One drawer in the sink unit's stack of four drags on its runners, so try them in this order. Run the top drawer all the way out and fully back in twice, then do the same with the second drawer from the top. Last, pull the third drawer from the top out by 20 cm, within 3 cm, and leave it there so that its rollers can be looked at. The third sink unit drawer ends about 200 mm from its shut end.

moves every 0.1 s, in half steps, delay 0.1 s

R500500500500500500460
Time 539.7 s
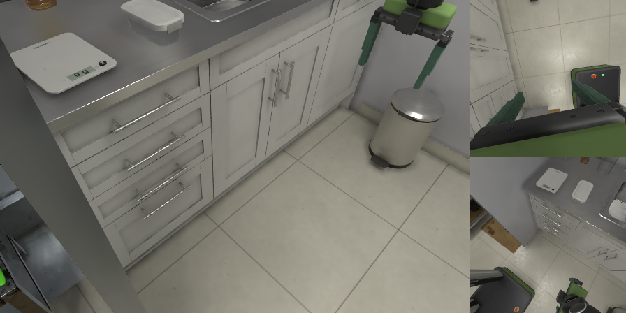C547 R582601402501600503576501435110e587534376

R494500502500504500460
R487500506503512501460
R476500510505522503460
R467498515508532504460
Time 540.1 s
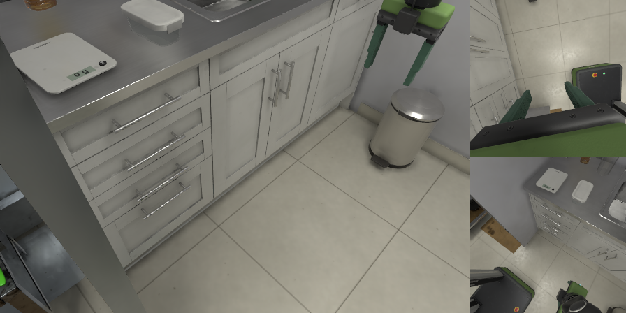C547 R581601403500600503574502433070e586534376

R458498518508540506465
R452498520511544507500
R448498520511546507500
R449498519509546509500
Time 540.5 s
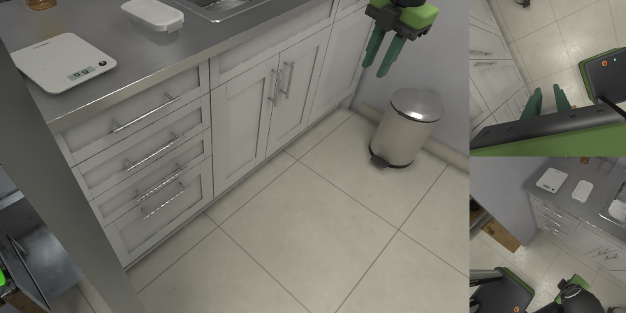C547 R573601406499600509556508418028e582534376

R447496518509546509500
R447496518508546512500
R446496516508546512500
R446496516509546514500
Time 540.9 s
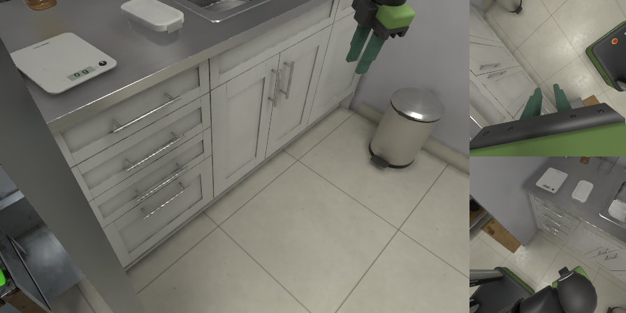C547 R565600409497599515531515406028e575534375

R446494516507544515500
R446494514507544515500
R443494513508544516500
R443494513506546517500
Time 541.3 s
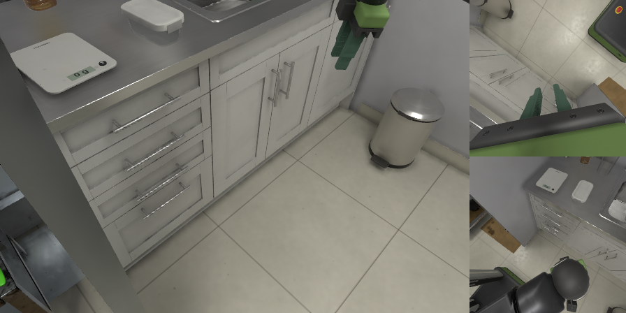C547 R555600411494598520504520402028e569534375

R442494511506544517500
R442492511504544518500
R444492508504544520500
R444492508504544520500
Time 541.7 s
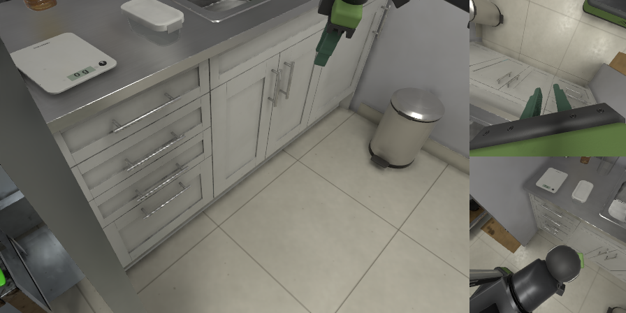C547 R545599413490596525476523406028e563534374

R444492508503544522500
R441492507503542522500
R441492505501542523500
R441490505501542523500
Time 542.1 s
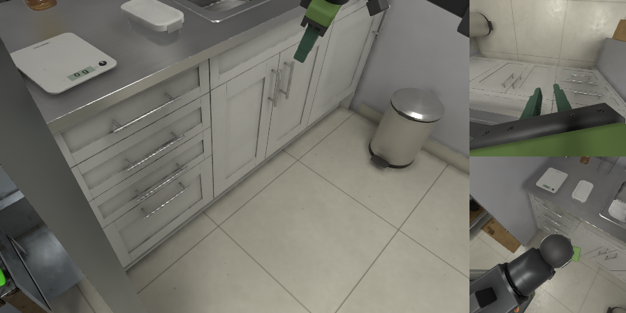C547 R536597415486594530450520416028e557534372

R440490503501542523500
R440490503499542523500
R441490501500542525500
R441490501498540526500
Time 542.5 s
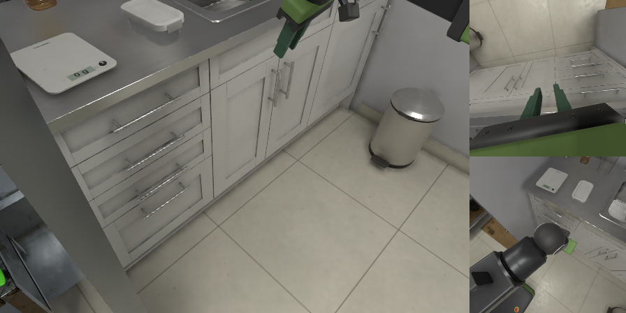C547 R525596415482592535428512431028e551534370

R441488499498540526500
R441488499498540526500
R440488497497540528500
R440488497497540528500
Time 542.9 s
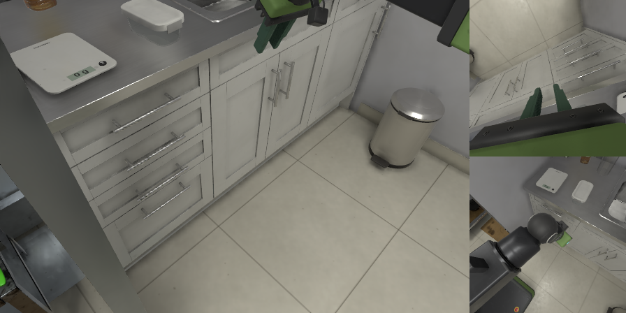C547 R515594415477589539413499451028e545534368

R439488495495538529500
R439488493495538529500
R441486492493536530500
R440486491493536530500
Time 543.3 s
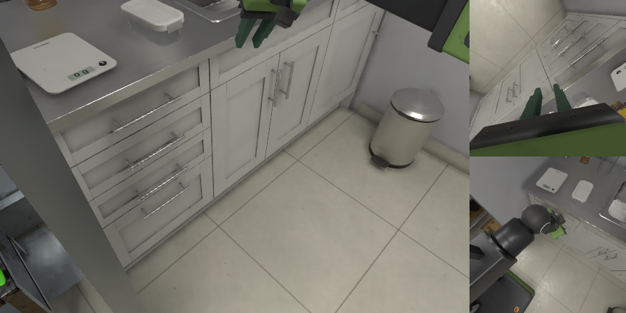C547 R505592414472586542406483472028e539534366

R441486492493536530500
R440486491491536530500
R439486489491536530500
R441484488489536531500
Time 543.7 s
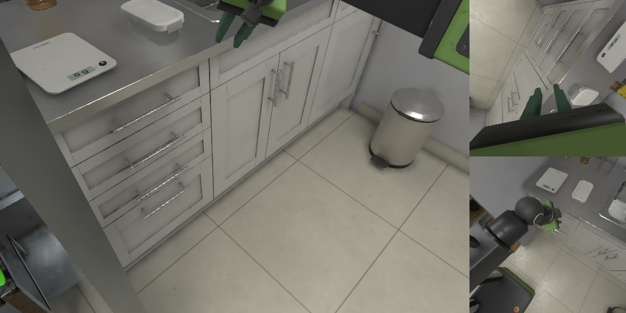C547 R495590413467583545406466494028e533534363

R441484486489534531500
R441482486488534534500
R440484484488534534500
R442484484488534534500
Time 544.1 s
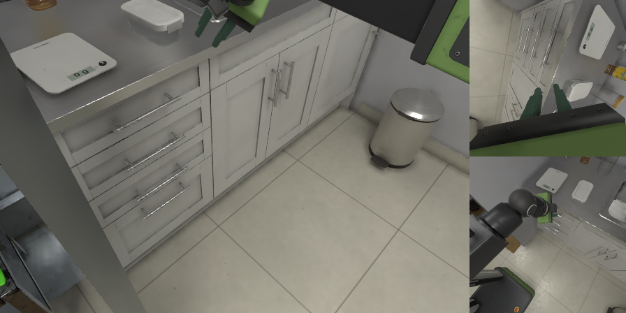C547 R485587410461579547415449516028e527534360

R442484484485532532500
R441484482485532532500
R443482481485530532500
R445482480485528532500
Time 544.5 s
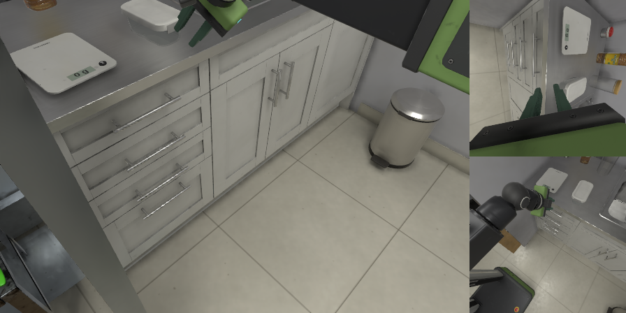C547 R474585408456576549431437536028e522534357

R452484482487524530500
R463488485489520523500
R476492491492512515500
hold
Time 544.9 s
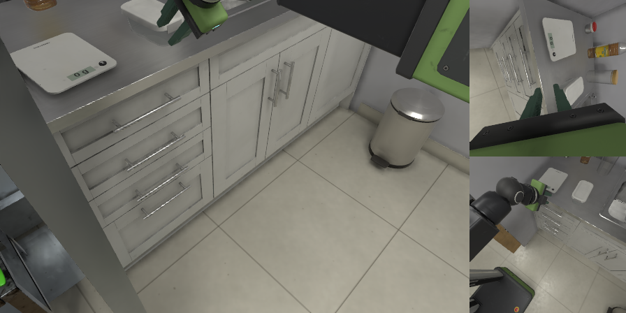C547 R467582405452572550447431549028e517534354

hold
hold
hold
R500502500
R500510500e499512498
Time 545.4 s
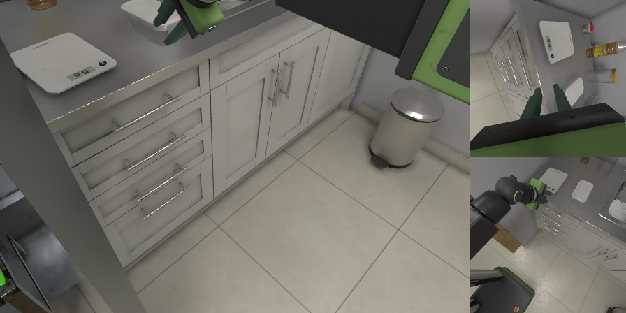C547 R466582404451572549450430551028e516534354

R500522500e499524498
R500534500e499536498
R500546500e498544501
R500558500e497552503
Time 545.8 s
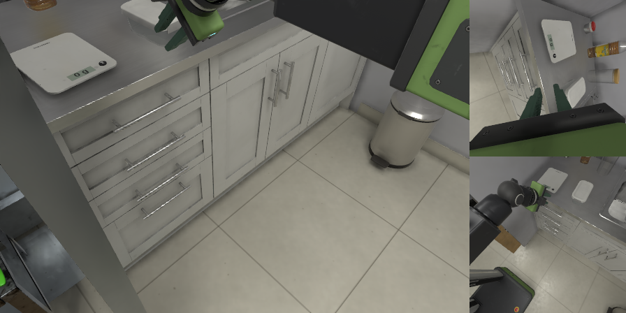C547 R466586404451572550450430551028e516537353

R500568500e494556506
R500570500e495556504
R503568501e497556503
R503564501e498556501
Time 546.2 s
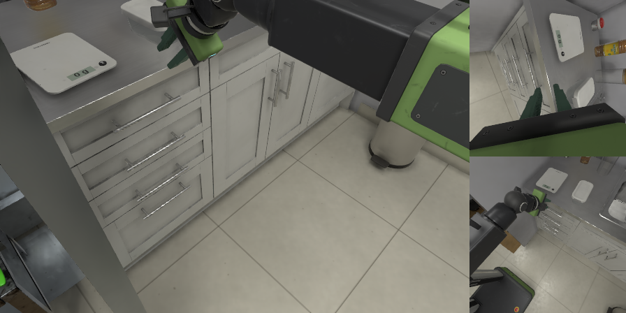C547 R466596404452573549449431552028e516546354

R502562499e500556500
R500562500e499556498
R500564500e498556501
R500564500e498556501
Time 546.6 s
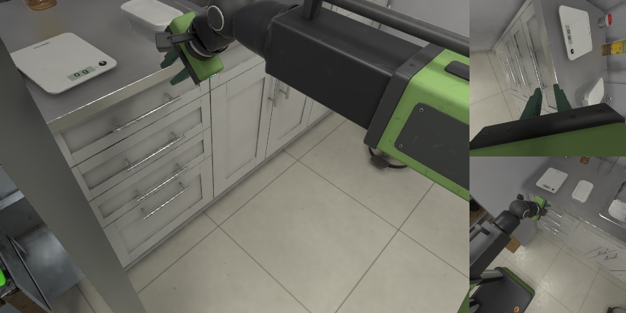C547 R466606404452573549449431552028e516556354

R500564500e498556501
R500562500e498556501
R500564500e498556501
R500562500e500556500
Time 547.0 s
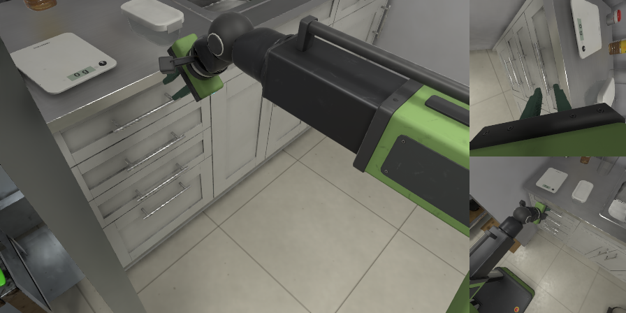C547 R466616404452573549449431552028e516566354

R500562500e500556500
R500562500e498556501
R500562500e498556501
R501564502e498556501
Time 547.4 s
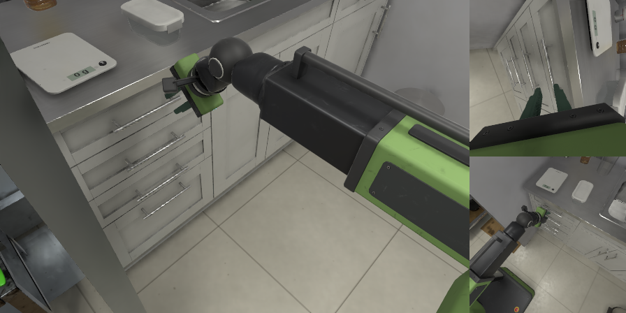C547 R466626404451573549449431551028e516576354

R501562502e500556500
R502554499e503556497
R502544499e504550494
R502528499e503534495
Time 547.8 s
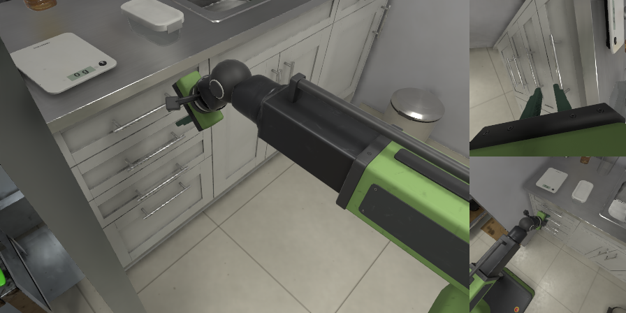C547 R466636404451572549449431551028e516586354

R500514500e499516498
hold
hold
R497500503
R486500515
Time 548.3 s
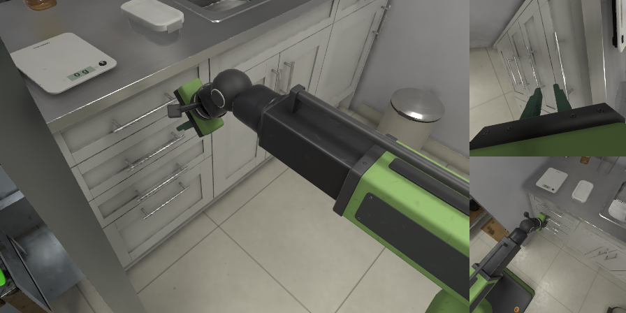C547 R466639404451572550450430551028e517591353

R470500531
R449502551499500498500
R437506563497500497500
R440514560494500494500
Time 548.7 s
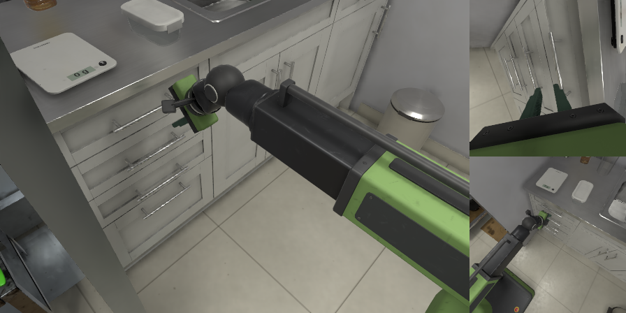C547 R462639409451572549449430551028e512591358

R453518547491500492500
R467520534491500491500
R478520522491500491500
R484520516491500491500
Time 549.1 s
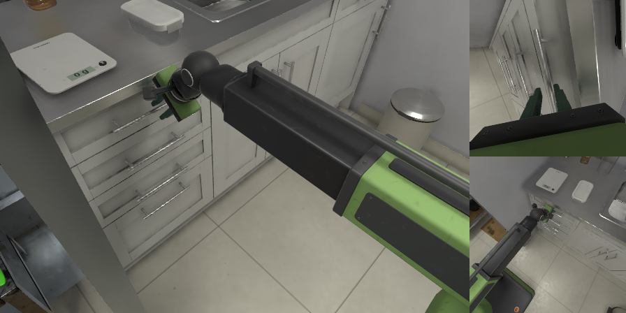C547 R453642417454576546446435554028e501591369

R487518513491500492500
R492512509494500494500
hold
hold
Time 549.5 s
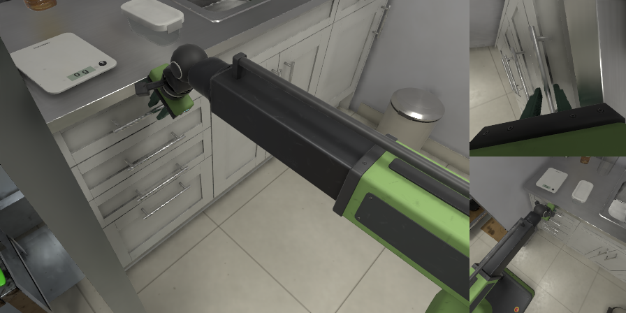C547 R450645420458580542443441557028e496591374

R500500500500500500472
hold
hold
hold
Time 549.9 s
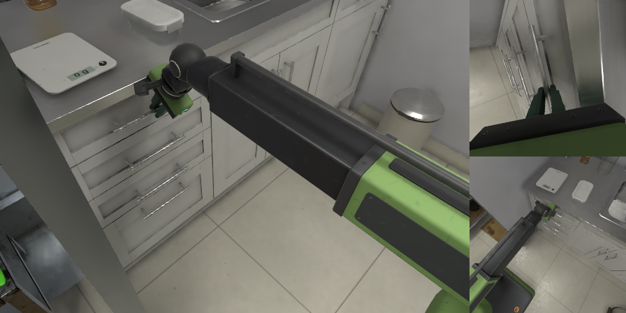C547 R450645420459581542443441557011e496591374

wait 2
R513500487
R527500472
R551500449
R569500430
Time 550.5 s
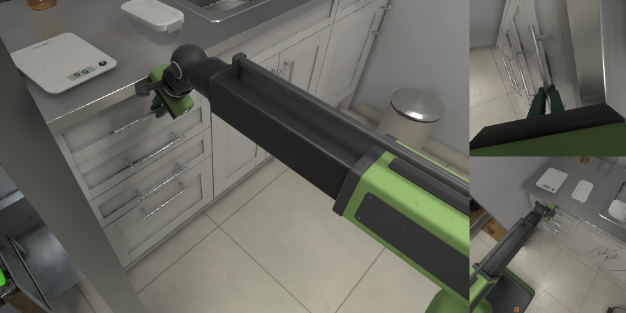C547 R451645419458581542443441557012e497591373

R585500415
R592500408
R588500411
R579500421
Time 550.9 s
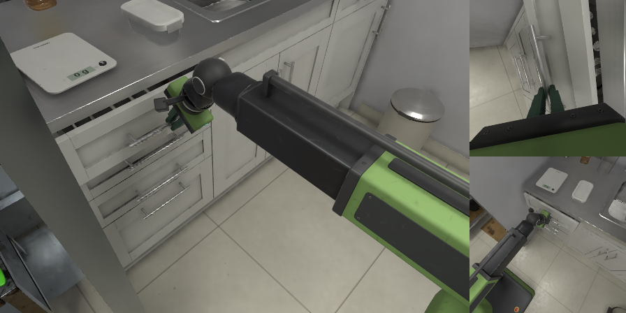C547 R464645406458581542443441557012e510591360

R562500439
R544500456
R525500475
hold
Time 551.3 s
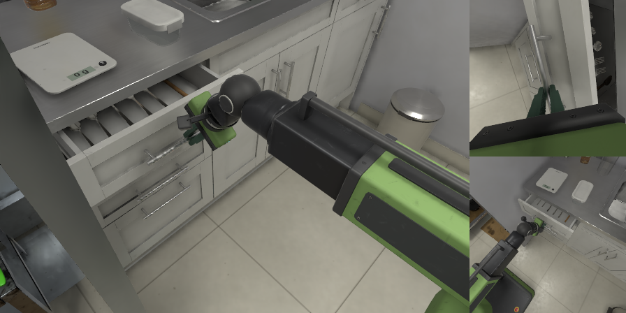C547 R475645395458581542443441557012e521591349

hold
hold
R501500497500500500516
hold
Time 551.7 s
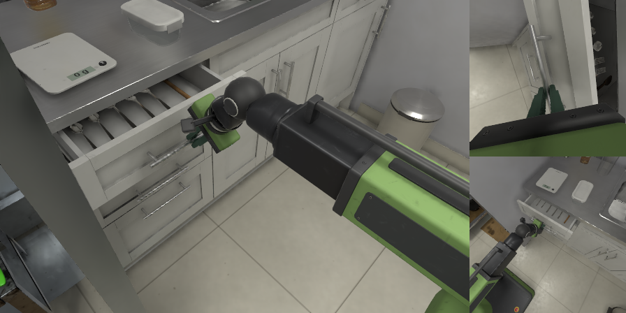C547 R476645393458581542443441557012e522591348

hold
hold
hold
R502496499499498504500
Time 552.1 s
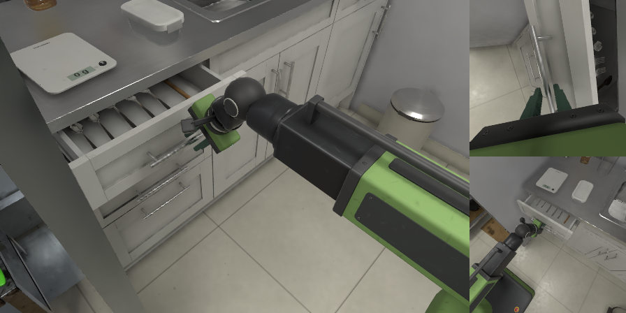C547 R477645393458581542443441557028e522591347

R504492499499494509500
R505490496496490512500
R505490496492488515500
R505490496487484517500
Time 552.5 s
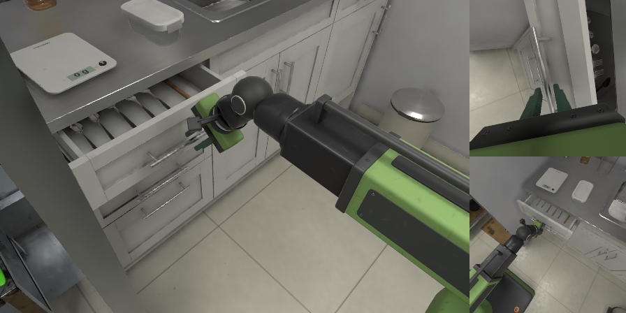C547 R477644393453579539444439556028e525591348

R504488494484480520516
R506486494478476522500
R506484492474474523500
R506480494470472523500
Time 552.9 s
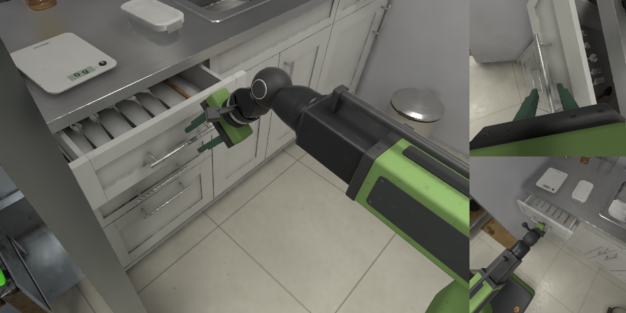C547 R478642392441577525444439556044e532591354

R506478494469472521500
R504476494466474518500
R504474492465474516500
R504472492463476515500
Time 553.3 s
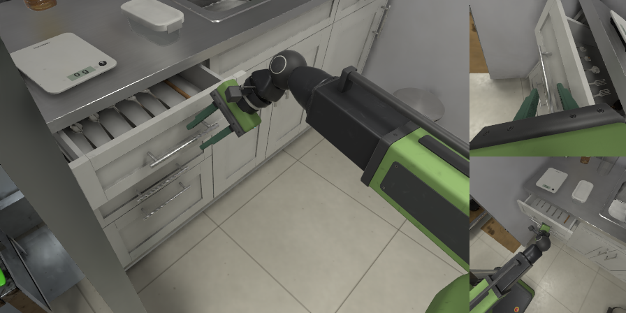C547 R479638390430571501442443558044e539591367

R506470494460478511500
R504466494459480510500
R504464494458480508500
R501460496458482506500
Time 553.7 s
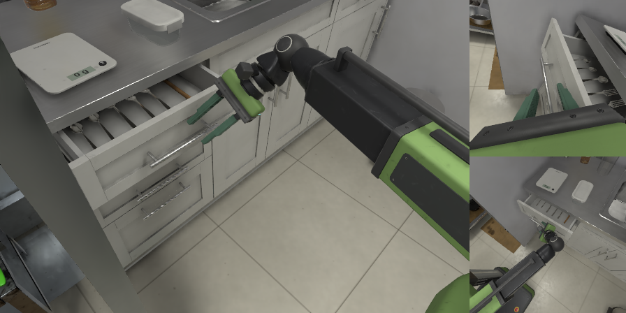C547 R480633389427564476438453563044e541591382

R499456498455484504500
R492450503455486504500
R483446512457488504500
R463450529463490504500
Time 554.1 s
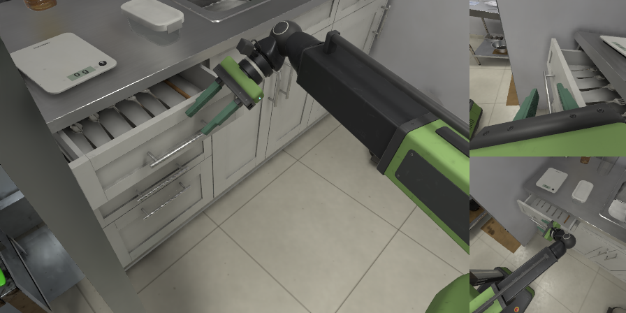C547 R479626389428553455433468567044e539591396

R448458545470492504500
R447474543478496499500
R458490533485500494500
R475498519
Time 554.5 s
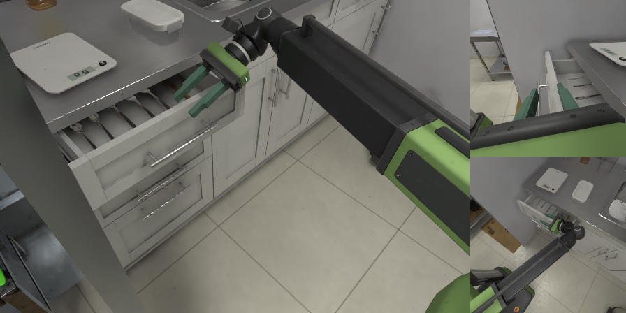C547 R471620395430544443431479569044e531591410

hold
hold
R500500500500500500500
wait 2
R495506504496500493500
R492512507494500487500
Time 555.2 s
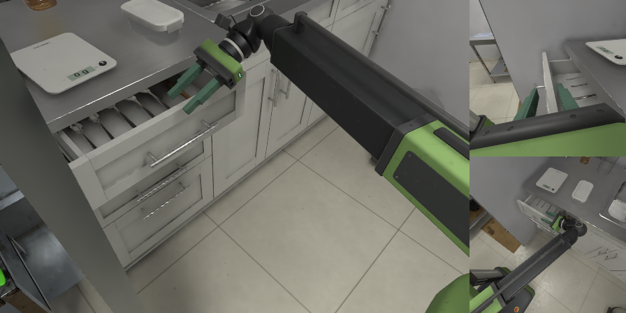C547 R469620397431544443431482570044e527591414

R488520508490502478500
R492526507489502472500
R495530504493502473500
R498530501499500479500
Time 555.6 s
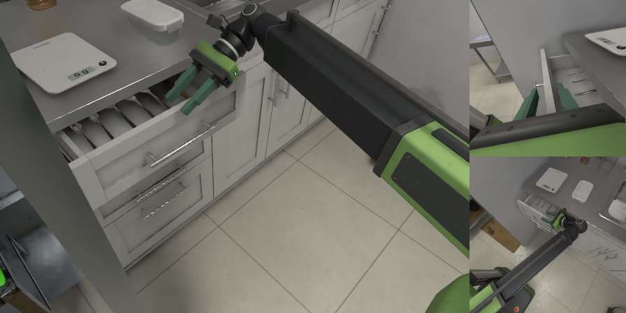C547 R467623398436548441430493571044e523591416

R500520500502500487500
hold
R502504499
R502502499500500500460
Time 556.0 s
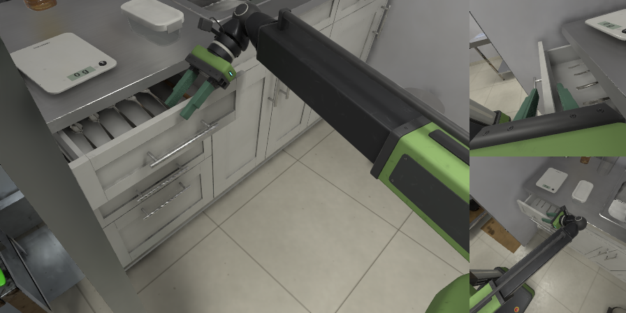C547 R467627398440554441430500571044e520591417

R500500500500500500460
R500500500500500500463
hold
hold
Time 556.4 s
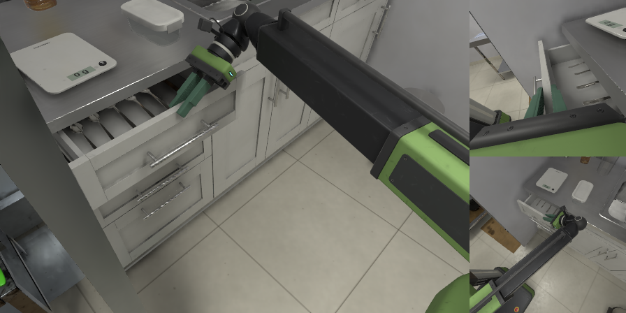C547 R467627398440554441430500571018e520591416

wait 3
R513500487
R528500472
R554500446
R573500427
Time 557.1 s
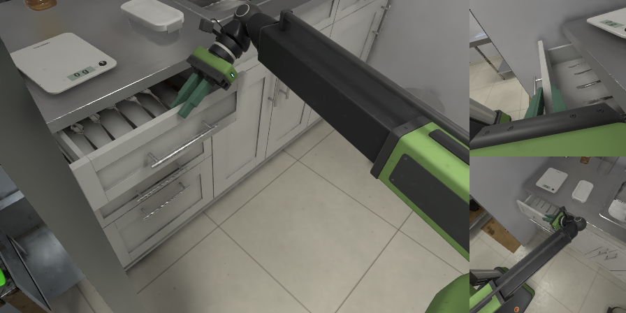C547 R469627397440554441430500571018e521591415

R588500411
R596500402
R599500399
R599500399
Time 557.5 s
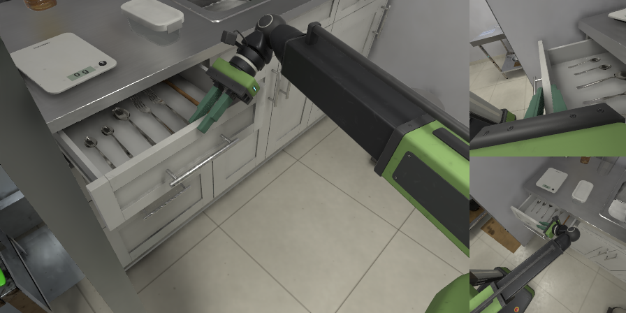C547 R482627383440554441430500571018e534591401

R599500399
R599500399
R598500402
R598500402
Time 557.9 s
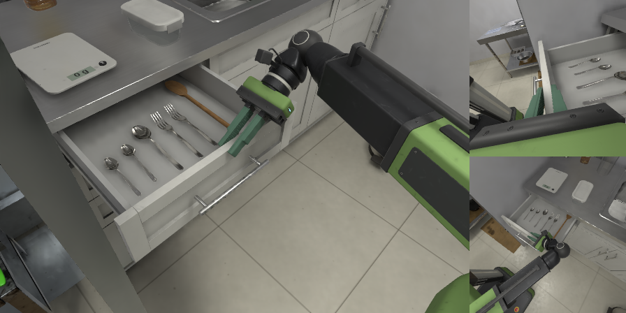C547 R499627366440554441430500571018e550591384

R596500402
R593500406
R579500421
R565500436
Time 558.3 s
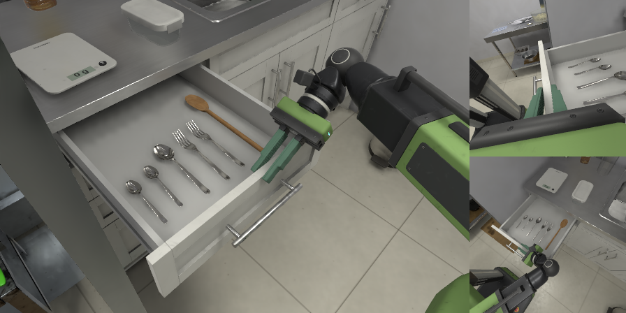C547 R515627350440554441430500571018e565591367

R546500455
R532500468
R519500481
hold
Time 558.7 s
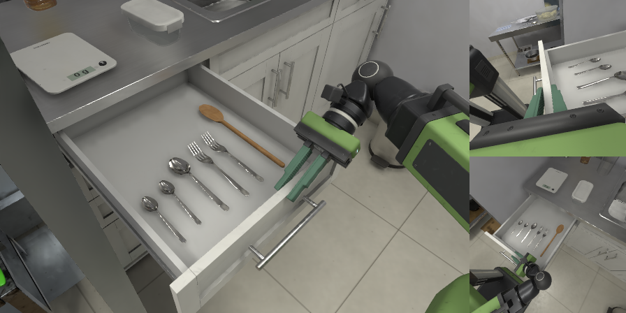C547 R524627341440554441429500571018e573591357

hold
R492500509
R478500522
R455500547
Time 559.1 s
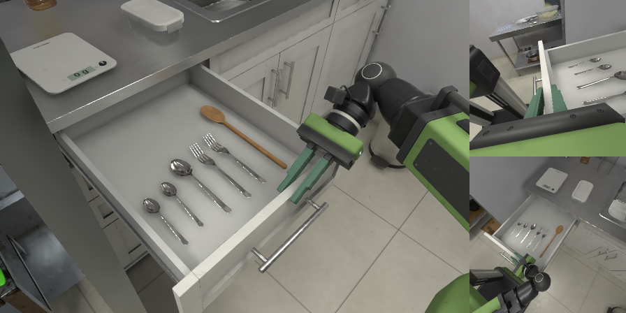C547 R525627340440554441429500571018e574591357

R434500566
R418500582
R410500591
R407500594
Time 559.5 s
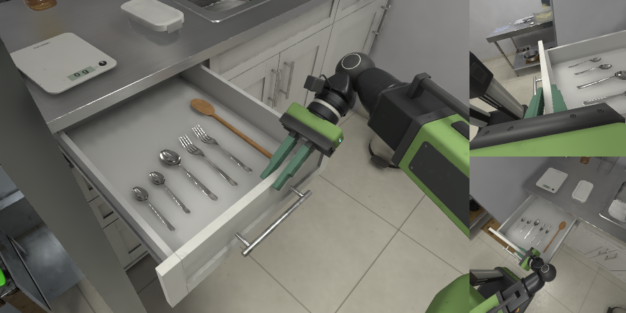C547 R516627350441554441429500571018e565591367

R407500594
R407500594
R407500594
R407500594
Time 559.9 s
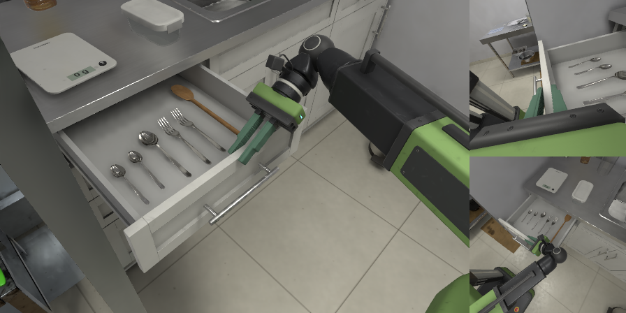C547 R500627365441554441429500571018e551591383

R407500594
R407500594
R408500592
R413500586
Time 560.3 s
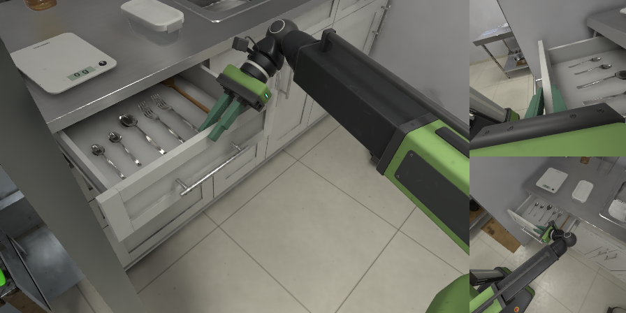C547 R484627381441554441429500571018e536591399

R421500579
R437500563
R454500545
R475500525
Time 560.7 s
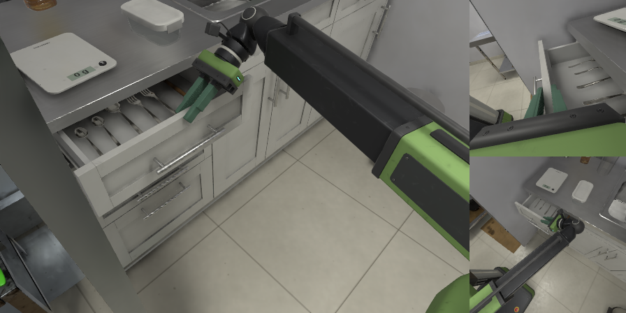C547 R470627395441554441429500571018e523591413

hold
hold
R500500500
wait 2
R500500500500500500526
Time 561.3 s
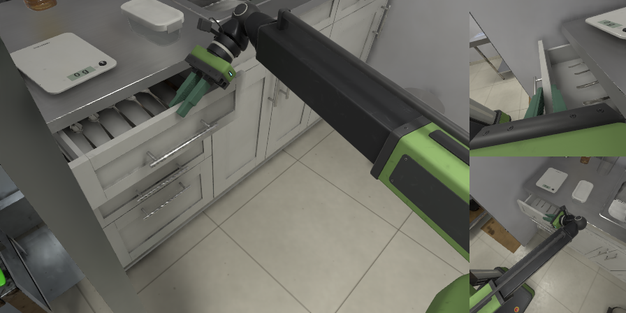C547 R467627398441554441429500571018e520591417

hold
hold
hold
R502494499499500504500
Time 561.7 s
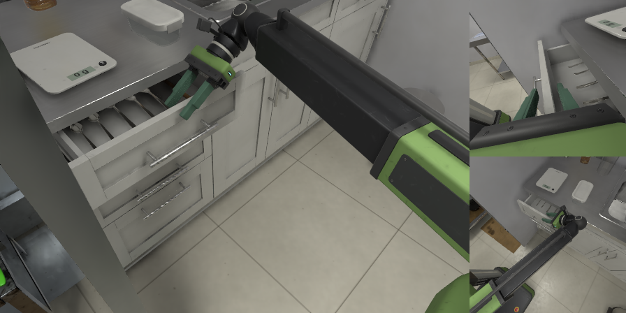C547 R467627398441554441429500571044e519591417

R500484500497500509500
R502474499500500519500
R506468498505500528500
R521466487511498532500
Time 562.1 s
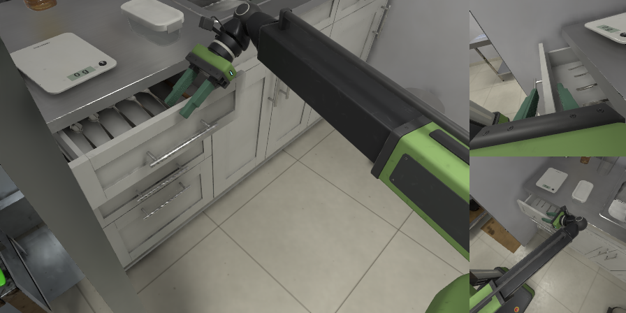C547 R467625398438551440430497571044e521591417

R542470469517498532500
R559490455523500524500
R563520449531504511500
R551544458536508501500
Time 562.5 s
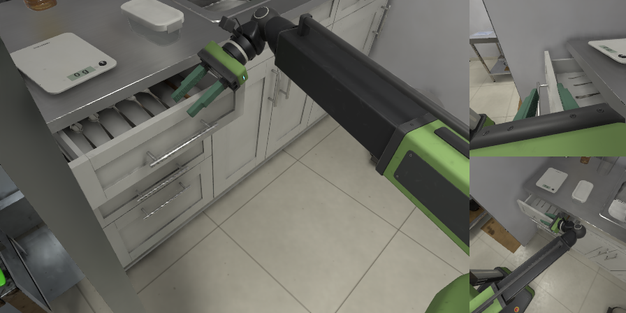C547 R473621394430545444431479569044e531591410

R533554474542510494500
R518554490544512494500
R506548500547514495500
R501544504547516495500
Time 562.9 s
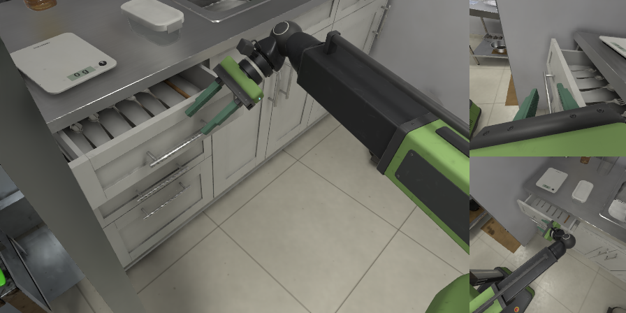C547 R479628389428556460435463566044e540591394

R499540504544518494500
R498536507543520490500
R497532509542524488500
R494530508540526487500
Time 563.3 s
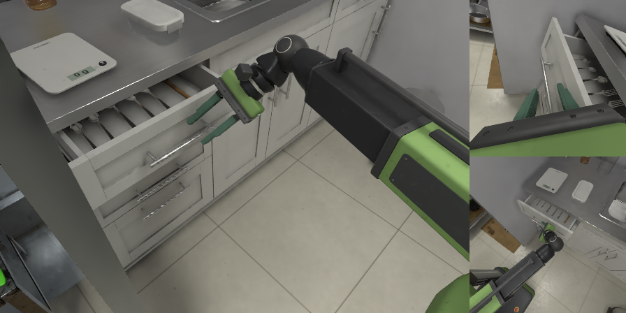C547 R479635390427566483439449561044e541591379

R494526508539528485500
R494524508536528482484
R494520508535528480500
R496518508532528477500
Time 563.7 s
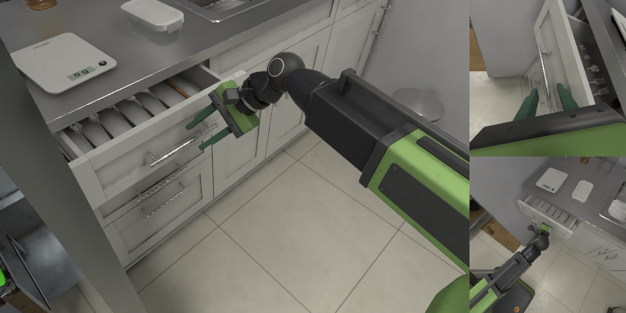C547 R478640391433574510444441557037e538591364

R494516508528528476500
R496514508522526478500
R496510506516522480500
R496508506513516483500
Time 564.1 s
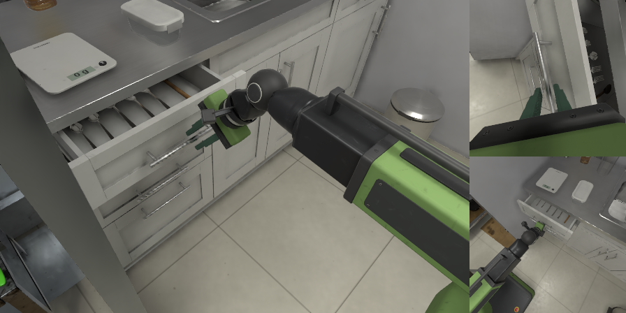C547 R477643392447578533444439556028e530591352

R494508506508512485500
R496508506504508488500
hold
hold
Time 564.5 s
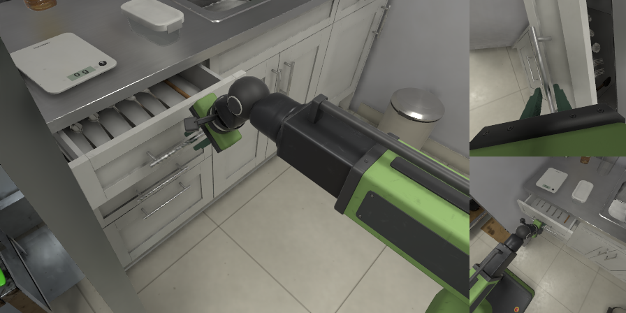C547 R476644393457580541443440557028e523591348

hold
R500500500500500500472
hold
hold
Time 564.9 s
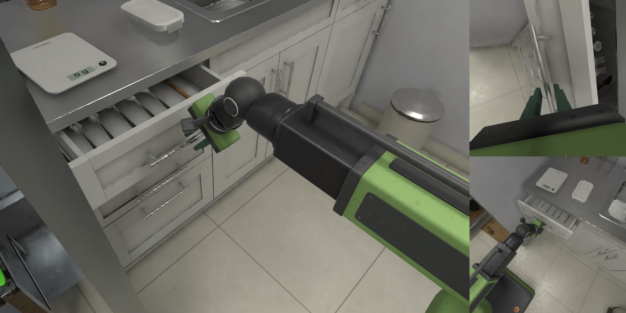C547 R476645394458581542443441557024e522591348

hold
hold
hold
hold
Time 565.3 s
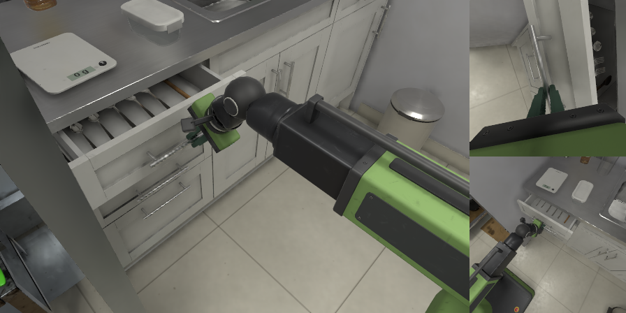C547 R476645394458581542443441557012e522591348

hold
R489502510
R475502525
R453502547
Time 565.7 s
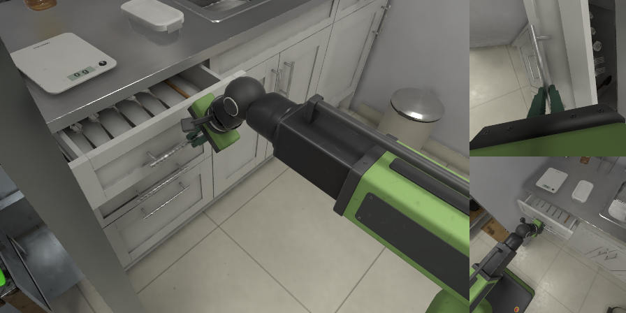C547 R476645394458581542443441557012e522591348

R437502563
R422502577
R415502585
R416502583
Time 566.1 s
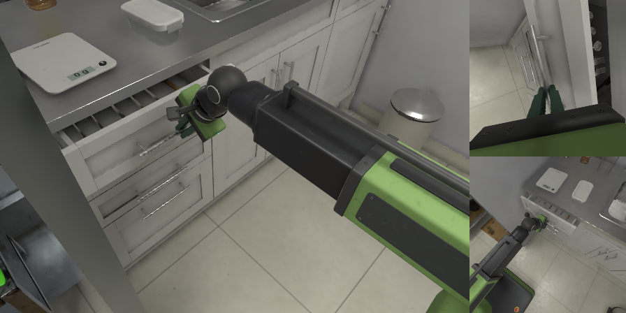C547 R467645403458581542443441557012e513591357

R422502577
R438502561
R453502547
R465502535
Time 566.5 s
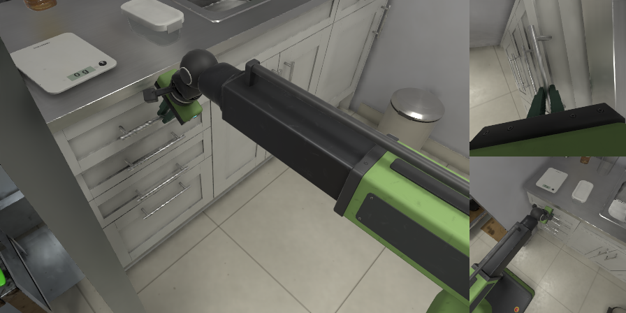C547 R455645415459581542443441557012e500591370

R473502526
R484502516500500500500
R494502506
R506502494
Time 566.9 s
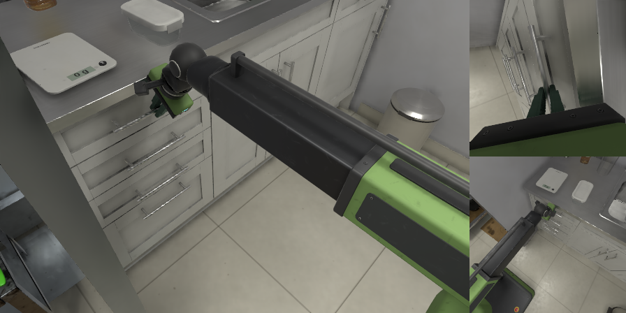C547 R450645420459581542443441557012e495591375

R522502478
R547502453
R571502428
R587502412
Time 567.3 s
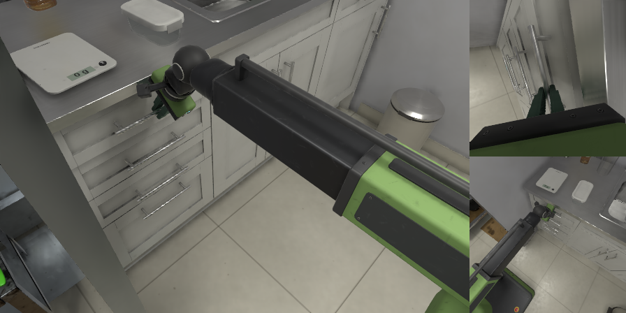C547 R453645417458580542443441557012e499591371

R593502406
R590502409
R582502418
R564502434
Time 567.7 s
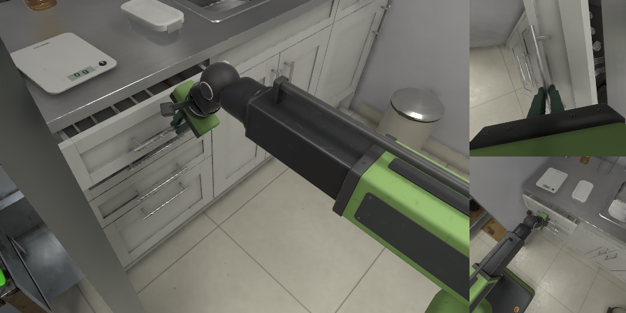C547 R467645403458580542443441557012e513591357

R547502453
R527502472
hold
hold
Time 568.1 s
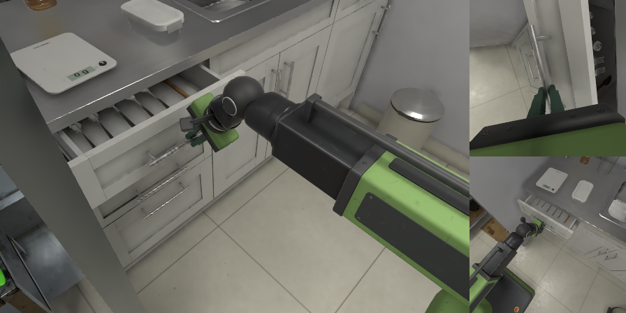C547 R476645394458581542443441557012e522591348

hold
R501502497500500500516
hold
hold
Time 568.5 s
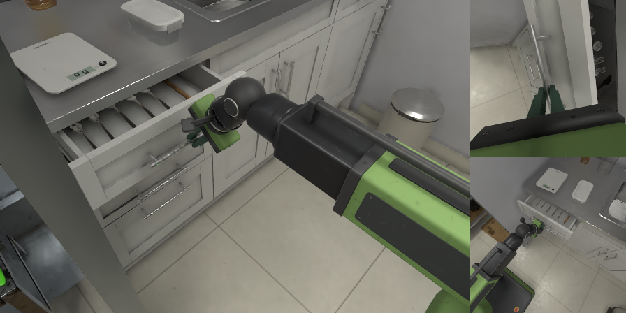C547 R477645393458581542443441557015e522591348

hold
R500498500
R502494499499498504500
R503490497497494509500
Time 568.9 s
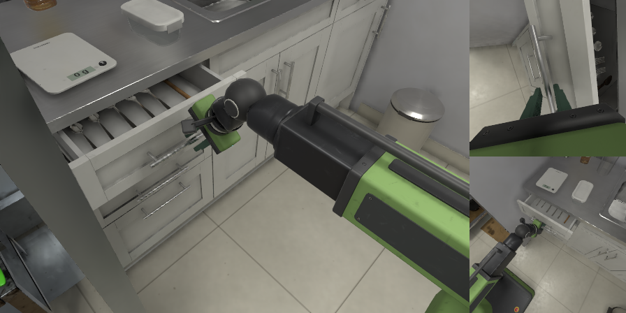C547 R477645393458581542443441557028e522591347

R505488496494490515500
R505488496491486516500
R507490496485482520500
R506488494480478522516
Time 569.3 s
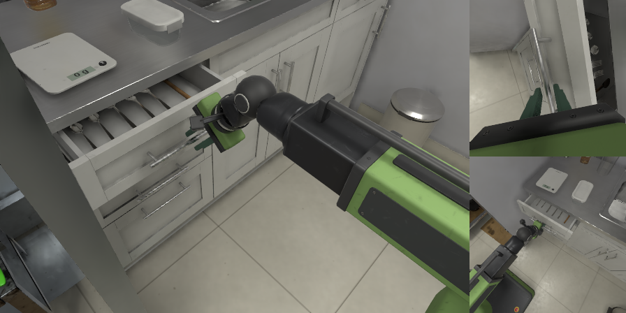C547 R477643392451579538444439556028e527591349

R506484494476474523500
R506480492472472522500
R506478492467470522500
R506476492465470520500
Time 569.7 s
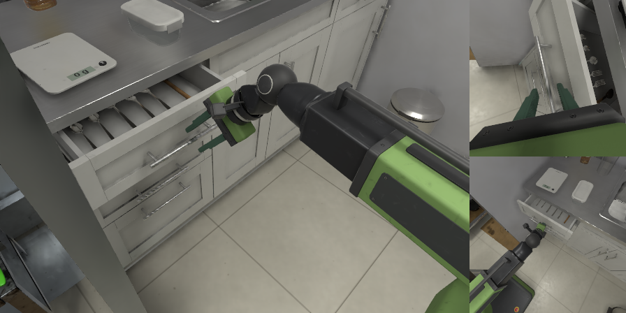C547 R478641391437575520444439556044e535591358

R506474492462472519500
R506472492461474517500
R506468492458476514500
R504466494458478512500
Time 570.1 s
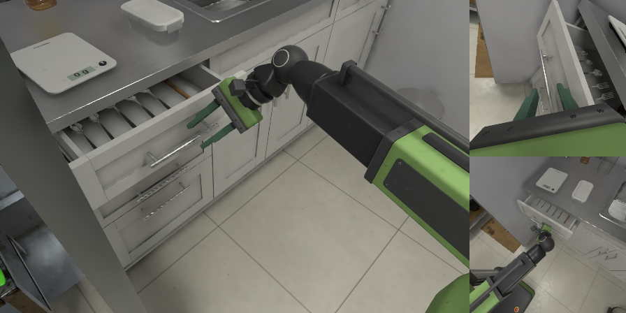C547 R479637390428570493441445560044e540591373

R503462495456480508500
R501458496455482504500
R499454498453484503500
R493448504453484503500
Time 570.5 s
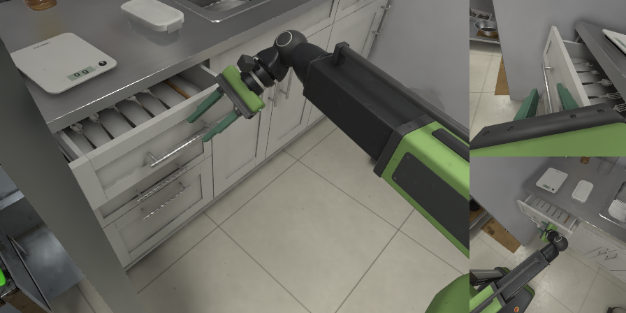C547 R480631389427561468437457565044e541591388

R475442519456486506500
R457442535460488507500
R442464547465494497500
R439492550472498484500
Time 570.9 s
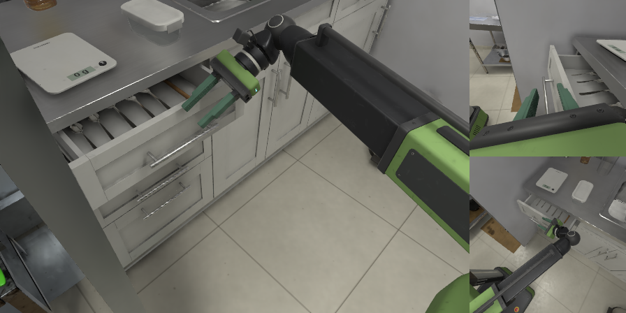C547 R476623391429548448432473568044e536590404

R451516537478502473500
R470528523483502468500
R488532508490502472500
R497530503497502478500
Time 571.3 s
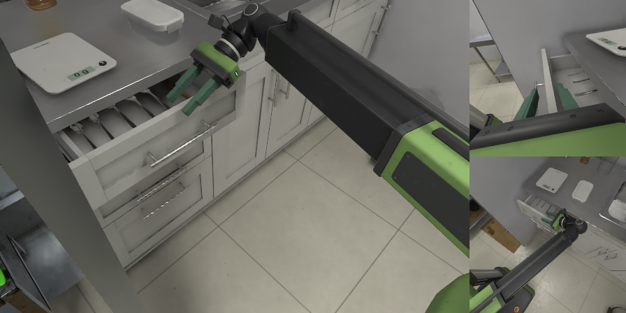C547 R468623398436549441429492570044e523590416

R500520500
hold
R500504500501500497500
R500502500502500499460
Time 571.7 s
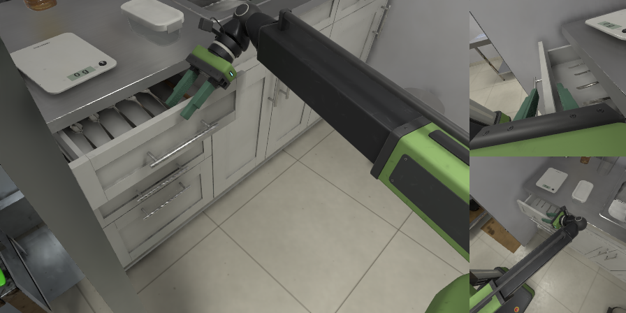C547 R467627398440553440430500571044e520591417

R500502500502500499460
R500500500502500499460
R500500500500500500500
hold
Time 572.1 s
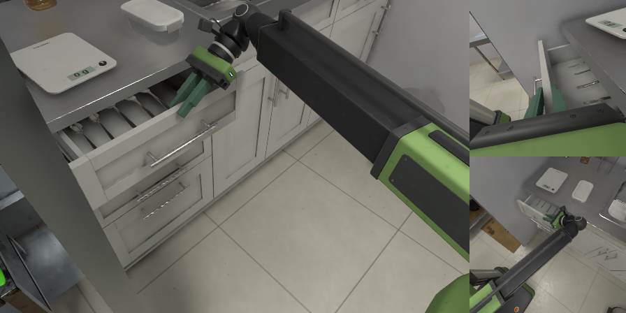C547 R467627398440554441430500571018e520591416

hold
hold
hold
R515500487
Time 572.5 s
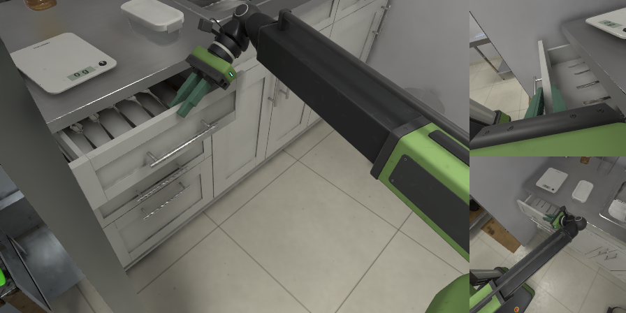C547 R467627398440554441430500571018e520591416

R530500471
R554500446
R573500427
R587500412
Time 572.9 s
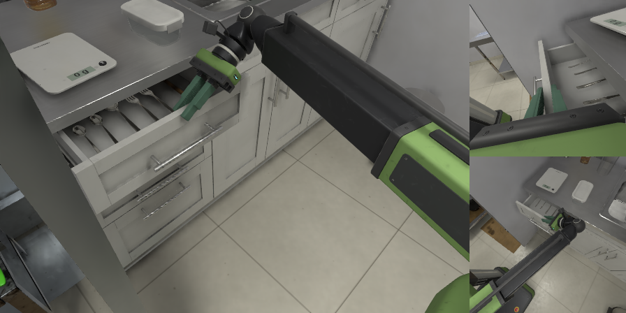C547 R471627394440554441430500571018e524591412

R595498405
R600498401
R599498399
R599498399
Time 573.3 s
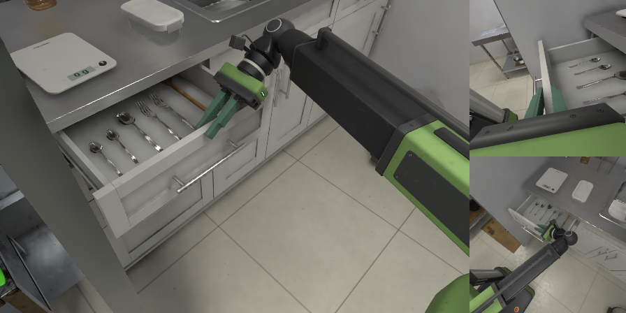C547 R486627379440554441430500571018e538591397

R600498401
R598498402
R598498402
R596498402
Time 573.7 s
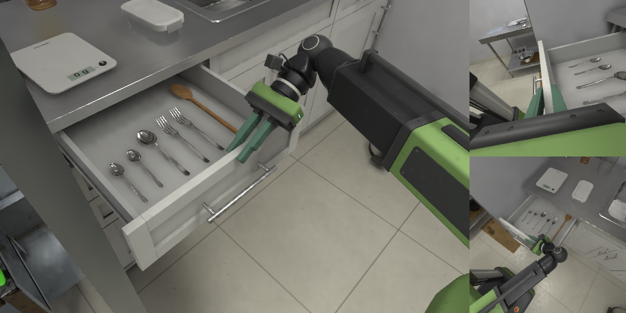C547 R503627362440554441430500571018e554591379

R592498408
R579498421
R563498437
R545498453
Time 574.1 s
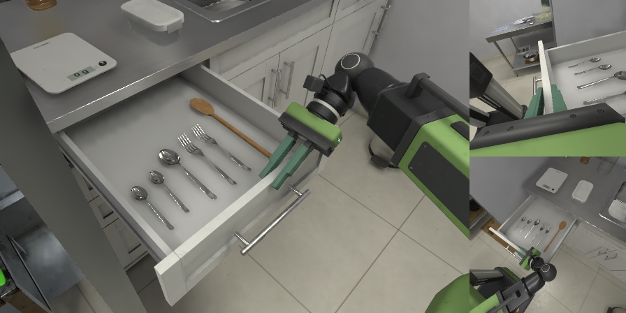C547 R518627347440554441430500571018e568591363

R532498468
R519498481
R508498493
R492498507
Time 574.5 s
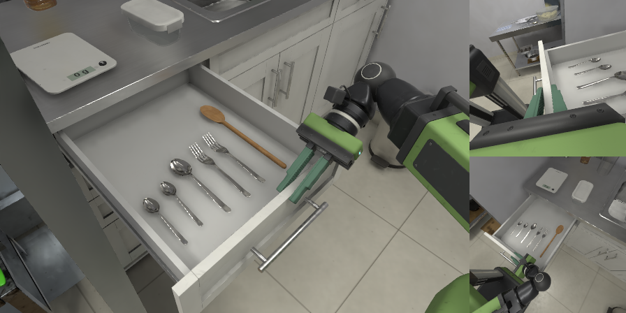C547 R525627340440554441430500571018e574591357

R478498522
R455498547
R434498566
R418498582
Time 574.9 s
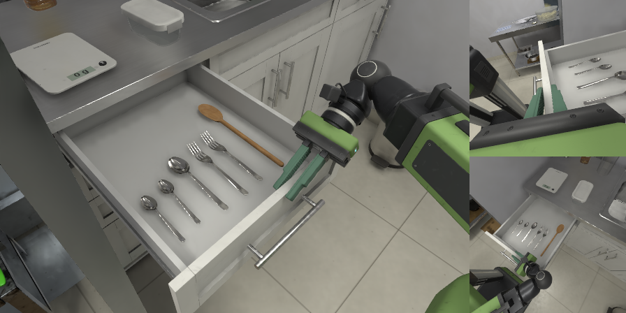C547 R522627343440554441429500571018e571591360

R410498591
R407500594
R407500594
R407500594
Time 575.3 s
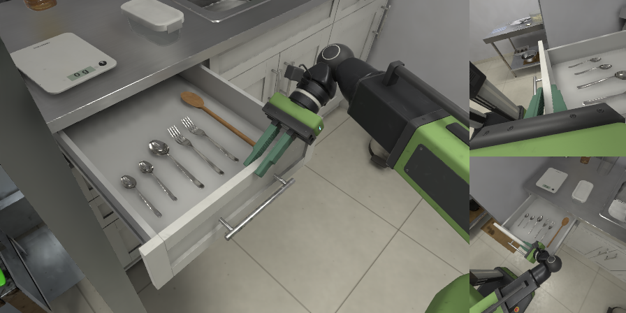C547 R508627358440554440429500571018e558591375

R407500594
R407500592
R408500592
R408500592
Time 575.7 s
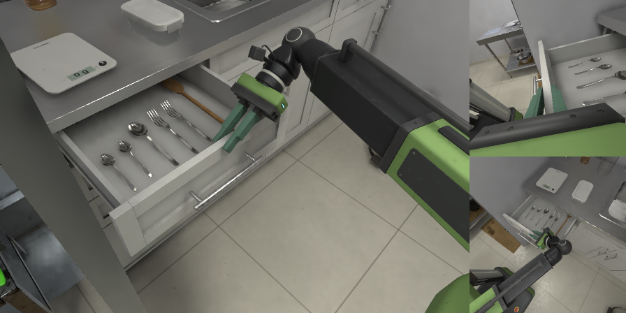C547 R492627373441554441429500571018e543591391

R408500592
R413500588
R421500579
R437500563
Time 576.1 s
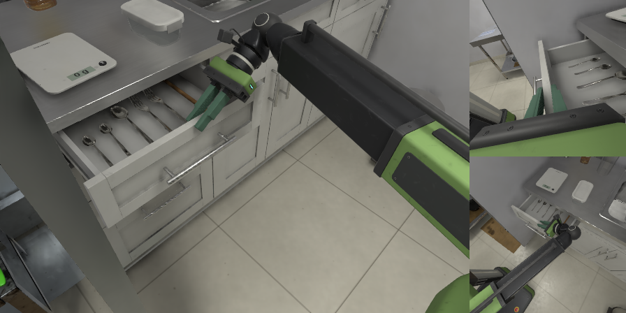C547 R476627389441554441429500571018e529591407

R454500545
R475500525
hold
R497500503
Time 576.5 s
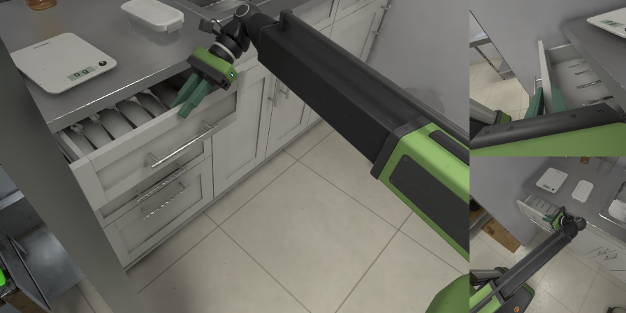C547 R468627398441554441429500571018e520591416

hold
hold
R500500500500500500526
hold
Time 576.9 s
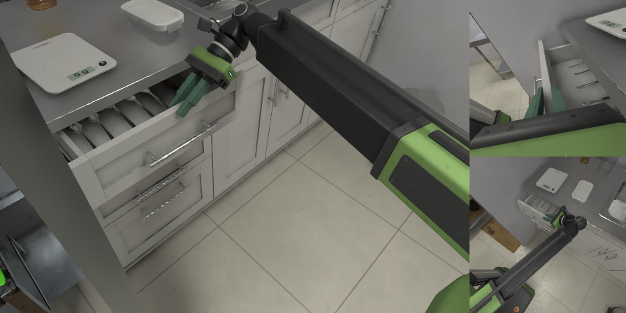C547 R467627398441554441429500571018e520591417

hold
R503498497
R502492499499500504500
R503484501499500509500
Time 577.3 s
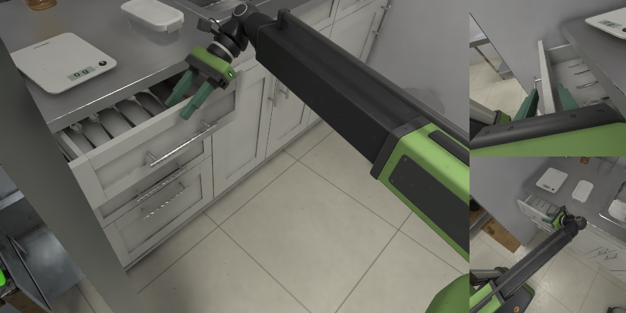C547 R467627398440554441429500571044e520591417

R503474501499500517500
R506468498504500526500
R520466485513498532500
R542470467518498534500
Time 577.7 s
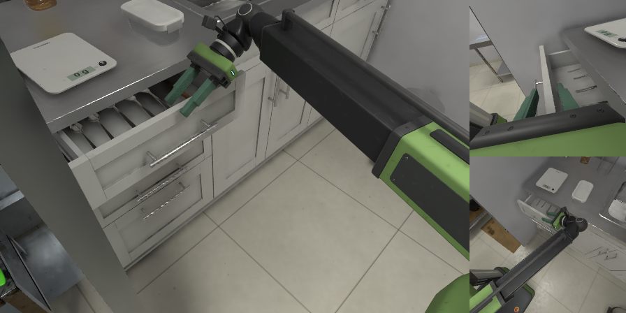C547 R467624398436549441430494571044e523591416

R558490453523500526500
R561520450530504509500
R552544459535508499500
R534554476542510494500
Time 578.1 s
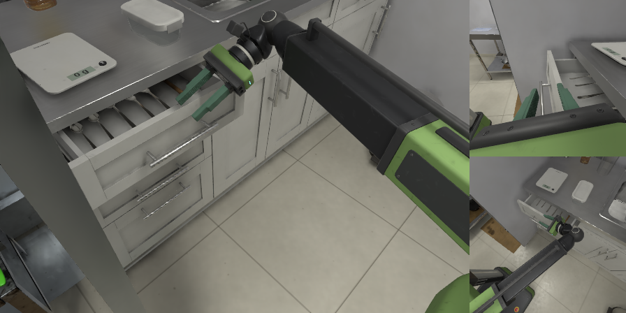C547 R475622392429546447432474569044e535591405

R518552490545512496500
R508548499547514495500
R503544503546516493500
R499540504546518491500
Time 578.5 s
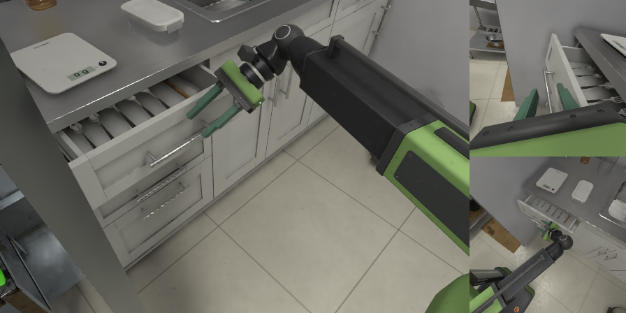C547 R480630389427559465436459565044e541591390

R496536508543522490500
R496532508542524488500
R494528508540526487500
R494524508539526485500
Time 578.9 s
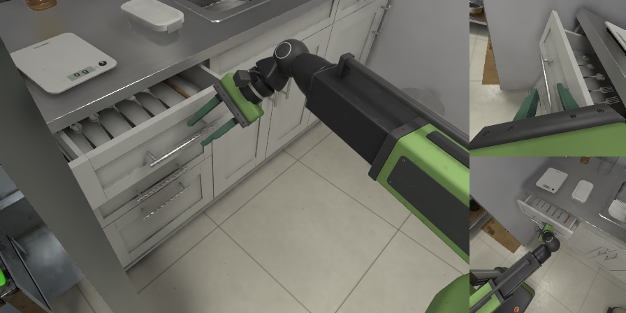C547 R479637390428568490441446560044e541591375

R494522508536528482484
R495520510535528478500
R495518510532528477500
R494516508528528476500
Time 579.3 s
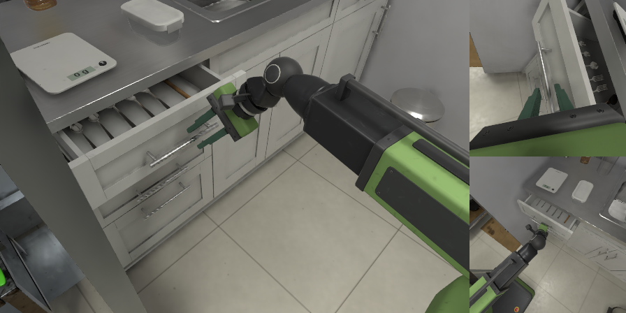C547 R478641391436575516444439557028e536591360

R496514506524526477500
R496512506519522481500
R496510506513516483500
R496510506508512485500
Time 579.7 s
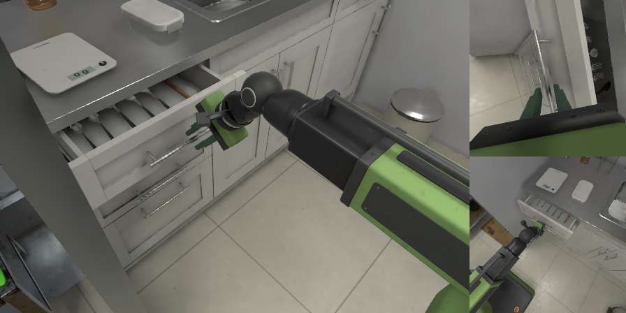C547 R477643393450579536444439556028e528591350

R496508506504508488500
R497504505502506493500
hold
hold
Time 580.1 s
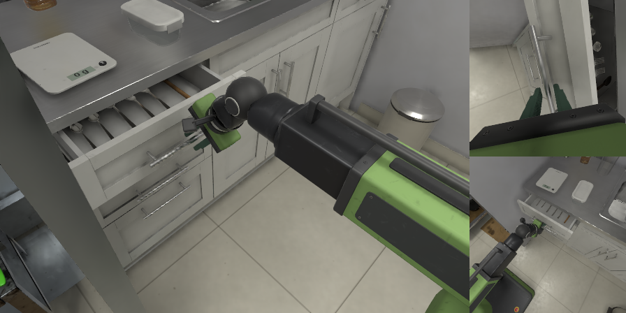C547 R476645394458581542443441557028e522591348

R499500498500500500472
hold
hold
hold
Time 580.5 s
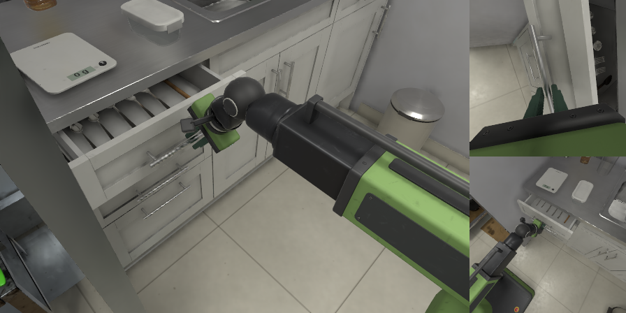C547 R476645394459581542443441557013e522591348

hold
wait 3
R489502512
R477502525
R455502547
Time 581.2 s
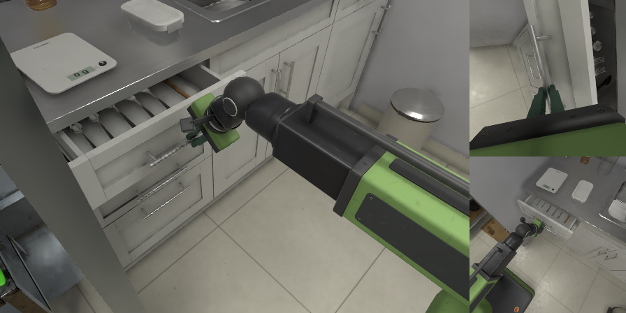C547 R476645394459581542443441557012e522591348

R437502563
R423502579
R415502585
R417502585
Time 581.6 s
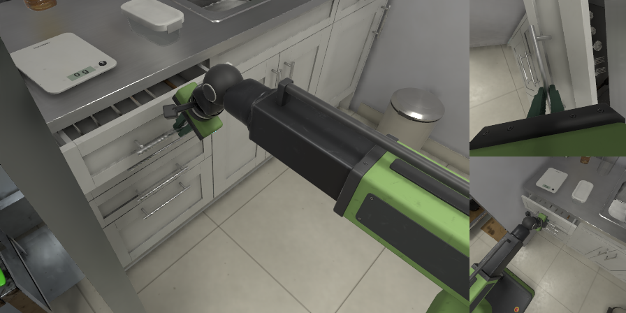C547 R466645404459581542443441557012e513591357

R423502579
R439502563
R453502547
R465502535
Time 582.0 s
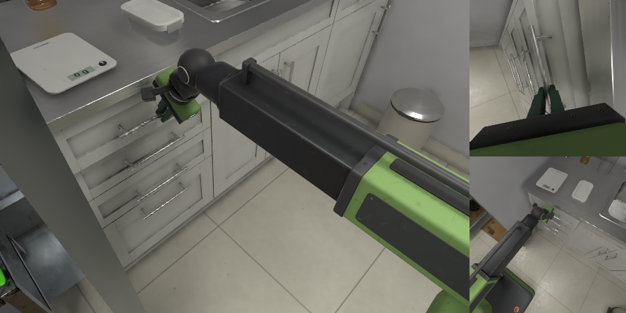C547 R454645416459581542443441557012e500591370

R473502528
R483502518
hold
hold
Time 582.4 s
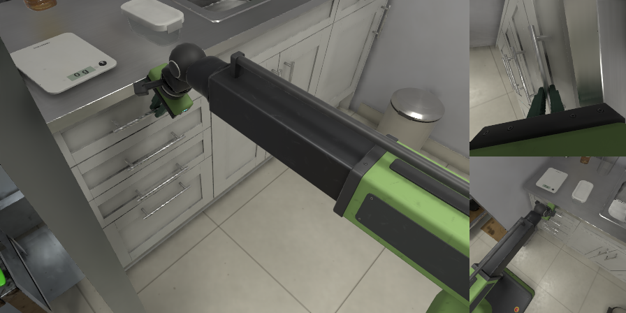C547 R450645420459581542443441557012e495591374

R494502506500500500516
hold
R497500503
hold
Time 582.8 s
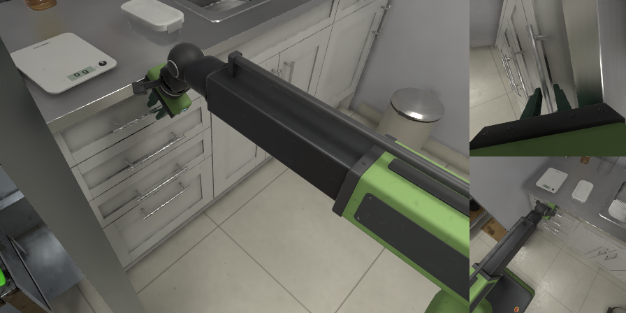C547 R449645421459581542443441557028e495591375

R505496496501500504500
R513488487504500507500
R522480478509500509500
R530472471513500513500
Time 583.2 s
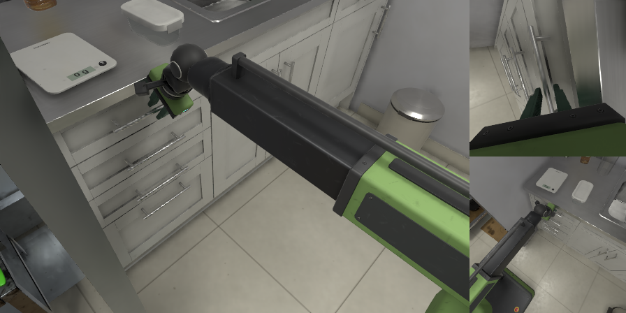C547 R451644420457579543444439557028e496591374

R540470461515500514500
R552472449513500513500
R556482446
R549490450
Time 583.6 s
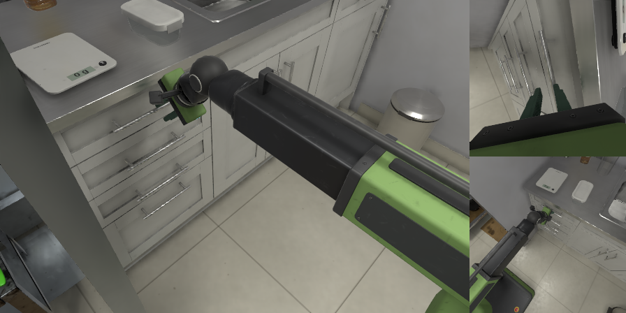C547 R458639412452573549449431552028e506591364

R533496466
R517498482500500500500
R506500494
hold
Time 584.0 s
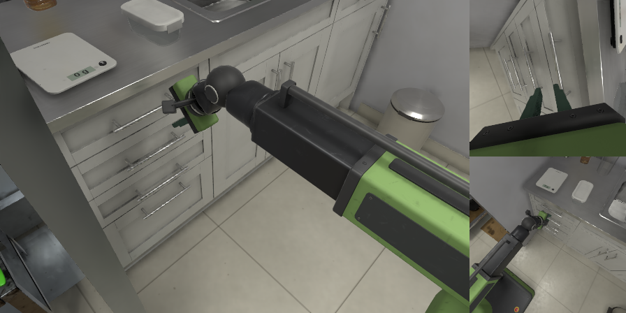C547 R463638407451571550450430551028e514591356

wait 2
R502506499e502508499
R502518499e502520499
R500534500e500534500
R500550500e497546503
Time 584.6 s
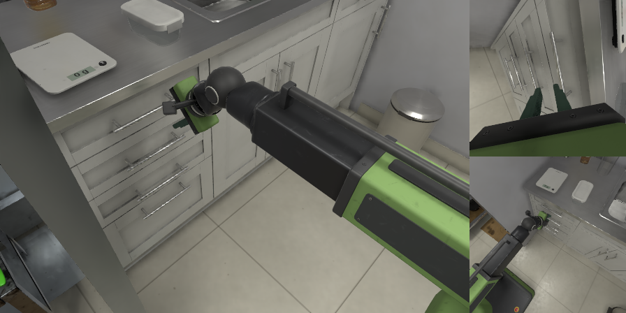C547 R463640407451572550450430551028e514592356

R500564500e496554506
R500566500e496556506
R500566500e497558503
R500566500e497556503
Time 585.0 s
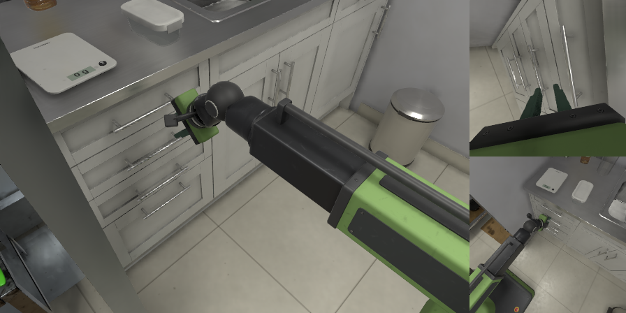C547 R463649407451572549449431551028e513600356

R500566500e499556503
R500562500e501556502
R500562500e500556500
R501562502e500556500
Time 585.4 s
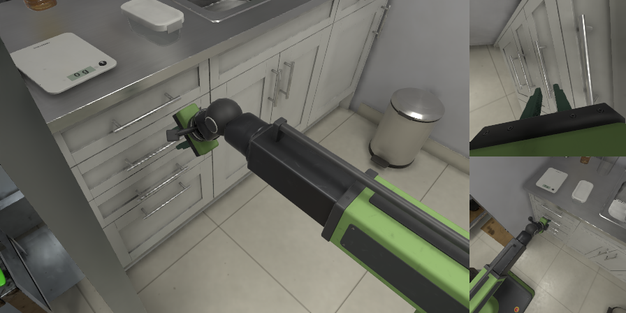C547 R463659407452573549449432552028e513610357

R501562502e500556500
R500562500e500556500
R500556500e503556497
R500544500e506552494
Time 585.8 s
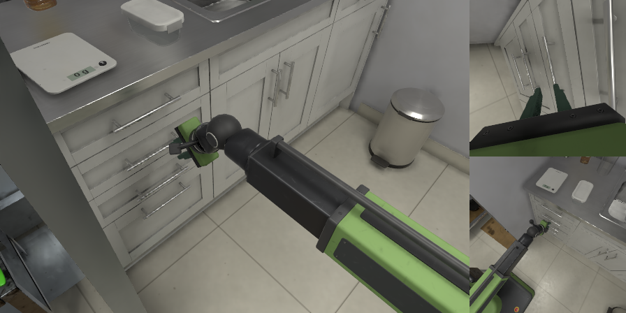C547 R463669407452573549449431552028e513620357

R502528499e505534496
Re503516497
hold
R500500500
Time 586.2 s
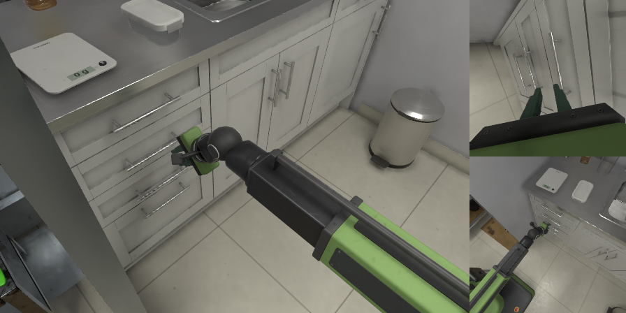C547 R463675407451572550450430551028e514627356

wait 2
R487500513
R473500528
R456506546497500499500
R446510554496500495500
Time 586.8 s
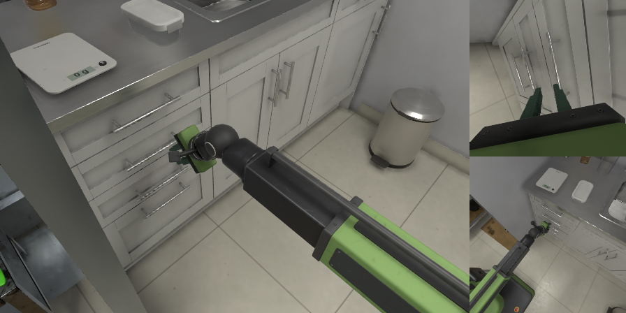C547 R461675409451572549450430551028e512627358

R451516550494500494500
R462520538491500492500
R475520525491500491500
R483520518491500491500
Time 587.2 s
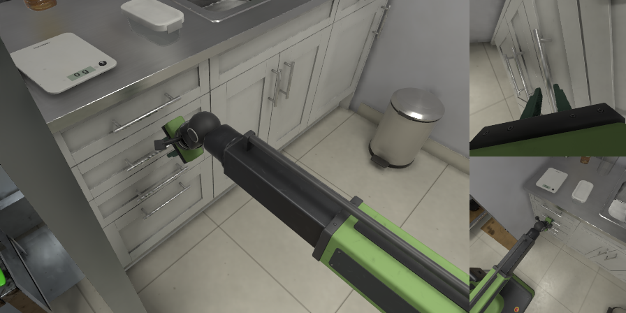C547 R453678417454576546447435554028e502627368

R487518513491500492500
R489516512493500492500
hold
hold
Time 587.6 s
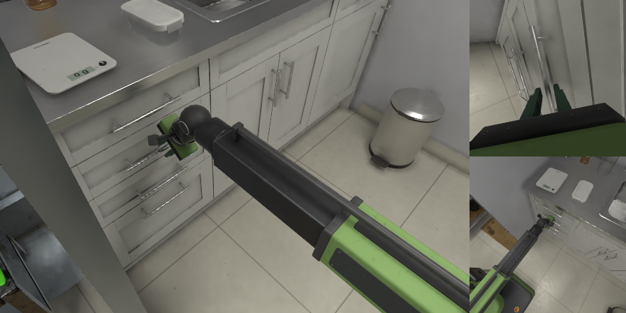C547 R451681420458580542444440557028e497627373

hold
R500500500500500500472
hold
hold
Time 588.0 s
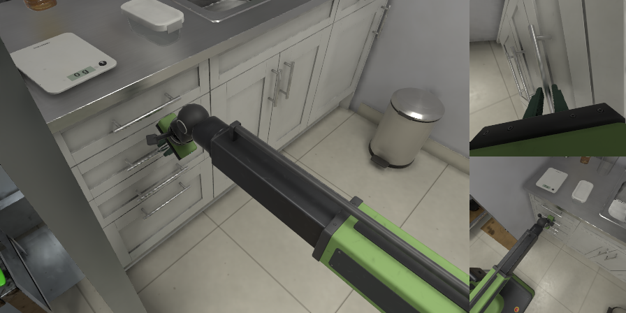C547 R450681420459581542443441557014e496627374

hold
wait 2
R513500487
R527500472
R551500449
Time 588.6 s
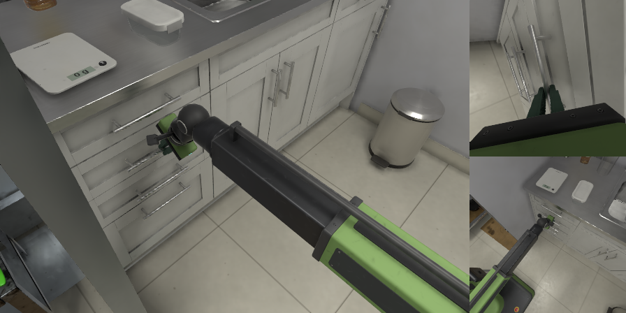C547 R451681419459581542443441557012e496627374

R573500427
R588500411
R592500408
R587500412
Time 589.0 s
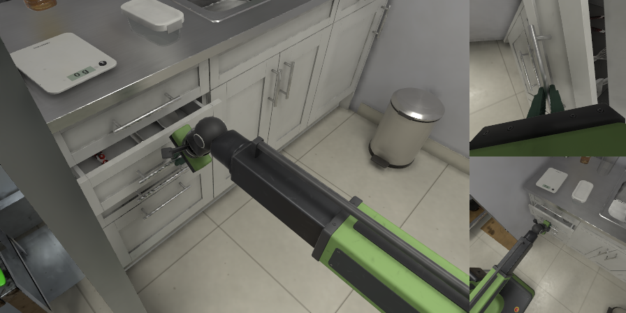C547 R462681408458580542443441557012e506627364

R577500421
R560500440
R542500456
R525500475
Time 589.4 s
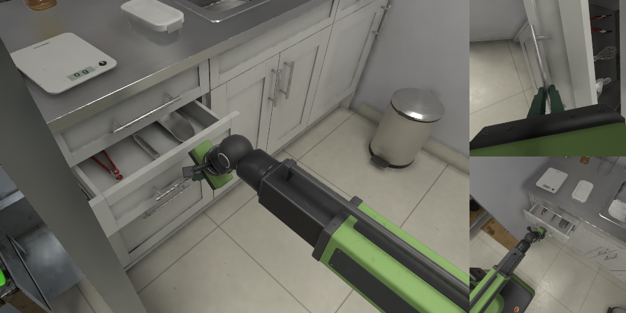C547 R475681395459581542443441557012e519627350

hold
hold
hold
R501500497498500501516
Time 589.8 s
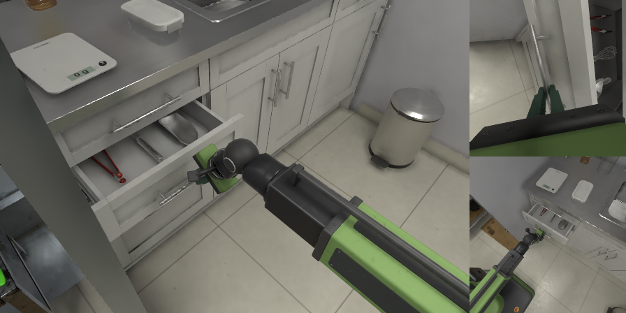C547 R477681393459581542443441557012e522627347

hold
hold
hold
hold
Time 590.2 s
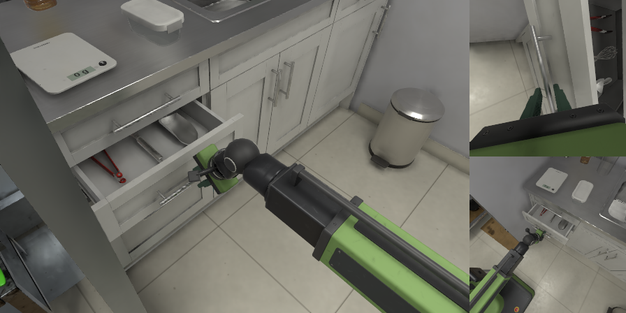C547 R477681393458581542443441558028e522627347

R502496499499496504500
R504492499499494509500
R505490496496492512500
R505490496492488515500
R505490496489484516500
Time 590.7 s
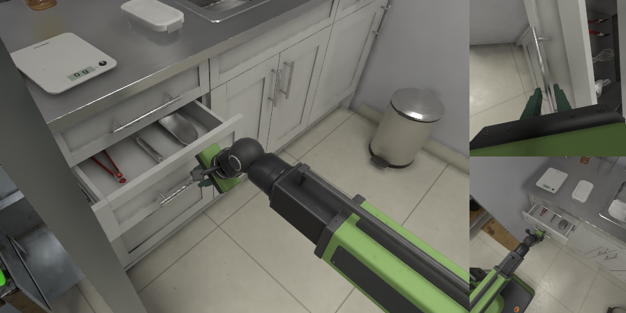C547 R477680393454580540444440557028e525627348

R504488494484480520516
R506486494478476522500
R506484492474474523500
R506482494472472522500
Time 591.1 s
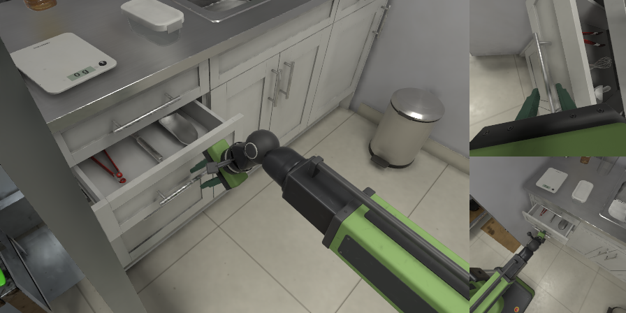C547 R478678392442577527445439556044e533627354

R504480492469472521500
R504476492466472518500
R506474492463474516500
R506470494463476515500
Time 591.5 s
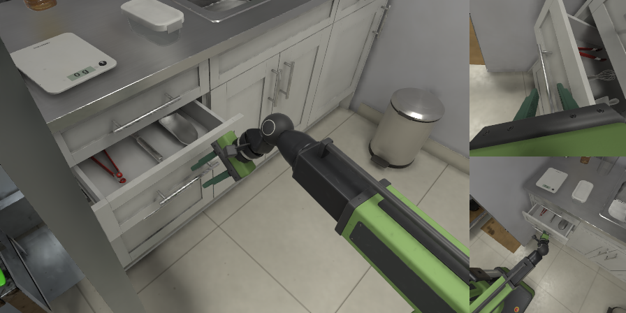C547 R479675390431572504443442558044e539627367

R506468494460478513500
R504468494459480510500
R503466495458482508500
R501462496456482506500
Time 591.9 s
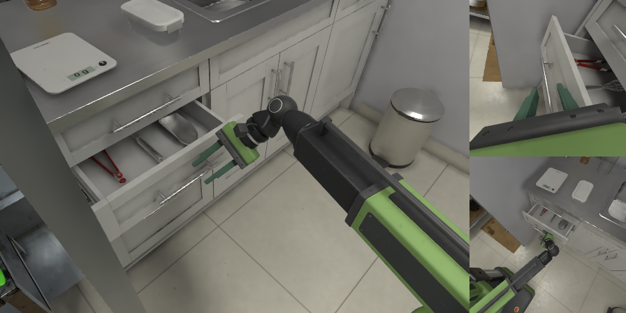C547 R480670389427565479439451562044e541627381

R497456499455484504500
R492450503455486504500
R482446510457488504500
R463450529464490506500
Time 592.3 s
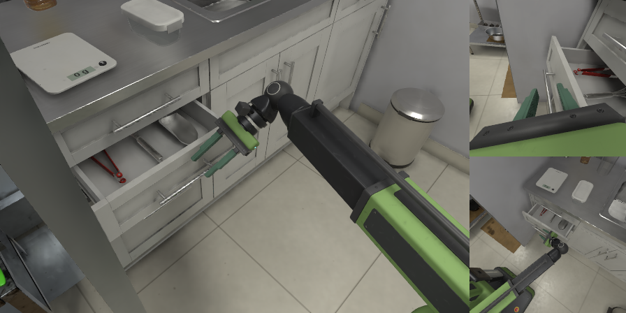C547 R479664389428555457434466567044e539627396

R448458545470492506500
R448474545479496501500
R459490535485500494500
R475498519
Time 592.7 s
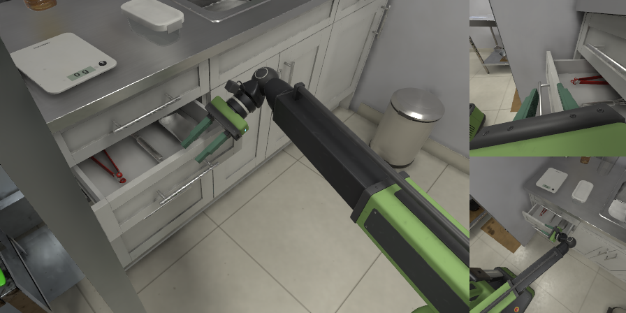C547 R472657395430544444431478569044e531627410

hold
R496500501499500498500
hold
hold
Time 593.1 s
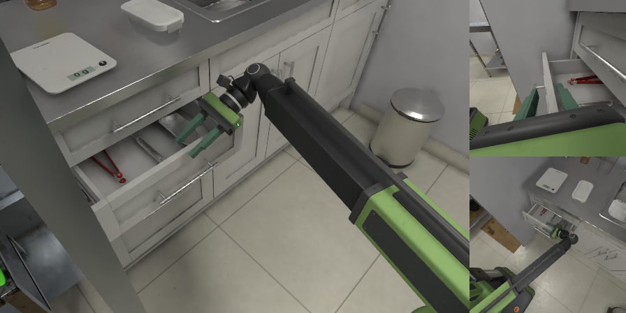C547 R469657397431544443431482570044e528627413

hold
R495504504497500492500
R492510507493502485500
R490520508490502478500
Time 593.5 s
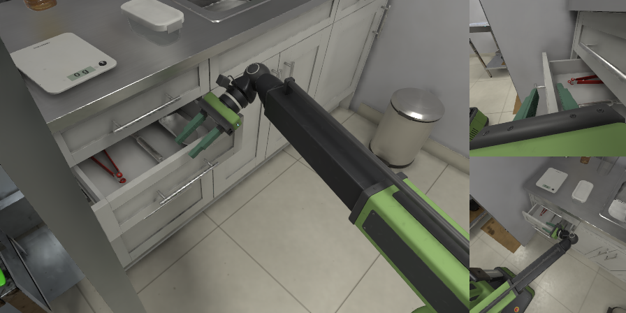C547 R469657397431544442431483570044e527627414

R492528507489502472500
R495532504494500475500
R499530503497500480500
R500520500502500487500
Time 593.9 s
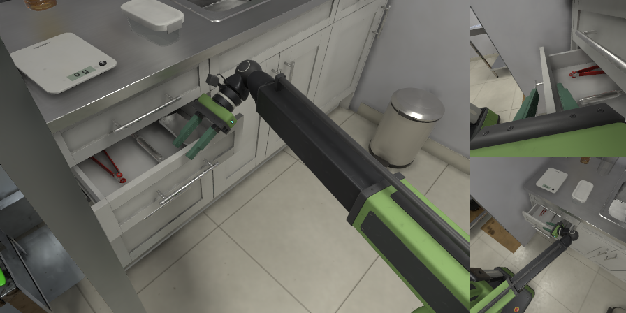C547 R467661398437550440430497571044e522627416

hold
hold
R500502500500500500460
R500502500500500500460
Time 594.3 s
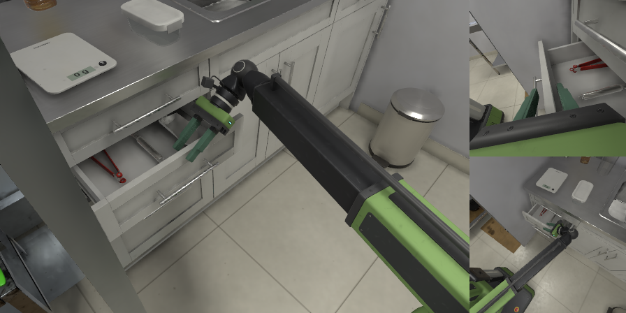C547 R467663398440554441430500571044e520627416

R500500500500500500460
hold
R500500500
hold
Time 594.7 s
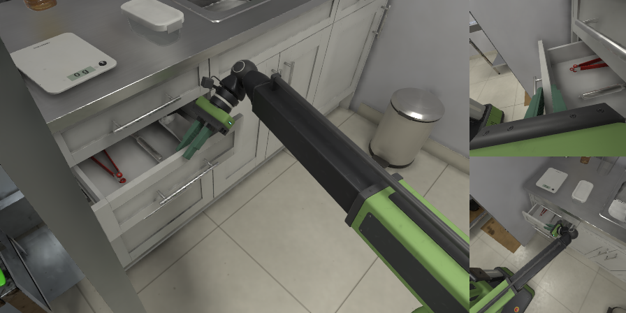C547 R467663398441555441430500571018e520627416

hold
hold
R515500487
R528500472
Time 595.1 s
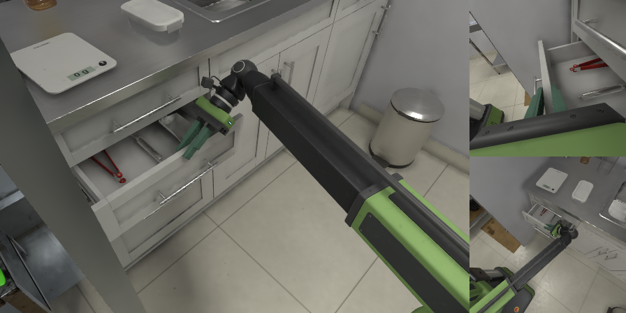C547 R467663398441555441429500571018e520627416

R554500446
R573500427
R588500411
R596500402
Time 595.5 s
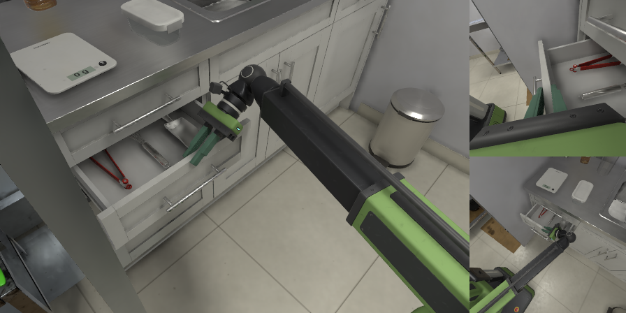C547 R474663391440555441430500571018e527627409

R598500402
R598500402
R598500402
R599500399
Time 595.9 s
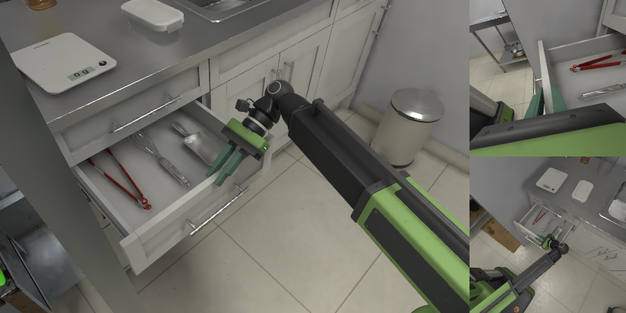C547 R490663375440555441430500571018e542627392

R599500399
R598500402
R596500402
R592500408
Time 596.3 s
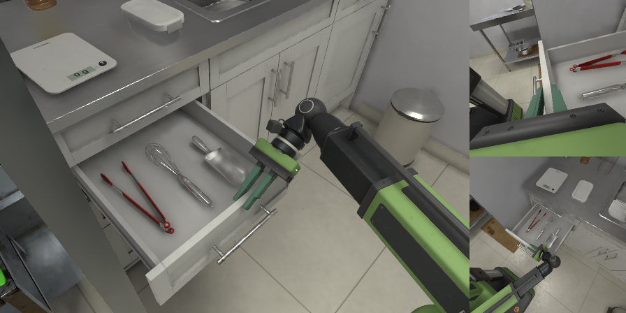C547 R507663358440555441430500571018e558627375

R579500421
R563500437
R545500453498500501500
R532500468
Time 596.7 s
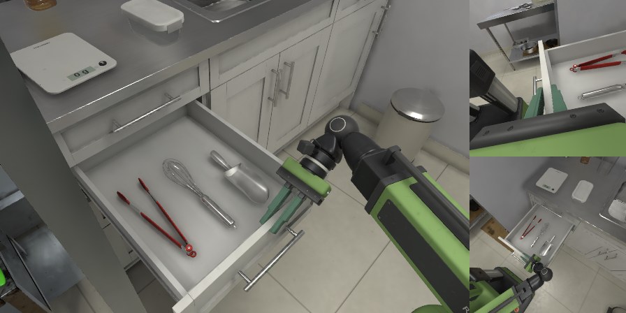C547 R521663344440555441429500571018e571627360

R517500482
hold
R504500494
hold
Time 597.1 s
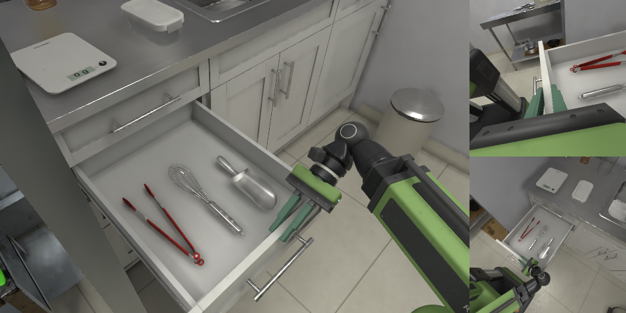C547 R525663340440554441429500571018e574627357

hold
R492500507
R478500522
R454500545
R432500569
R416500583
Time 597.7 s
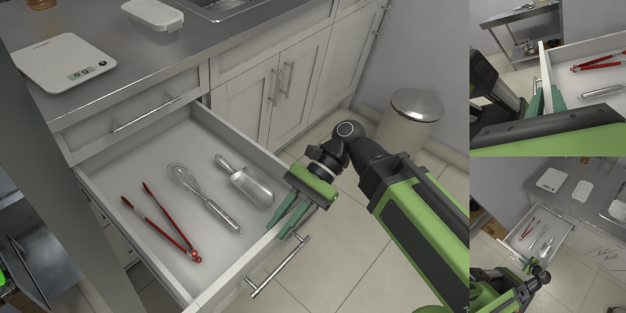C547 R522663343440554441429500571018e572627360

R408500592
R404500598
R402500598
R402500598
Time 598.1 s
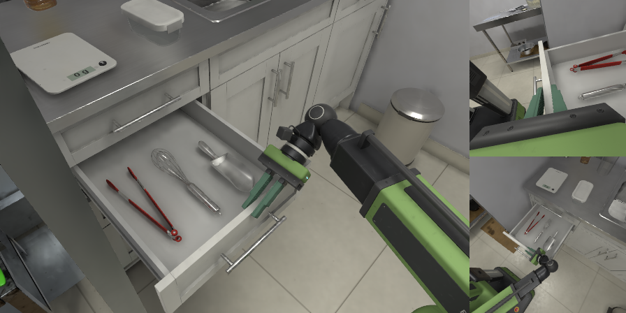C547 R508663357441554440429500571018e559627374

R402500598
R402500598
R402500598
R402500598
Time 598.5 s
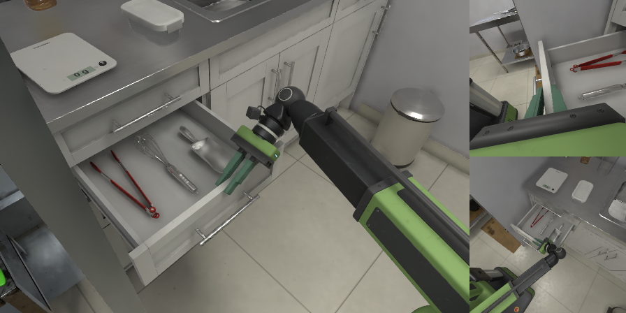C547 R493663373441554441429500571018e544627390

R402500598
R408500592
R417500585
R434500566
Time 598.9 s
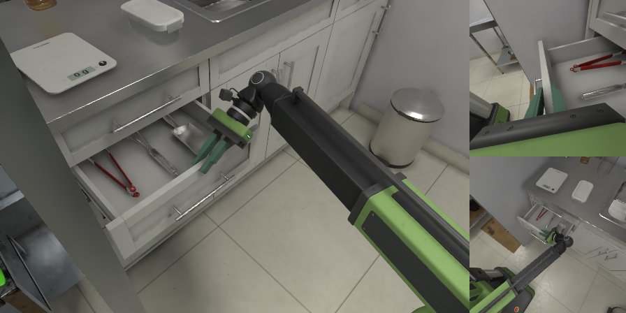C547 R477663388441554441429500571018e529627406

R449500551
R470500531
hold
hold
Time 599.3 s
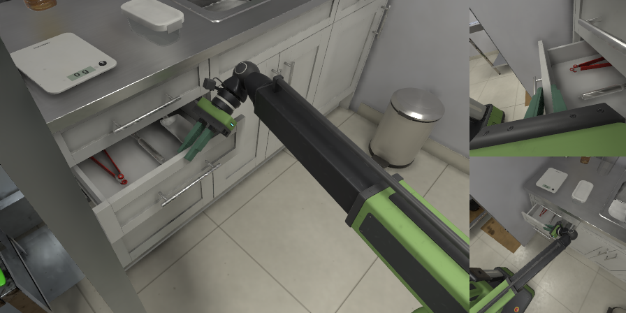C547 R468663397441554441429500571018e521627416

hold
R496500506500500500526
hold
hold
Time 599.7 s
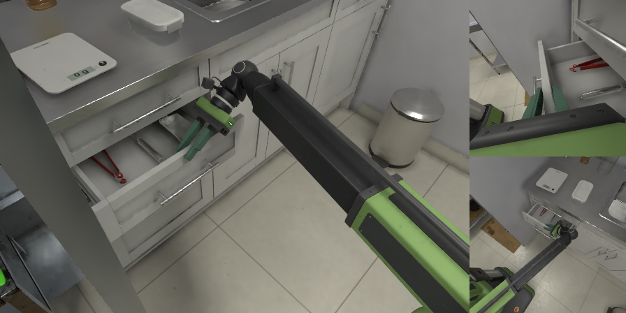C547 R468664398440554441430500571030e520627416

hold
R500496500
R501488497498500507500
R503478497498500513500
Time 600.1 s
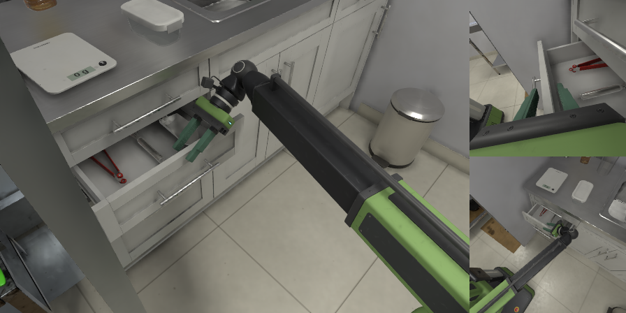C547 R467663398440554441429500571044e520627417

R507470496503500522500
R512466492510500530500
R532468477515498533500
R550478460519498532500
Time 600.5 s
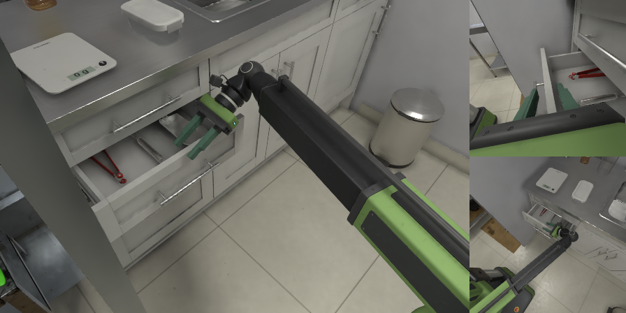C547 R469659397434547442430489571044e524627415

R561506450525502519500
R557534451533506504500
R542550467539510496500
R526554483544512494500
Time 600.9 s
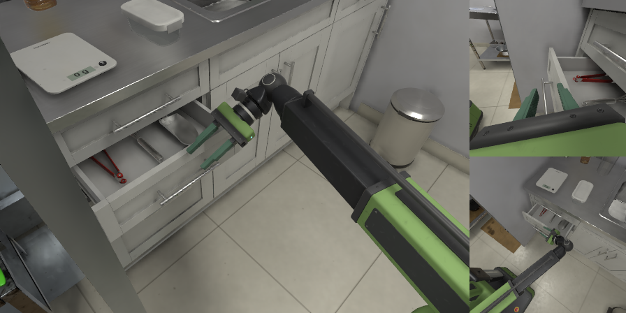C547 R478660389428549451433471568044e537627402

R511550496547512495500
R505546503547514495500
R500540506546518493500
R498536507544520492500
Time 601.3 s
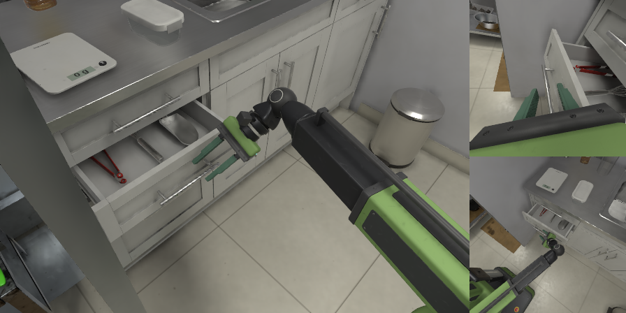C547 R480668388427561471437455564044e541627388

R498534507542522488500
R496530508542524486500
R494528508539526485500
R494524508539528483484
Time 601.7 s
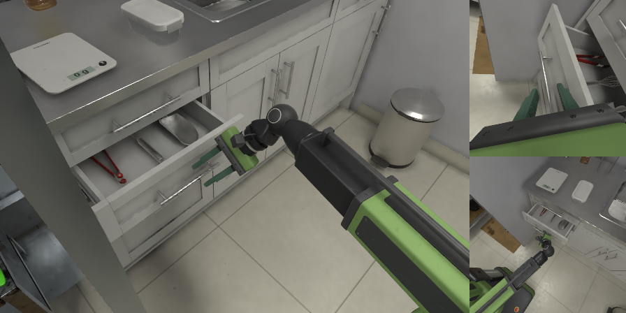C547 R480674390429570497442444559044e541627373

R494522508535528480500
R494518508533530478500
R494516508530530477500
R494516508526528477500
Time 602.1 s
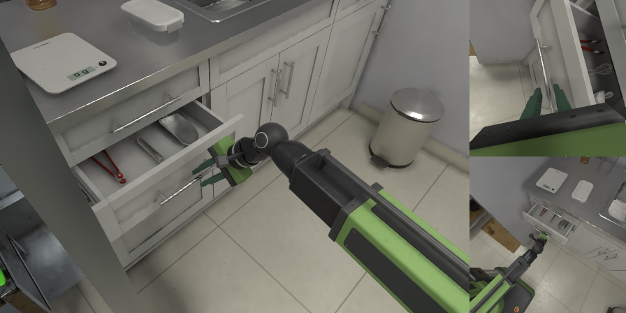C547 R479678391439576523444439556028e536627358

R496512508520522478500
R496510506515518482500
R496510506509514484500
R496510506506512485500
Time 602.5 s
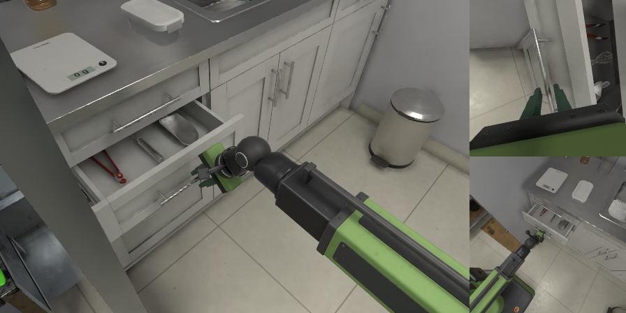C547 R478680392452579538444439556028e528627349

hold
R499504503
hold
R500500500502500499472
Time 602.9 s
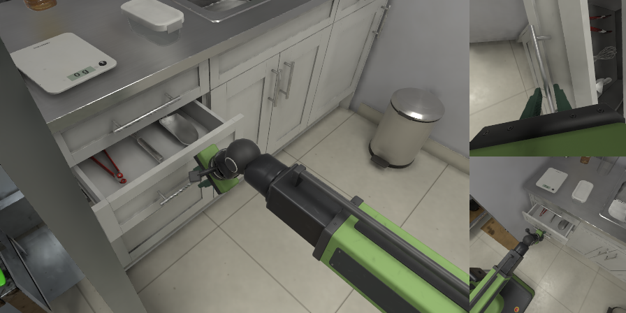C547 R477681393458581542443441558028e523627347

R500500500
hold
hold
hold
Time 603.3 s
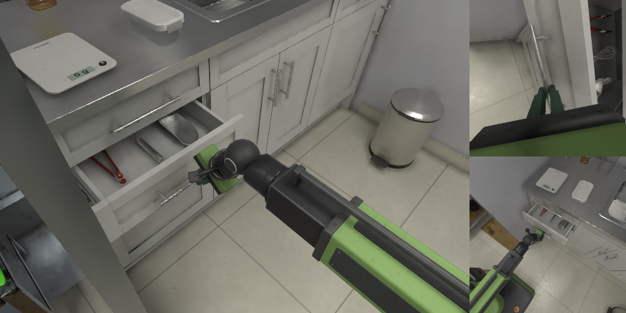C547 R477681393459581542443441557012e523627347

hold
R487502513
R475502525
R453502547500500500500
R434502566
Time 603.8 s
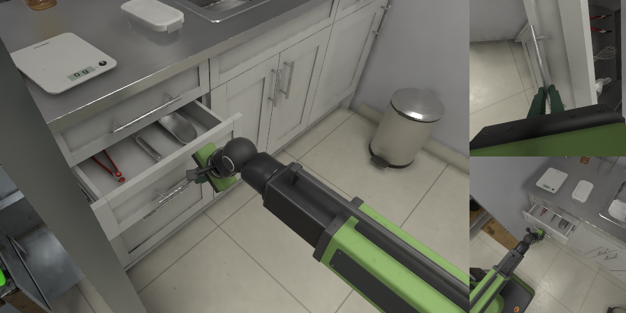C547 R475681395459581542443441557012e521627348

R419502580
R412502589
R413502586
R421502579
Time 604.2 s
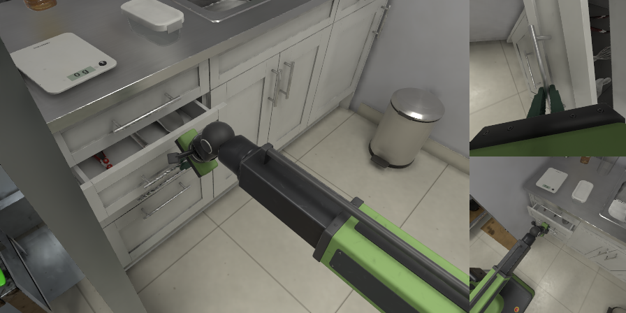C547 R463681408459581542443441557012e510627360

R437502563
R451502548
R463502535
R472502528
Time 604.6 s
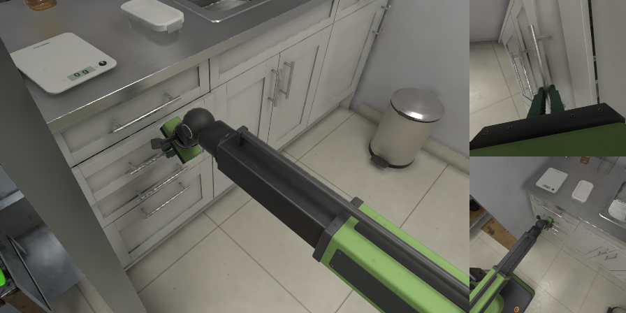C547 R453681418458580542443441557012e499627371

hold
R495502504
R508502491
R524502477
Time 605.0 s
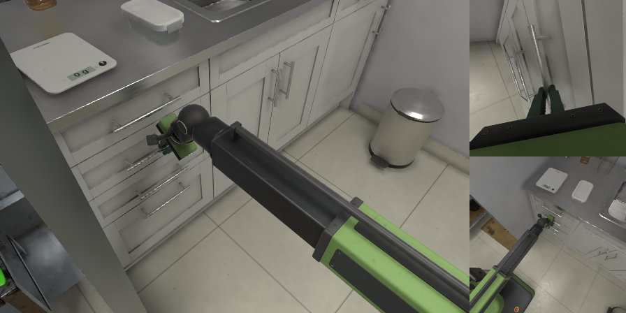C547 R450681420458580543443441557012e496627374

R547502453
R571502428
R588502411
R593502406
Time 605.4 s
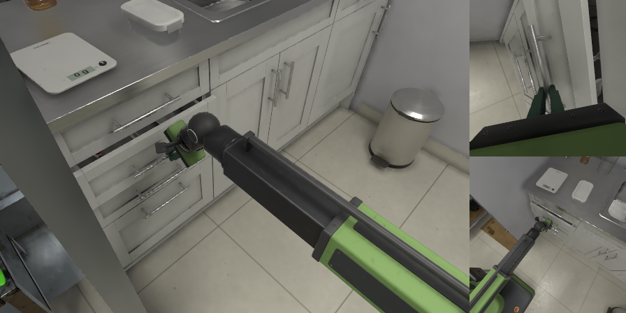C547 R458681412458580543444440557012e502627368

R590502409
R580502418
R563502437
R545502453
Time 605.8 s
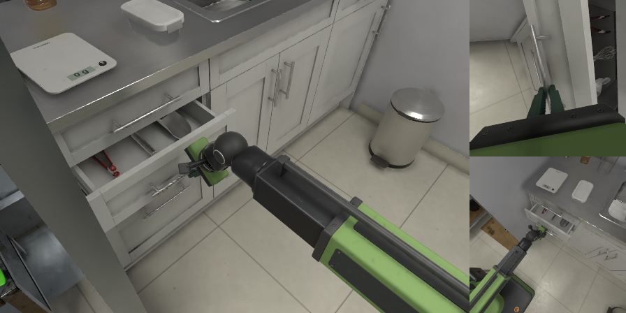C547 R472681398458580543444440557012e517627353

R527502472497500499500
hold
hold
hold
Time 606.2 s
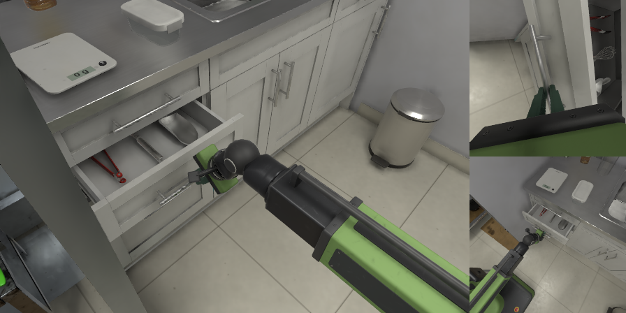C547 R477681393458580543444440557012e522627347

R501502497497500499516
hold
hold
hold
hold
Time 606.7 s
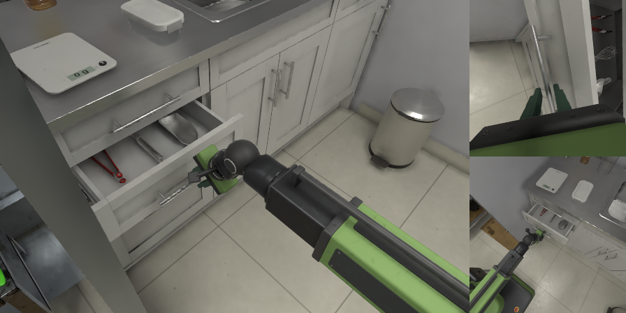C547 R477681393458581542443441557028e522627347

R502494499499496504500
R503490497497494509500
R505488496494490515500
R505488496491488516500
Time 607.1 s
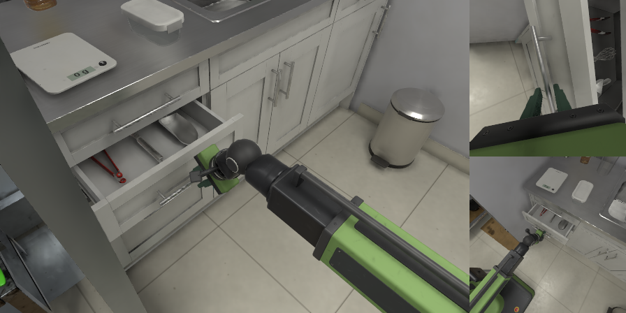C547 R477681393456580541444440557028e524627347

R507490496487482519500
R506488492482478521516
R506484492476474523500
R506480492470470523500
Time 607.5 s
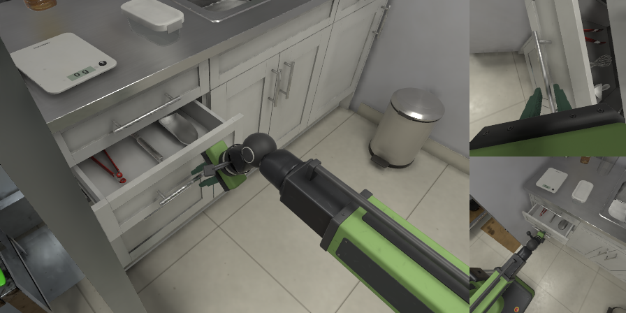C547 R478679392445577531445438556034e531627352

R506478492467470522500
R506476494465470520500
R506474492462472519500
R506470494461474517500
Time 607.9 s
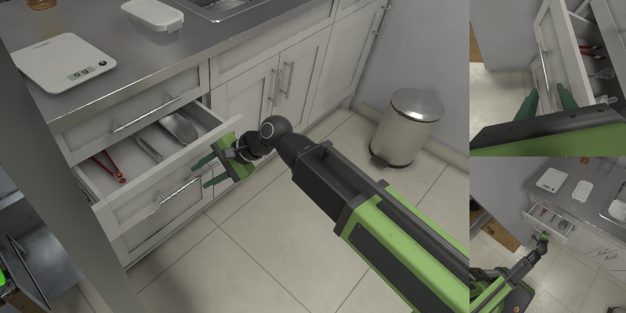C547 R479676390432573507443441557044e539627365

R506468492458476514500
R504466492457478510500
R503462495454480509500
R501460496454482507500
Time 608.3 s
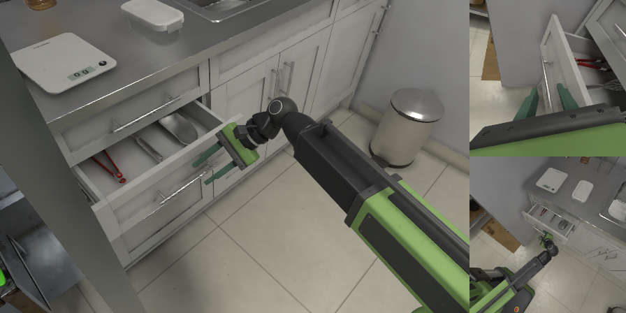C547 R480671389427566480439451562044e541627381

R499454498453484505500
R493450504453486505500
R475442519456486506500
R457442535460488507500
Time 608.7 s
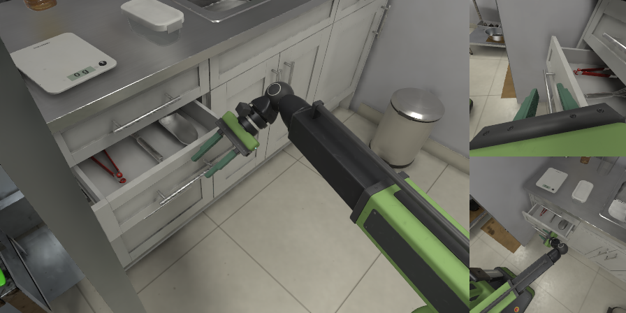C547 R480664388428554457434466567044e540627395

R442462547467494496500
R439490550473498482500
R451514537478502472500
R470528523483502468500
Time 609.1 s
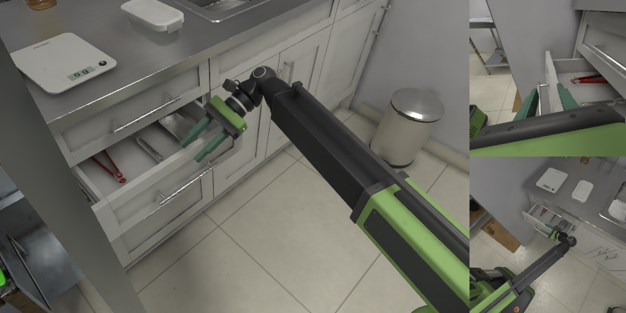C547 R471657395431545443431482570044e530627411

R486532509490502472500
R497530503497502478500
R500522500
R502512499503500495500
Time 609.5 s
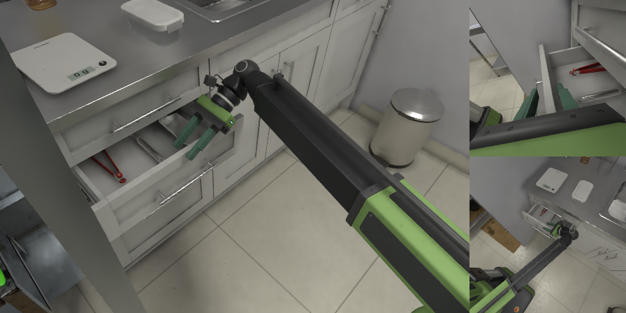C547 R467662398439552440430499571044e521627416

hold
R500500500502500499460
R500500500500500500460
R500500500500500500466
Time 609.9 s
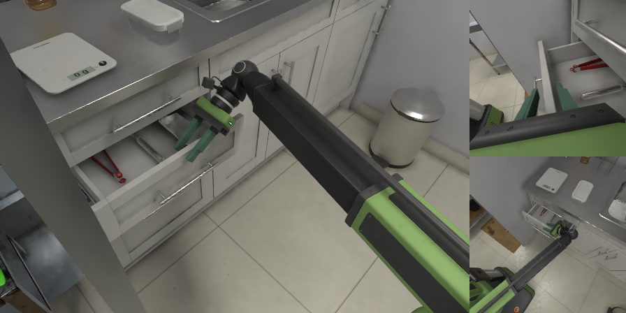C547 R468663398440554441430500571034e520627416

hold
hold
hold
hold
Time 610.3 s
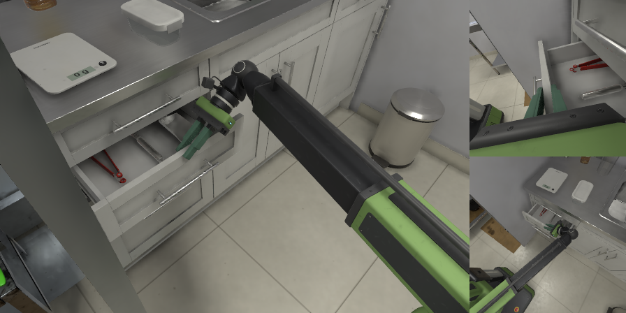C547 R468663398440554441430500571018e520627416

hold
R512500485
R528500470
R554500446
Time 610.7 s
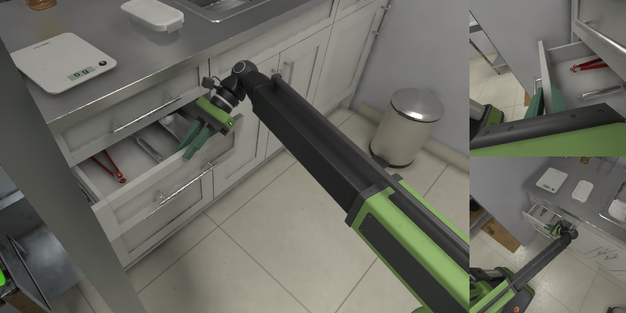C547 R468663398440554441429500571018e521627416

R571500428
R587500412
R594500403
R597500400
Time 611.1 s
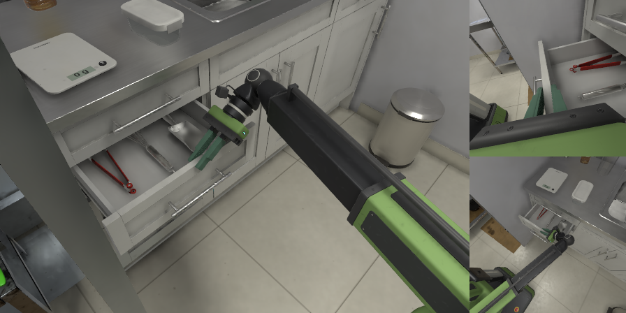C547 R478663387440554441430500571018e531627405

R597500400
R597500400
R597500400
R597500400
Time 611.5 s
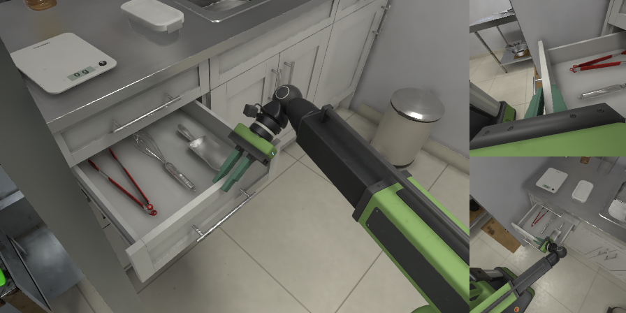C547 R495663371440554441430500571018e546627388

R597500400
R596500402
R591500406
R579500421
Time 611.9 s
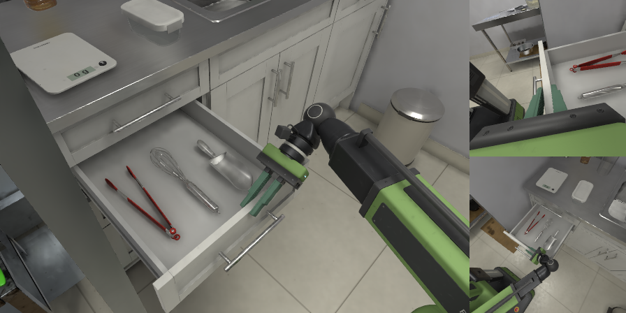C547 R511663354440554441430500571018e562627371

R563500435
R544500454
R530500469
R517500482
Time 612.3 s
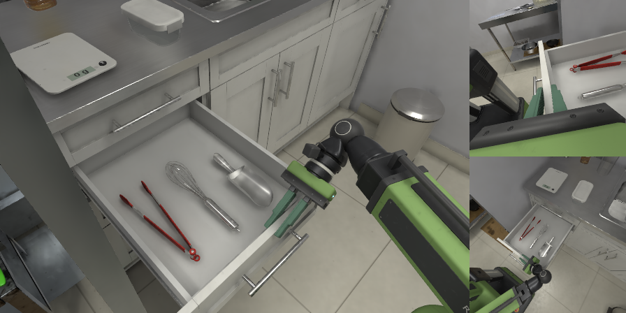C547 R523663342440554441429500571018e573627358

R506500494
R492500507
R477500520
R454500545
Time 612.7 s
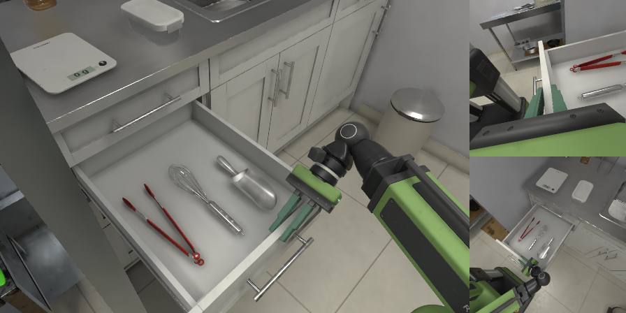C547 R525663340440554441429500571018e574627357

R432500567
R416500583
R408500592
R403500596
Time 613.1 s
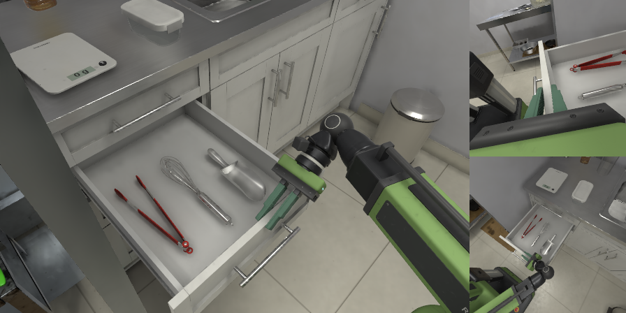C547 R516663349441554441429500571018e566627366

R403500596
R403500596
R405500595
R405500595
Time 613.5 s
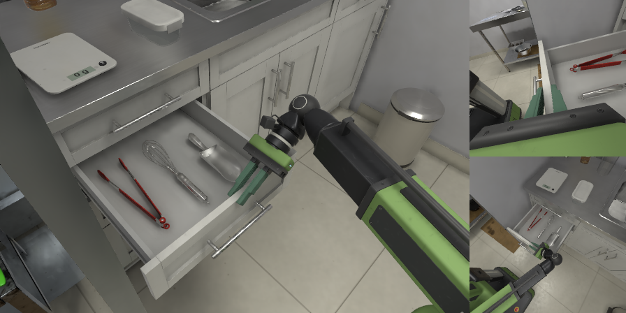C547 R500663365441554441429500571018e551627383

R407500594
R407500594
R407500592
R412500589
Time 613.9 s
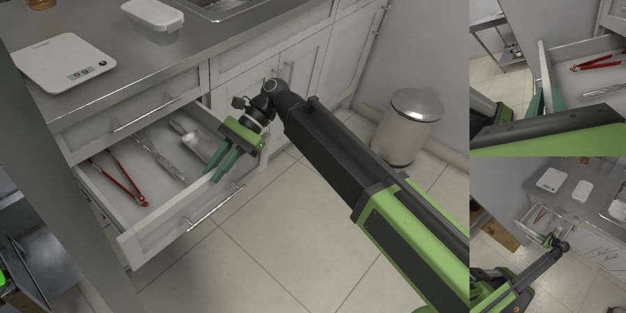C547 R484663381441554441429500571018e536627399

R421500579
R437500563
R455500547
R473500528
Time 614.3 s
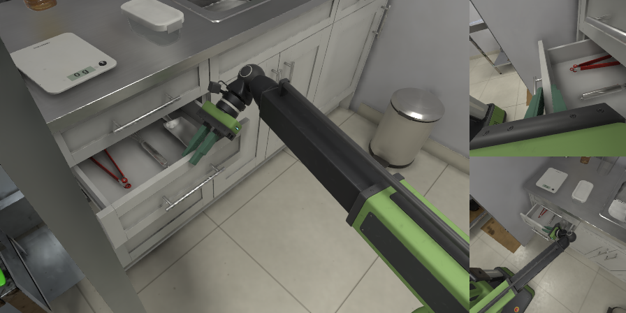C547 R471663395441554441429500571018e523627413

hold
hold
hold
hold
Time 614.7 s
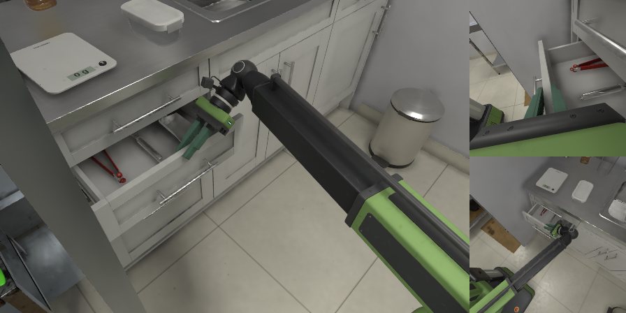C547 R467663398441554441429500571018e520627416

R500500500500500500526
hold
hold
hold
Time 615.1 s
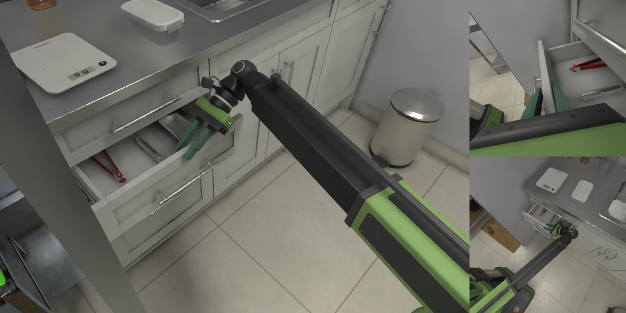C547 R467664398441554441430500571033e520627417

hold
hold
R500492500499500504500
R501484502497500509500
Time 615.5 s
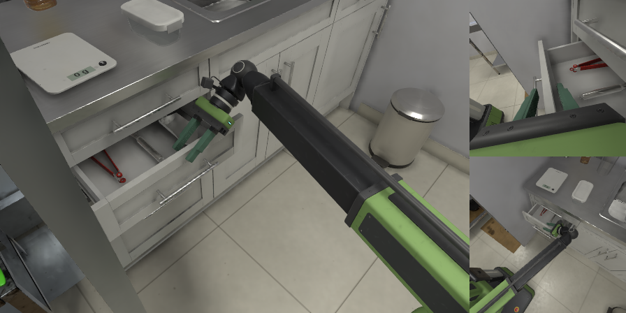C547 R467663398441554441429500571044e520627416

R503474501499500517500
R506468498504500526500
R520466485513498532500
R542470467518498534500
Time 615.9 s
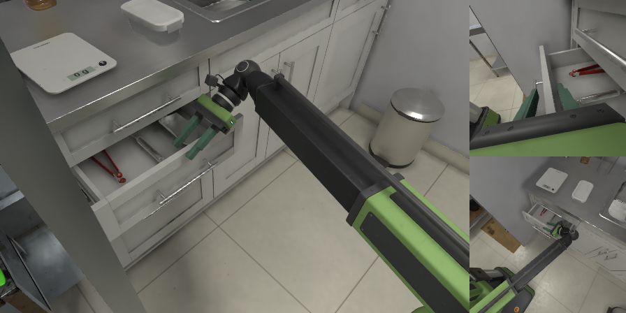C547 R467660398436549441430494571044e523627416

R558490453523500526500
R561520450531504511500
R550544460535508499500
R534554476540510495500
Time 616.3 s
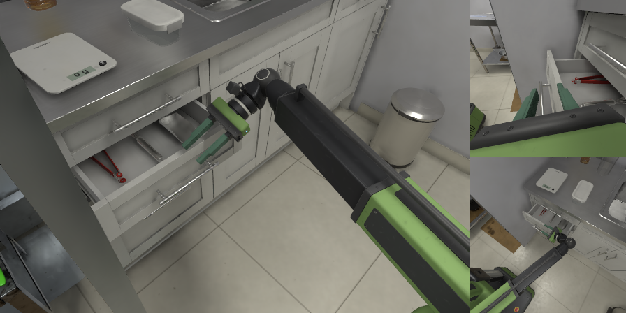C547 R475658392429546447432474569044e535627405

R518552490544512494500
R508548499547514495500
R503544503547516495500
R499540504546518493500
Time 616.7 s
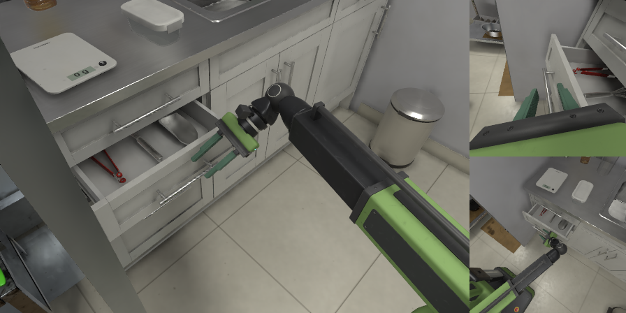C547 R480666389427559465436459565044e541627390

R498536507543522490500
R496532508542524488500
R494530508540526487500
R494526508539526483500
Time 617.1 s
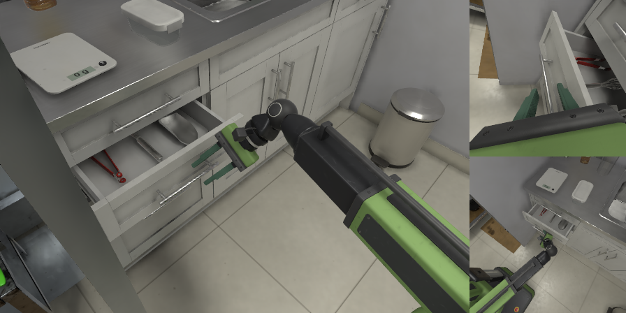C547 R479673390428568490441446560044e541627375

R494524508536528482484
R495520510535528480500
R494518508532530477500
R494516508528528476500
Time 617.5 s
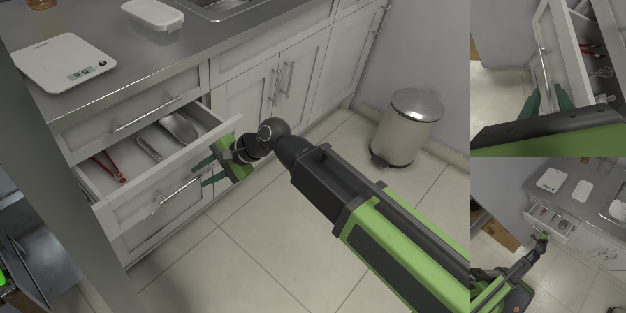C547 R478677391436575516444439557028e536627360

R494512506522526478500
R496510506518520479500
R496508506513516483500
R496510508508512485500
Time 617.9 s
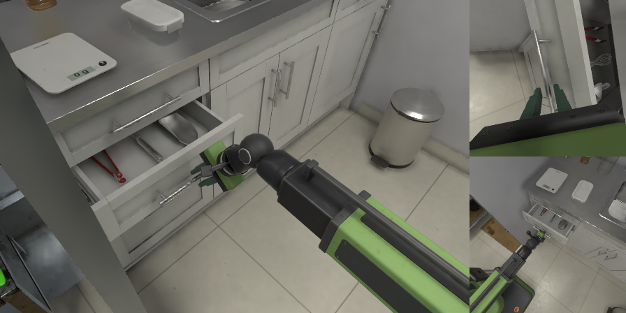C547 R477680392450579536444439556028e528627350

R496508506504510488500
hold
hold
hold
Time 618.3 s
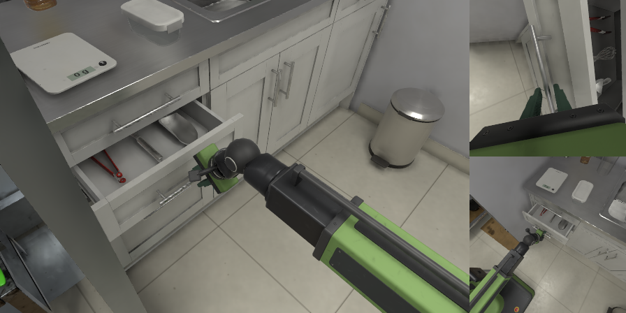C547 R477681393458580542443441557028e522627348

R500500500500500500472
hold
hold
hold
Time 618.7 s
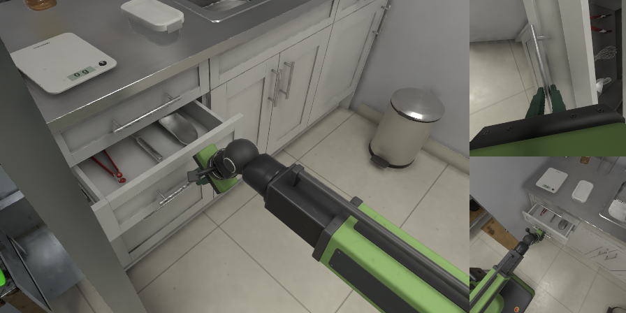C547 R477681394458580542443441557011e522627347

hold
hold
hold
hold
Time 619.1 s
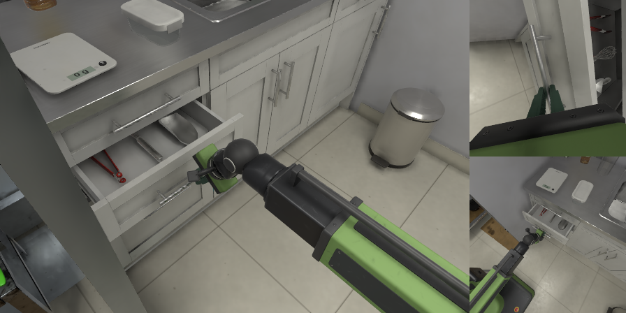C547 R477681394459581542443441557012e522627347

R489502510
R475502525
R455502547
R437502563
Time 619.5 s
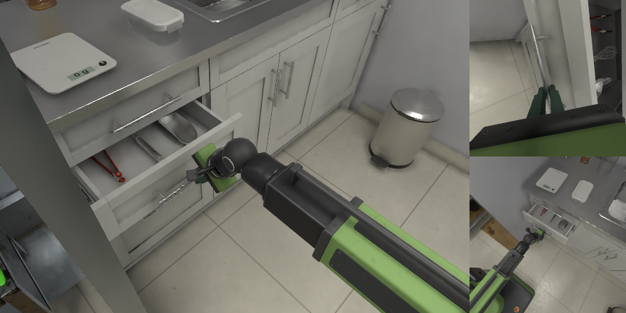C547 R475681395459581542443441557012e521627349

R423502579
R415502585
R415502585
R423502579
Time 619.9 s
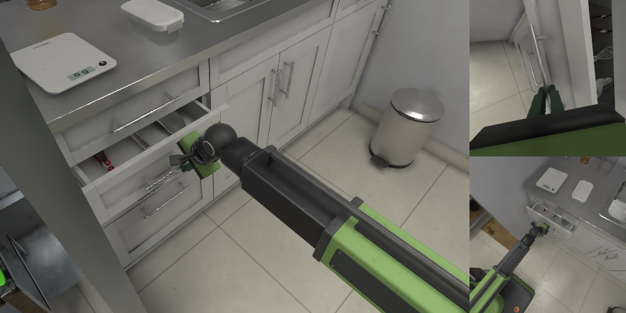C547 R464681406459581542443441557012e509627360

R439502563
R453502547
R465502535500500500500
R473502528
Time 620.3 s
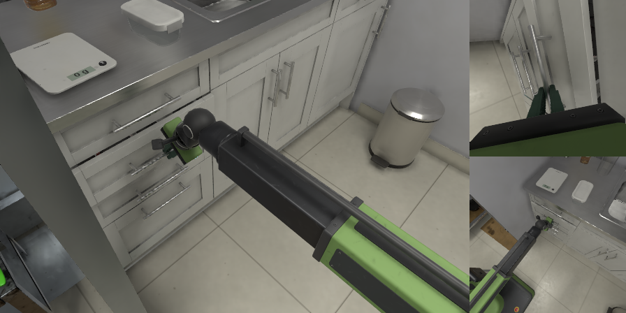C547 R453681417459581542443441557012e498627371

R482502516
hold
hold
R496500506500500500516
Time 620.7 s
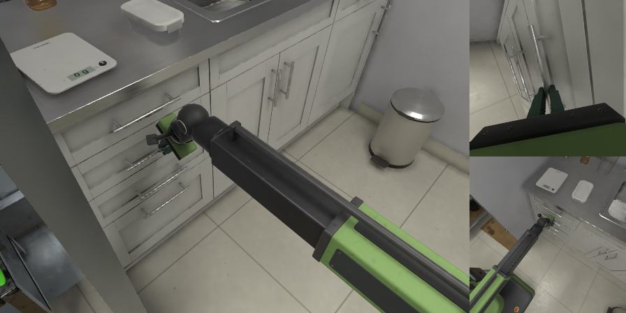C547 R450681420459581542443441557012e495627374

hold
R497500503
R500498500
R502498499
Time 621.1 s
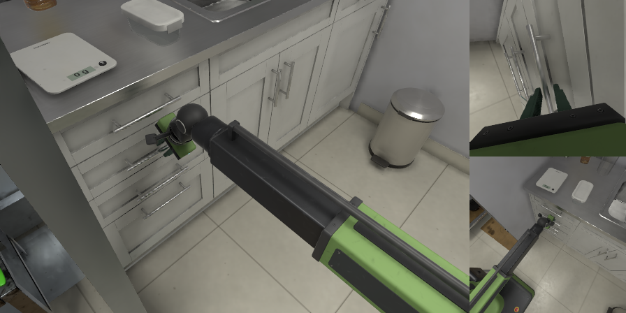C547 R450681421459581542443441557028e495627375

R508492493503500503500
R516484484507500508500
R525474475511500513500
R533468468513500515500
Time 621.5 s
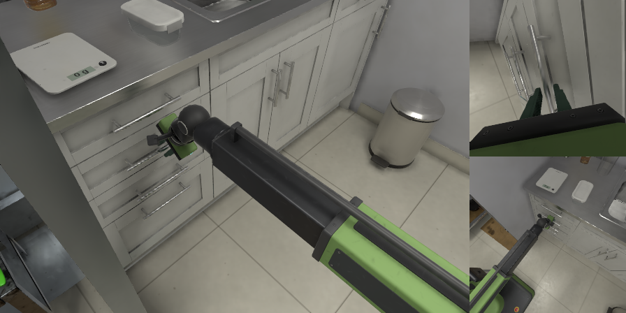C547 R451680420457579543444439556028e497627373

R546472455513500513500
R555478444509500509500
R552486447
R542492456503500503500
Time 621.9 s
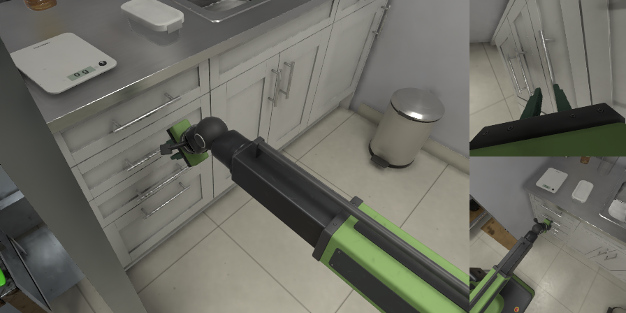C547 R458676413452573549449431552028e508627362

R525498475
hold
hold
hold
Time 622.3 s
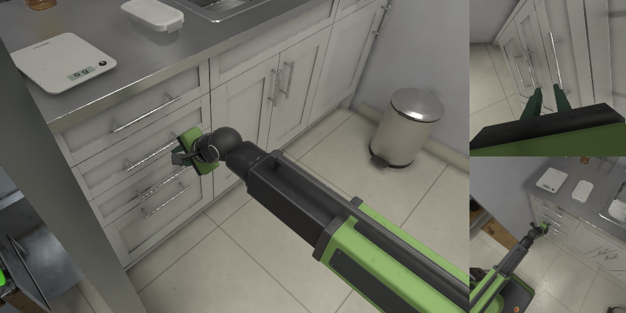C547 R463675407451571550450430551028e514627356

hold
R500506500e500506500
R500518500e500518500
R500534500e500536500
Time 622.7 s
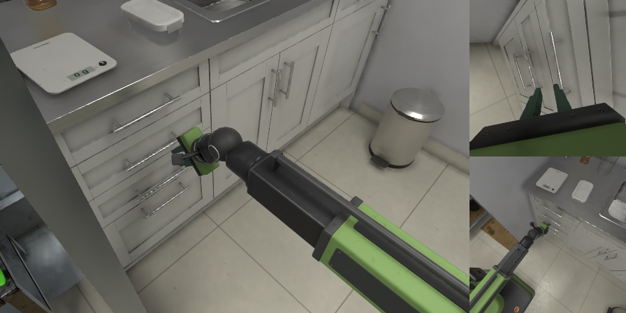C547 R463675407451571550450430551028e514627356

R500550500e499546503
R500564500e496554506
R500570500e494556506
R500570500e496558506
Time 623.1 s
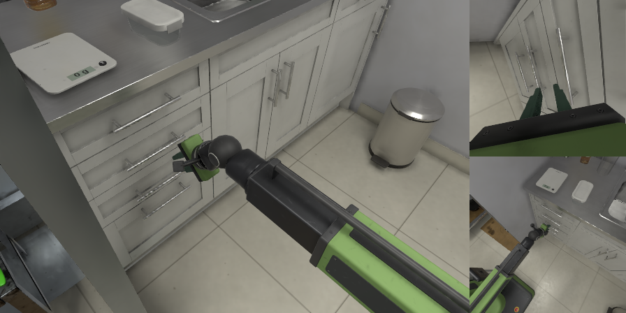C547 R463682407451572550450430551028e514634356

R502564499e499556503
R502564499e498556501
R500564500e498556501
R500564500e499556503
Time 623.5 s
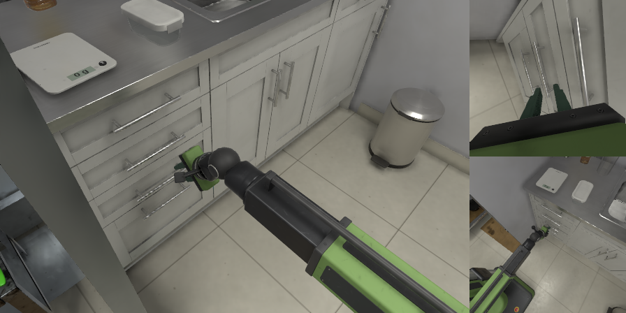C547 R463693407452573549449431552028e513644356

R500564500e499556503
R500562500e500556500
R500562500e500556500
R500556500e501556497
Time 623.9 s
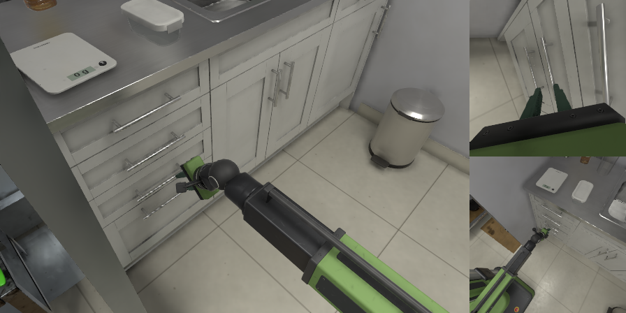C547 R463703407452573549449431552028e513654356

R500544500e505550496
R500528500e503532497
hold
hold
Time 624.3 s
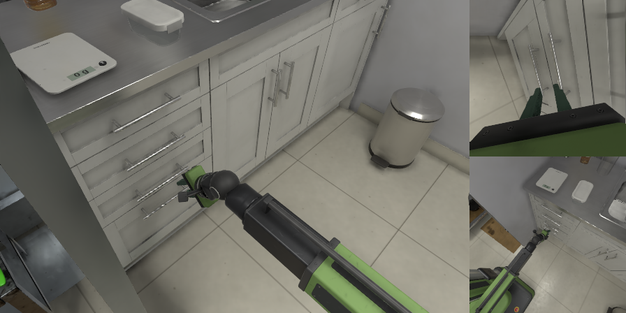C547 R463711407451571550450430551028e514663356

hold
R487498513
R473500528
R456506546497500497500
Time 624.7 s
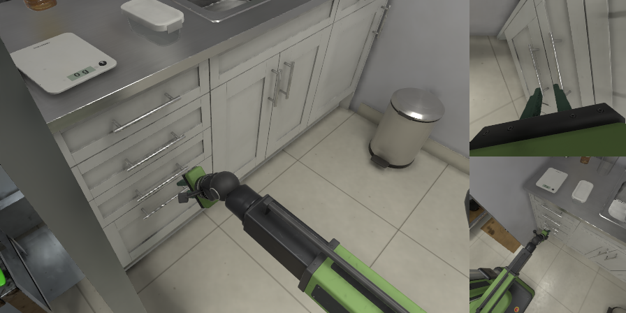C547 R463711407451571550450430551028e514663356

R448512553494500494500
R453516549493500492500
R464518537491500491500
R475518525491500491500
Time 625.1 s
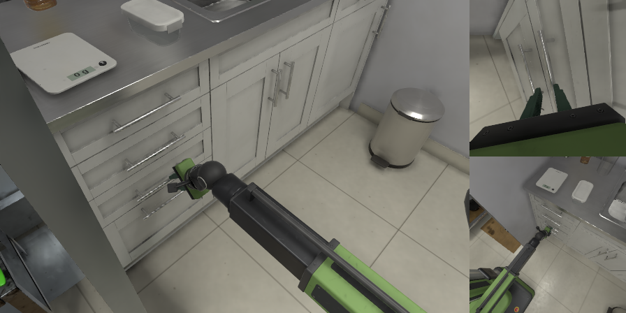C547 R455713415453574548448433553028e504663365

R481518519491500491500
R485518513491500492500
R489516510491500492500
R494512506
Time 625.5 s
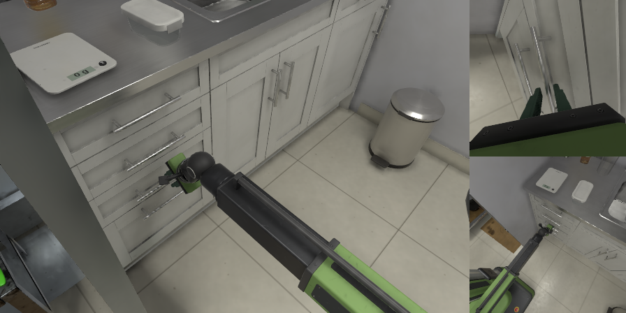C547 R451716419457579544444439556028e498663372

hold
hold
R500500500500500500472
hold
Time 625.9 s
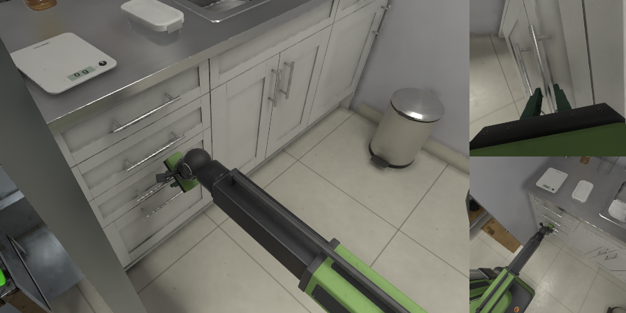C547 R450717420459581541443442558028e496663374

hold
hold
hold
hold
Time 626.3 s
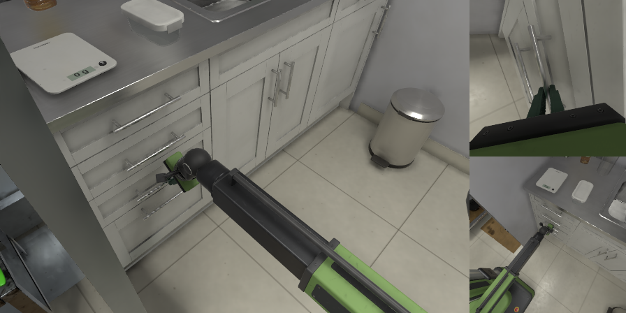C547 R450717420459581542443441558012e496663374

R515502487
R530502469
R556502446
R576502424
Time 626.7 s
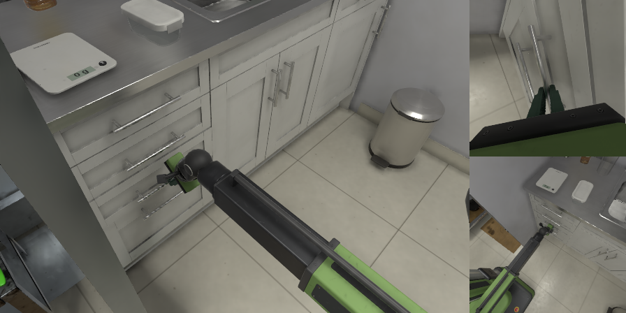C547 R452717419459581542443441557012e497663373

R592500408
R598500402
R599500399
R598500402
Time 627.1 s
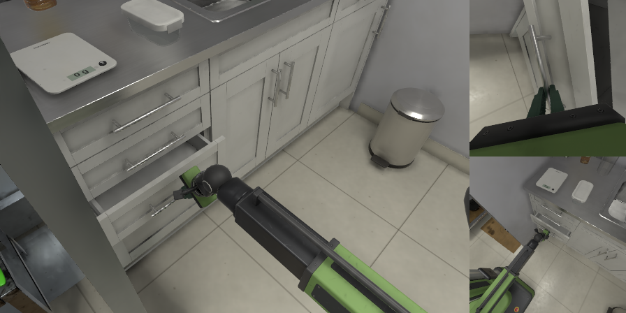C547 R466717405458581542443441557012e511663359

R588500411
R576500424
R555500444
R538500462
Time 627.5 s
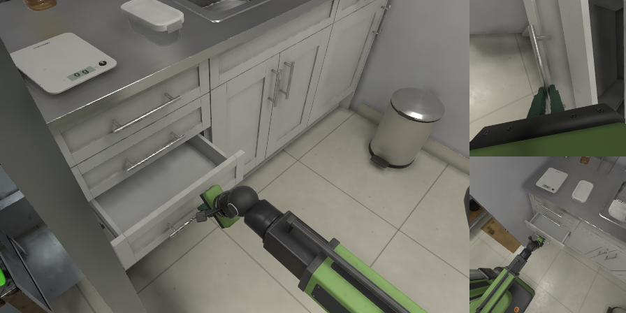C547 R481717389459581542443441557012e526663344

R522502478
hold
hold
hold
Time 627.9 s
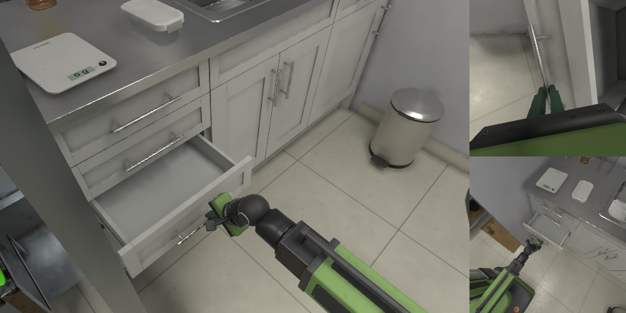C547 R486717385459581542443441557012e531663339

hold
R501502497500500500516
hold
hold
hold
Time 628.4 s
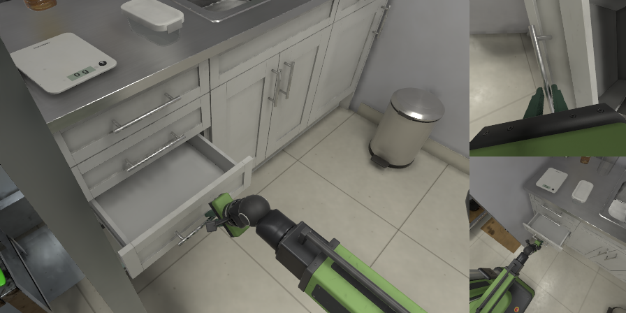C547 R486718384459581542443441557027e531663339

R502496499501500504500
R504490499501496508500
R507484496501494515500
R510480492499490517500
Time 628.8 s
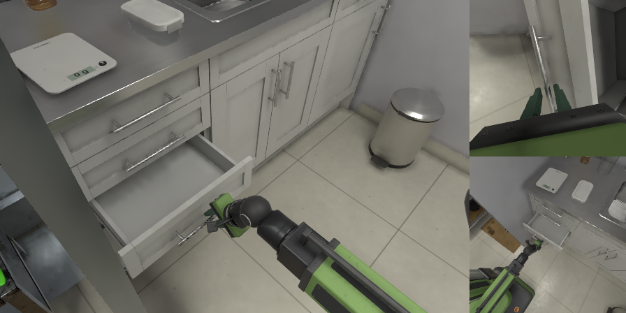C547 R486717384457580542444440557028e532663338

R512478492495484523500
R516476490490478527500
R519472494486474528500
R523470492482472529500
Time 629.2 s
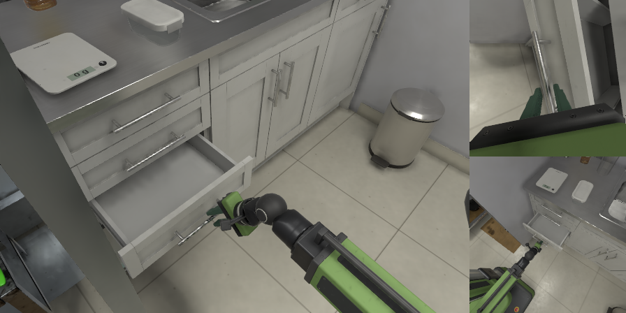C547 R488714383445575536447435554028e541663340

R525468494480470528500
R528468495477468527500
R533468497474468523500
R540466499472468522500
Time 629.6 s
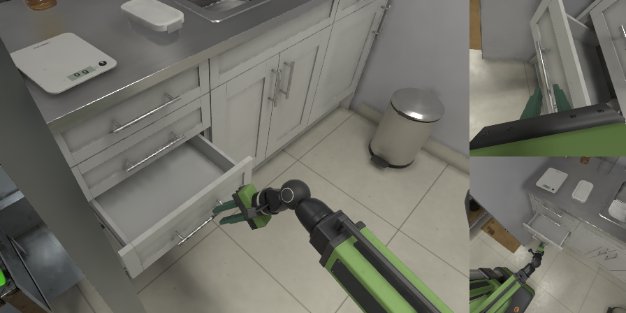C547 R492709381429568517448433553028e553663349

R552464504471470520540
R568460509470470518540
R584460516472472518535
R599464524480478515500
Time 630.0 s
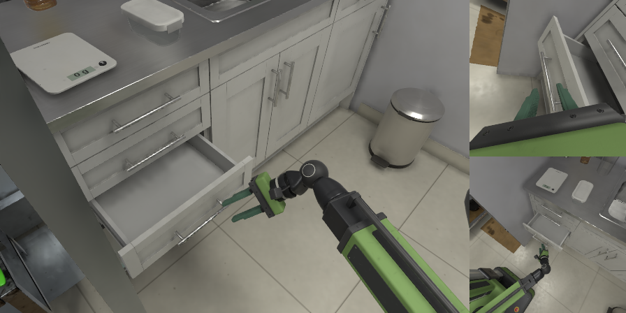C547 R500703382420559493447435554049e564663364

R595470525487484513500
R579480522492490509500
R554488516
hold
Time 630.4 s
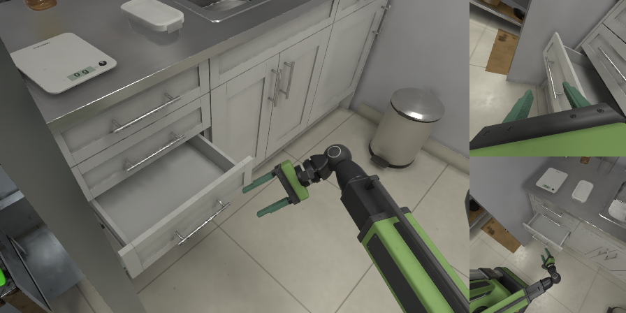C547 R516698386417551479447435554069e579663376

hold
hold
hold
hold
hold
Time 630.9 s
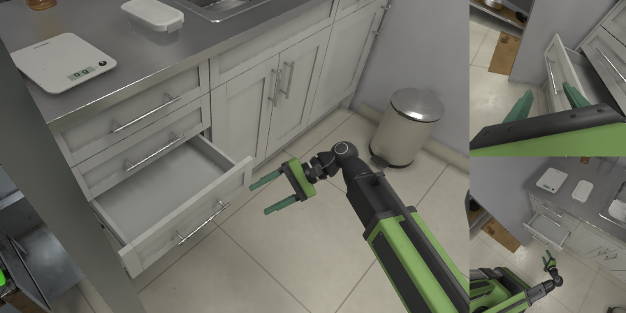C547 R519697387417550478446435554069e582663377

hold
hold
hold
hold
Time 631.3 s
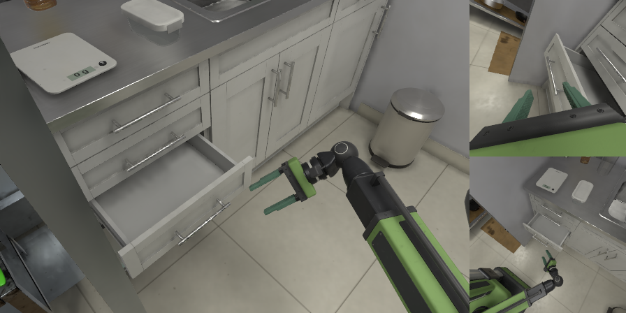C547 R519697387417550478446435554069e581663377

hold
hold
hold
hold
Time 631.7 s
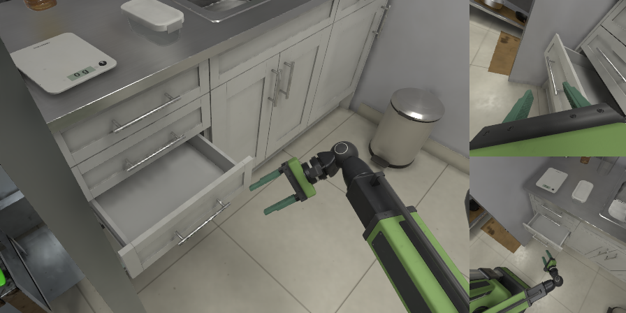C547 R519697387417550478446435554069e581663377

hold
hold
hold
hold
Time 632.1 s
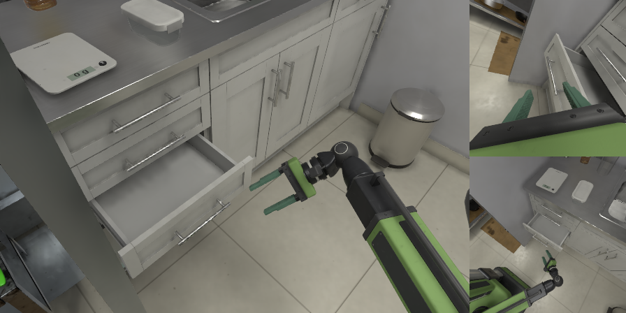C547 R519697387417550478446435554069e581663377

done
